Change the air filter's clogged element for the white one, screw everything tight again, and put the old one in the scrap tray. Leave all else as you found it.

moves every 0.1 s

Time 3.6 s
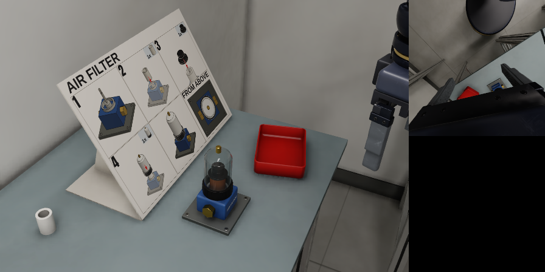C536 R564597375501600501429501430110e565522292

hold
B502497500
B507491500
B513482500
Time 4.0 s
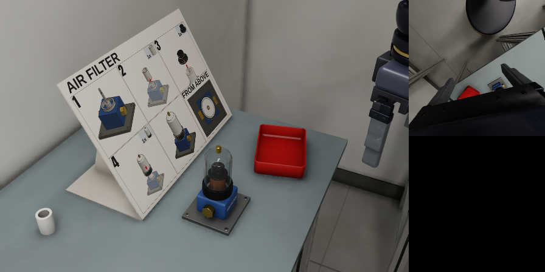C536 R564596377501600501429501430110e566522294

B519473500
B525465500
B531458500
B534453500
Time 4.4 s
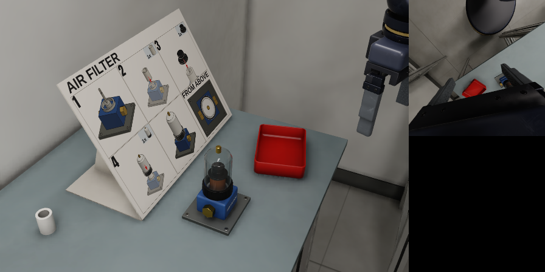C536 R567597397501600501429501430110e569522311

B537449500
B538448499
B539447499
B538448500
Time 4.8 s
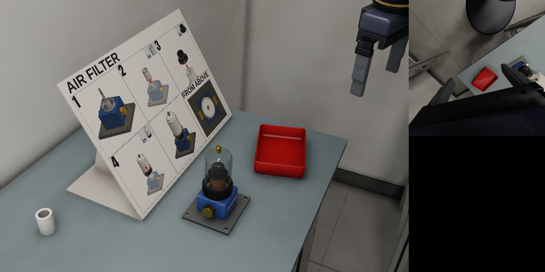C536 R572597425501600501428501430110e573522339

B536450500
B533455500
B528462500
B523468500
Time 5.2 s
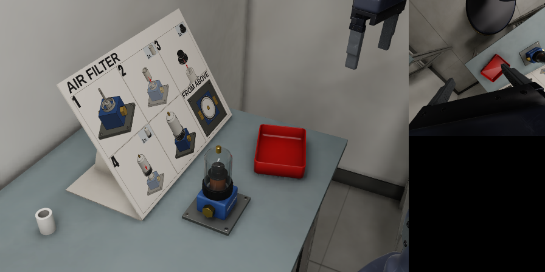C536 R576597448501600500428501430110e577522363

R500499498 B517476500
B512484500
hold
hold
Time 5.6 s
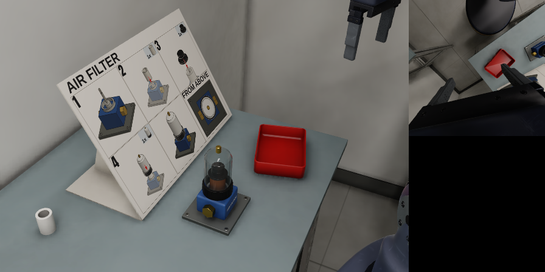C536 R577597455501600500428501430110e579522372

hold
hold
hold
R494500496500506500500
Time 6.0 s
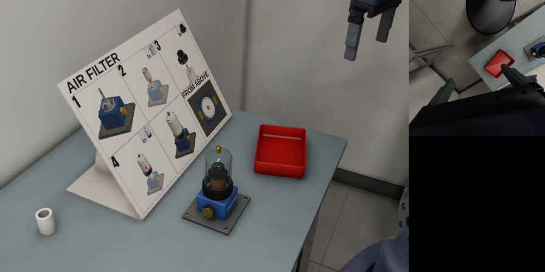C536 R577597455501600500428501431110e579522372

R485500490500513500500
R472499483500523500500
R461499476500532500500
R453499470499538500500
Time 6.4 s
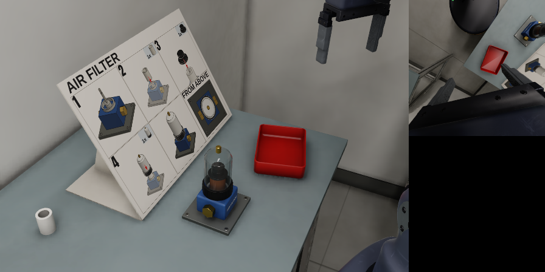C536 R563597446501600501407501464110e577521366

R448500467499541500500
R446500467500541500500
R445500467500541500500
R445500466499542500500
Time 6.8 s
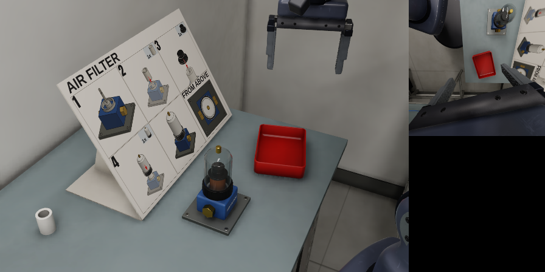C536 R540597432502600500403502524110e576520359

R445502466499542501500
R445509466499542501500
R446518467499542500500
R449531469500542500500
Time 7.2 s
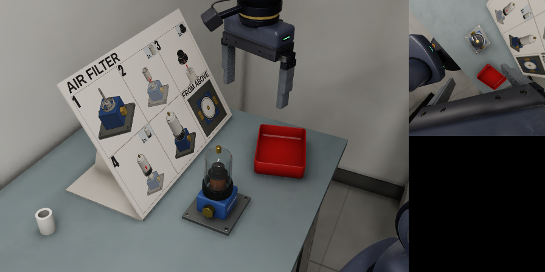C536 R516602418502600499436501577110e573520359

R457541474500542501500
R468548480500542501500
R480550488500542501500
R491549494500541501500
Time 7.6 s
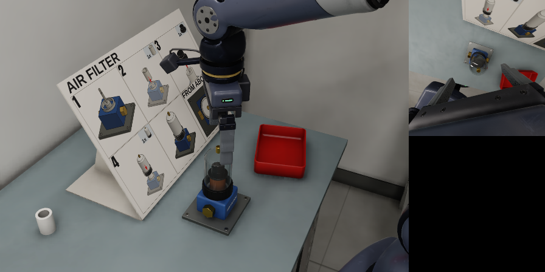C536 R504623410500600500494500600110e563522365

R498546499499540500500
R501538500500533500500
R501529500500526500500
R501516500500515501500
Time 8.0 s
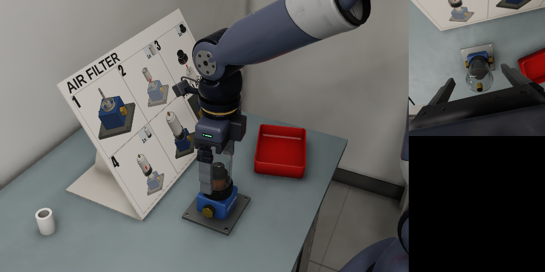C536 R503638410500600499538501592110e555525371

R501507501500507501500
hold
R501500500
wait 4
R501499500
hold
hold
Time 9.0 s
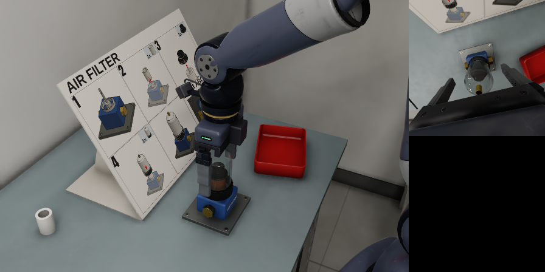C536 R504639410499600499541501591110e555525371

hold
R501503502500500500460
R500507504500500500460
R500509504500500500460
R500508502500500500466
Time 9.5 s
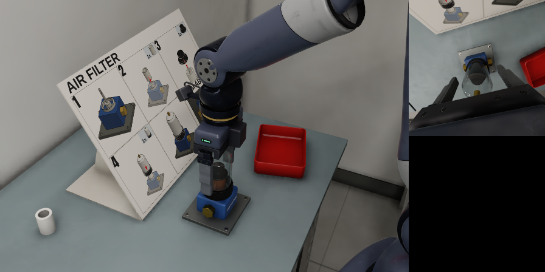C536 R503642411499600499541501591089e553526373

hold
R501501500
R501499500500500500460
R501499500500500500460
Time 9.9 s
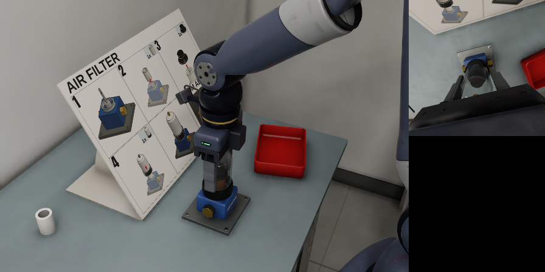C536 R504643411500600499541501591055e552527374

R501500500500500500460
R501500500500500500490
R500500500500500500490
R500500500499500501490
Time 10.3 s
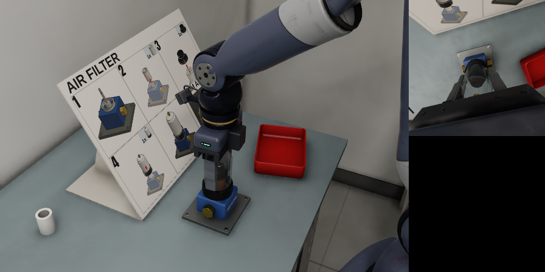C536 R504643411500600500541500591052e552527373

R500500500499500501500
hold
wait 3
R500499500499475501500
R500499500499450501500
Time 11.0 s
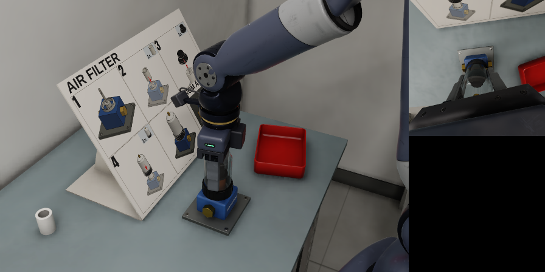C536 R504643411500600500518500598052e552527373

R500499500499440501500
R500499500499440501500
R500499500499440501500
R500499499499439501500
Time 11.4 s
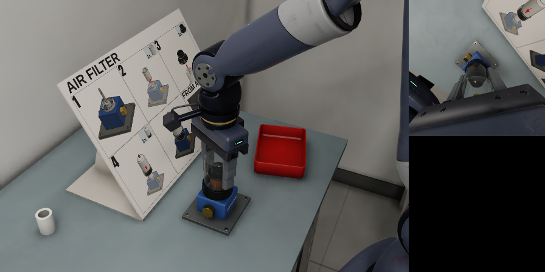C536 R504643411501600500443500582052e552527373

R501499499498440500500
R501498499498440500500
R501498499499441500500
R501498499499440500500
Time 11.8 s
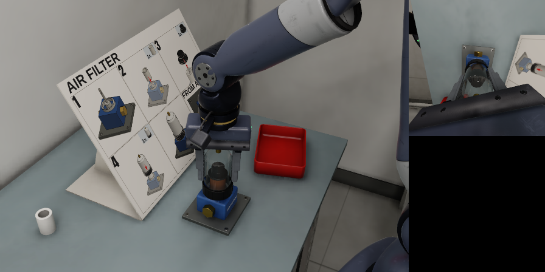C536 R503643411501600501400501496052e552527373

R501498499499439500500
R501498499499439500500
R501498499499441500500
R501498499499441500500
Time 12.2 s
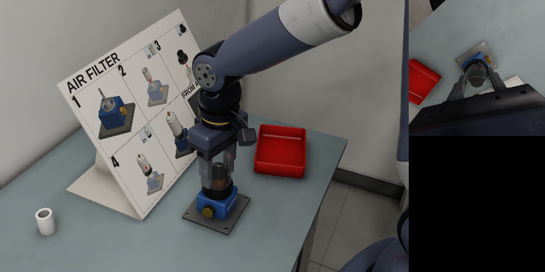C536 R503643411500600501442501419052e552526373

R501497499499440500500
R501497499500440500500
R501497499500440500500
R501497500500441500500
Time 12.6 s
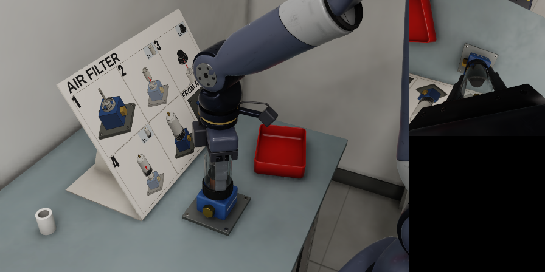C536 R503643411500600501527501404052e553526373

R501497500500440500500
R501497500500439500500
R501497500500440501500
R501497500500441501500
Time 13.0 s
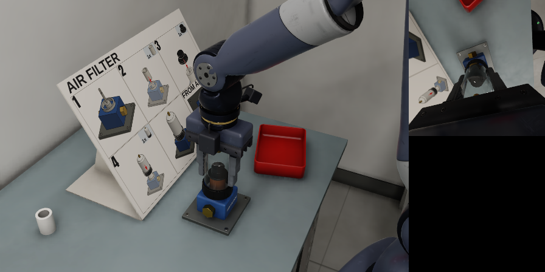C536 R503643411500600501592501461052e553526373

R501496500500440501500
R501496500499440501500
R500496499499440501500
R500496499499443501500
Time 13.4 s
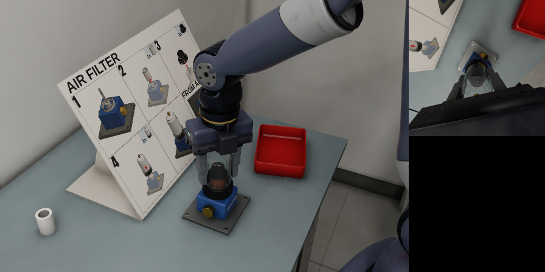C536 R503642411500600500588500548052e553526373

R500496499499465501500
hold
hold
hold
R500496500499500501514
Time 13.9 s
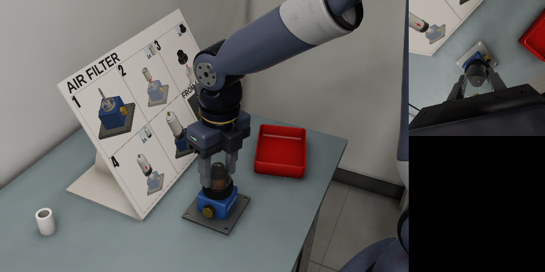C536 R503642411500600500576500564052e553526373

R500496500499500501508
R501497499
hold
R501501500500514500500
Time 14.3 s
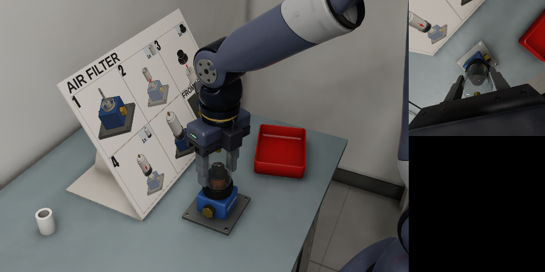C536 R503641411499600500576501565060e553526373

R501501500500538499500
R501500500499554499500
R501500500500558500500
R501500500500560500500
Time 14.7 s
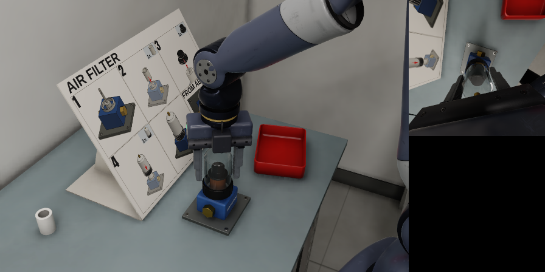C536 R503642411499600500599501512060e553526373

R501500500500561500500
R501500500500560499500
R501500500500559499500
R501500500500560499500
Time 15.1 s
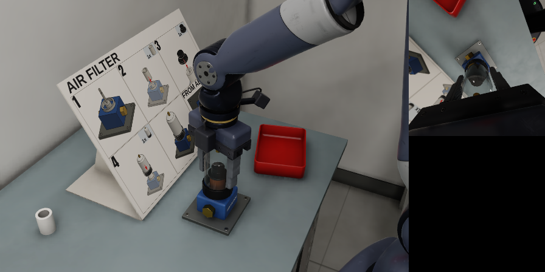C536 R503642411500600501563501422060e553526373

R501500500500560500500
R501500500500559500500
R501500500500560500500
R501500500500561499500
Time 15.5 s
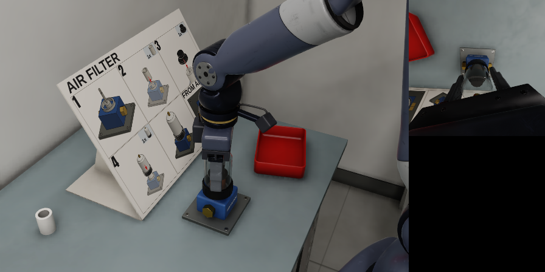C536 R504642411500600501477501403060e553526373

R501500500500559499500
R500500500500560500500
R500500499500559500500
R501501499500560500500
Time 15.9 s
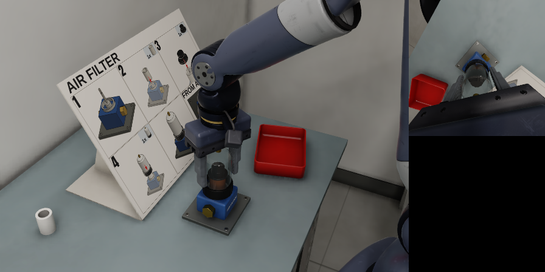C536 R503642411501600500410501456060e552527373

R501500500500560500500
R501500500500561500500
R500500500500561500500
R501500500500546500460
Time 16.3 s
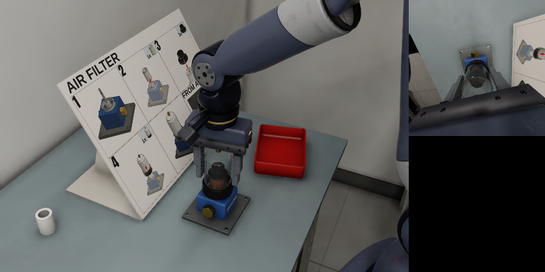C536 R503643411501600499410501543060e552527374

R501500500500522500460
R501499500500506500460
R501499500500500499490
R501499500500486499490
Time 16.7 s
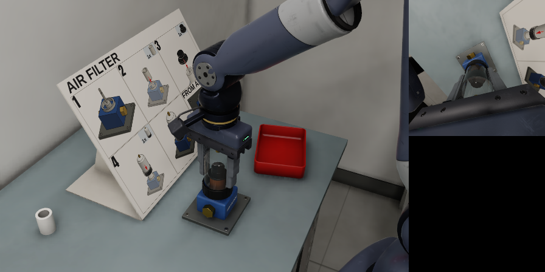C536 R503643411500600500420500560052e552527373

R501499500500462500490
R501499500500446500500
R501499500500441500500
R501498500500441500500
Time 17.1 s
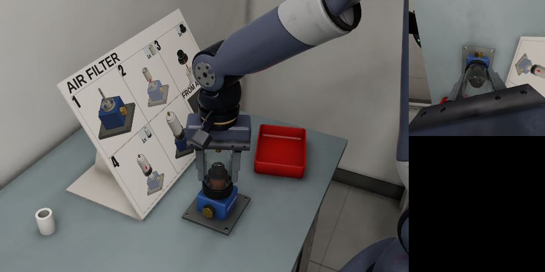C536 R503643411501600500400501494052e552527373

R501498500500441500500
R500498500500439500500
R500498500500440501500
R500498500500441501500
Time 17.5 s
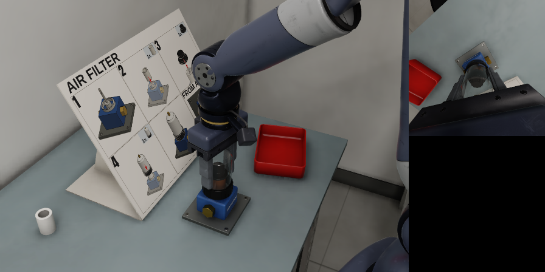C536 R504643411501600501442501419052e552527373

R500498500500440501500
R500497500500441501500
R500497500500441501500
R500497499499440501500
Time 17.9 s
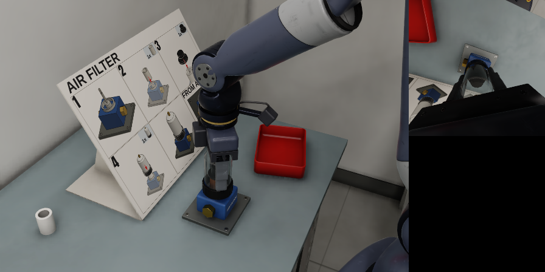C536 R504643411501600501528501404052e552526373

R500497499499441501500
R500497499499441501500
R500497499499440501500
R500496499499439501500
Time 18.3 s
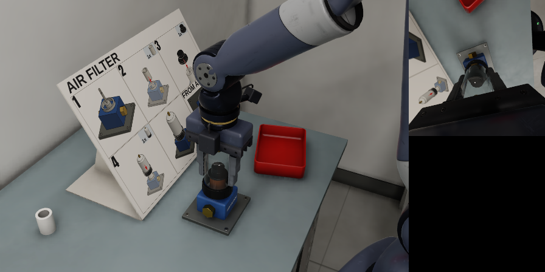C536 R503643412500600501592501461052e553526373

R500496499499440501500
R500496499499440501500
R500496499499440501500
R501496499498454501500
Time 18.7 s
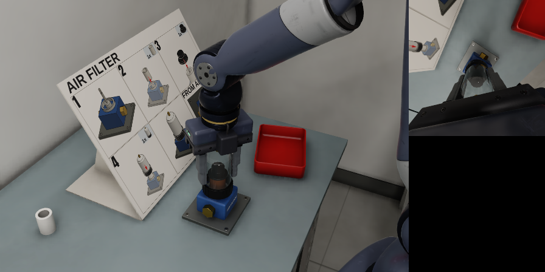C536 R503643411499600501588500548051e553526373

R501496499498477500500
hold
hold
R501496499498501500514
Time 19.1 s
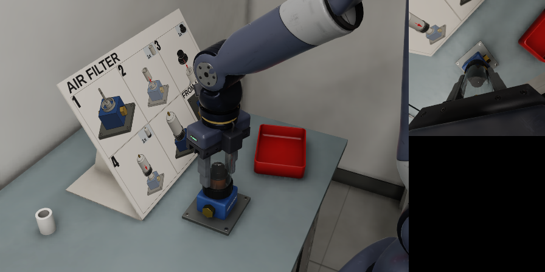C536 R503642411499600501576500565052e553526373

R501496499498500500509
R501497499499500500500
hold
R501501500499504500500
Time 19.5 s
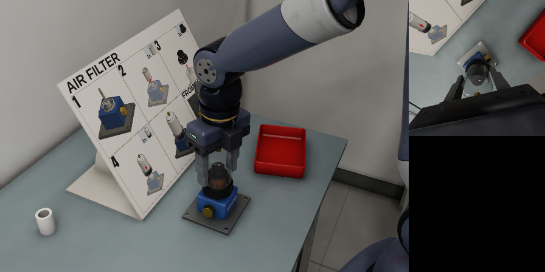C536 R503641411499600500576500564061e553526373

R501501500499525500500
R501500500500548500500
R501500500500558499500
R501500500500560499500
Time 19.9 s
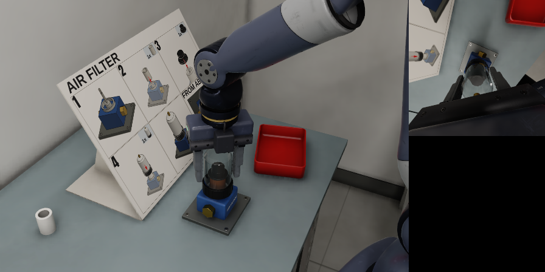C536 R503642411499600500599501511061e553526373

R501500500500559500500
R501500500500559500500
R501500500500560499500
R501500500500560499500
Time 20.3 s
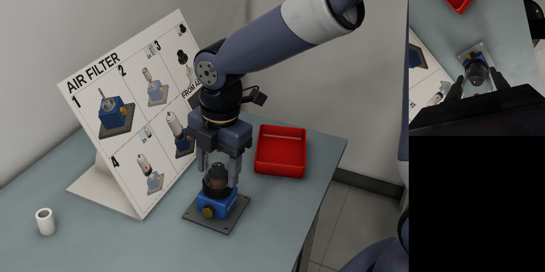C536 R503642411500600501571501429061e553526373

R501500500500560500500
R501500500500561500500
R501500500500560499500
R501500500500560499500
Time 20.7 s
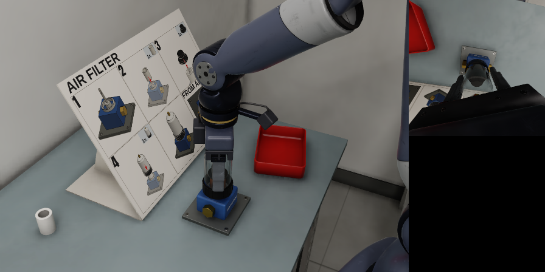C536 R504642411501600501489501401061e553526373

R501500499500559500500
R501500499500560500500
R500500500500559500500
R500500500500559500500
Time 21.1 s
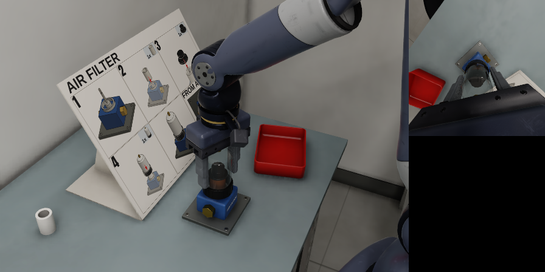C536 R503642411501600500415501447061e552526373

R501499500500560500500
R501499500500560500500
R501500500500561500500
R500500500500556499460
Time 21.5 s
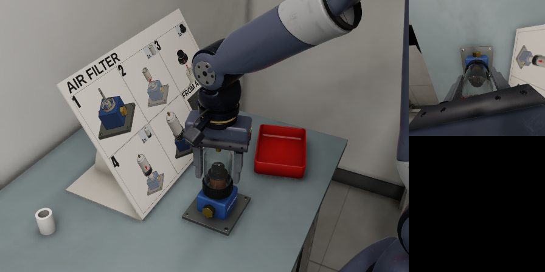C536 R503642411501600500402501522061e552526373

R501500500500535500460
R501500500500513500460
R501500500500502500490
R501500500499496500490
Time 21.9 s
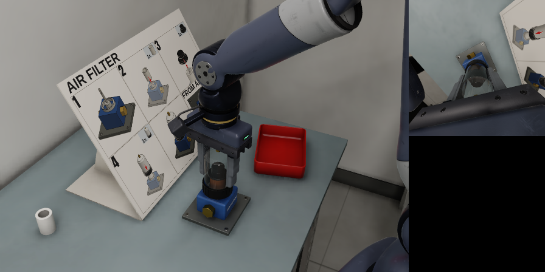C536 R503642411500600500420500560051e553526373

R501500500499475499490
R501499500500453500500
R501499500500441500500
R501499500500440500500
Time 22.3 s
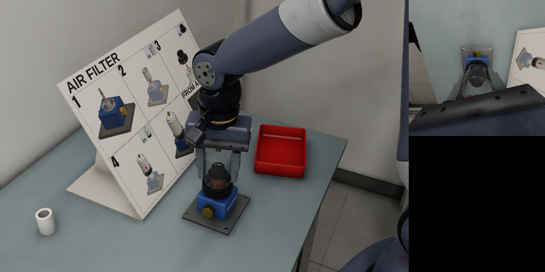C536 R503642411500600500400501507051e552526373

R501499500500440500500
R500499500500440500500
R500498500500440500500
R500498500500440501500
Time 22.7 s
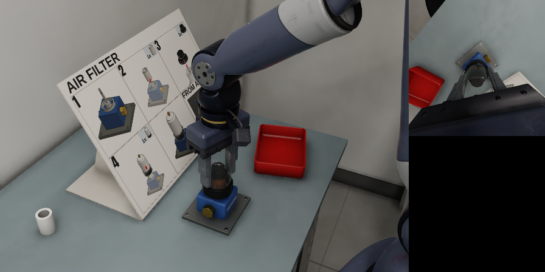C536 R504642411501600501432501426051e552526373

R500498500500440501500
R500498500500441501500
R500498500500441501500
R500498500499440501500
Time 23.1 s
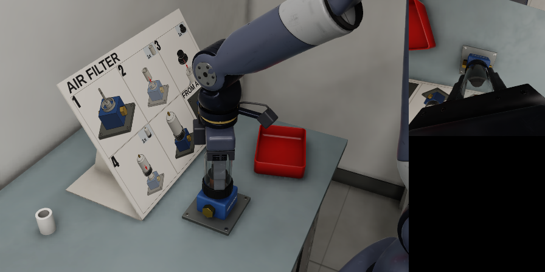C536 R504642411501600501516501401051e553526373

R500497499499440501500
R500497499499440501500
R500497499499441501500
R500497499499441501500
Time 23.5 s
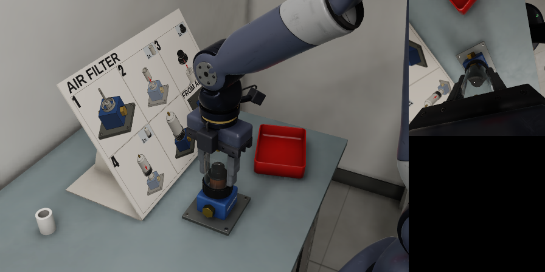C536 R503642411500600501581501441051e553526373

R500497499499440501500
R500497499499439501500
R500497499499440501500
R500496499499444501500
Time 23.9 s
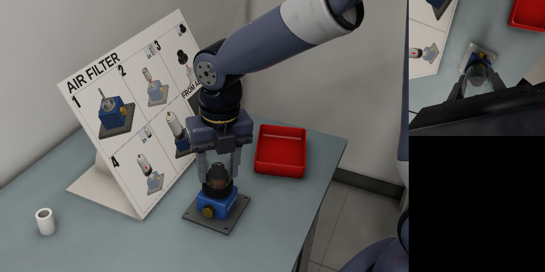C536 R503642411500600501592500539051e553526373

R501496499499466501500
hold
hold
hold
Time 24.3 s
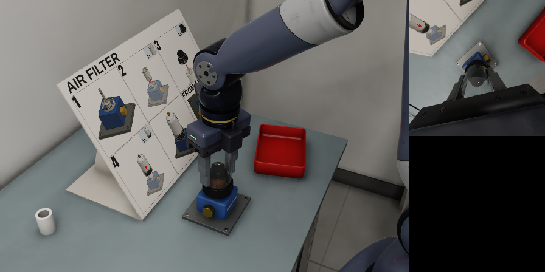C536 R503642411499600501577500564051e553526373

R501496499499500500515
R501496499499500500509
hold
R501500500499500501500
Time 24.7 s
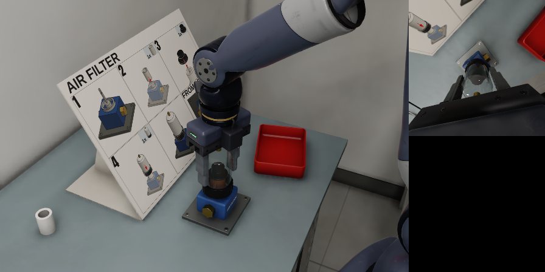C536 R503641411499600500577500564060e553526373

R501501500499513500500
R501501500500537500500
R500500500500553500500
R501500500500559500500
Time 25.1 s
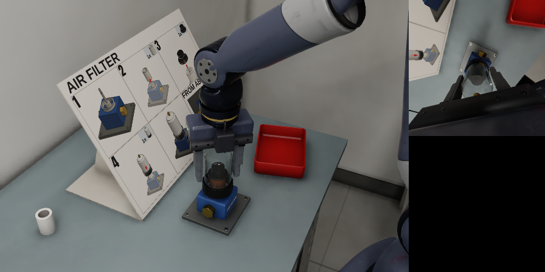C536 R503641411499600500599501512060e553526373

R501500500500561499500
R501500500500560499500
R501500500500559500500
R501500500500559500500
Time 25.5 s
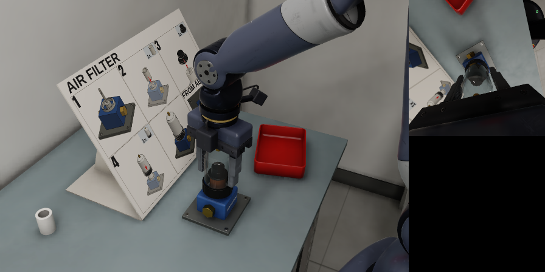C536 R503642411499600501571501430060e553526373

R501500500500560500500
R500500500500560499500
R501500500500560499500
R501500500500560500500
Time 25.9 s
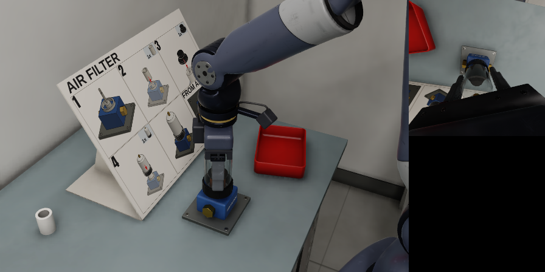C536 R503642411501600501489501401060e553526373

R501500500500559500500
R501500500500560500500
R501500500500559500500
R501500500500560500500
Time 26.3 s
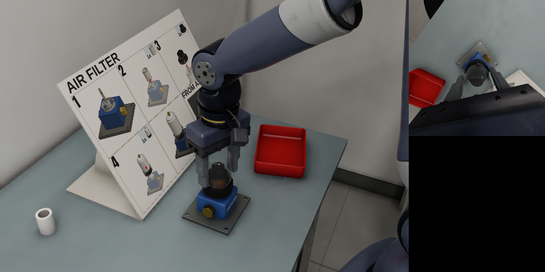C536 R504642411501600501416501446060e553526373

R500500500500560500500
R500500500500560500500
R501500499500560500500
R501500499500561500500
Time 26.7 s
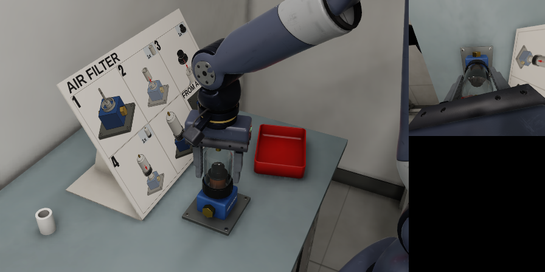C536 R503642411501600500406501533060e552526373

R501499500500547500460
R501499500500522500460
R501500500500506500460
R501500500500500500460
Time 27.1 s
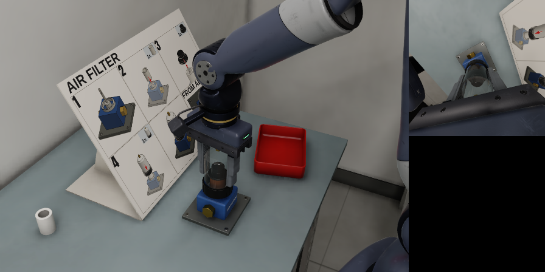C536 R503642411500600500420500560052e553526373

R501500500499499499490
R501500500499499499490
R501500500499487499490
R501499500499463500500
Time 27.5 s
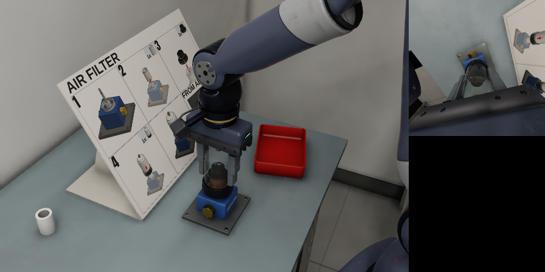C536 R503642411500600500412500547052e553526373

R501499500500446500500
R501499500500441500500
R501499500500441500500
R501499500500440500500
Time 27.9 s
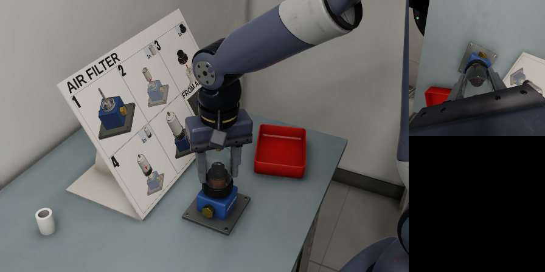C536 R504642411501600500404501473052e553526373

R500498500500439500500
R500498500500440500500
R500498500500439500500
R500498500500439501500
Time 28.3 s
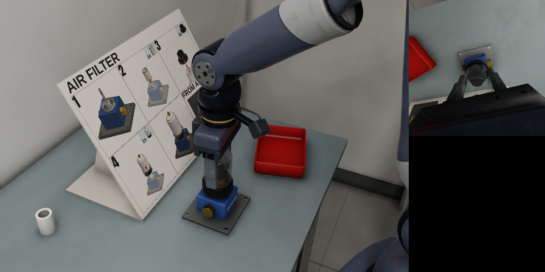C536 R504642411501600501473501404052e553526373

R500498500500441501500
R500498500500441501500
R500497500499440501500
R500497500499440501500
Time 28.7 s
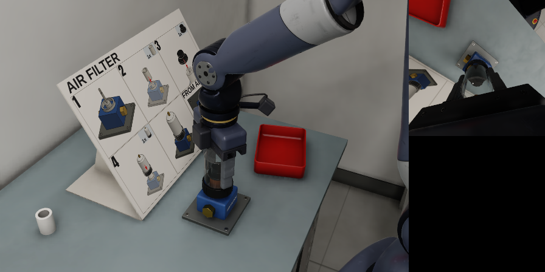C536 R503642411500600501557501418052e553526373

R500497499499440501500
R500497499499440501500
R500497499499440501500
R500497499499441501500
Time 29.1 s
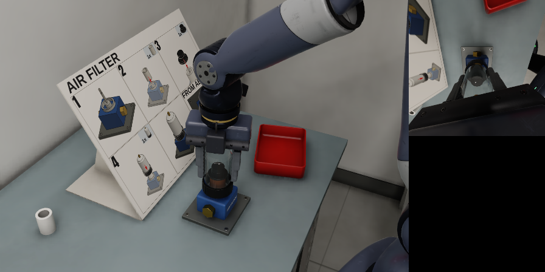C536 R503642411500600501600500494052e553526373

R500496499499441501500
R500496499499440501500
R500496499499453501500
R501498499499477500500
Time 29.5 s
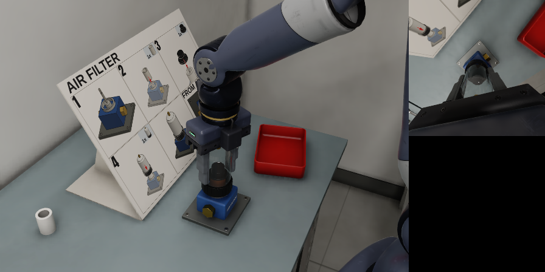C536 R503641411499600500578501563052e554526373

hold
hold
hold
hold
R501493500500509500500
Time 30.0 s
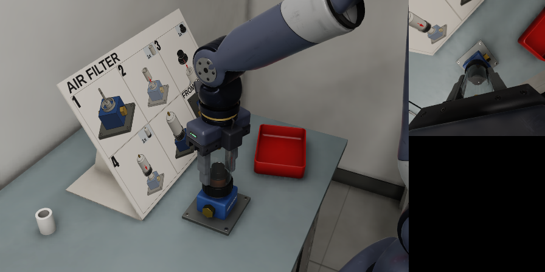C536 R503641411500600500577500563052e553526373

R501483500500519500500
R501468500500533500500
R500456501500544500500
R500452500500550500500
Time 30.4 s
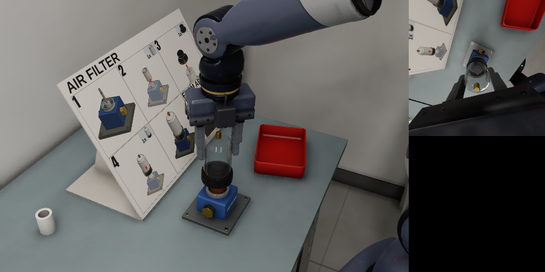C536 R503626411499600500599501514053e560523368

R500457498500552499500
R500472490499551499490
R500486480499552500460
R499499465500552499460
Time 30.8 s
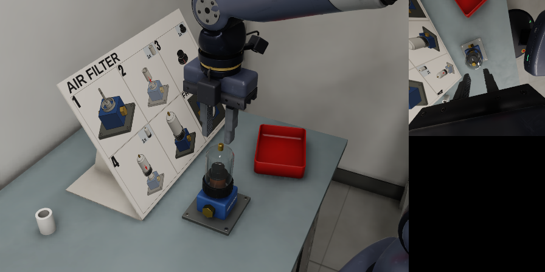C536 R503615405499600501581501441028e566521362

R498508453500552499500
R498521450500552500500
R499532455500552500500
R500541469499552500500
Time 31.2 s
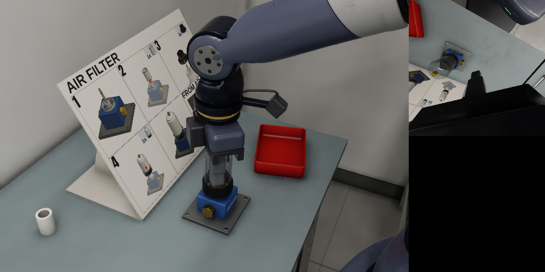C536 R502624387500600502526502403000e568521357

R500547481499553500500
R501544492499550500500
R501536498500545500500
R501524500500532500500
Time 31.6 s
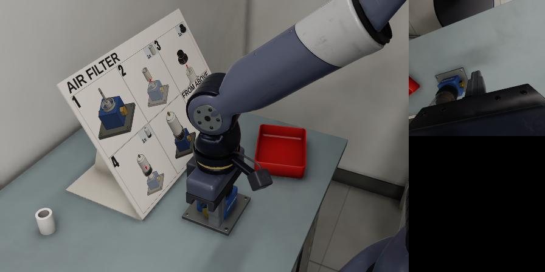C536 R502644382501600501449501414000e557523361

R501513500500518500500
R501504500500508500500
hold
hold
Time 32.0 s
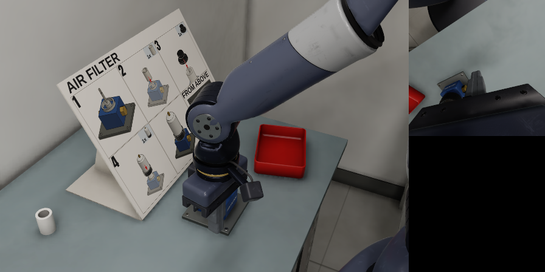C536 R502646382501600501439501420000e554524362

R501492500500501501540
R501482500500502501540
R501468501500504500540
R500456501499506500540
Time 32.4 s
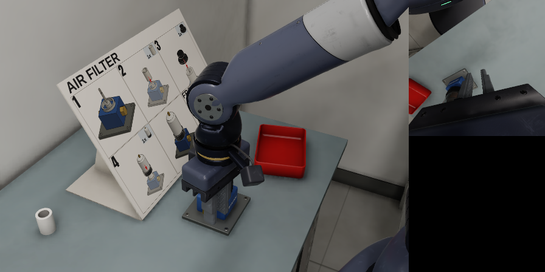C536 R502635382501600501436501423026e560522360

R500451502499509500540
R501454506500511500540
R501467516500513499540
R501479528500515499532
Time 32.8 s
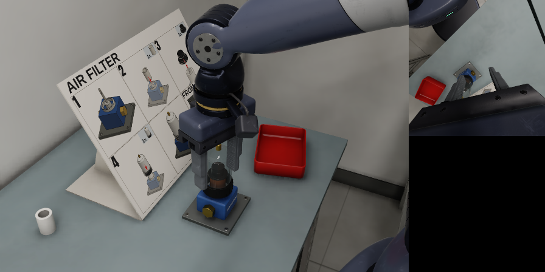C536 R502618387501600500423501436062e570520356

R502491542500517500500
R503498551500518500500
R503501548500518500500
R503503538500518500500
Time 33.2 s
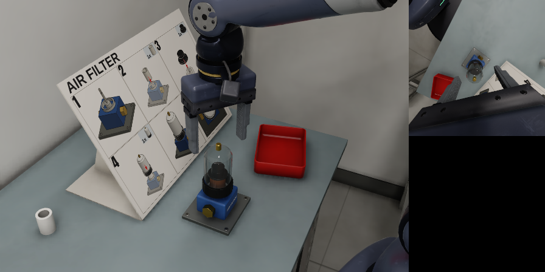C536 R503617406500600500409500458080e566521362

R502510525501517500500
R501520513501516499500
R501532504501514499500
R501540501501513500500
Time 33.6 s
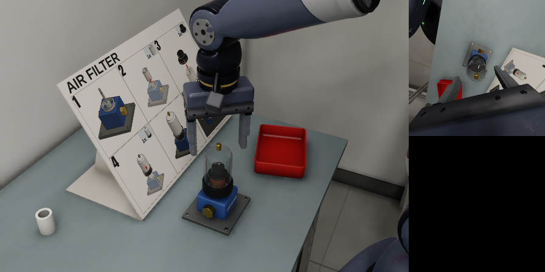C536 R503628411502600500402501481080e560523367

R501539500500510500500
R501533500500507500500
R501523500500505501500
R501515499500504501500
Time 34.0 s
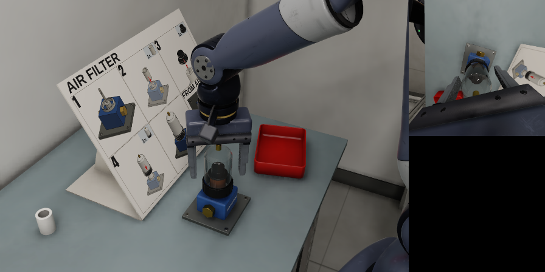C536 R503641411501600499400501491080e553526373

R501506500
hold
hold
hold
R501499500500500500460
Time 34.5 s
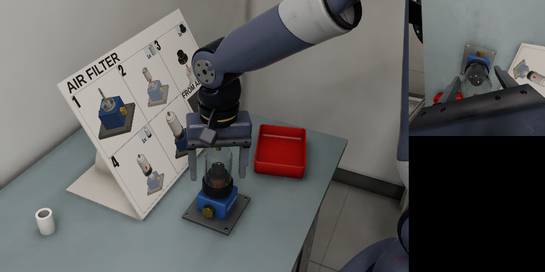C536 R503642411501600500400501492080e553526373

R501499500500500500460
R501500500500500500460
R501500500500500500460
R501500500500500500460
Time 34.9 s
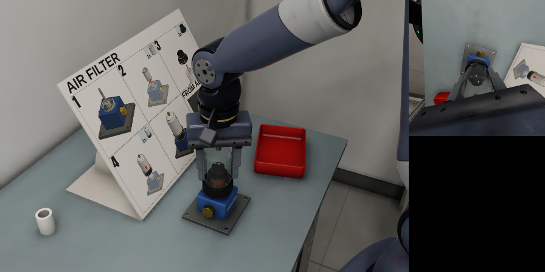C536 R503642411501600500400501492051e553526373

R501499500500500500490
R501499500500486500490
R501498500500463500490
R501497499500445500500
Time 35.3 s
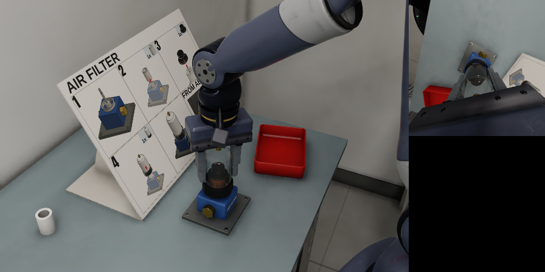C536 R503642412500600500408500460052e553526373

R501496499500437500500
R501496499500450500500
R500497500500473500500
hold
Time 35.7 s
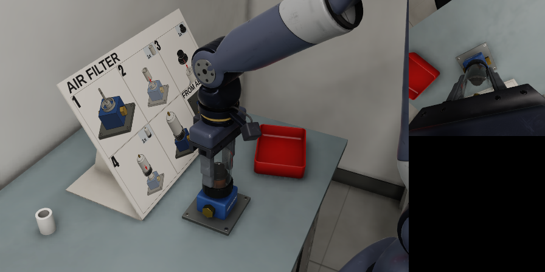C536 R503641411501600500441501419052e553526373

hold
R501497500
R501496500500500500500
R501497500
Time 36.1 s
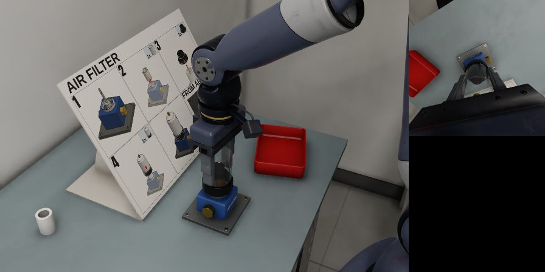C536 R503640411501600500443501418051e553526372

R501497500500502500500
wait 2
R500499500
hold
R501498500
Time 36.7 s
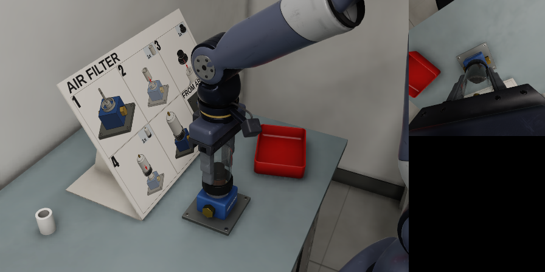C536 R503640411501600500442501418051e554526372

R501494500
R501486500
R500474500
R500463500
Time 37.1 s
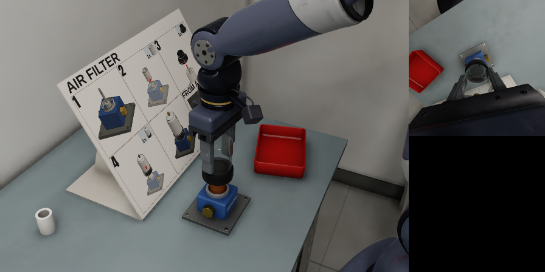C536 R503631411501600501442501419051e557524370

R501458500
R501459499
R500469494
R499481487
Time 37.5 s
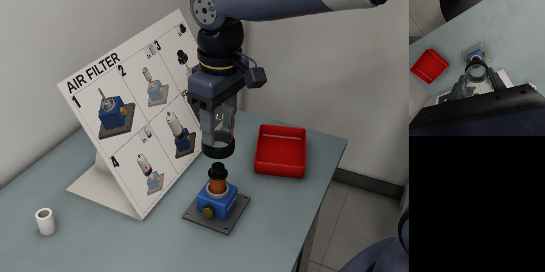C536 R503616410501600501442501419051e564522364

R499494475
R499501463
R499511455
R499520453
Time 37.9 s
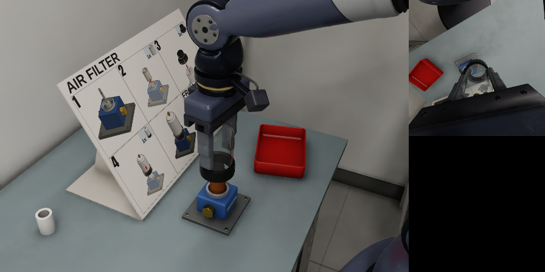C536 R503618393501600501442502419051e568521359

R499531461
R499540471
R500544484
R501543493
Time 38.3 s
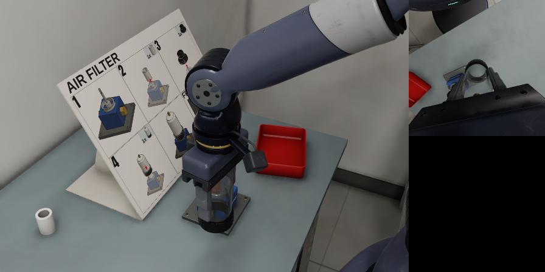C536 R502636382501600500442501419051e563522359

R501538498
R501530500
R501518500
R501509500
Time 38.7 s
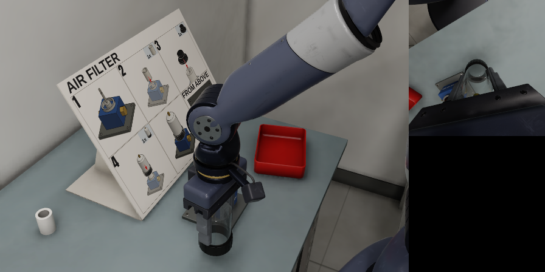C536 R502647382501600500442501418051e553524362

R501503500
hold
hold
R501504501
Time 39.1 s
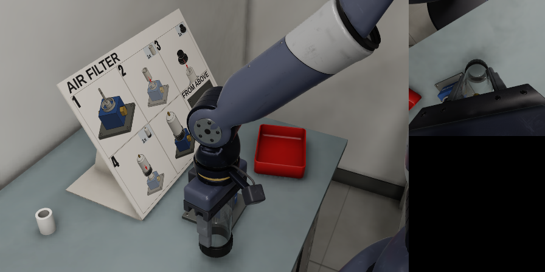C536 R502648382501600500442501418051e553525363

R501508501
R501513500
R500515500
R501513500
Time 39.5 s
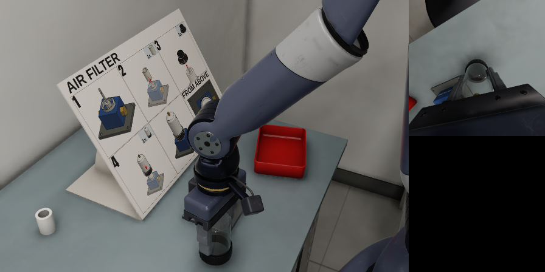C536 R502654382501600500442501418051e548526364

R501508500
R501503500
hold
hold
R501500500500500500515
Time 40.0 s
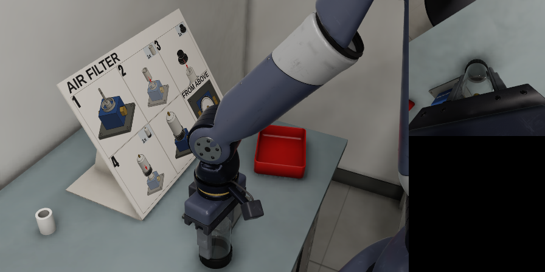C536 R502655382501600500442501418051e546527365

hold
hold
hold
hold
hold
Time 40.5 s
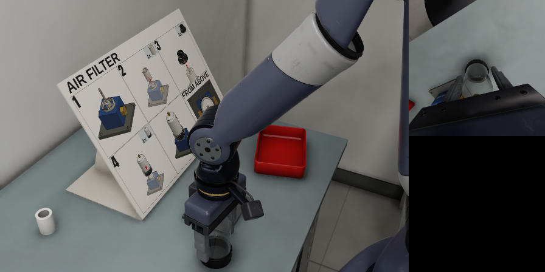C536 R502656382501600500442501418066e546527365

R501492500500509500500
R500484500500520500500
R500471500501534500500
R500461501500544500476
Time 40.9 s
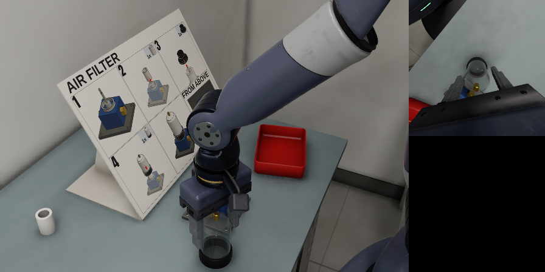C536 R502646382501600501416501445066e552525363

R500456501500551500500
R501460503500552499500
R501471510500552499500
R501483520500553500500
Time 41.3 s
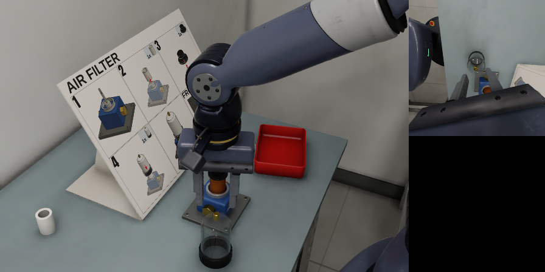C536 R502631385501600500402501520042e563522359

R502493532500553500500
R503498542500552499500
R503500546500552499500
R503501545500553500500
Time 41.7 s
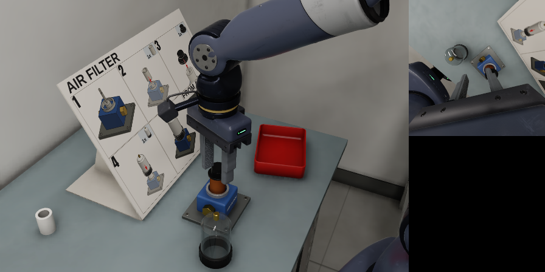C536 R503630402500600498446502584042e561523364

R502504535501553500500
R502508523501552499500
R501514512501549499500
R501517504501544500500
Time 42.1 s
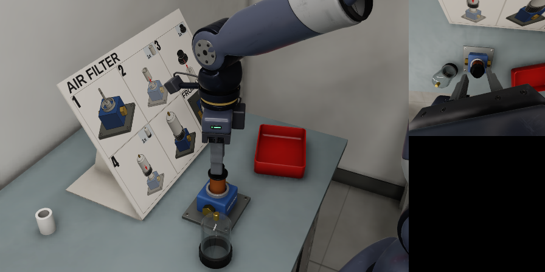C536 R503635411500600499518501598042e557525370

R501514501500532500500
R501507500500518500500
R500503500500508500500
hold
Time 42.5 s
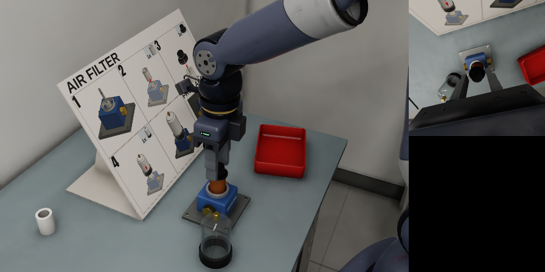C536 R503638411500600499542501591042e555525372

hold
R501499500
R501499500501500500490
hold
R501500499
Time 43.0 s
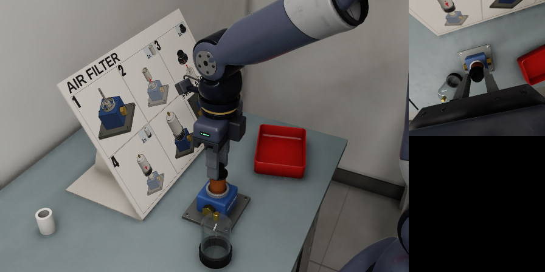C536 R503638411500600500542500591032e555525372

hold
hold
R501499500500500500468
hold
hold
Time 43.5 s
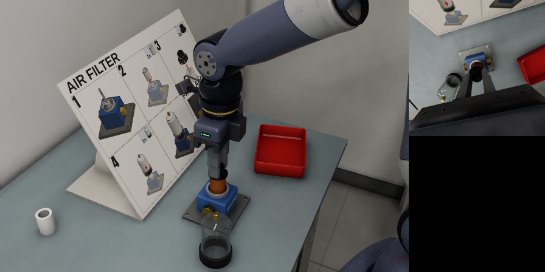C536 R503638411500600500542500591025e555525372

hold
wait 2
R500499499499475500500
R501499499499450501500
R500499500500440501500
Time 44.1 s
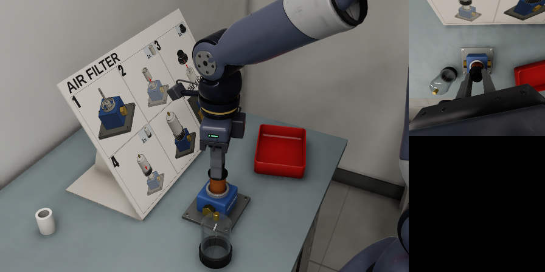C536 R503638411500600499507501600024e555525372

R501499499500440501500
R501499499500441501500
R501499499500441500500
R501498500500440500500
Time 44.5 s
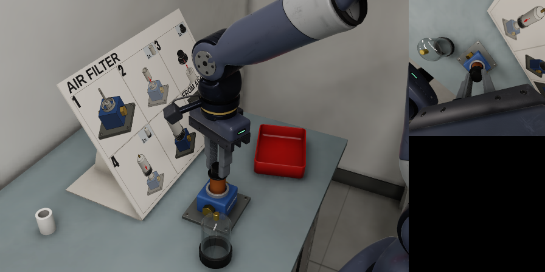C536 R503638411501600500427501568024e555525372

R501498500499440500500
R501498500499440501500
R501498500499441501500
R501498500500439501500
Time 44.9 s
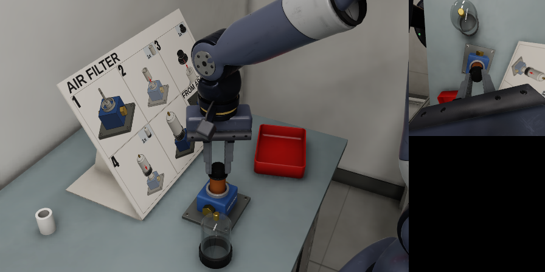C536 R503638411501600500401501485024e554526372

R501498500500440501500
R501498500500441501500
R501497500500440501500
R501497500500441501500
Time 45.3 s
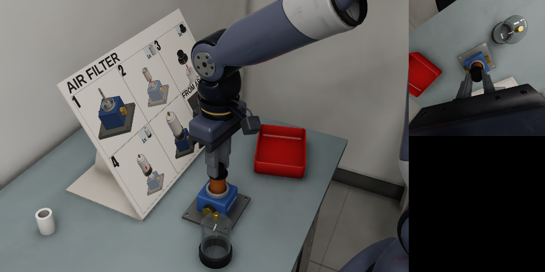C536 R503638411501600501450501413024e555525371

R501497500500440501500
R501497500500440501500
R501497500499441501500
R501497500499440501500
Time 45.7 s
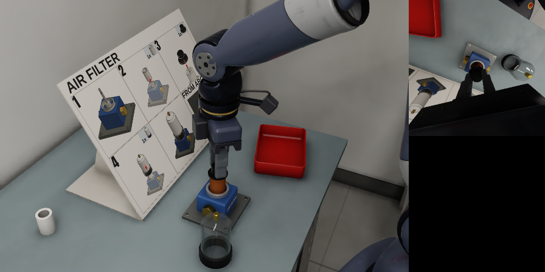C536 R503638411500600501537501407024e555525371

R501497500500440501500
R501497500500440501500
R501497500500440501500
R501496500500440501500
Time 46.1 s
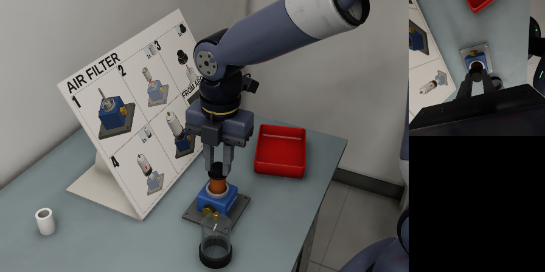C536 R503638411499600500596501470024e555525371

R501496499500440501500
R501496499500441501500
R501496499500445501500
R501496499500466501500
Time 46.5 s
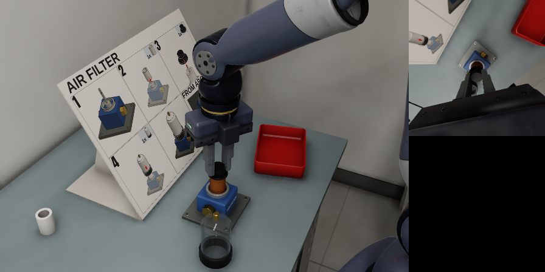C536 R503638411500600500584500554024e555525371

R501496499500487501500
hold
hold
R501496499500500501514
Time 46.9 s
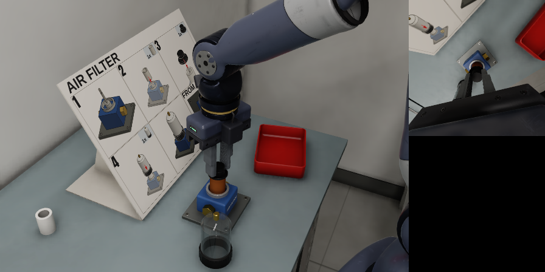C536 R503638411500600500577500564024e555525371

R501496499500500501509
hold
hold
R501500500499505500500
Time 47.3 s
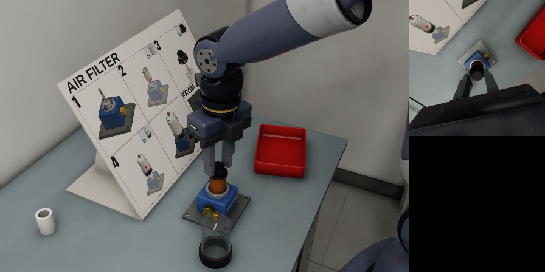C536 R503637411499600500577501564033e556525371

R501500500499525500500
R501500501500547500500
R501500500500558499500
R500500500500560499500
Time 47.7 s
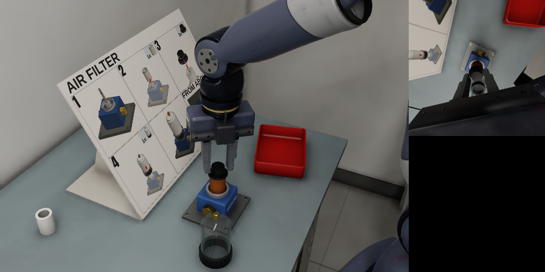C536 R504637411499600500599501510033e556525371

R500500500500560499500
R501500500500559500500
R501500500500560500500
R501500500500560499500
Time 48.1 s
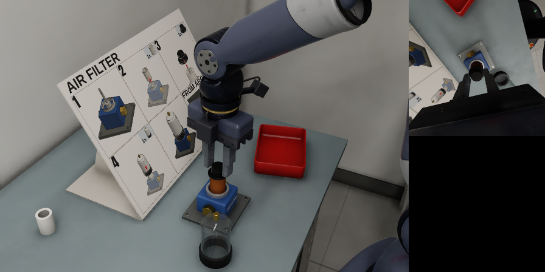C536 R504637411499600501570501428033e556525371

R501500500500559499500
R501500500500559500500
R501500500500559500500
R501500500500561499500
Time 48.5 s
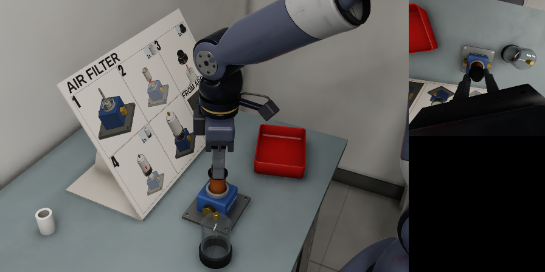C536 R504638411500600501489501401033e555525371

R501500500500560499500
R500500500500560500500
R500500500500561500500
R501500500500559500500
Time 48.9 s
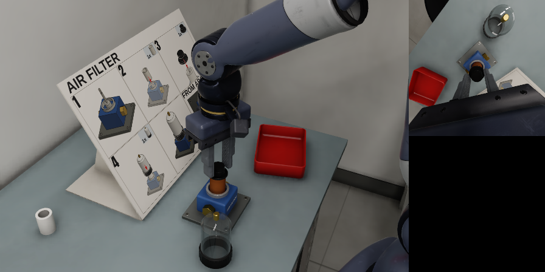C536 R503638411501600501421501438033e555525371

R501500500500560500500
R501500500500560500500
R501500500500560499500
R501500500500561499500
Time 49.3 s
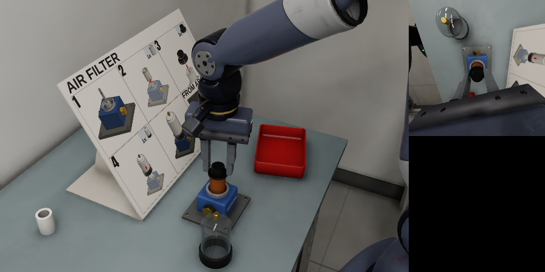C536 R504638411501600500406501534033e555525372

R500500500500560500500
R500500500500560500500
R501500500500560500500
R501500500500556500467
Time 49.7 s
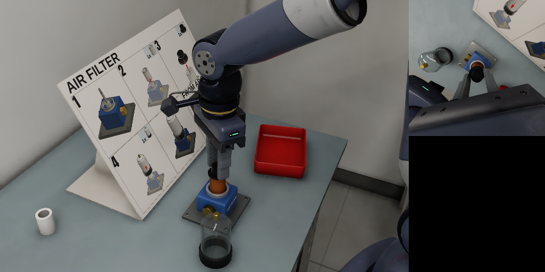C536 R504638411500600499468501595033e555526372

R501499500500535500500
hold
R501499499500502500500
hold
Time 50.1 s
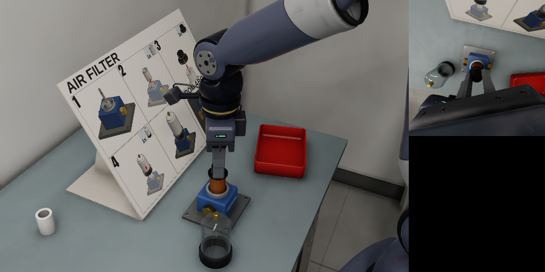C536 R504638411500600499499501600024e555525372

hold
R501499499500474500500
R501499499500449500500
R501499499500441500500
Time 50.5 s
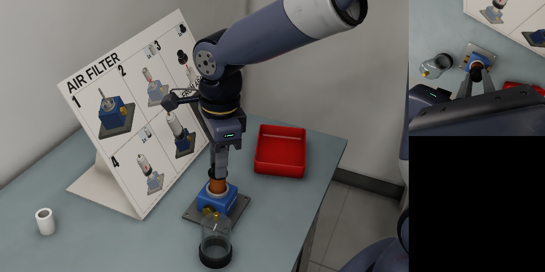C536 R504638411500600499463501593024e555526372

R501499499500440501500
R501498499500439501500
R501498499500439501500
R501498499500440501500
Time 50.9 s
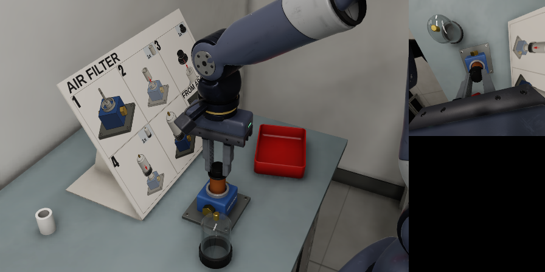C536 R504638411501600500405501530024e554526372

R501498499500439501500
R501498499500439501500
R501498499500440501500
R501498500500439501500
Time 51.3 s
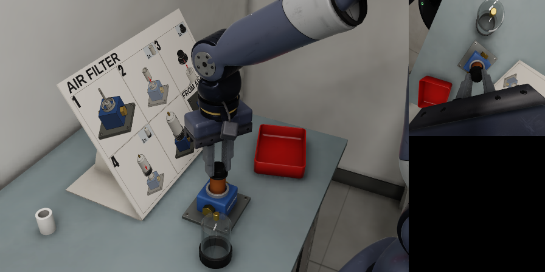C536 R503638411501600501417501445024e555525371

R501498500500439500500
R501497500500439500500
R501497500500439501500
R501497500500439501500
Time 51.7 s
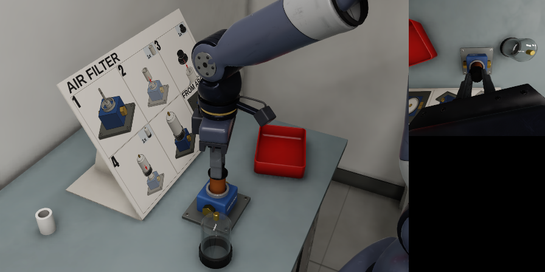C536 R503638411500600501492501400024e555525371

R501497500500440500500
R501497500500440500500
R501497500500440500500
R501497500500441501500
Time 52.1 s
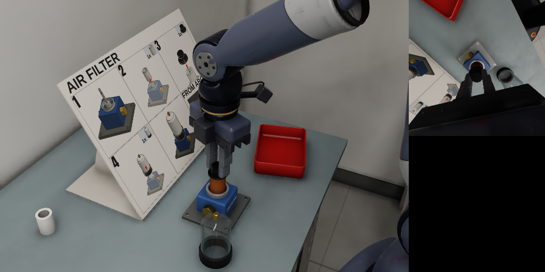C536 R503638411500600501573501431024e555525371

R501496500500439501500
R501496500500440501500
R501496500500440501500
R501496500500439501500
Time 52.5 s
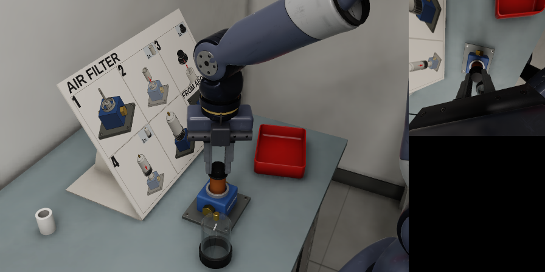C536 R503638411499600500599501515024e555525371

R501496500500444501500
R501496500500465501500
R501496500500487501500
hold
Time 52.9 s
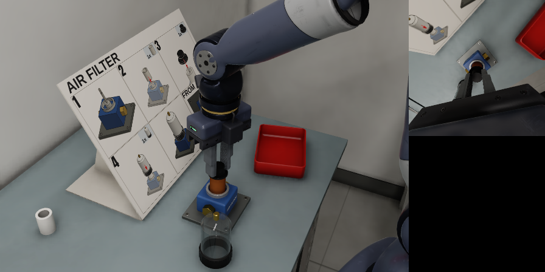C536 R503638411500600500577501564024e555525371

hold
R501496500500500500514
R500496500500500500508
hold
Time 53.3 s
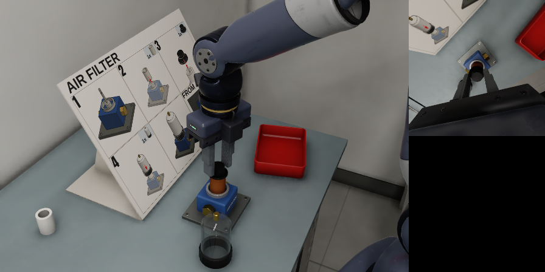C536 R503637411500600500577500564032e555525371

R501500499
R502500499500504500500
R501500500500525500500
R501500500500547500500
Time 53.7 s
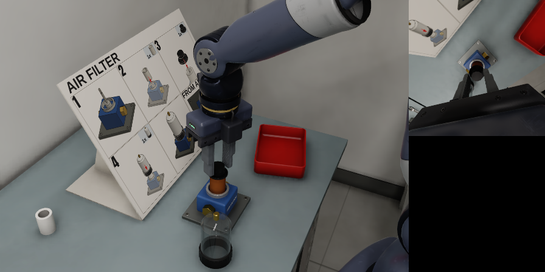C536 R503637411499600500586501552032e556525371

R501500500500559500500
R501500500500561500500
R501500500500559499500
R501500500500559499500
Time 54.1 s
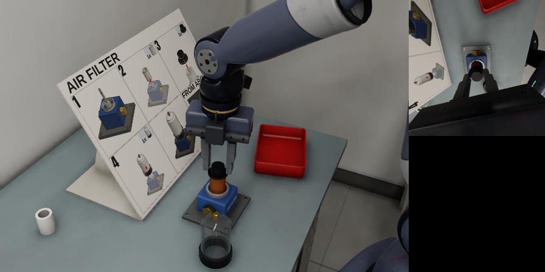C536 R504637411499600501594501467032e556525371

R501500500500560500500
R501500500500560500500
R501500500500560500500
R500500500500560499500
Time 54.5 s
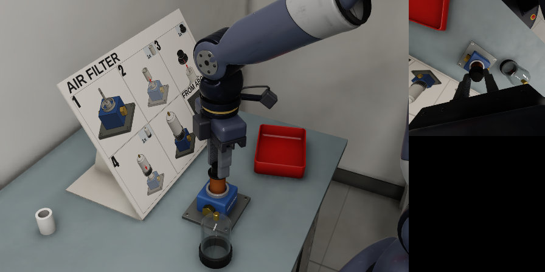C536 R504637411500600501532501405032e556525371

R500500500500559499500
R501500500500560500500
R501500500500560500500
R501500500500560500500
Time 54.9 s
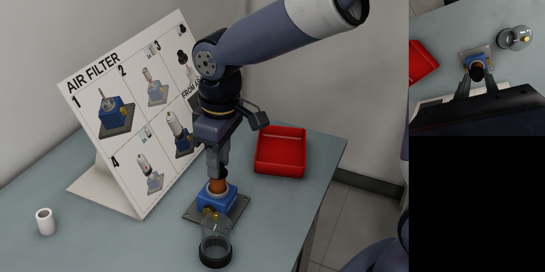C536 R504638411501600501447501415032e555525371

R501500500500560500500
R501500499500560500500
R501500500500559500500
R501500500500559500500
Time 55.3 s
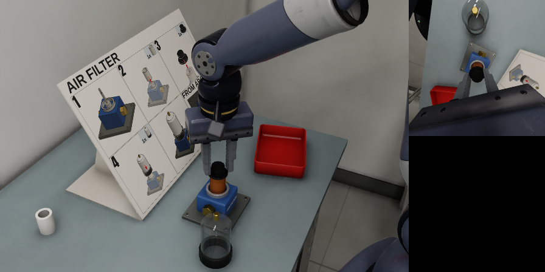C536 R504638411501600500401501488032e555525371

R500500500499561500500
R500500500499561500500
R501500500500560499500
R501499500500555499468
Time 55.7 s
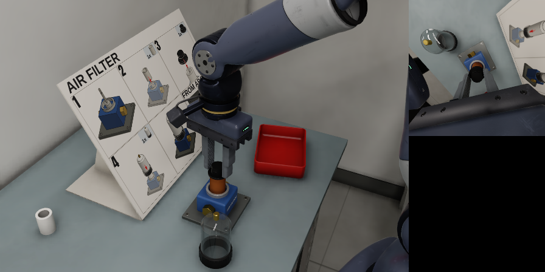C536 R504638411501600499430501571032e555525372

R500499500500535500500
hold
hold
R501500499500496500500
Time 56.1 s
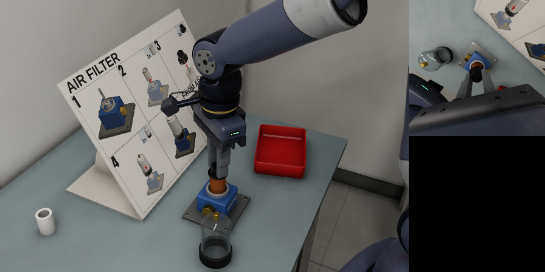C536 R503638411500600499455501589024e555525372

R501500499500475500500
R501499499500452500500
R501499500500442501500
R501499500500441501500
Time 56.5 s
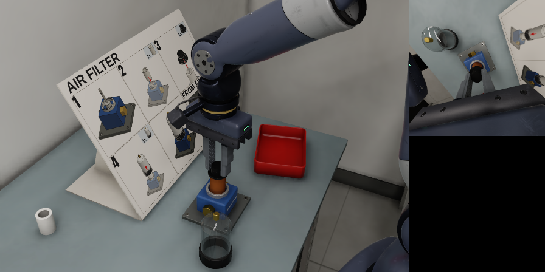C536 R503638411501600499420501559024e555526372

R501499500500440501500
R501499500500441501500
R501499500500440501500
R501498500500440501500
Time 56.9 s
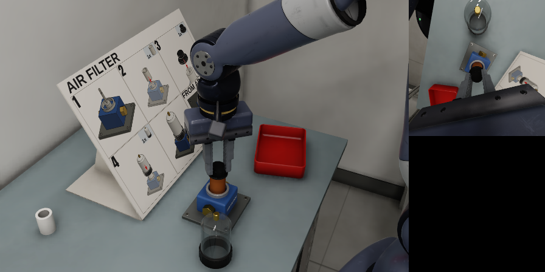C536 R504638411502600500407502463024e554525372

R501498500500440501500
R501498500499441501500
R501498500499440501500
R501498500499440501500
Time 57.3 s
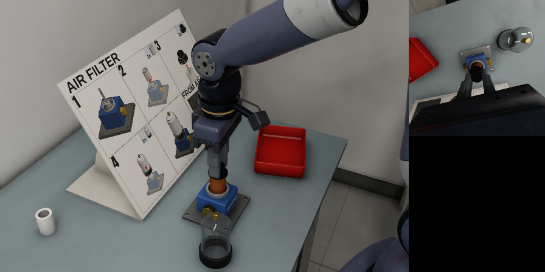C536 R504638411501600501470501404024e555525371

R501498500500440501500
R500498500500439501500
R500497500500440501500
R500497500500439501500
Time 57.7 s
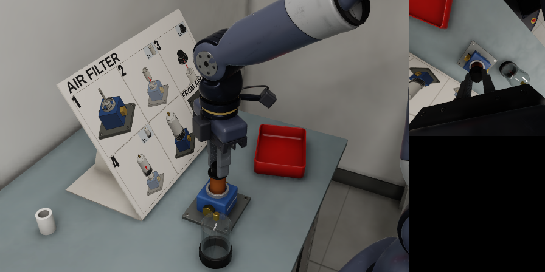C536 R504638411500600501556501417024e555525371

R500497499500440501500
R500497499500440501500
R500497499500441501500
R501497499500440501500
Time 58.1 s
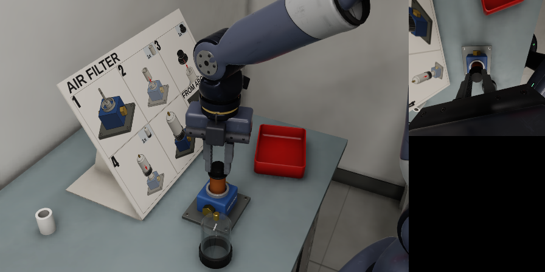C536 R503638411500600501600500492024e555525371

R501496499500439501500
R501496499499444501500
R501496499499464501500
hold
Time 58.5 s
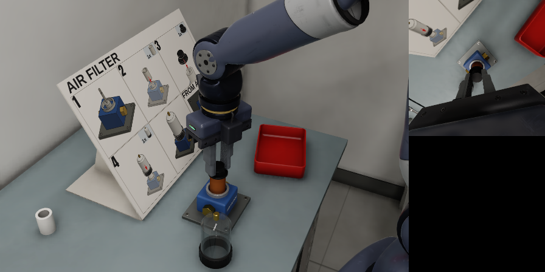C536 R503638411500600500578500562024e555525371

hold
hold
R501496499500500500514
R501496499500500500508
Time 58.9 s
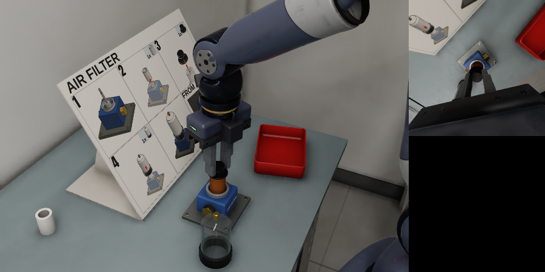C536 R503637411500600500577500564030e555525371

hold
hold
R501501500500514500500
R501501500500537500500
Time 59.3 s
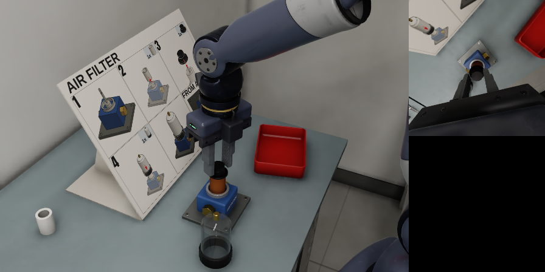C536 R503637411500600500582500558032e556525371

R501500500500554500500
R501500500500560500500
R501500500500559500500
R500500500500560500500
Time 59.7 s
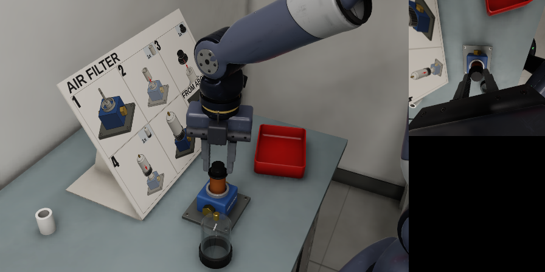C536 R504637411499600501597501476032e556525371

R500500500500559499500
R501500500500561499500
R501500500500561500500
R501500500500560500500
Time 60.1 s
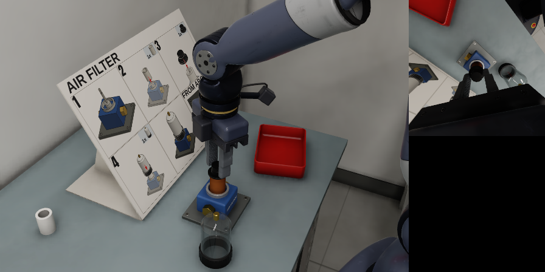C536 R503637411500600501543501410032e555525371

R501500500500560500500
R501500500500559500500
R501499500500561500500
R501500500499561499500
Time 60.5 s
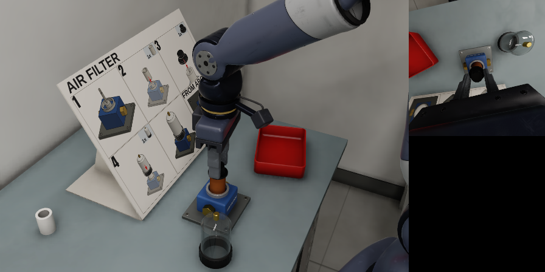C536 R504637411500600501456501410032e555525371

R501500500499559499500
R500500500500560500500
R500500500501561500500
R501500500500560500500
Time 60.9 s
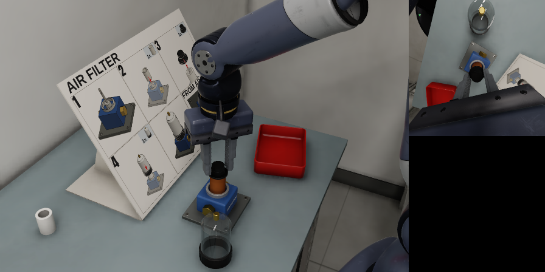C536 R504638411501600500402501479032e555525371

R501500500500559500500
R501500500500559499500
R500500500500560499500
R500499500500560500500
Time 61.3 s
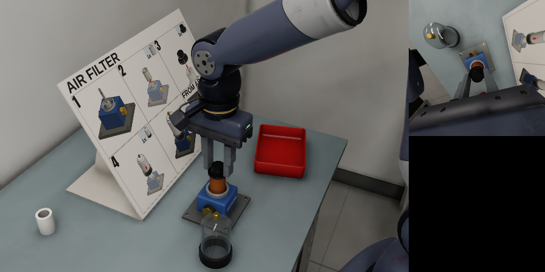C536 R504638411501600499422501562032e554526372

R501499500500547500468
R501500500500524500500
R501500500
hold
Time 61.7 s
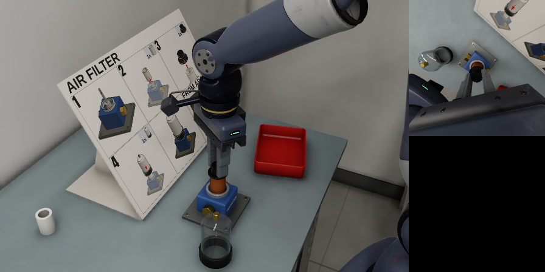C536 R503638411500600499455501590024e555525372

R501500499500486500500
R501500499500462500500
R501499499500446501500
R501499500500440501500
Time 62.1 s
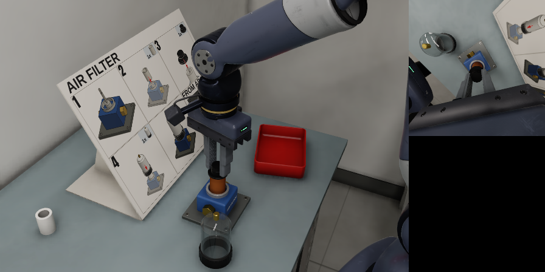C536 R503638411501600499420501560024e555525372

R501499500500439501500
R501499500500439501500
R501499500500440501500
R501499500500440501500
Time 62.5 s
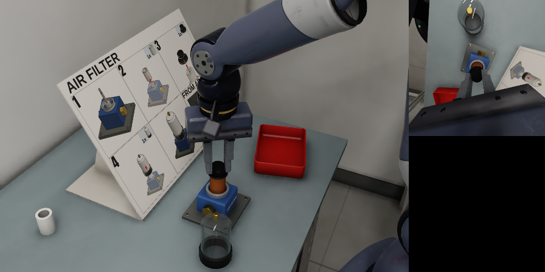C536 R503638411501600500401501484024e555525371

R501498500500440501500
R501498500499441501500
R501498500499440501500
R501498500499441501500
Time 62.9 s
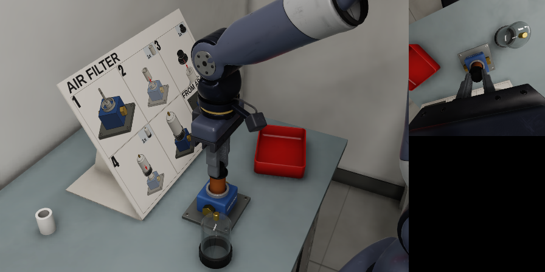C536 R503638411501600501461501408024e555525371

R501498500500441501500
R501498500500440501500
R501498500499440501500
R501497500500440500500
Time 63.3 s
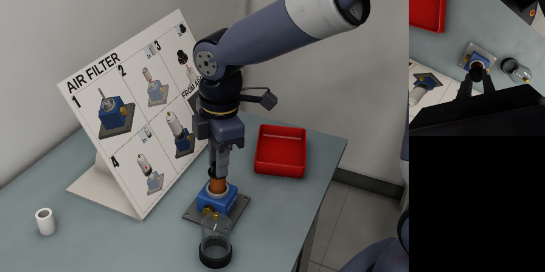C536 R503638411500600501547501412024e555525371

R501497500500440500500
R501497500500440501500
R501497499500440501500
R501497499500441501500
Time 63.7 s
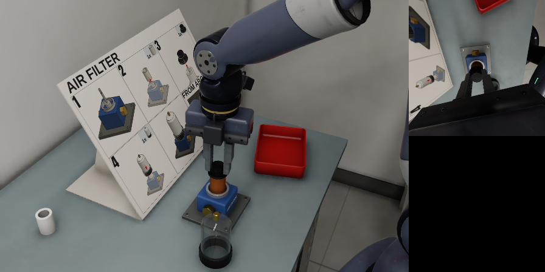C536 R503638411499600500598501482024e555525371

R501497499500440501500
R501496499500439501500
R501496499499454501500
R501496499499478501500
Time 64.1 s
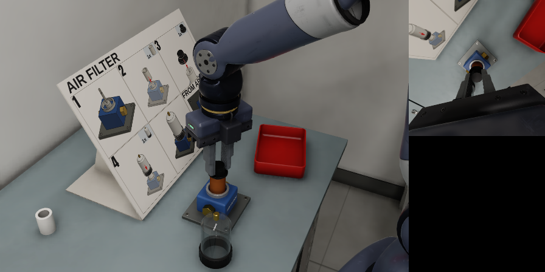C536 R503637411500600500581500559024e555525371

hold
hold
R501497499500500501515
R501497499500500501509
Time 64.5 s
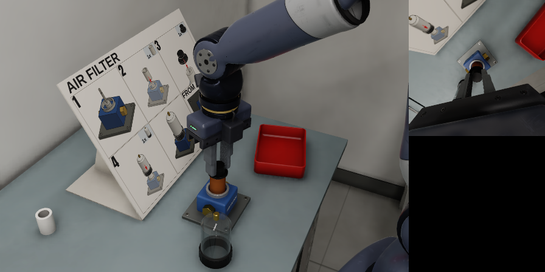C536 R503637411499600500577500564026e555525371

R501497499
hold
R501500501499504500500
R501500500500525499500
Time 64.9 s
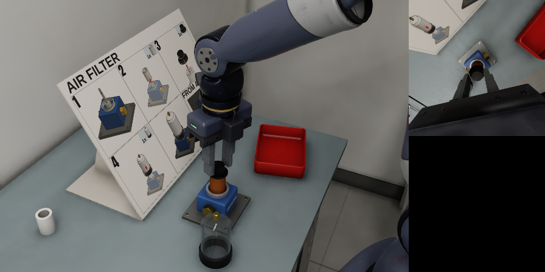C536 R503637411499600500578501562033e556525371

R500500500500548499500
R500500500500558500500
R501500501500560500500
R501500500500560499500
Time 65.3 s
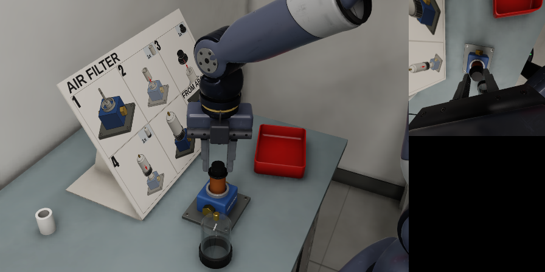C536 R503637411499600500599501488033e556525371

R501500500500560499500
R501500500500561500500
R501500500500560500500
R501500500500560500500
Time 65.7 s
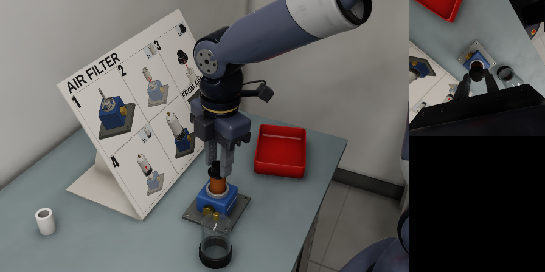C536 R504637411500600501552501415033e556525371

R501500500500559499500
R501500500500560499500
R500500500500561500500
R501500499500560500500
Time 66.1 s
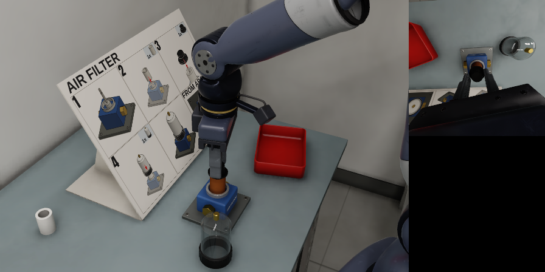C536 R503637411501600501467501406033e555525371

R501500499500559500500
R501500500500559500500
R501500500500560500500
R501500500499560499500
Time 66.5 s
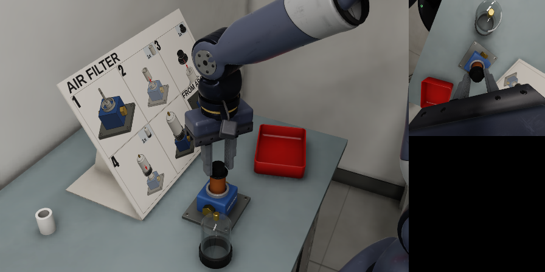C536 R504637411501600501410501457033e555525371

R500500500499559499500
R500500500500560500500
R501499500501560500500
R501499500501561500500
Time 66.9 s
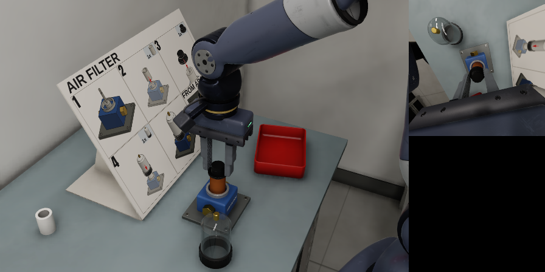C536 R504637411501600499415501553033e555525371

R500500500500555500467
R500500500500535500500
hold
hold
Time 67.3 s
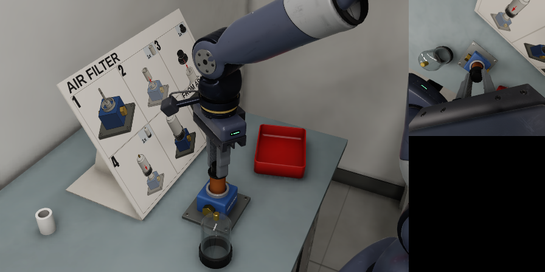C536 R503638411500600499454501589024e555525371

R502500500500496500500
R502499500500475500500
R502499500500452500500
R502499500500441500500
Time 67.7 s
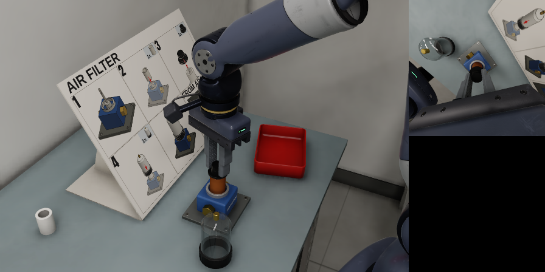C536 R503638411500600499426501567024e555525371

R501499500500440500500
R501499500500439501500
R501499500500440501500
R501498500500440501500
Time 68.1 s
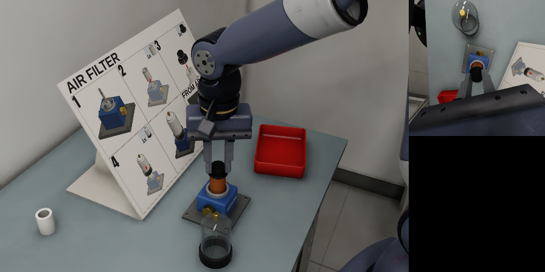C536 R504638411501600500401501484024e555525371

R501498500500441501500
R501498500500440501500
R501498500500440501500
R500498500500440501500
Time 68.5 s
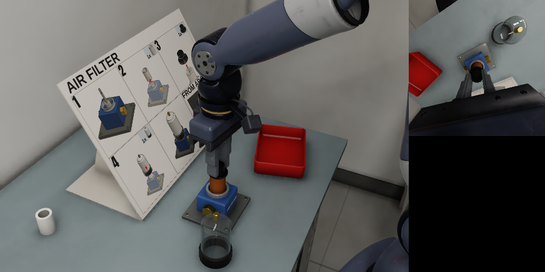C536 R504637411501600501450501413024e555525371

R500498500499439501500
R500497500499441501500
R500497500500440501500
R500497500500440501500
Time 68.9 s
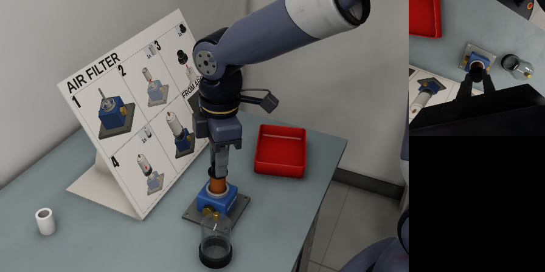C536 R504637411500600501537501407024e555525371

R500497499500440501500
R500497499500440501500
R500497499500440501500
R500497499499440501500
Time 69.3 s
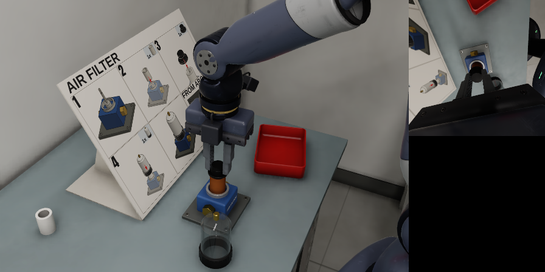C536 R504637412500600501592501461024e556525371

R500496499499441501500
R501496499500441501500
R501496499500444501500
R501498499500465501500
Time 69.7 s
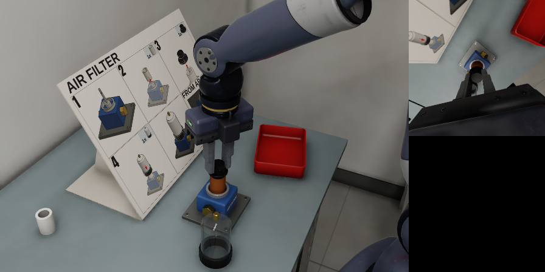C536 R503636411499600500584501555024e556525371

R501500499499487500500
hold
hold
R501494499500501500500
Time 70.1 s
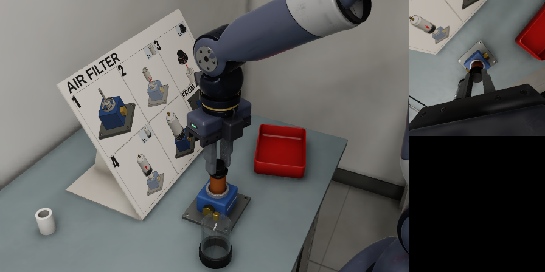C536 R503636411499600499577501564024e556525371

R501488499
R502480499500502500500
R505476500500503500500
R514482498500503500500
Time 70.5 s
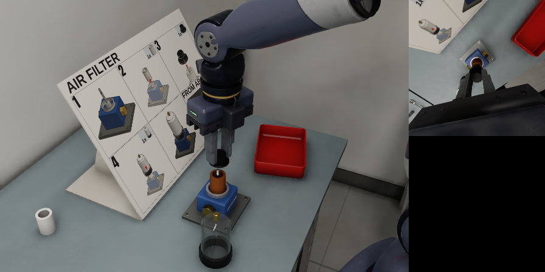C536 R504629411499600500579501562024e560523368

R525493495500503500500
R537505493500504500500
R545515492500505500500
R544527492500505500500
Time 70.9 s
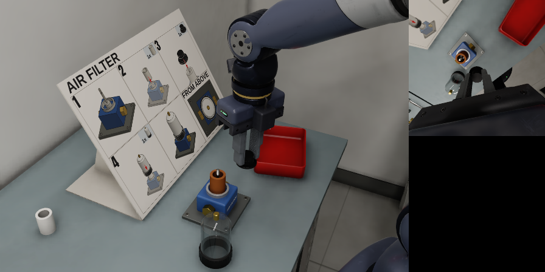C536 R519630408499600500582501557024e569521362

R536535494500505499500
R524542496500505499500
R513544498500504500500
R505538499500503500500
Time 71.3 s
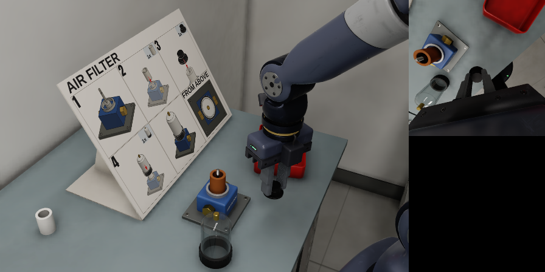C536 R530648407499600499586501551024e565523369

R502530499
R500520500501501500500
R500510500
hold
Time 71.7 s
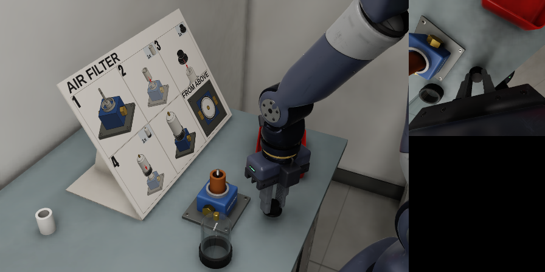C536 R530658407499600500587501550024e558525376

R501500500
hold
hold
R500504500
R500508500
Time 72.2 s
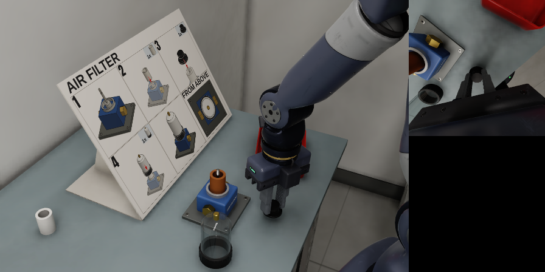C536 R530658407499600500587501550024e558526376

R501509500
R501507500
hold
R500501500
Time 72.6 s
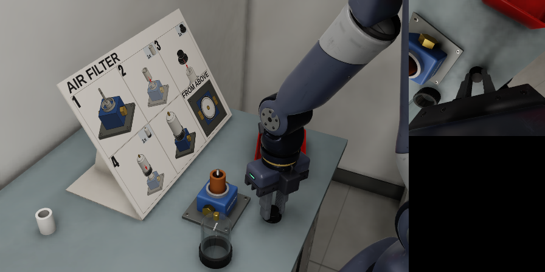C536 R530661406499600500587501550024e556527379

hold
hold
R501499500500500500514
hold
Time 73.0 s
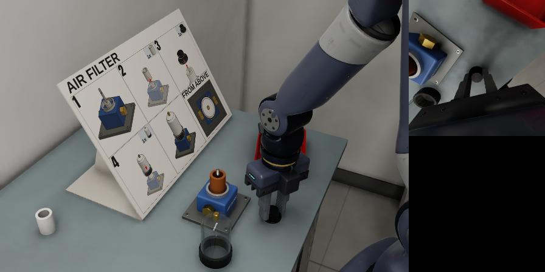C536 R530661406499600500587501550034e556527379

hold
R500500500
hold
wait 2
R500493500
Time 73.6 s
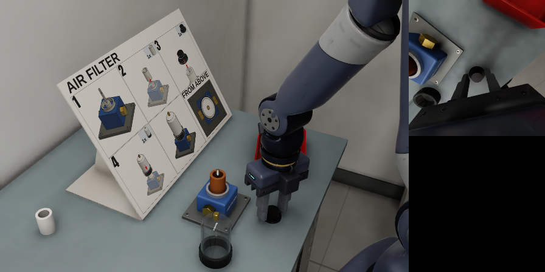C536 R530661406499600500587501550038e556527379

R500485500500500500506
R496472501
R491461502
R480454504
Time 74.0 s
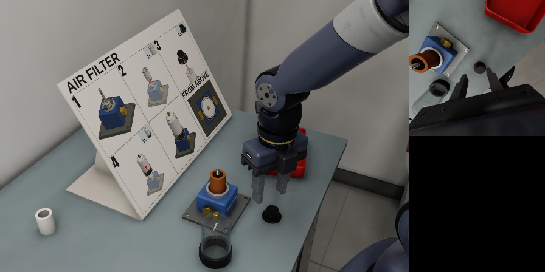C536 R527648407499600500587501550044e563523370

R470455506
R460463508
R456474508
R461489507
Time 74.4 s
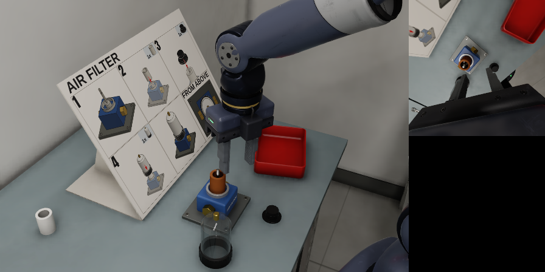C536 R512634410500600500587500550044e563523367

R471500506
R484512504
R494520501
R499523500
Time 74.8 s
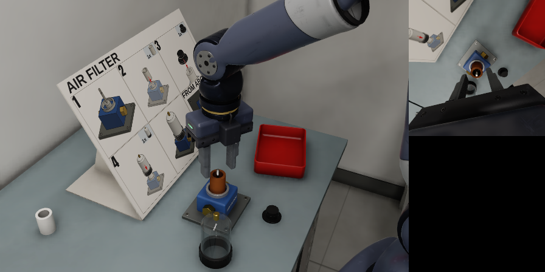C536 R504639411500600500587500550044e555525371

R500521500
R501515500
R501508500
hold
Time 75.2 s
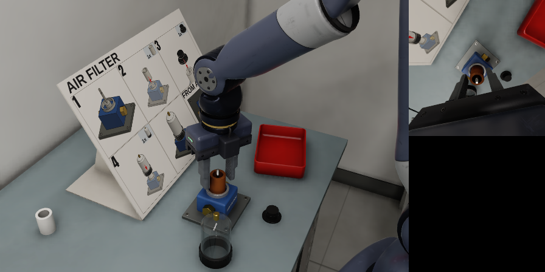C536 R503645411499600500587501550044e551527374

R501500500
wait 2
R501499500500500500460
R501499500500500500460
R501500500500500500461
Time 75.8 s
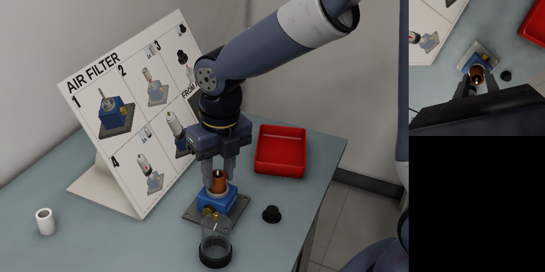C536 R503645411499600500587501550030e551527374

hold
hold
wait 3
R500494500
R500486500500501500500
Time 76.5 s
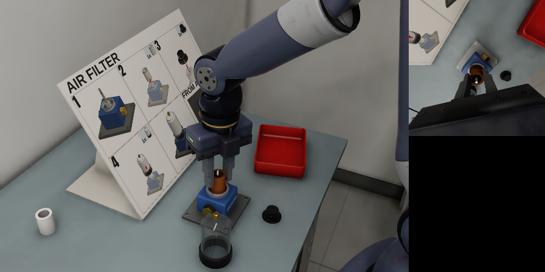C536 R503644411500600500587501550029e552527374

R500474500500502501500
R501463500500503500500
R502461501500504500500
R502466503500505500500
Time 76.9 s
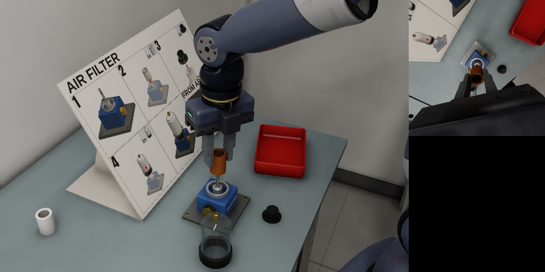C536 R504630411499600500589501546029e559524368

R508478509499506500500
R515489516499507500500
R523496526500508500500
R530499535501509500500
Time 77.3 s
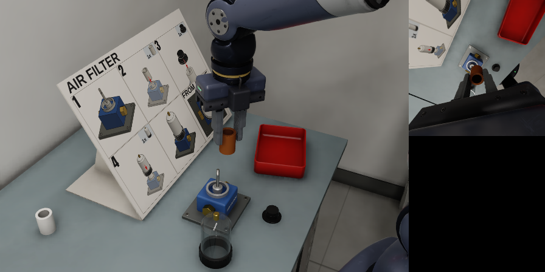C536 R509624418499600499593501536029e563523368

R536501542500509500500
R538503544500509499500
R539510545501508499500
R538518544501507500500
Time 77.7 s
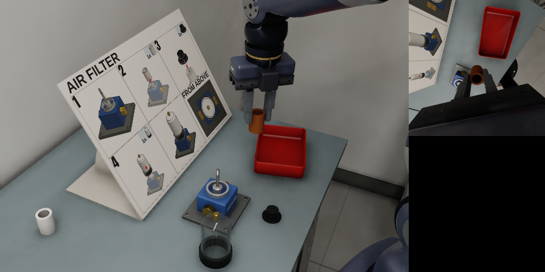C536 R525626437499600500597501523029e565524376

R535529540501506500500
R531536536501505499500
R524536527501504499500
R516530517501503500500
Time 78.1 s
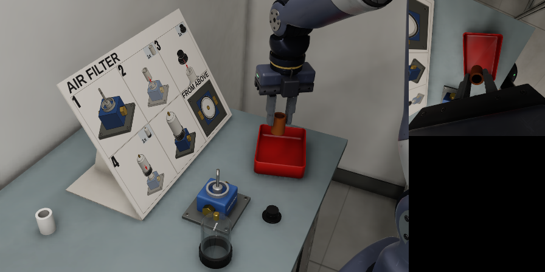C536 R538640452499600500599501516029e564529390

R508521508
R503511503
R500504500500500500500
hold
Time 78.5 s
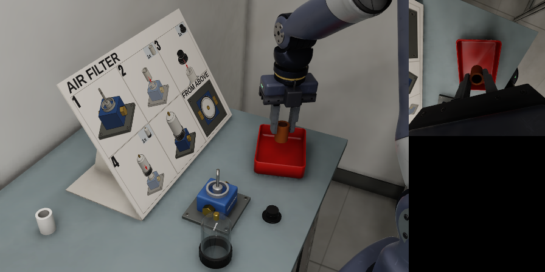C536 R540646455499600500599501514029e563532395

hold
hold
hold
R500505499
R501512499
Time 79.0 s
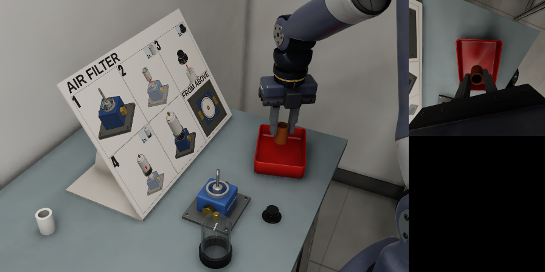C536 R540647455499600500599501514029e563532395

R501519499
R500523500
R500519500
R500511500
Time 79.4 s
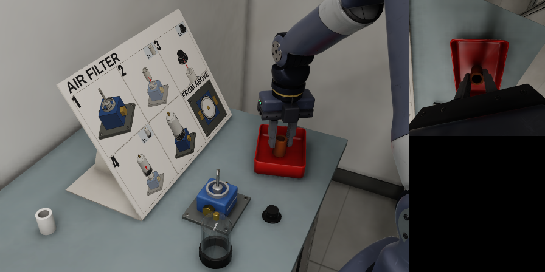C536 R540656455499600500599501514029e561535400

R501504499
R501501499
hold
hold
R500500500500500500517
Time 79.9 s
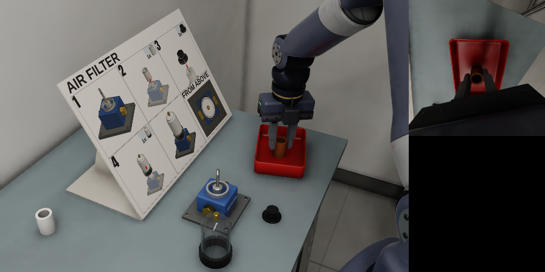C536 R540656455499600500599501514029e561536401

hold
hold
hold
hold
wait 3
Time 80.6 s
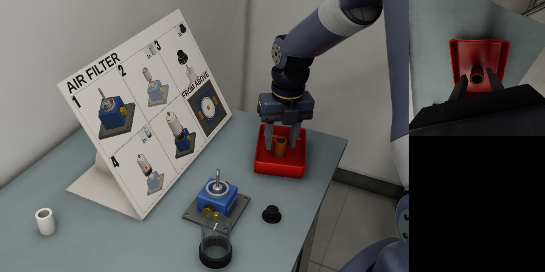C536 R540657455499600500599501514046e561536401

R501492499500505500500
R500483499500512500504
R498469497500520500500
R494458492500528500500
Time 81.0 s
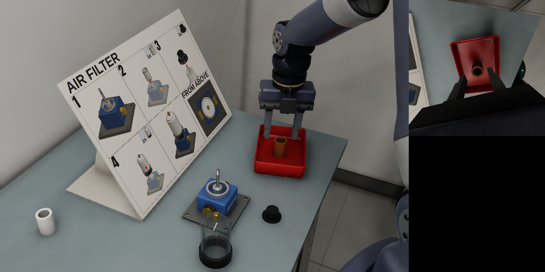C536 R540647454499600500600501492050e563533396

R487456483500534499500
R479461473499537499500
R471474463499538500500
R465487458500538500500
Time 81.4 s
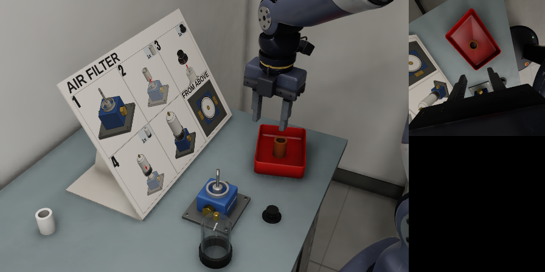C536 R529633441499600501580501440050e564526381

R462495456500538500500
R460499455499538500500
R458500456499538500500
R457500458499538500500
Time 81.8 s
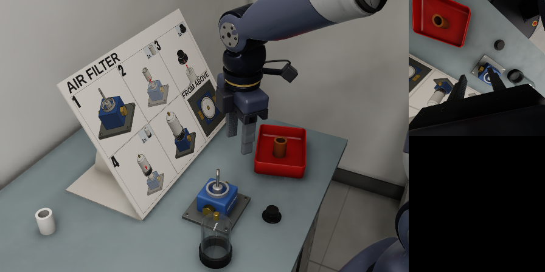C536 R511632422500600502535501406050e561524373

R455500459499539500500
R455501462499538500500
R453501464499539500500
R450500466500539500500
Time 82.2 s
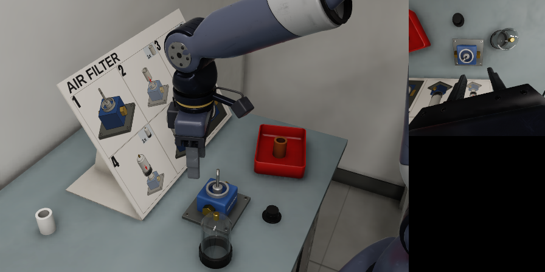C536 R491632405501600501478501402050e552526369

R449501469500538500500
R446501472500538501500
R445501477499538501500
R443500482499538501500
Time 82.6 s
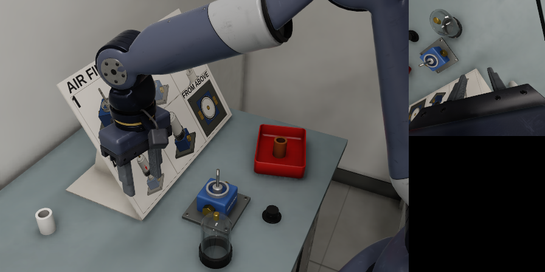C536 R468632394501600501429501430050e539531368

R441500488500539500500
R440501493500539500500
R439505500500539501500
R441509506500538501500
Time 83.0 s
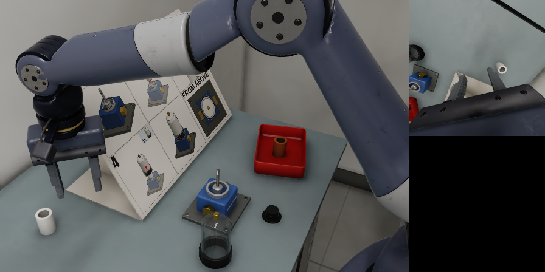C536 R444633391502600500404502474050e520544369

R448518511500535501500
R456528514500531501500
R468533513500524501500
R480531510500516501500
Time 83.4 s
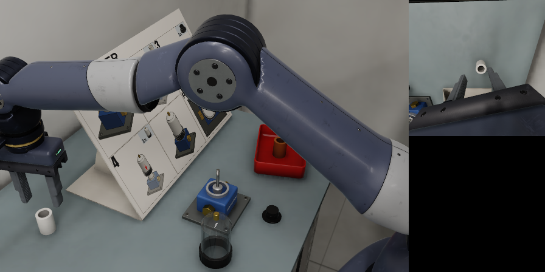C536 R424645396501600500402502522050e504565374

R492521506500509501500
R499511503
R501503501
hold
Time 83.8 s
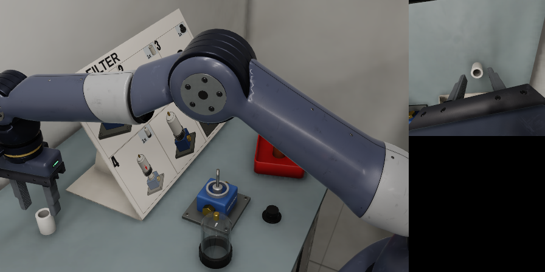C536 R422649397501600499404501527050e501570375

hold
R501503500500500500490
R502508501
R502514501
R502517501
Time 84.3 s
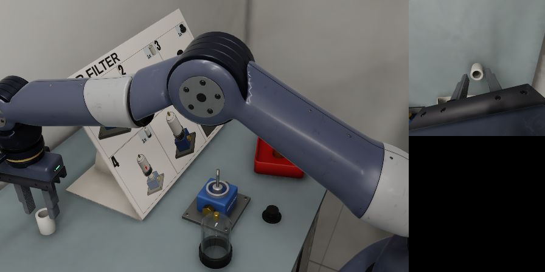C536 R423653397501600499404501527040e500571375

R502515501
R502510501
hold
R501500500
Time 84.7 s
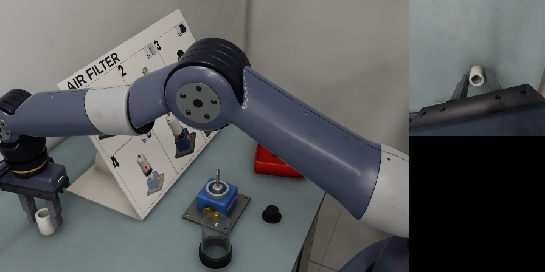C536 R423658398501600499404501527040e500573375

hold
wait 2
R502499500
hold
R502498500
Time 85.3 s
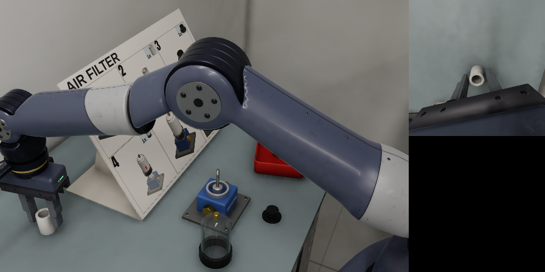C536 R423658398501600499404501527040e500573375

hold
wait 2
R501499500500500500460
hold
hold
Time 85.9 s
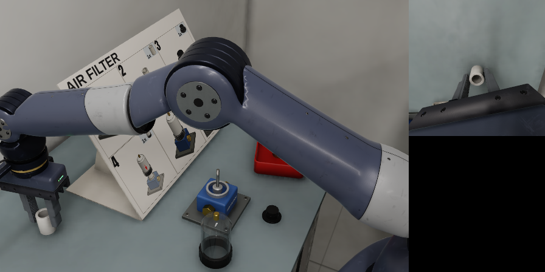C536 R423658398501600499404501527030e500573375

hold
hold
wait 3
R503491499
R506481498
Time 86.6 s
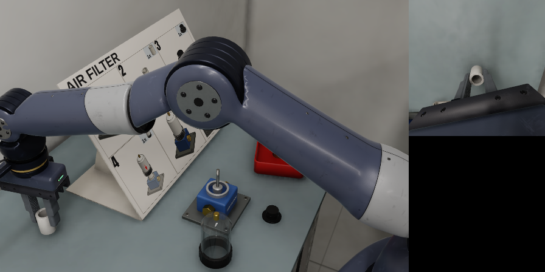C536 R423657397501600499404501527028e500572375

R515465494
R526453489
R540446485
R552447483
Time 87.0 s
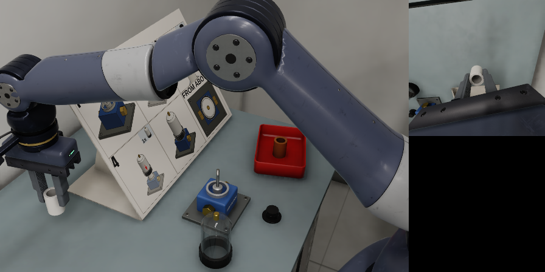C536 R434638393500600500404500527028e511553372

R560457486500498499500
R564469491500495499500
R564484499500487499500
R564494506500478499500
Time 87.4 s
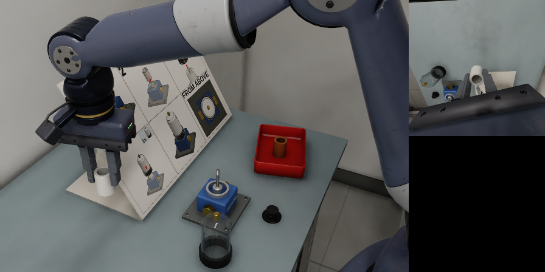C536 R460625390500600500402500517028e534533366

R564499514499469500500
R562499520499462500500
R558499527500458500500
R555500531501455500500
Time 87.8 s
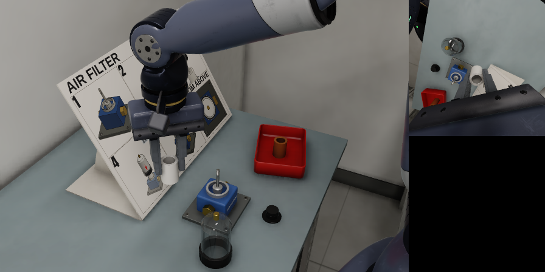C536 R485625398500600500406500465028e552525366

R548500532500455500500
R537501529500459499500
R525506522501466499500
R515511514501473500500
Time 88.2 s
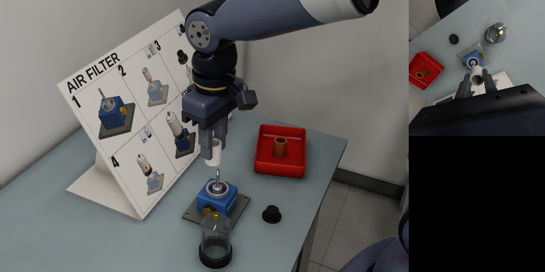C536 R502626410501600500443500418028e560523367

R507509507501484500500
R503504502500492500500
R501501500
hold
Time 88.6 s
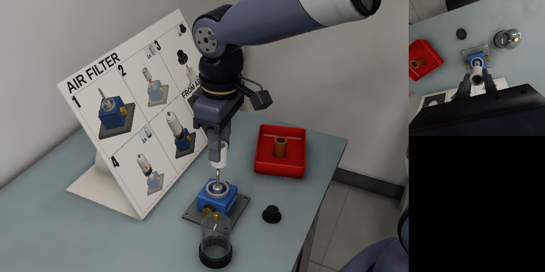C536 R504628411500600501458501409028e560523368

R500500500
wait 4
R500500500
hold
hold
hold
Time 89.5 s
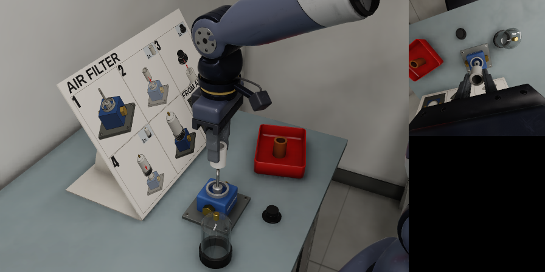C536 R503629411500600501457501410028e559524368

R501504501
R501510501
R501518501
R500524500
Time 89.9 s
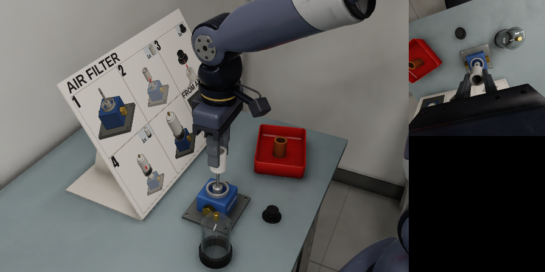C536 R503633412500600501457501410028e557524370

R501527500
R501525500
R501518500
R501512500
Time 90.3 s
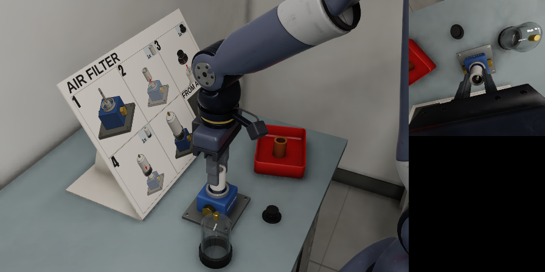C536 R503643412501600500457500409028e552527374

R501509500
R501507500
hold
hold
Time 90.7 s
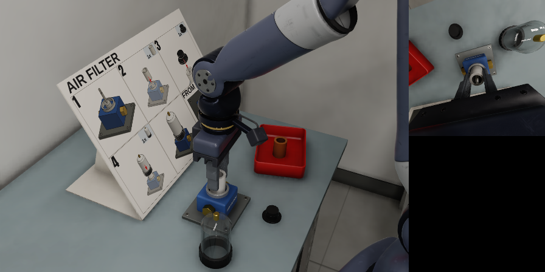C536 R503646412500600501457501409028e551527375

R501502500500500500518
hold
hold
hold
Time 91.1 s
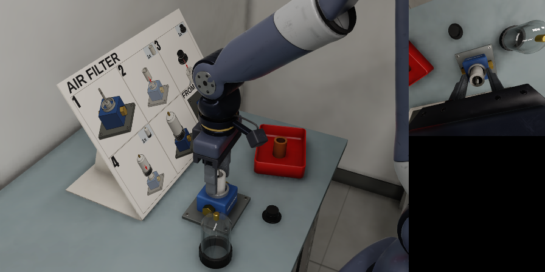C536 R503646412500600501457501409046e550528375

hold
hold
R501493500500493500500
R500484501500483500500
R500473500500471500500
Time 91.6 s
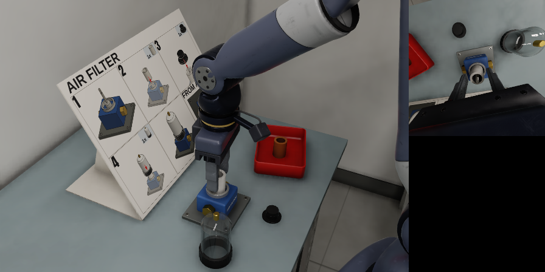C536 R503643412500600501469501405046e552527374

R501467500500461500500
R506470499500455500500
R512479498500453501500
R524490495500452501500
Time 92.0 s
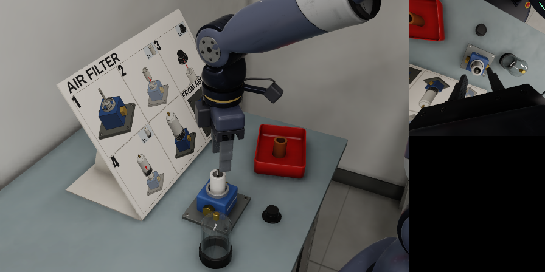C536 R506631411500600501531501405046e560523368

R535498493500453500500
R543504491500452500500
R545509491500452500500
R537519492500453500500
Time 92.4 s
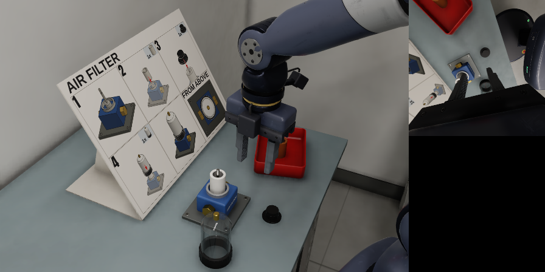C536 R523633408499600501585501448046e570521362

R527530494500452500500
R515538497500451500500
R506539499501453500500
R501534500501459500500
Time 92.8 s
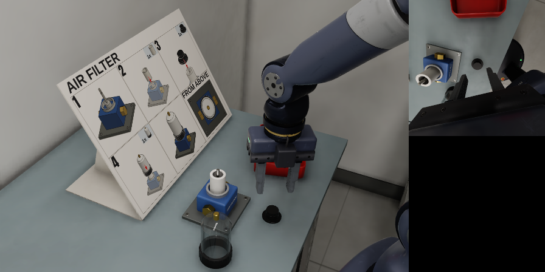C536 R530648406499600500599501517046e565522368

R501525500500467500500
R501514500500479500500
R501506500500490500500
hold
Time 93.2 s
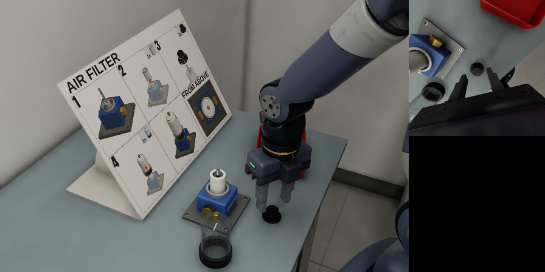C536 R530655406500600499587501549046e560525374

R500500500
hold
hold
R500502500500500501486
R500506500
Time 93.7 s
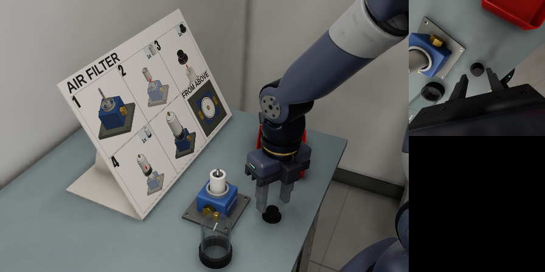C536 R530656406499600499587501550040e560525374

R501511500500500500500
R501513500
R501511500
R500507500
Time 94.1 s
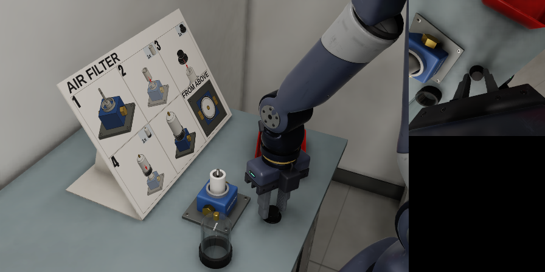C536 R530661406499600499587501550032e556527378

R500504500
hold
hold
hold
R501499500500500500468
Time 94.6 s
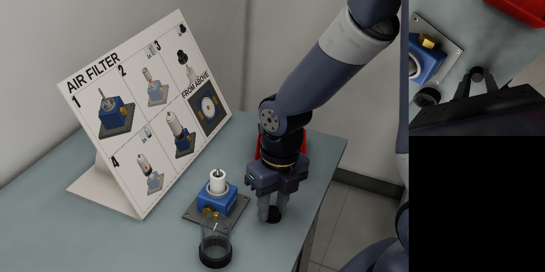C536 R530662406499600499587501550032e555527379

hold
hold
hold
hold
hold
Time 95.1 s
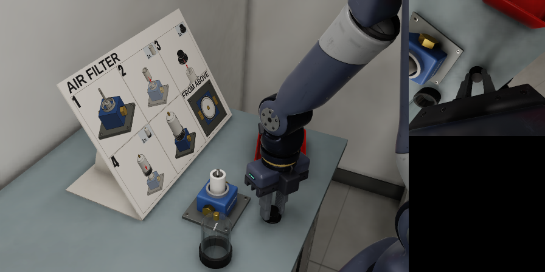C536 R530662406499600499587501550024e556527379

R500493500
R500485500500499500500
R500472500500498500500
R499460500500497500500
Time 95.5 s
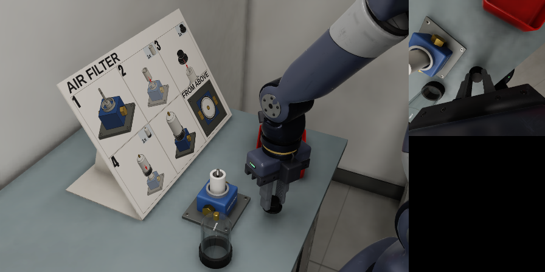C536 R530653406499600500586501551024e560524374

R493453501500497500500
R485450503500496500500
R473454506499495500500
R463461508499495500500
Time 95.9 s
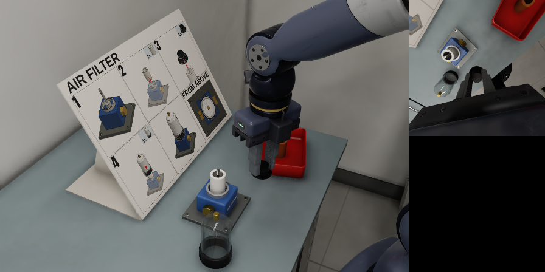C536 R521632408499600500583501556024e570521362

R457475509500495500500
R458487508500495500500
R467499507500496500500
R478507505500497500500
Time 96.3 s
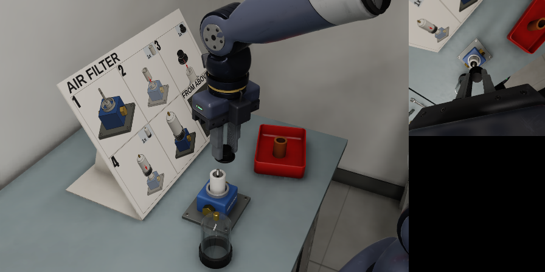C536 R505628411500600500579500562024e562523367

R489513502500498501500
R497515501500498501500
R501510500
R501503500
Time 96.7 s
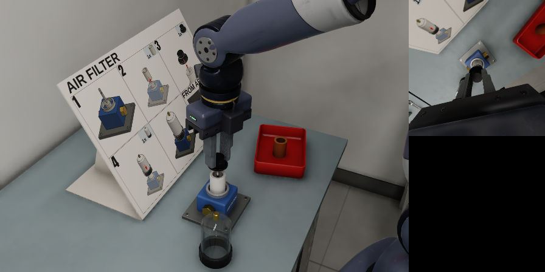C536 R503633411499600500577501564024e558524369

R501501500
hold
hold
hold
R501503500
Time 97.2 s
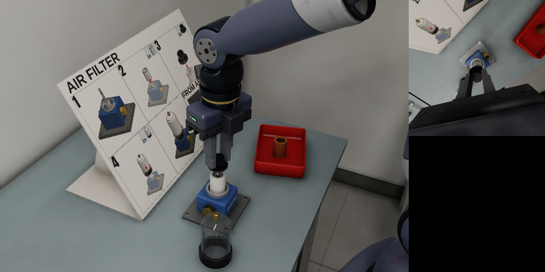C536 R503633411499600500577501564024e557524370

R501506500
R501508500
R501507500
R501507500
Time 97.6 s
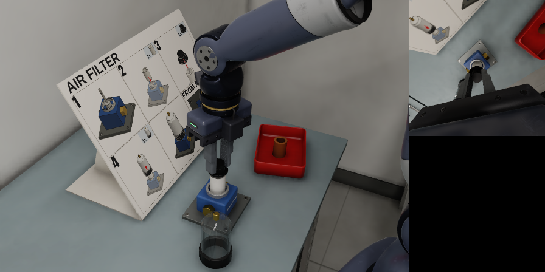C536 R503637411499600500577501564024e556525371

R501506500
R501503500
hold
hold
R501502500500525500500
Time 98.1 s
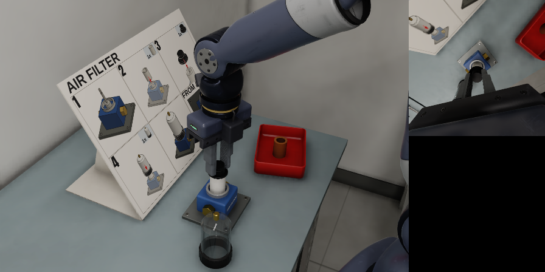C536 R503637411499600500577501564024e555525371

R501502500500550500500
R501502500500559499500
R501502500500559499500
R501502500500560499500
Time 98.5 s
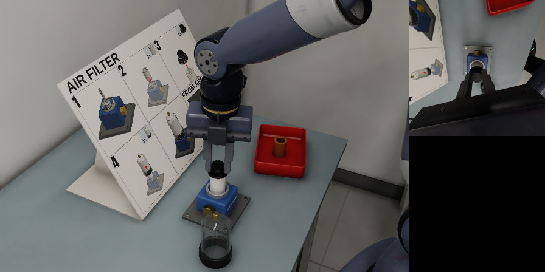C536 R503637411499600501598501478024e556525371

R501502499499560499500
R501502499499561500500
R501502499500561499500
R501502499500560499500
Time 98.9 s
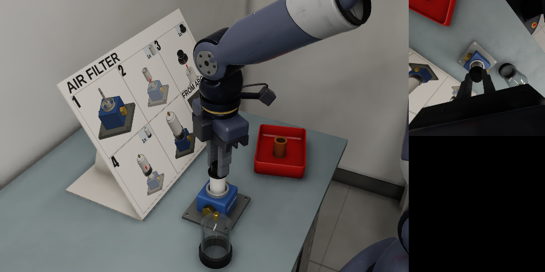C536 R504637411500600502543501410024e555525371

R501502499499560500500
R501502499499561500500
R501502499499560499500
R501502499499561499500
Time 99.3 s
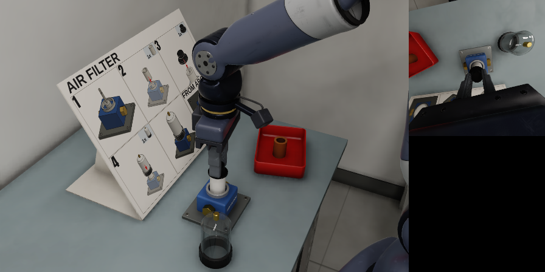C536 R504637411501600501457501410024e555525371

R501502499500560500500
R500502499500561500500
R500502499499560500500
R500502500499561500500
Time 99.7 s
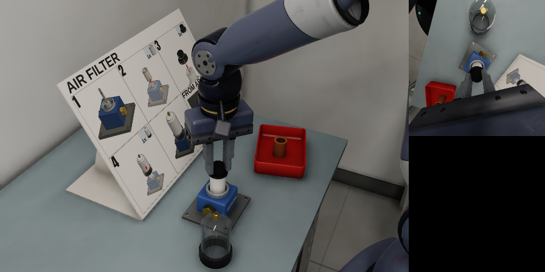C536 R503637411501600501402501478024e555525371

R500502500499561499500
R500502500500560499500
R500502500500561499500
R500502500500560500500
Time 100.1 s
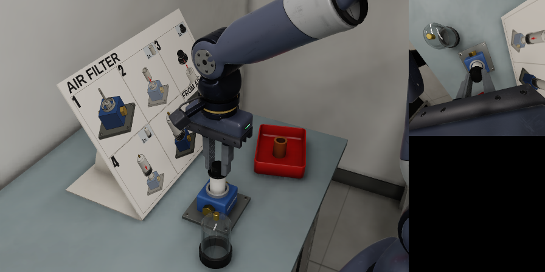C536 R503638411501600500422501562024e555525372

R500502500500560500500
R501502500500561499500
R501502500500561500500
R501502500499560500500
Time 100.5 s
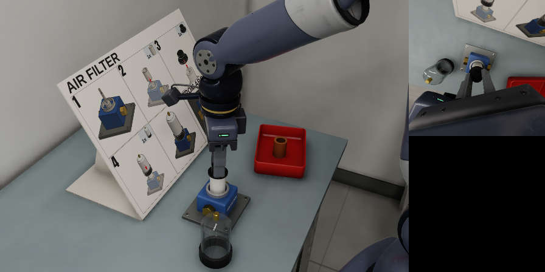C536 R503638411499600500500500600024e555525371

R501502500499556499500
R501502500500535499500
R501502500500513500500
hold
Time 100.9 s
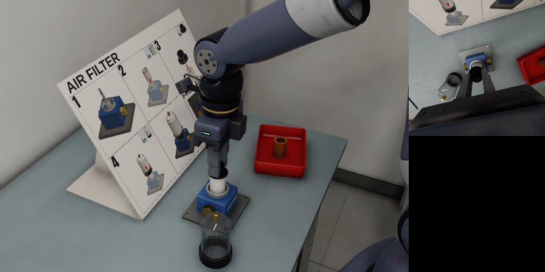C536 R503638411499600500541501591024e555525371

hold
R501502500500500500515
R501502500500500500508
hold
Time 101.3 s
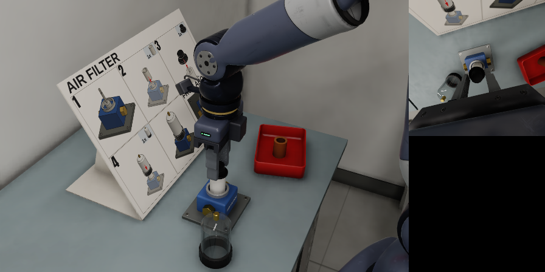C536 R503638411499600500542501591033e555525372

hold
R501499500500487500500
R501499500500463500500
R500499500500446500500
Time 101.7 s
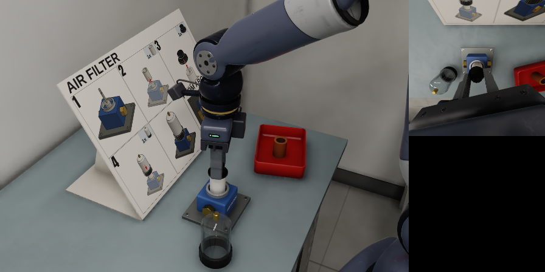C536 R504638411500600499507501600032e555525372

R500500500500441500500
R501500500500441501500
R501499500499440501500
R501499500500440500500
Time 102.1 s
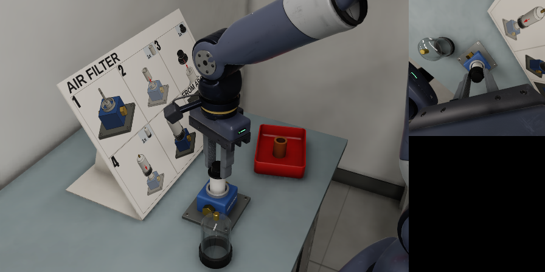C536 R503638411501600499426501568032e555525372

R501499500500440500500
R501499500500440501500
R501499500500440501500
R501500500500441500500
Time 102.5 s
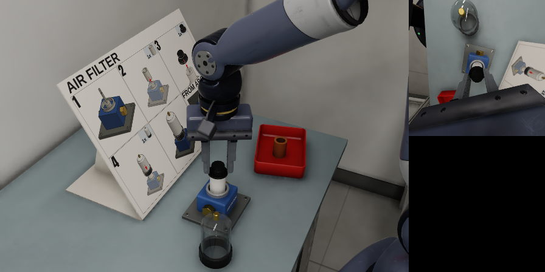C536 R504638411501600500401501485032e555525371

R501500500500440500500
R500500500500440500500
R500499500500440501500
R501499500499440501500
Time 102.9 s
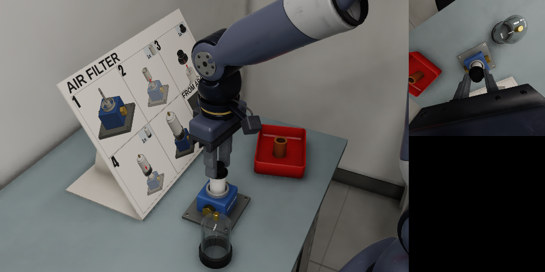C536 R503638411500600501451501413032e555525371

R501500500500440500500
R501500500500441500500
R501500500500440500500
R500499500500439501500
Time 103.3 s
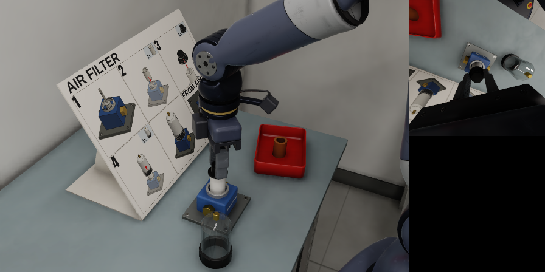C536 R504638411500600501537501407032e555525371

R500499500500439501500
R501499500500440501500
R501500500500440501500
R501500500500454500468
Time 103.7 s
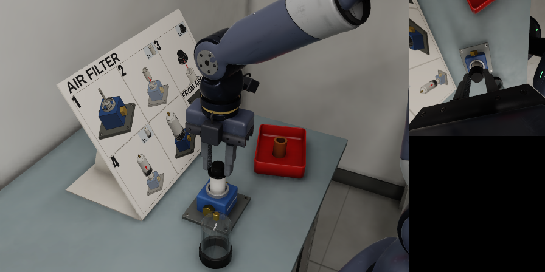C536 R503638411499600500595501469032e555525371

R501500500500477500500
hold
R501499500
hold
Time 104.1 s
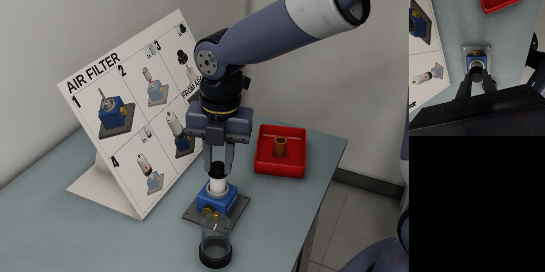C536 R503638411499600500598501479025e555525371

hold
hold
hold
R501500500500513500500
R501500500500537500500
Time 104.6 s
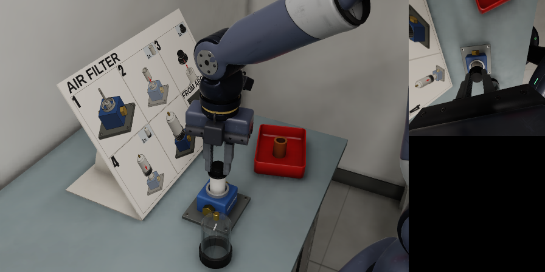C536 R503638411499600500594501465024e555525371

R501500500500554499500
R501500500500560499500
R501500500500560499500
R501500500500560499500
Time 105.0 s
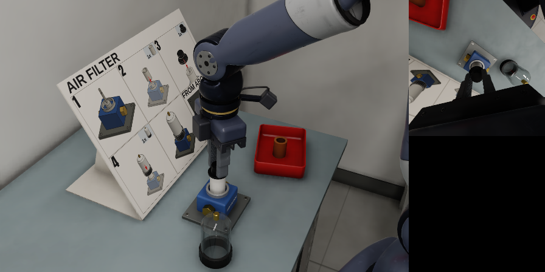C536 R503638411500600501532501405024e555525371

R501500500500560499500
R501500500500560499500
R501500500500560499500
R501500500500560500500
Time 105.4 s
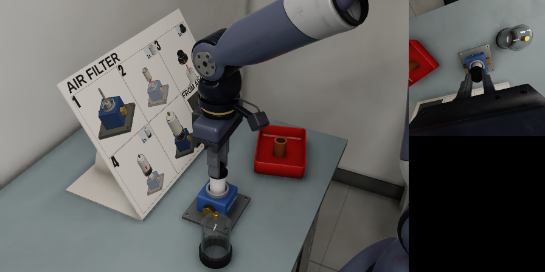C536 R503638411501600501446501416024e555525371

R501500500500560500500
R501500500500560499500
R501500500500561499500
R501500500500560499500
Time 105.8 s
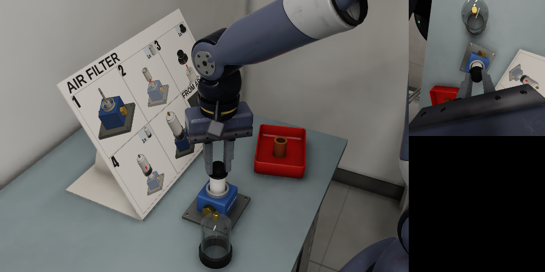C536 R503638411501600500401501489024e555525371

R501500500500560499500
R501500500500561499500
R501500500500560499500
R501500500500561499500
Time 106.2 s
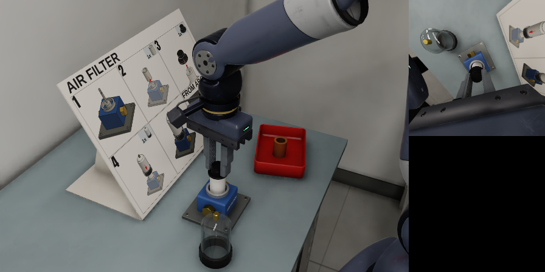C536 R503638411500600500430500571024e555525372

R501500500499561499500
R501500500499560499500
R501500500499559499500
R501500500500560499500
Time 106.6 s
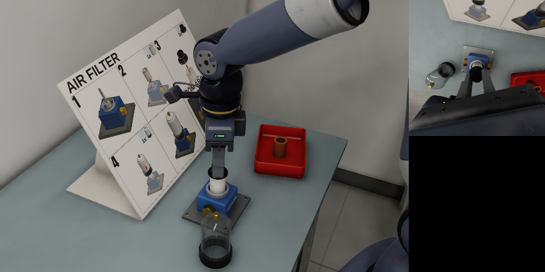C536 R503638411499600500512501599024e555525372

R501500500500546499500
R501499500499522500500
hold
hold
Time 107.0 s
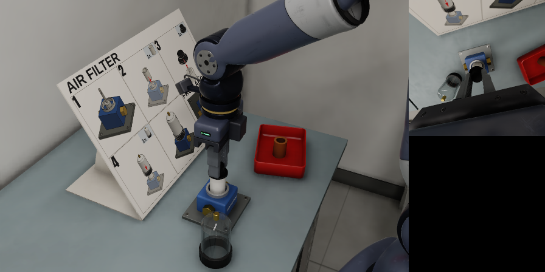C536 R503638411499600500542501591024e555525372

R501499500500500500514
R501499500500500500509
hold
R500500500
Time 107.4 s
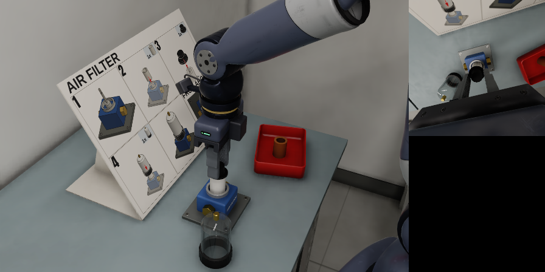C536 R504638411499600500542500591033e555525371

R500500500499496500500
R501500499500475500500
R501500500500453500500
R501499500500442501500
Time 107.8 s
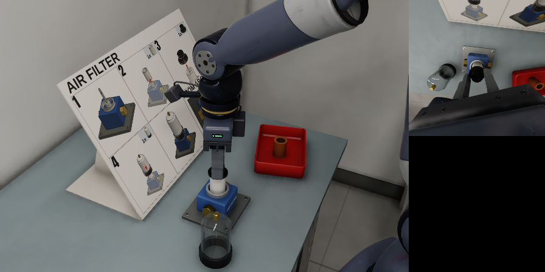C536 R503638411500600499495501600033e555525372

R501499500500440501500
R501499500500441501500
R501500500500441500500
R501500500500441500500
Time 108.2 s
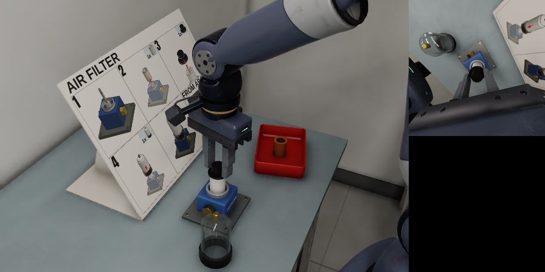C536 R504638411501600500419501559033e555525372

R500500500500439500500
R500500500500440501500
R501500500500440501500
R501499500500441500500
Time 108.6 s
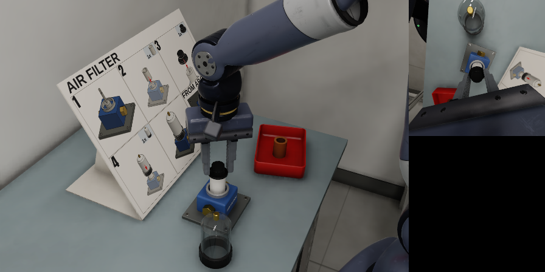C536 R504638411501600500404501473033e555525371

R501499500500441500500
R501500500500441500500
R501500500500441500500
R500499500500440500500
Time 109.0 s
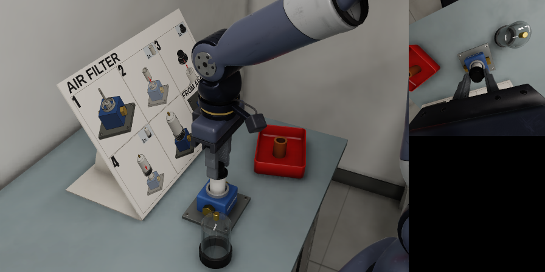C536 R504638411501600501461501408033e555525371

R500499500499440501500
R501500500499440501500
R501500500500439501500
R501500500501441501500
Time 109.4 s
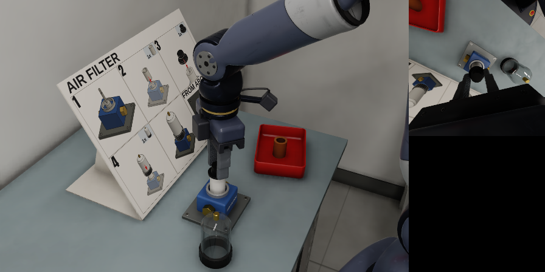C536 R503638411499600501547501412033e555525371

R501499500500440500500
R501499500500441500500
R500500500500445501467
R500500500500466501500
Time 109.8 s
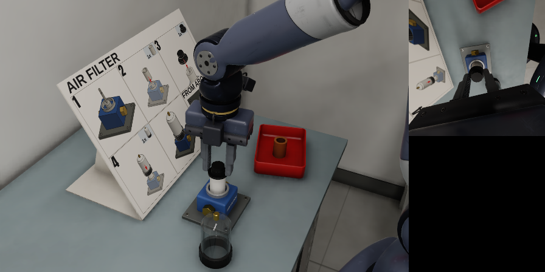C536 R503638411499600500597501475028e555525371

R501500500500487500500
hold
R501499501500504500500
R501499501500525500500
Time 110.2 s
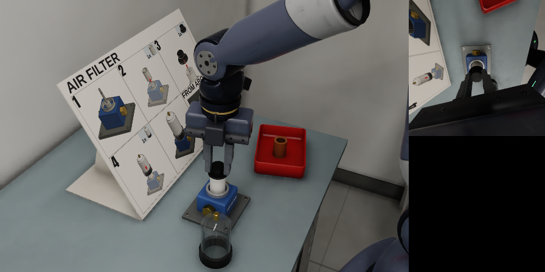C536 R503638411499600500596501473024e555525371

R501500501501548499500
R501500501500559499500
R501500501500560499500
R501500500500560499500
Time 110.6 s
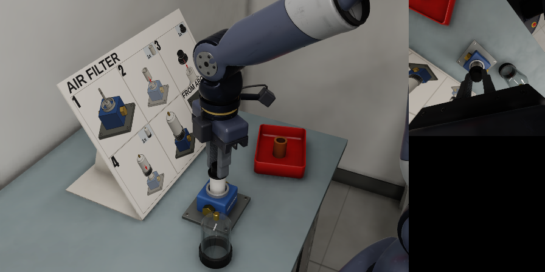C536 R503638411500600501543501410024e555525371

R501500500500560499500
R502500500500559499500
R502500500500560499500
R502500500500561499500
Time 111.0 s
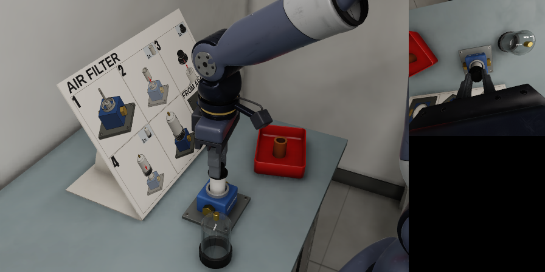C536 R503638411500600501456501410024e555525371

R502500500500561499500
R502500499500560499500
R501500499500560499500
R501500499500560499500
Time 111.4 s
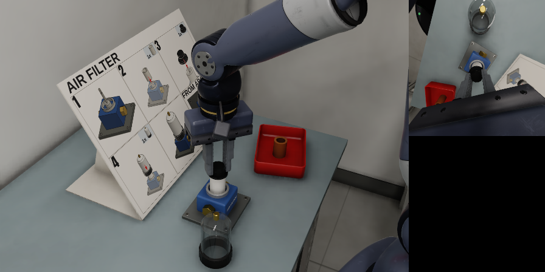C536 R503638412501600500402501479024e555525372

R501500499500560499500
R501500499500559499500
R501500499499560499500
R501500499499560499500
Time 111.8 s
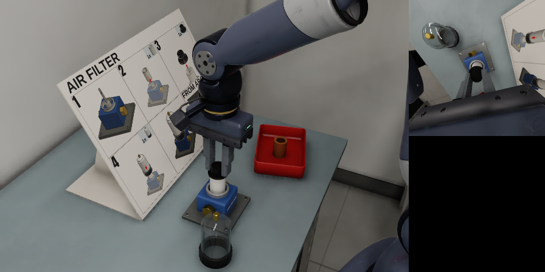C536 R504638411500600500416500554024e555525372

R501500499500559499500
R500500499500560499500
R500500499499561499500
R500500499499559500500
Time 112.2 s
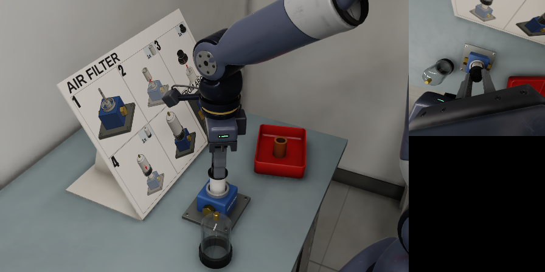C536 R504638411500600500501500600024e555525372

R500499500500555500500
R500499500500535500500
R500499500499513500500
hold
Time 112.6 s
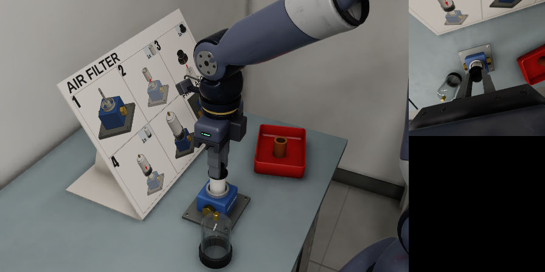C536 R504638411500600499542501591024e555525372

hold
R500499500500500500514
R500499500500500500508
hold
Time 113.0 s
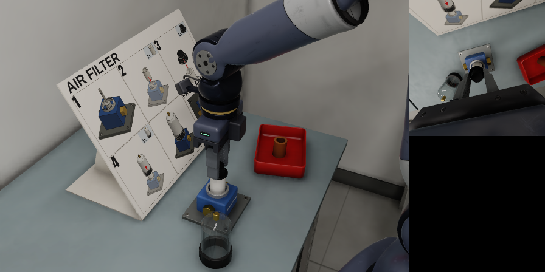C536 R503638411500600500542500591032e555525372

hold
R501500500500496501500
R501500500500475501500
R501500500500453500500
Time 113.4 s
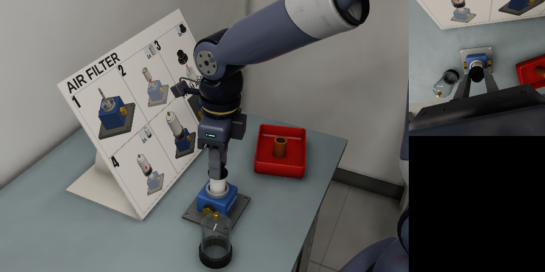C536 R503638411499600499518501598032e555525372

R501500500500442500500
R501500500500440500500
R501499500500439501500
R501499500499440501500
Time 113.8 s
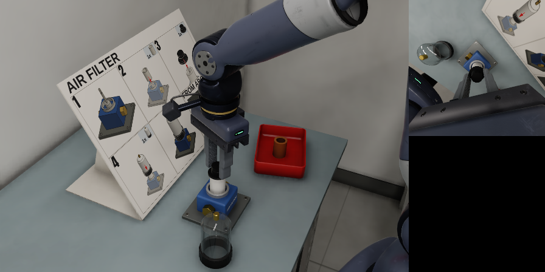C536 R503638411500600499434501575032e555525372

R501499500500441500500
R501500500500441500500
R501500500500441501500
R501500500500440501500
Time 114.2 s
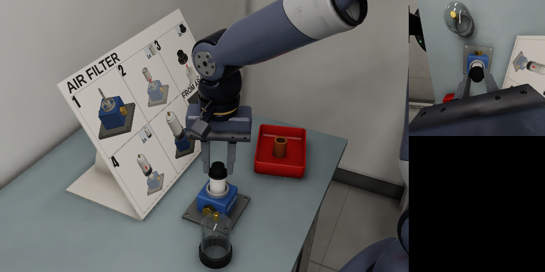C536 R504638411501600500400501495032e555525372

R500499500500440500500
R500499500500441500500
R501500500500440500500
R501500500500440501500
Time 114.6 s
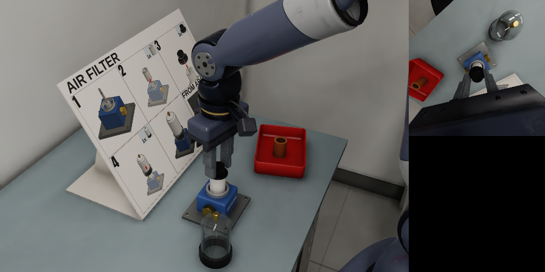C536 R504638411501600501441501419032e555525371

R500500500500440501500
R501500500500440500500
R501499500500440500500
R501499500500441500500
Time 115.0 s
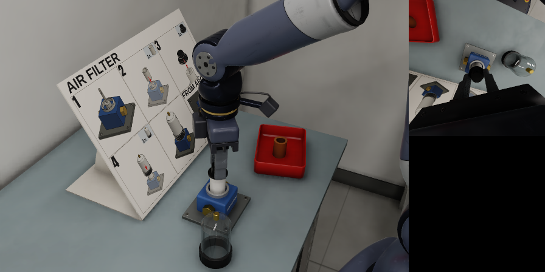C536 R504638411500600501526501403032e555525371

R500500500500441501500
R500500500500440501500
R501500500500440500500
R501499500500444500468
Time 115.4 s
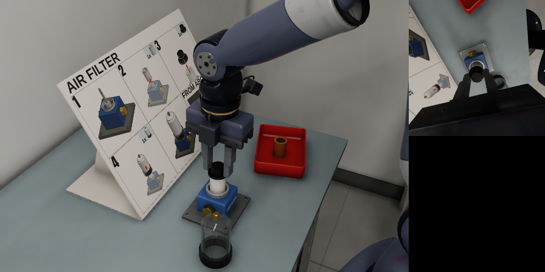C536 R503638411500600501591501459032e555525371

R501499500500465501500
R501500500500487501500
R501500500500498500500
R501500500500504500500
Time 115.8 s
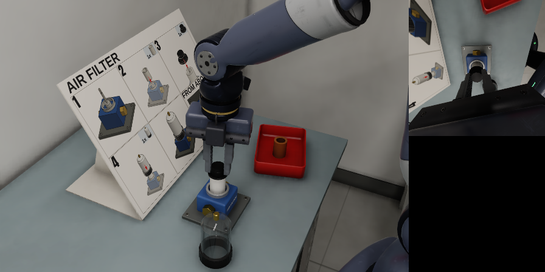C536 R503638411499600500598501479024e555525371

R501500500500525500500
R501500500500547499500
R501500500500558499500
R501500500500559499500
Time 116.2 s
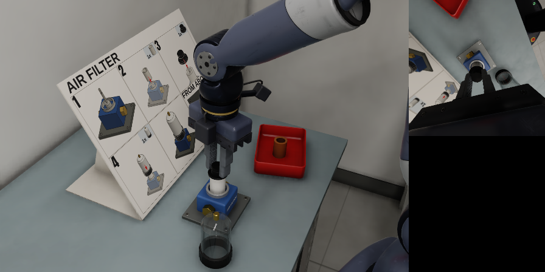C536 R503638411499600501571501430024e555525371

R501500500500561499500
R501500500500561499500
R501500500500560500500
R501500500500559500500
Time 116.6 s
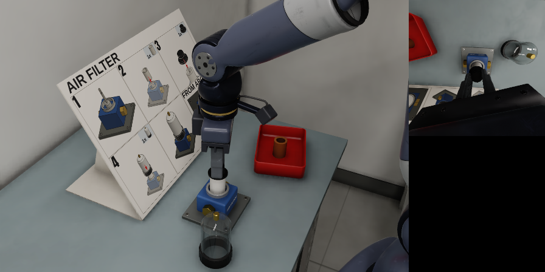C536 R503638411500600501477501403024e555525371

R501500500500559500500
R501500500500560500500
R501500500499560499500
R501500500499561499500
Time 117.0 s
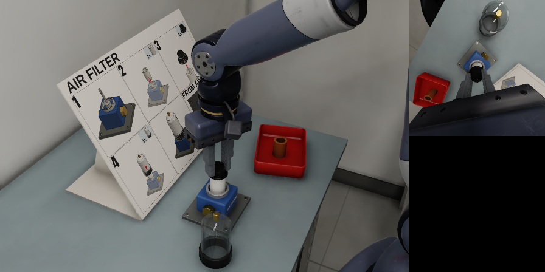C536 R503638411501600500415501447024e555525372

R501500500500560499500
R501500499500560499500
R501500499500560499500
R501500499500559499500
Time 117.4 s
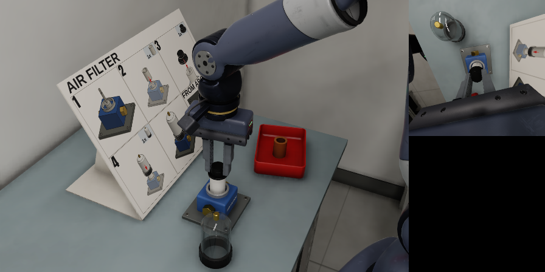C536 R503638411500600499406501533024e555525372

R501500499500560499500
R501500499500560499500
R501500499500560499500
R501500499499560499500
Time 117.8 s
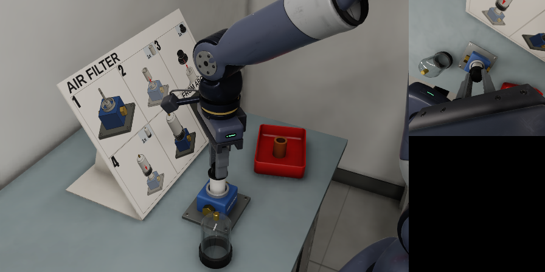C536 R504638411500600500478500598024e555525372

R500500500499559499500
R500500500499557500500
R500500500500534500500
R500500500500513500500
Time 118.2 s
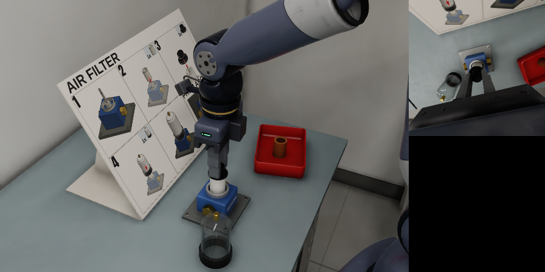C536 R504638411500600499541501591024e555525372

hold
hold
R500500500500500500514
R500500500500500500508
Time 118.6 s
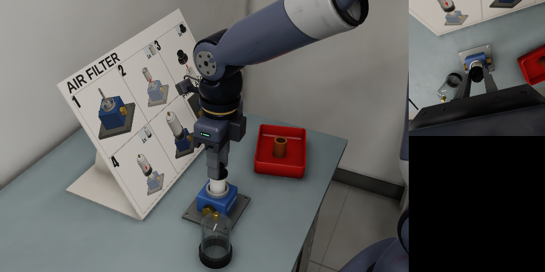C536 R503638411500600499542501591035e555525372

hold
hold
R501499500500496500500
R501499500500475500500
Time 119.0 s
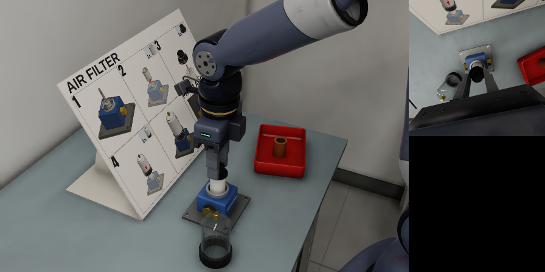C536 R503638411500600499535501594032e555525372

R501500500500454501500
R501500500500444501500
R501500500500442500500
R501499500500441500500
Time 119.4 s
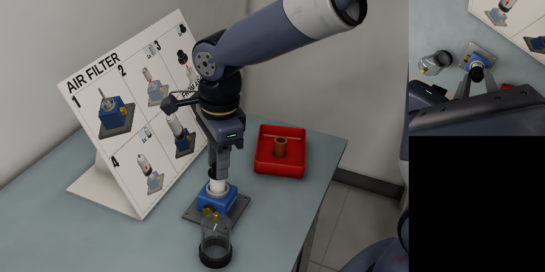C536 R503638411501600500455501589032e554526372

R501499500499442501500
R501499500499442501500
R501500500500442500500
R501500500500442500500
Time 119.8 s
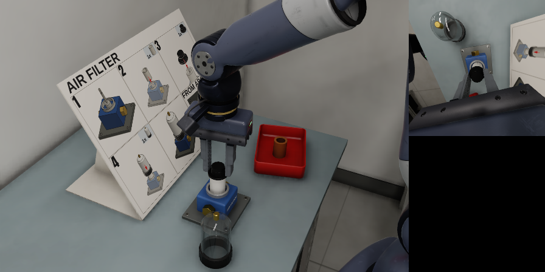C536 R504638411501600500403501522032e554526372

R501500500500441501500
R501499500500442501500
R501499500500441501500
R500500500500442500500
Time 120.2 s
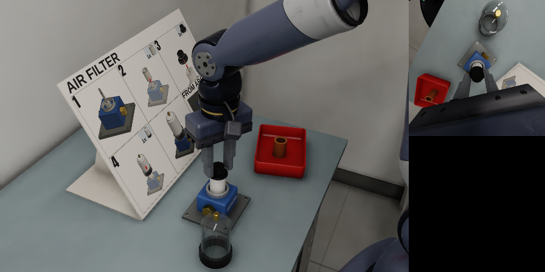C536 R504638411501600500420501439032e555525372

R500500500500441500500
R501500500500442501500
R501499500500441501500
R501499500500441500500
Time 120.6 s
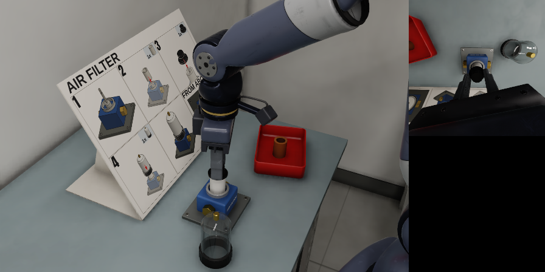C536 R504638411500600501495501400032e555525371

R500500500500442500500
R500500500500441501500
R501500500500441501500
R501500500500442500500
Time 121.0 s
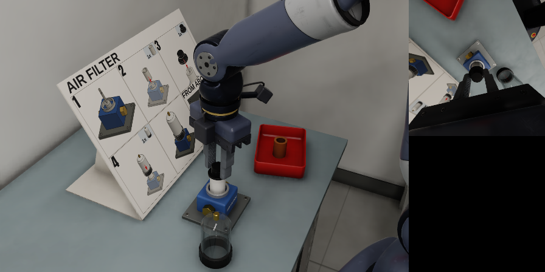C536 R503638411499600501573501432032e555525371

R501500500500441500500
R501499500500441501500
R501499500500446501468
R501500500500466500500
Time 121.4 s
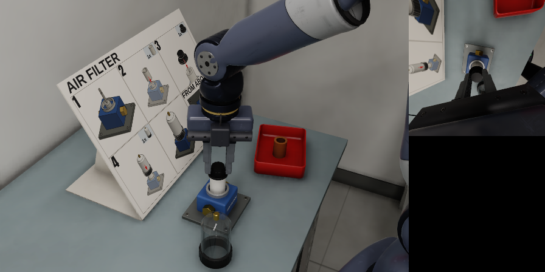C536 R504638411499600500600501500027e555525371

R500500500500488500500
hold
R501500500500500500500
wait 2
R501500500500523500500
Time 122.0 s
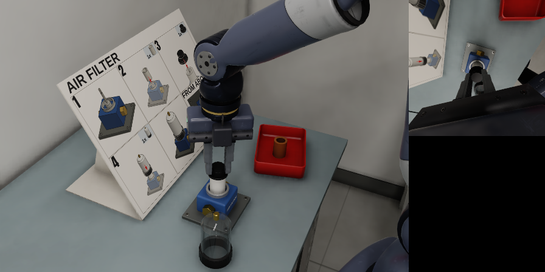C536 R503638411499600500600501508024e555525372

R501500500500546500500
R501500500500556499500
R501500500500556499500
R501500500500557499500
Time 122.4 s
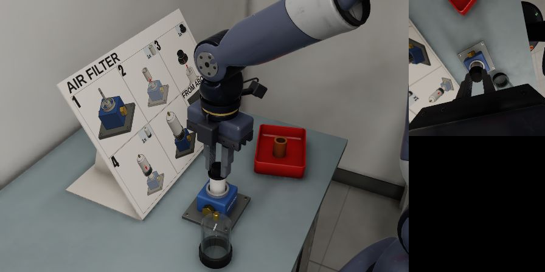C536 R503638411499600501580501440024e555525371

R501500500500557499500
R501500500500556499500
R501500500500555499500
R501500500500555500500
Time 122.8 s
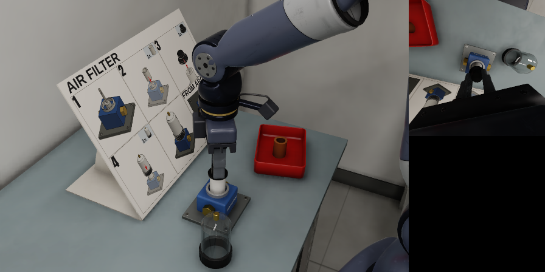C536 R503638411500600501498501400024e555525371

R501500500500556500500
R501500500500556500500
R501500500500556500500
R501500500499555500500
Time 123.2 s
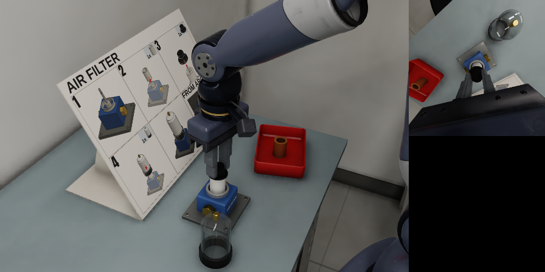C536 R503638411501600501425501434024e555525371

R501500500499556499500
R501500500500557499500
R501500500500556499500
R501500500500555499500
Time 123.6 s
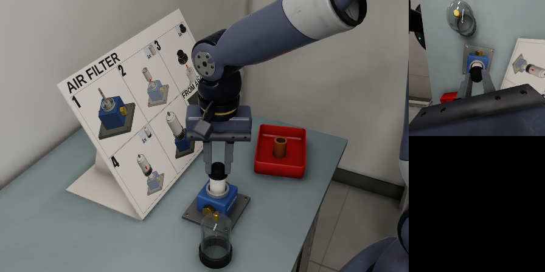C536 R503638411501600500400501502024e554526372

R501500500500555499500
R501500499500557499500
R501500499500557499500
R501500499500556499500
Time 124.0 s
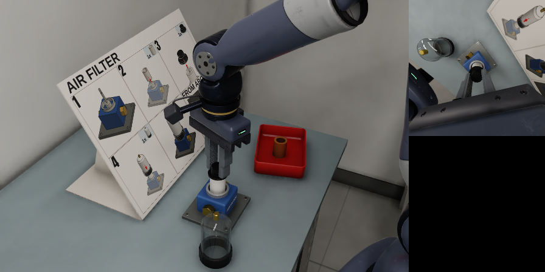C536 R503638411500600500442500582024e555525372

R501500500499554499500
R501500500499550499500
R501500500500542499500
R501500500500531500500
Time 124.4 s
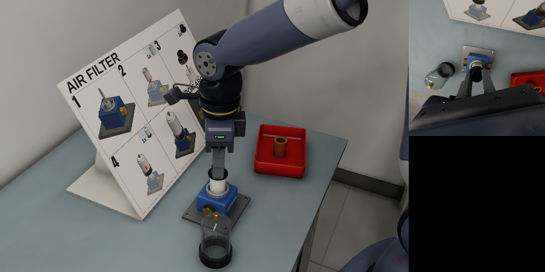C536 R504638411500600500506500600025e555525372

R500500499500521500500
R500500500500511500500
hold
hold
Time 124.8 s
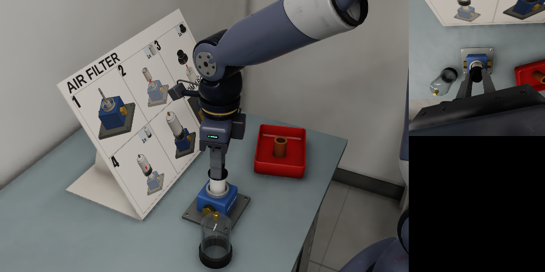C536 R503638411500600500520500598024e555525372

R501500500499500500515
R501500499499500500514
hold
R501499500
hold
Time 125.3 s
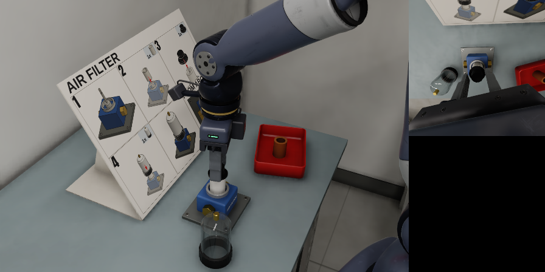C536 R504639411500600499520501598038e555526372

hold
hold
R500492500500490500500
R500484500500478500540
R501478497500464501540
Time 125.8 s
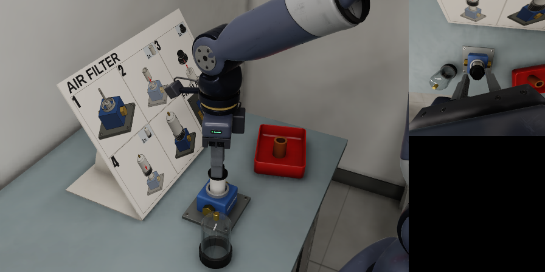C536 R503636411500600499509501600038e556525371

R501476494500453501539
R500484489500447500500
R500493484500445500500
R499498478500444501500
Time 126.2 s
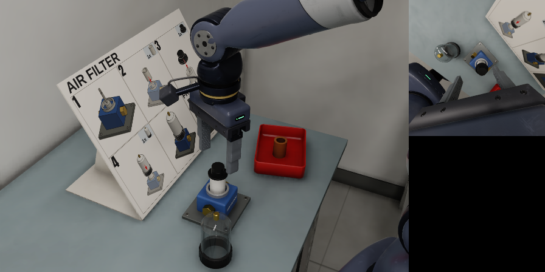C536 R503628407501600499435501576077e560523366

R499499472500444501500
R499500468500445500500
R499500465499444500500
R500500468499445500500
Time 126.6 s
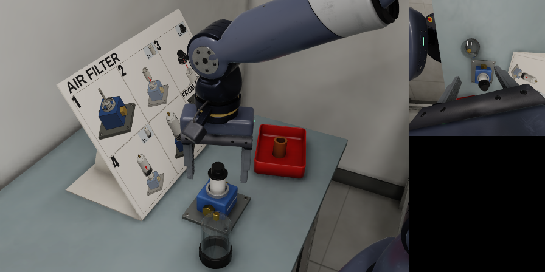C536 R502628393501600500400501501080e564522361

R500499473499445500500
R500500479499445500500
R499502485499446501500
R500509491499450501500
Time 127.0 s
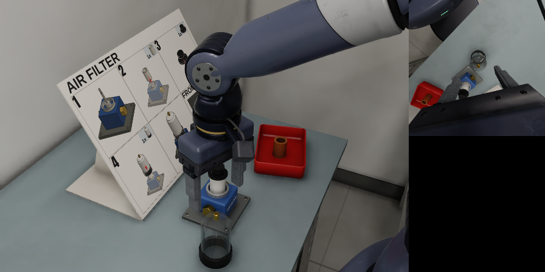C536 R502628384501600501424501435080e566521358

R501514495500457501500
R501511498500472500500
R501505500500487500500
R500502501500495500500
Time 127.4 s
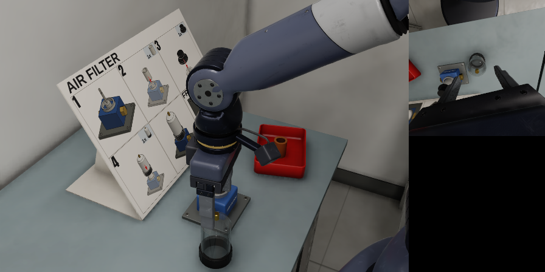C536 R502633382501600501469501405080e564522358

hold
hold
hold
R501505500500501500480
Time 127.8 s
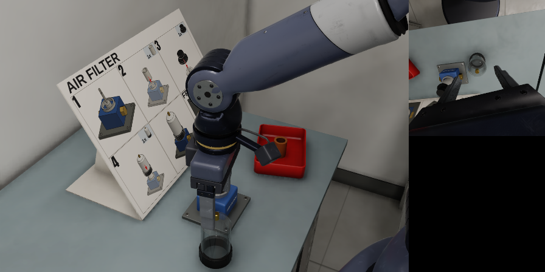C536 R502633382501600501470501405080e563522359

R501513500
R501524500
R501534501
R501537501
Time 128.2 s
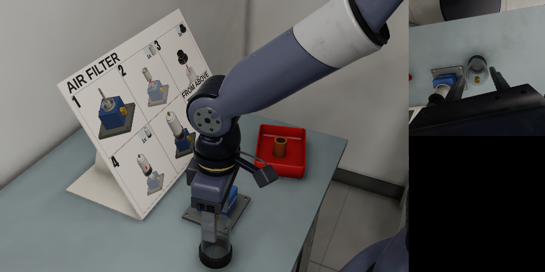C536 R502643382501600501470501405060e556523361

R501536501
R501527500
R501516500
R501507500
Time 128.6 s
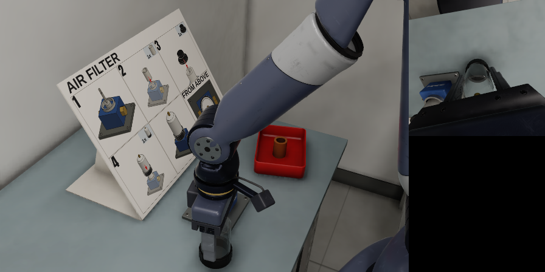C536 R502656382501600501470501405060e546527365

hold
hold
hold
R501499500500500500460
R501499500500500500460
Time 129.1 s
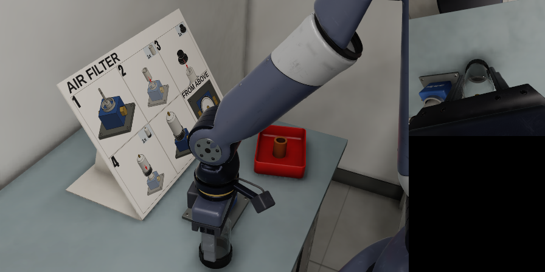C536 R502656382501600501470501405053e546527365

R501500500500500500460
R501500500500500500490
R501500500500500500490
R501500500500500500490
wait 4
R501492500500490500500
R500482500500478500500
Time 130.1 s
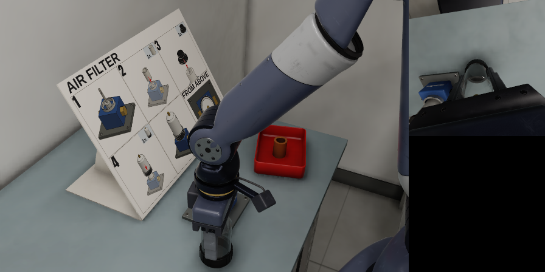C536 R502655382501600501475501403051e547527365

R500468500500464501500
R500456501500452501500
R500447505500447500500
R501444510500444500500
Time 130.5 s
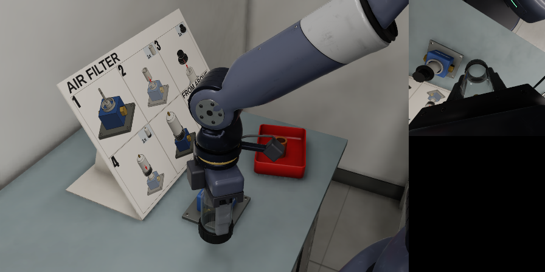C536 R502637383500600501539501408051e561522360

R501447519499444500500
R501454529499445500500
R502467539500446500500
R503481544501447501500
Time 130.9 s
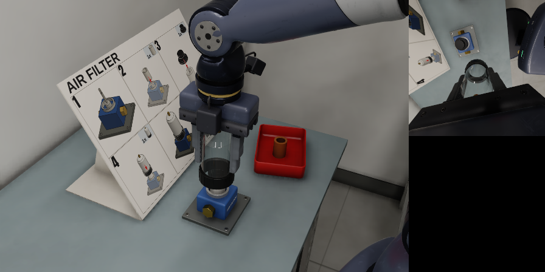C536 R503617394499600500594501466051e569521358

R502491543501446501500
R502498536501446500500
R502506525501451500500
R501511515500459501500
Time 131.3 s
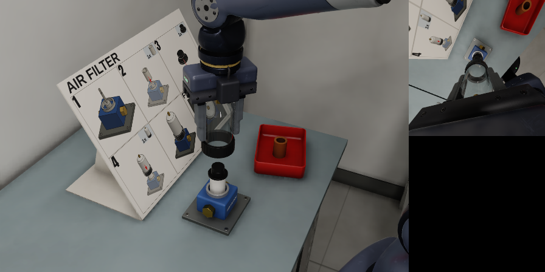C536 R503616410499600500590501543051e565522364

R501509506500474501500
R501505502500488500500
R501501500
hold
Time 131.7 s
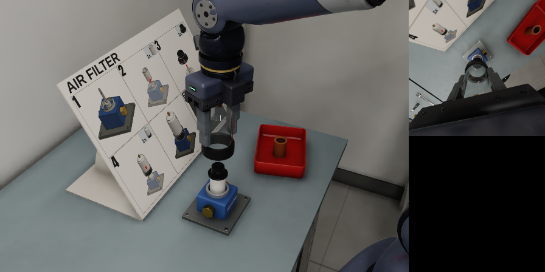C536 R503619411499600499577501564051e563522365

hold
R501505500
R501512500
R501522500
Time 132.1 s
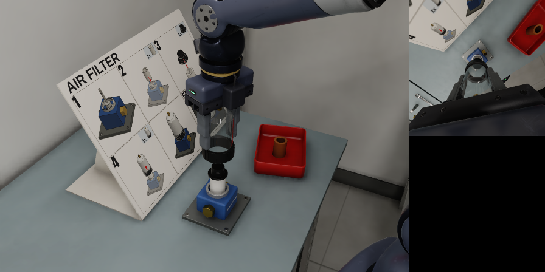C536 R503622411499600499577501563051e562523366

R501531500
R501536500
R501534500
R501526500
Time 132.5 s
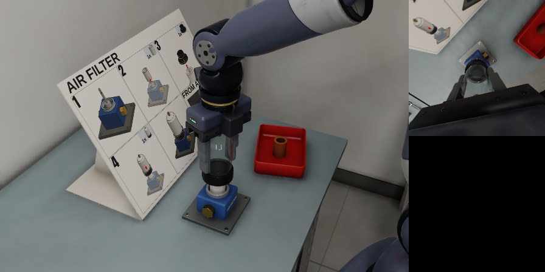C536 R503636411500600499577501564051e556525371

R501517499
R501510499
R501507500
R501503500
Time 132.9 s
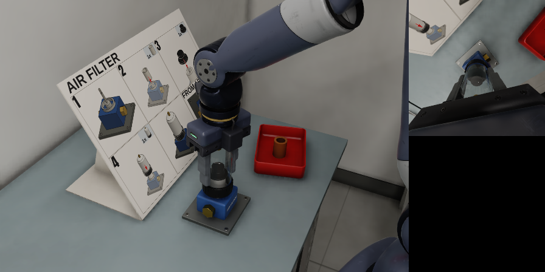C536 R503642411500600500577500563051e553526373

hold
R501502500500500501500
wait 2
R501502500500525501500
R501502500500550501500
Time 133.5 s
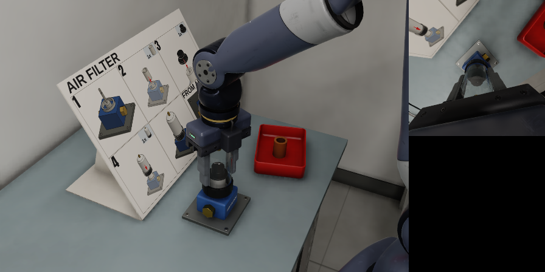C536 R503642411500600500586500552051e553526373

R501502500500559501500
R501502500500561500500
R501502500500561500500
R501502500500560500500
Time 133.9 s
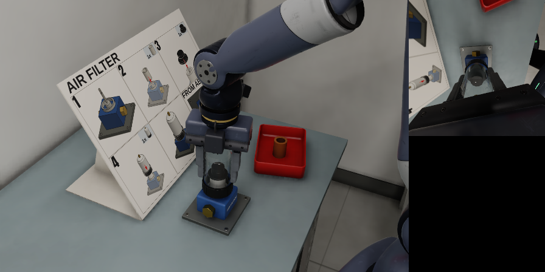C536 R503642411499600500594501466051e553526373

R501502500500559499500
R501502500500559499500
R501502499500560499500
R501502499500560499500
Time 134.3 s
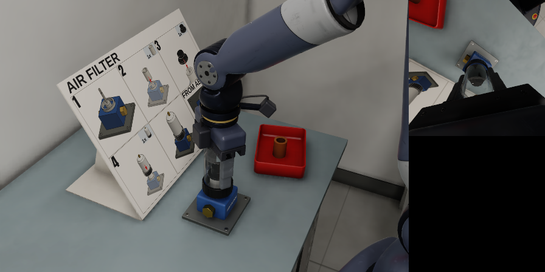C536 R503642411499600501532501405051e553526373

R501502499500560499500
R501502499499561499500
R501502499499561499500
R501502499499561498500
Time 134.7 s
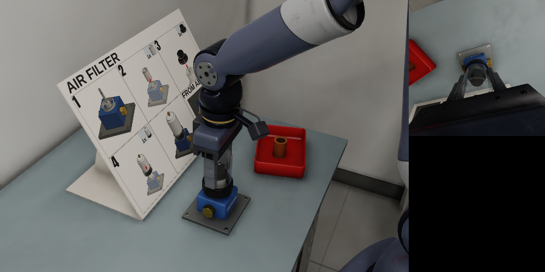C536 R503642411499600502447501415051e553526373

R501502499499562499500
R500502499499560499500
R500502499499559499500
R500502499498560499500
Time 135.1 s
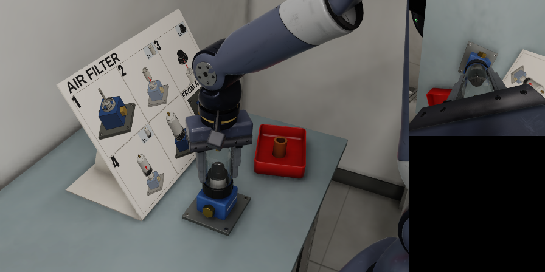C536 R503642411500600501401501489051e553526373

R500502499498561499500
R500502500499561499500
R500502500499560499500
R500502500499560500500
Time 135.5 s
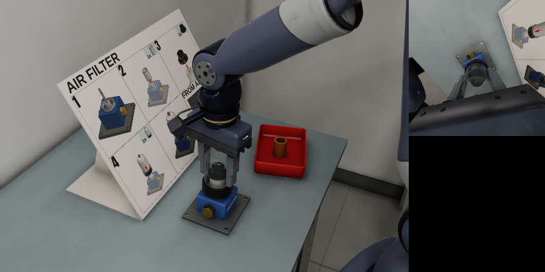C536 R503642411500600500429500570051e552526373

R500502500499561500500
R500502500499560500500
R500502500499560500500
R500502500499557500500
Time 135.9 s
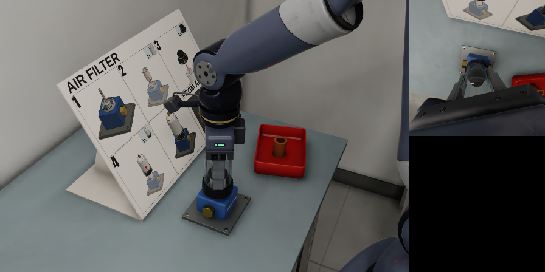C536 R503642411500600500510500599051e553526373

R501502500499537500500
hold
hold
hold
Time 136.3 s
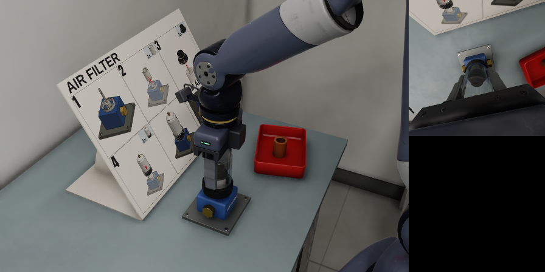C536 R503642411500600500541500591051e553526373

R501502500499501500514
R501502500499501500509
hold
hold
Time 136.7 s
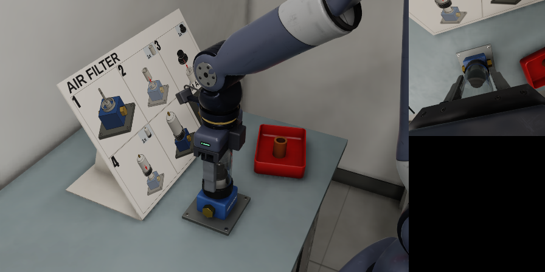C536 R504643411500600500542500591060e552527374

R500499500499486501500
R500499500499463501500
R501499500500447500500
R501499500500441500500
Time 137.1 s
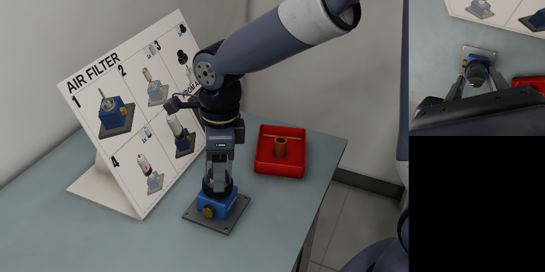C536 R503643411500600499485501599060e552527374

R501499500500440501500
R501500500500440501500
R501500500500441501500
R501499500500440501500
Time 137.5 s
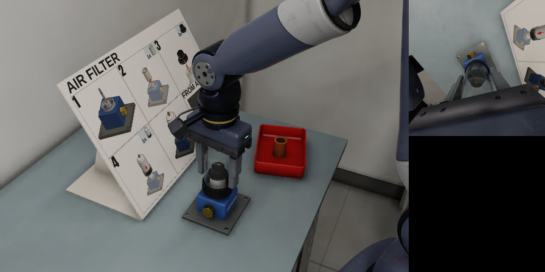C536 R503643411501600499413501550060e552527374

R501499500500440501500
R501499500500441500500
R500500500500440500500
R500500500500440500500
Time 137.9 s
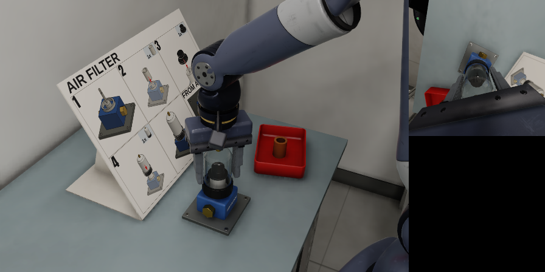C536 R503643411501600500403501474060e552527373

R501499500500440501500
R501499500500440501500
R501499500500440500500
R500499500500441500500
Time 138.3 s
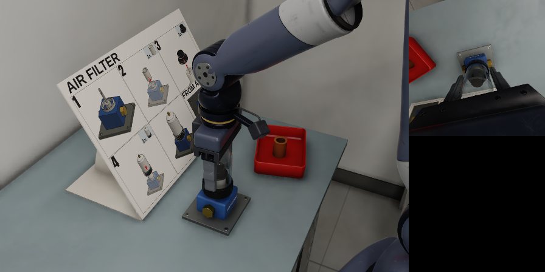C536 R503642411501600501470501405060e553526373

R500499500500440500500
R501500500500439501500
R501500500500441501500
R501499500500441500500
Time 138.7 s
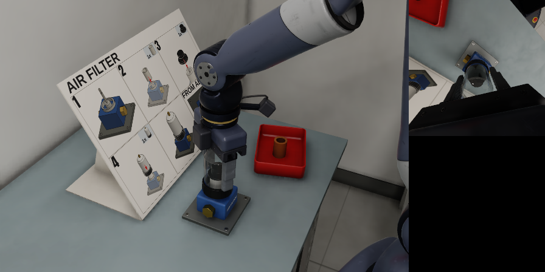C536 R503642411499600501557501418060e553526373

R500499500500453500460
R500500500500478500460
R501500500500495500460
R501500500500500500490
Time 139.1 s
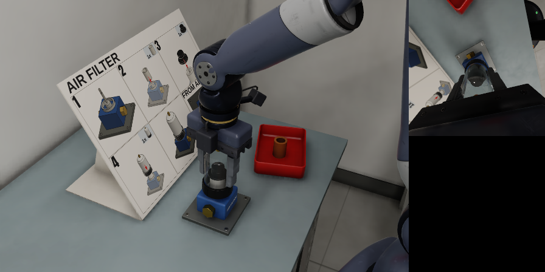C536 R503642411500600501579501439052e553526373

R501500500500513500490
R501500500500537500490
R501500500500554500500
R501500500500559499500
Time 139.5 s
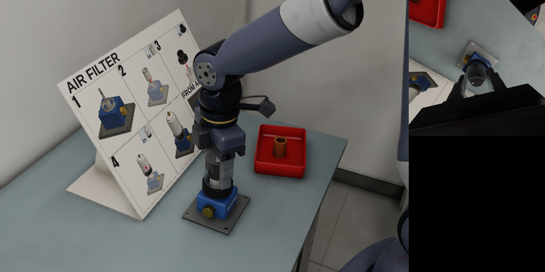C536 R503642411500600501533501406052e553526373

R501500500500561499500
R501500500500561499500
R501500500500560499500
R501500500500559499500
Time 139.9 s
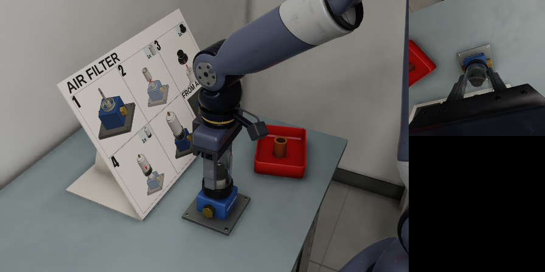C536 R503642411500600501456501410052e553526373

R501500500499560499500
R501500499499559499500
R501500499499560499500
R501500499499561499500
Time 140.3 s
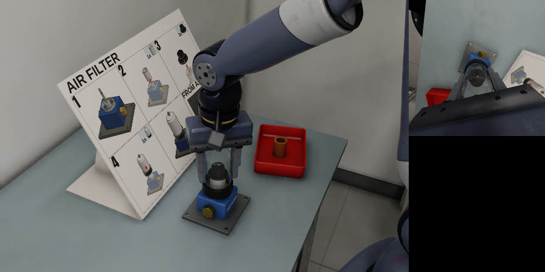C536 R503642411500600501401500489052e553526373

R501500499498561499500
R501500499498560499500
R501500499498559499500
R501500499498559499500
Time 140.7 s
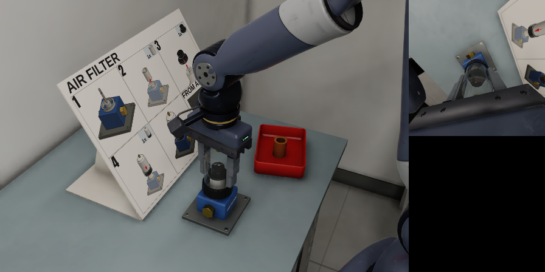C536 R504642411500600501430500571052e553526373

R500500499498560500500
R500500499498560500500
R500500499498561500500
R500500499498560500500
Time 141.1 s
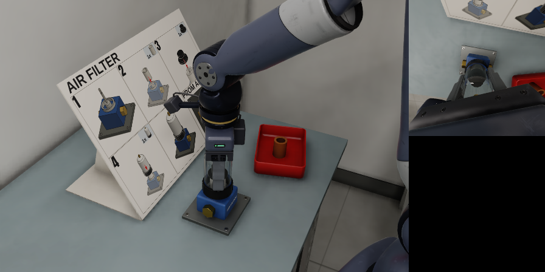C536 R504643411500600501512499599052e553526373

R500500500498547500500
R500500500498523501500
hold
hold
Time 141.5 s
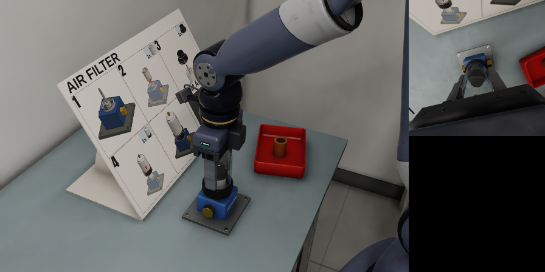C536 R504643411500600501542499591052e553526373

R500500500499500501514
R500500500499500501508
hold
hold
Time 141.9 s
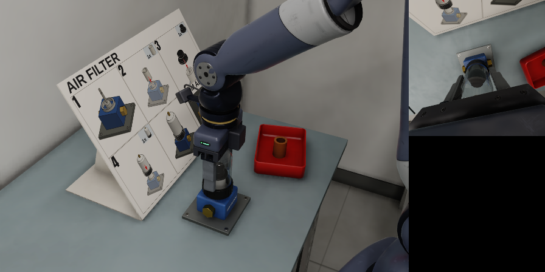C536 R503643411499600500542500591060e553526373

R501499500499496500500
R501499500499475500500
R501500500500452500500
R501500499500441501500
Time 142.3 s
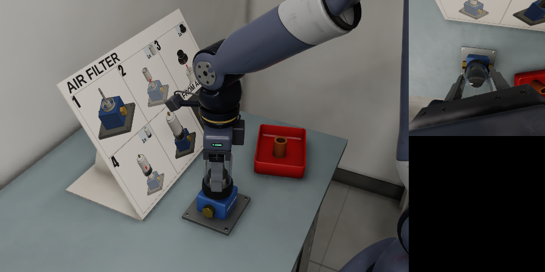C536 R503643411500600499507501600060e552527374

R501499499500441501500
R501499500500441501500
R501500500500440500500
R501500500500440500500
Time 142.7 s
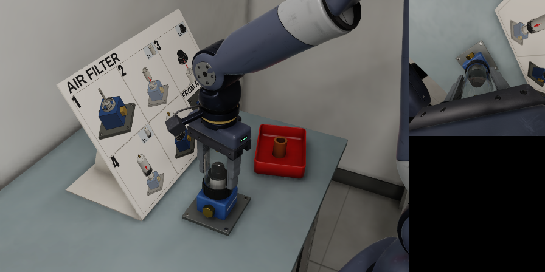C536 R504643411501600499420501560060e552527374

R500499500500440501500
R500499501500440501500
R501500500500440500500
R501500500500440500500
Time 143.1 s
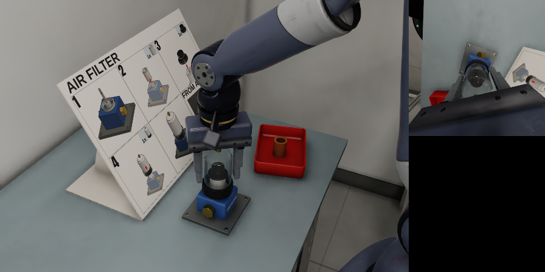C536 R503643411501600500404501473060e552527373

R501500500500441500500
R501499500500440501500
R501499500499439501500
R501500500500441500500
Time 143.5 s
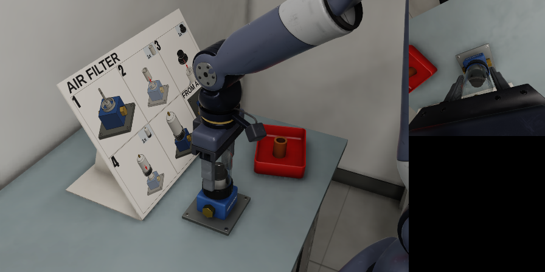C536 R504643411500600500461501408060e553526373

R500500500500441500500
R500499500500441500500
R501499500500439501500
R501500500500440501500
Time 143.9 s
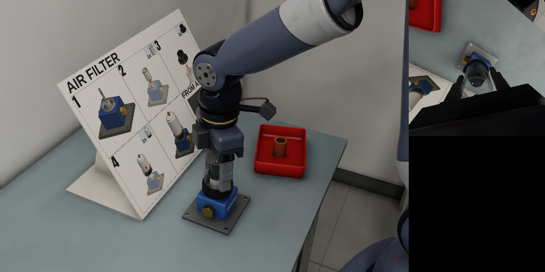C536 R503643411500600501536501407060e553526373

R501500500500444501460
R500500500500465500460
R501499500500486500460
R501499500500498500460
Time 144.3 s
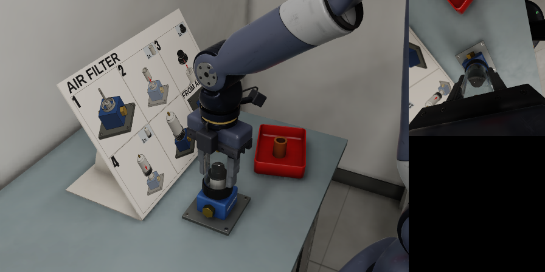C536 R503643411500600500580501439052e553526373

R501499500500505500490
R501500500500525500490
R501500500500547500490
R501500500500558499500
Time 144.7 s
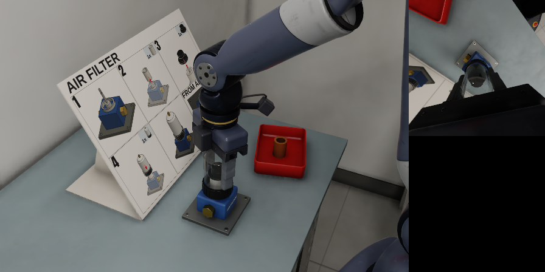C536 R503643411499600501542501409051e553526373

R501500500500560499500
R501500500500559499500
R501500500500560499500
R501500500500560499500
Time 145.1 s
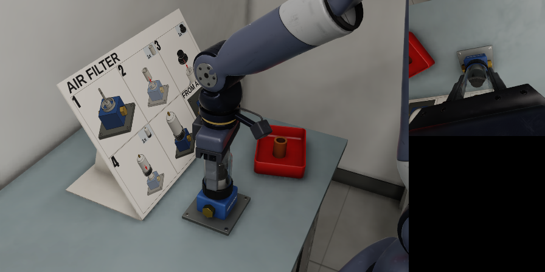C536 R503643411500600501456501410051e553526373

R501500500499560499500
R501500500499559499500
R501500499499560499500
R501500499499560499500
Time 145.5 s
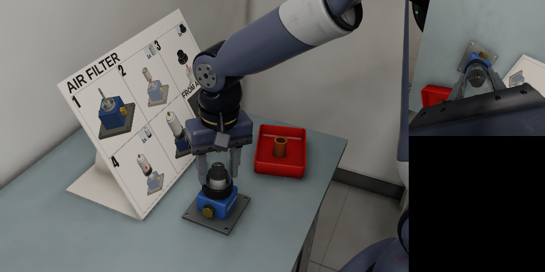C536 R503643411500600501402500478051e552526373

R501500499498560499500
R501500499498560499500
R501500499498559499500
R501500499498559499500
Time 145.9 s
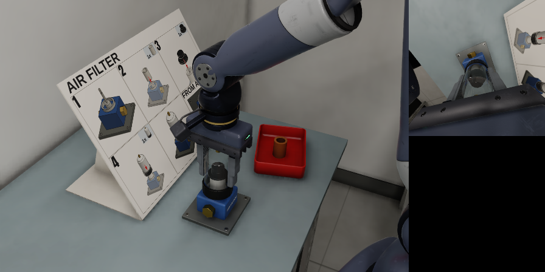C536 R503643411500600501422500563051e552527373

R501500499498560500500
R500500499498560500500
R500500499498560500500
R500500499498561500500
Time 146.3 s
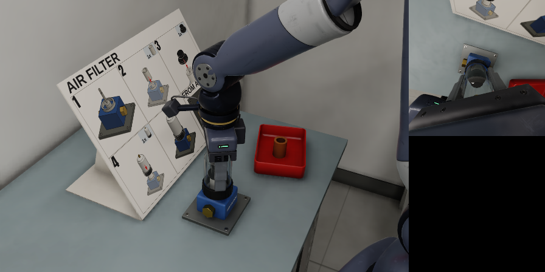C536 R503643411500600501500499600051e552527373

R500500500498557500500
R500500500499536501500
R500499500499512501500
hold
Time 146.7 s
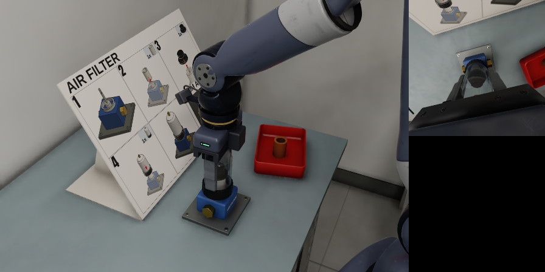C536 R503643411500600500542499591051e552527373

hold
R500499500499500501514
R500499500499500501509
hold
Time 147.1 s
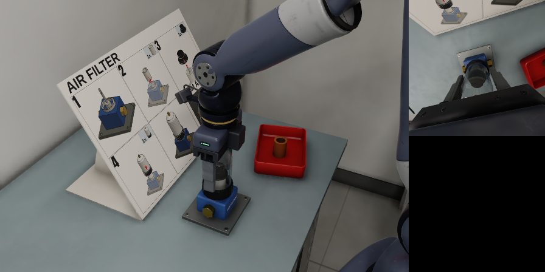C536 R503643411500600500542500591060e552527373

hold
R501500500499488500500
R501500499500466500500
R501500500500450501500
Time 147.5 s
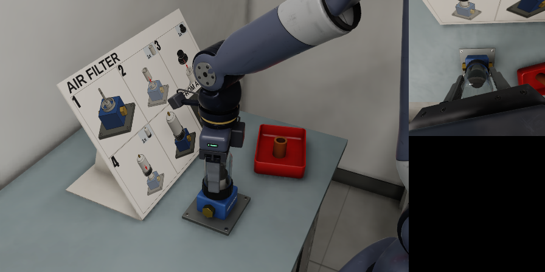C536 R503643411500600499510501600060e552527374

R501500500500445501500
R501500500500444500500
R501499500500445500500
R501499500500445501500
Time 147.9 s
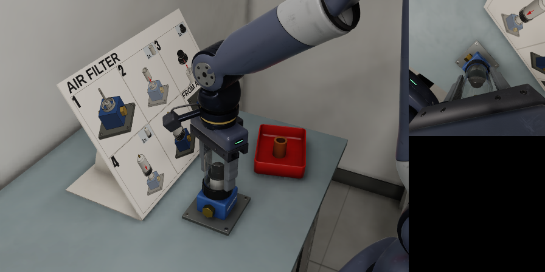C536 R503643411501600499432501574060e552527374

R501500500500445501500
R501500500500445500500
R501499500500445500500
R501499500500445500500
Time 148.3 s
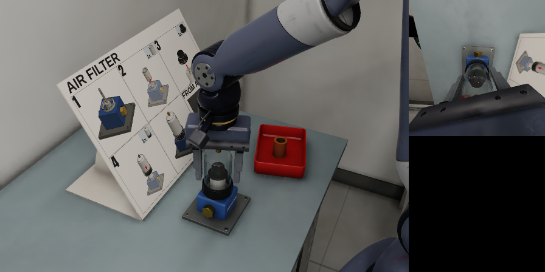C536 R504643411501600500400501500060e552527374

R501500500500445500500
R500500500499445500500
R500500500499445501500
R501499500500445501500
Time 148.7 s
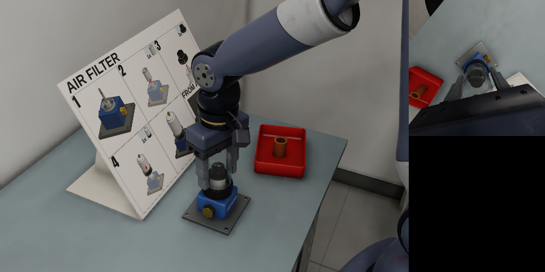C536 R503643411501600500432501427060e552527374

R501499500500445501500
R501499500500444500500
R501500500500444500500
R500500500500445501500
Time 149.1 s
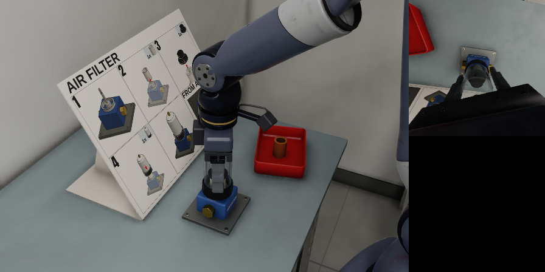C536 R503643411500600501508501400060e552527373

R500500500500444501500
R501499500500445501500
R501499500500445500500
R501500500500457500460
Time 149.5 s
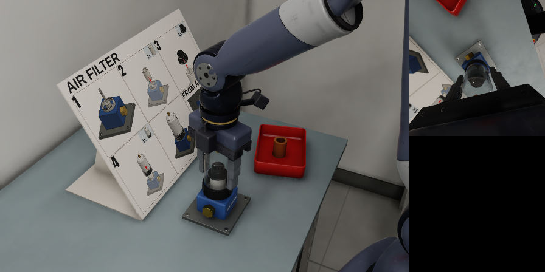C536 R503643411500600500573501432060e552526373

R500500500500479500460
R501500500500495501460
R501499500500500501490
R501499500500514500490
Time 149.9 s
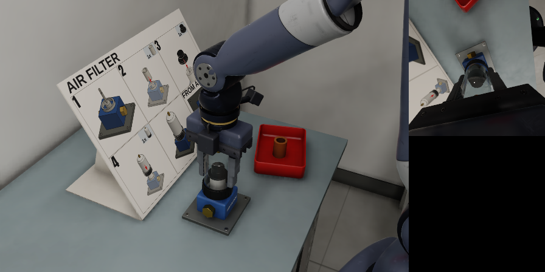C536 R503643411500600500583500444052e552527373

R501499500500537500490
R501500500500552500500
R501500500500557499500
R501500500500557499500
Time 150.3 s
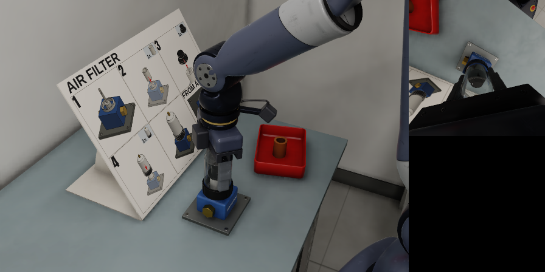C536 R503643411499600501521501402052e552527373

R501500500500558499500
R501500500500558499500
R501500500500559499500
R501500500500558498500
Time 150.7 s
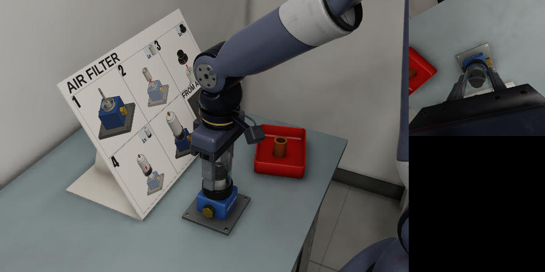C536 R503643411500600501448501415052e552527373

R501500500499558498500
R501500499499558499500
R501500499499558499500
R501500499499558499500
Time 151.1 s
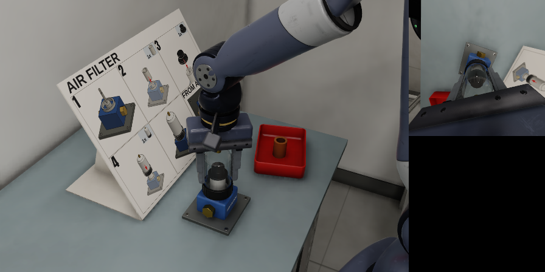C536 R503643411500600501400500496052e552527373

R501500499498558499500
R501500499498558499500
R501500499498559499500
R501500499498558499500
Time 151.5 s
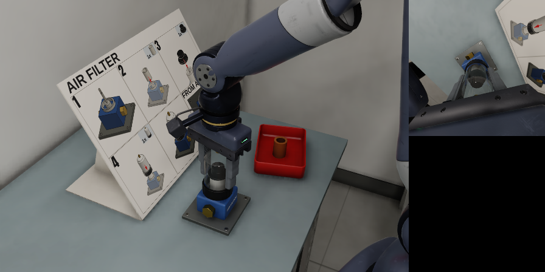C536 R503643411500600501433500574052e552527373

R500500499498557500500
R500500499498554500500
R500500499498546500500
R500499499498537500500
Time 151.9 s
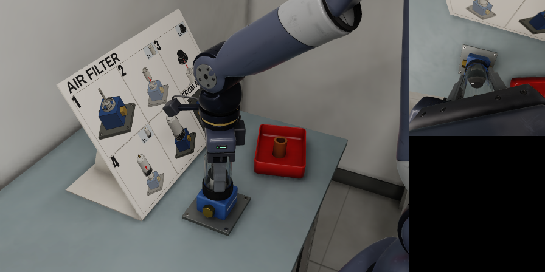C536 R503643411500600501500499600052e552527373

R500499499498527500500
R500499500498517500500
hold
hold
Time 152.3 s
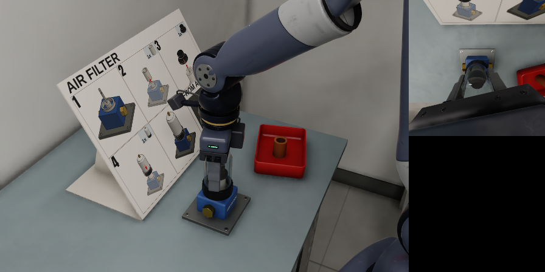C536 R503643411499600501518500598051e552527373

hold
R502499499498503500515
hold
R501500500499502499500
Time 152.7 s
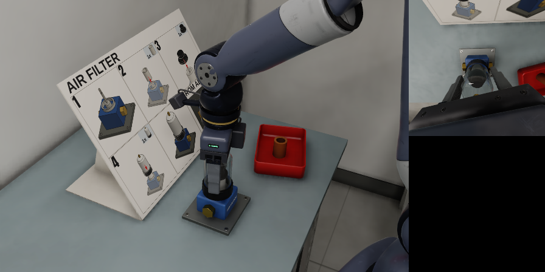C536 R503643411499600499520501598066e552527374

hold
hold
R501499500
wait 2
R501494500500500500540
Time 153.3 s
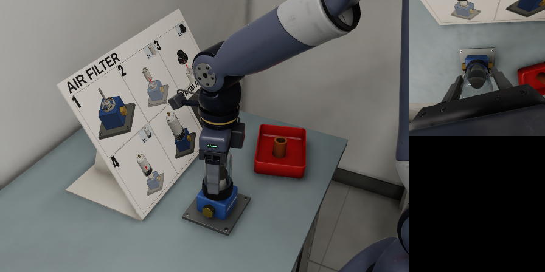C536 R503643411500600499520501598066e552527374

R501486500500500500540
R501474500500500501540
R501465500
R500457500
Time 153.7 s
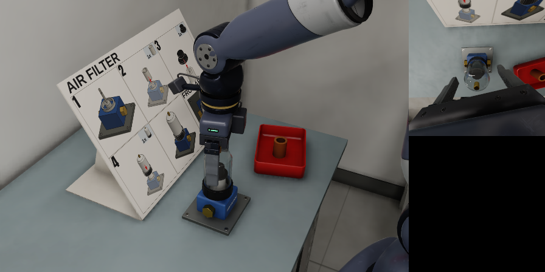C536 R503633411499600499520501598097e557524370

R500453500
R500454500
R501461500
R501472500
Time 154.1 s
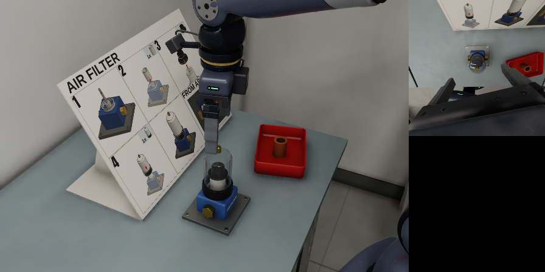C536 R503614411499600500521501598110e565522364

R501483500
R500492500
hold
hold
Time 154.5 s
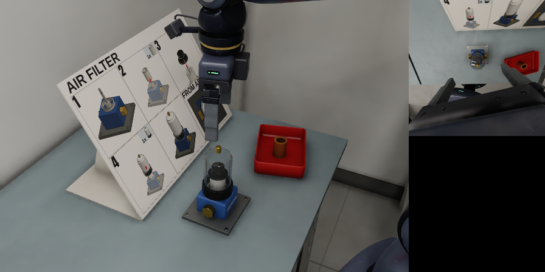C536 R503609411499600499521501598110e566521363

hold
hold
hold
hold
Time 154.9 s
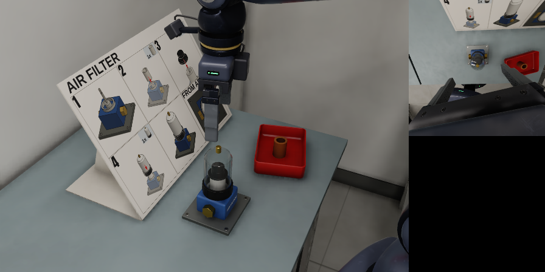C536 R503610411499600499521501598110e566521363

hold
hold
hold
hold
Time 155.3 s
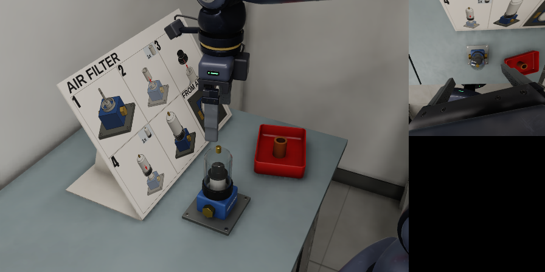C536 R503610411499600499521501598110e566521363

done
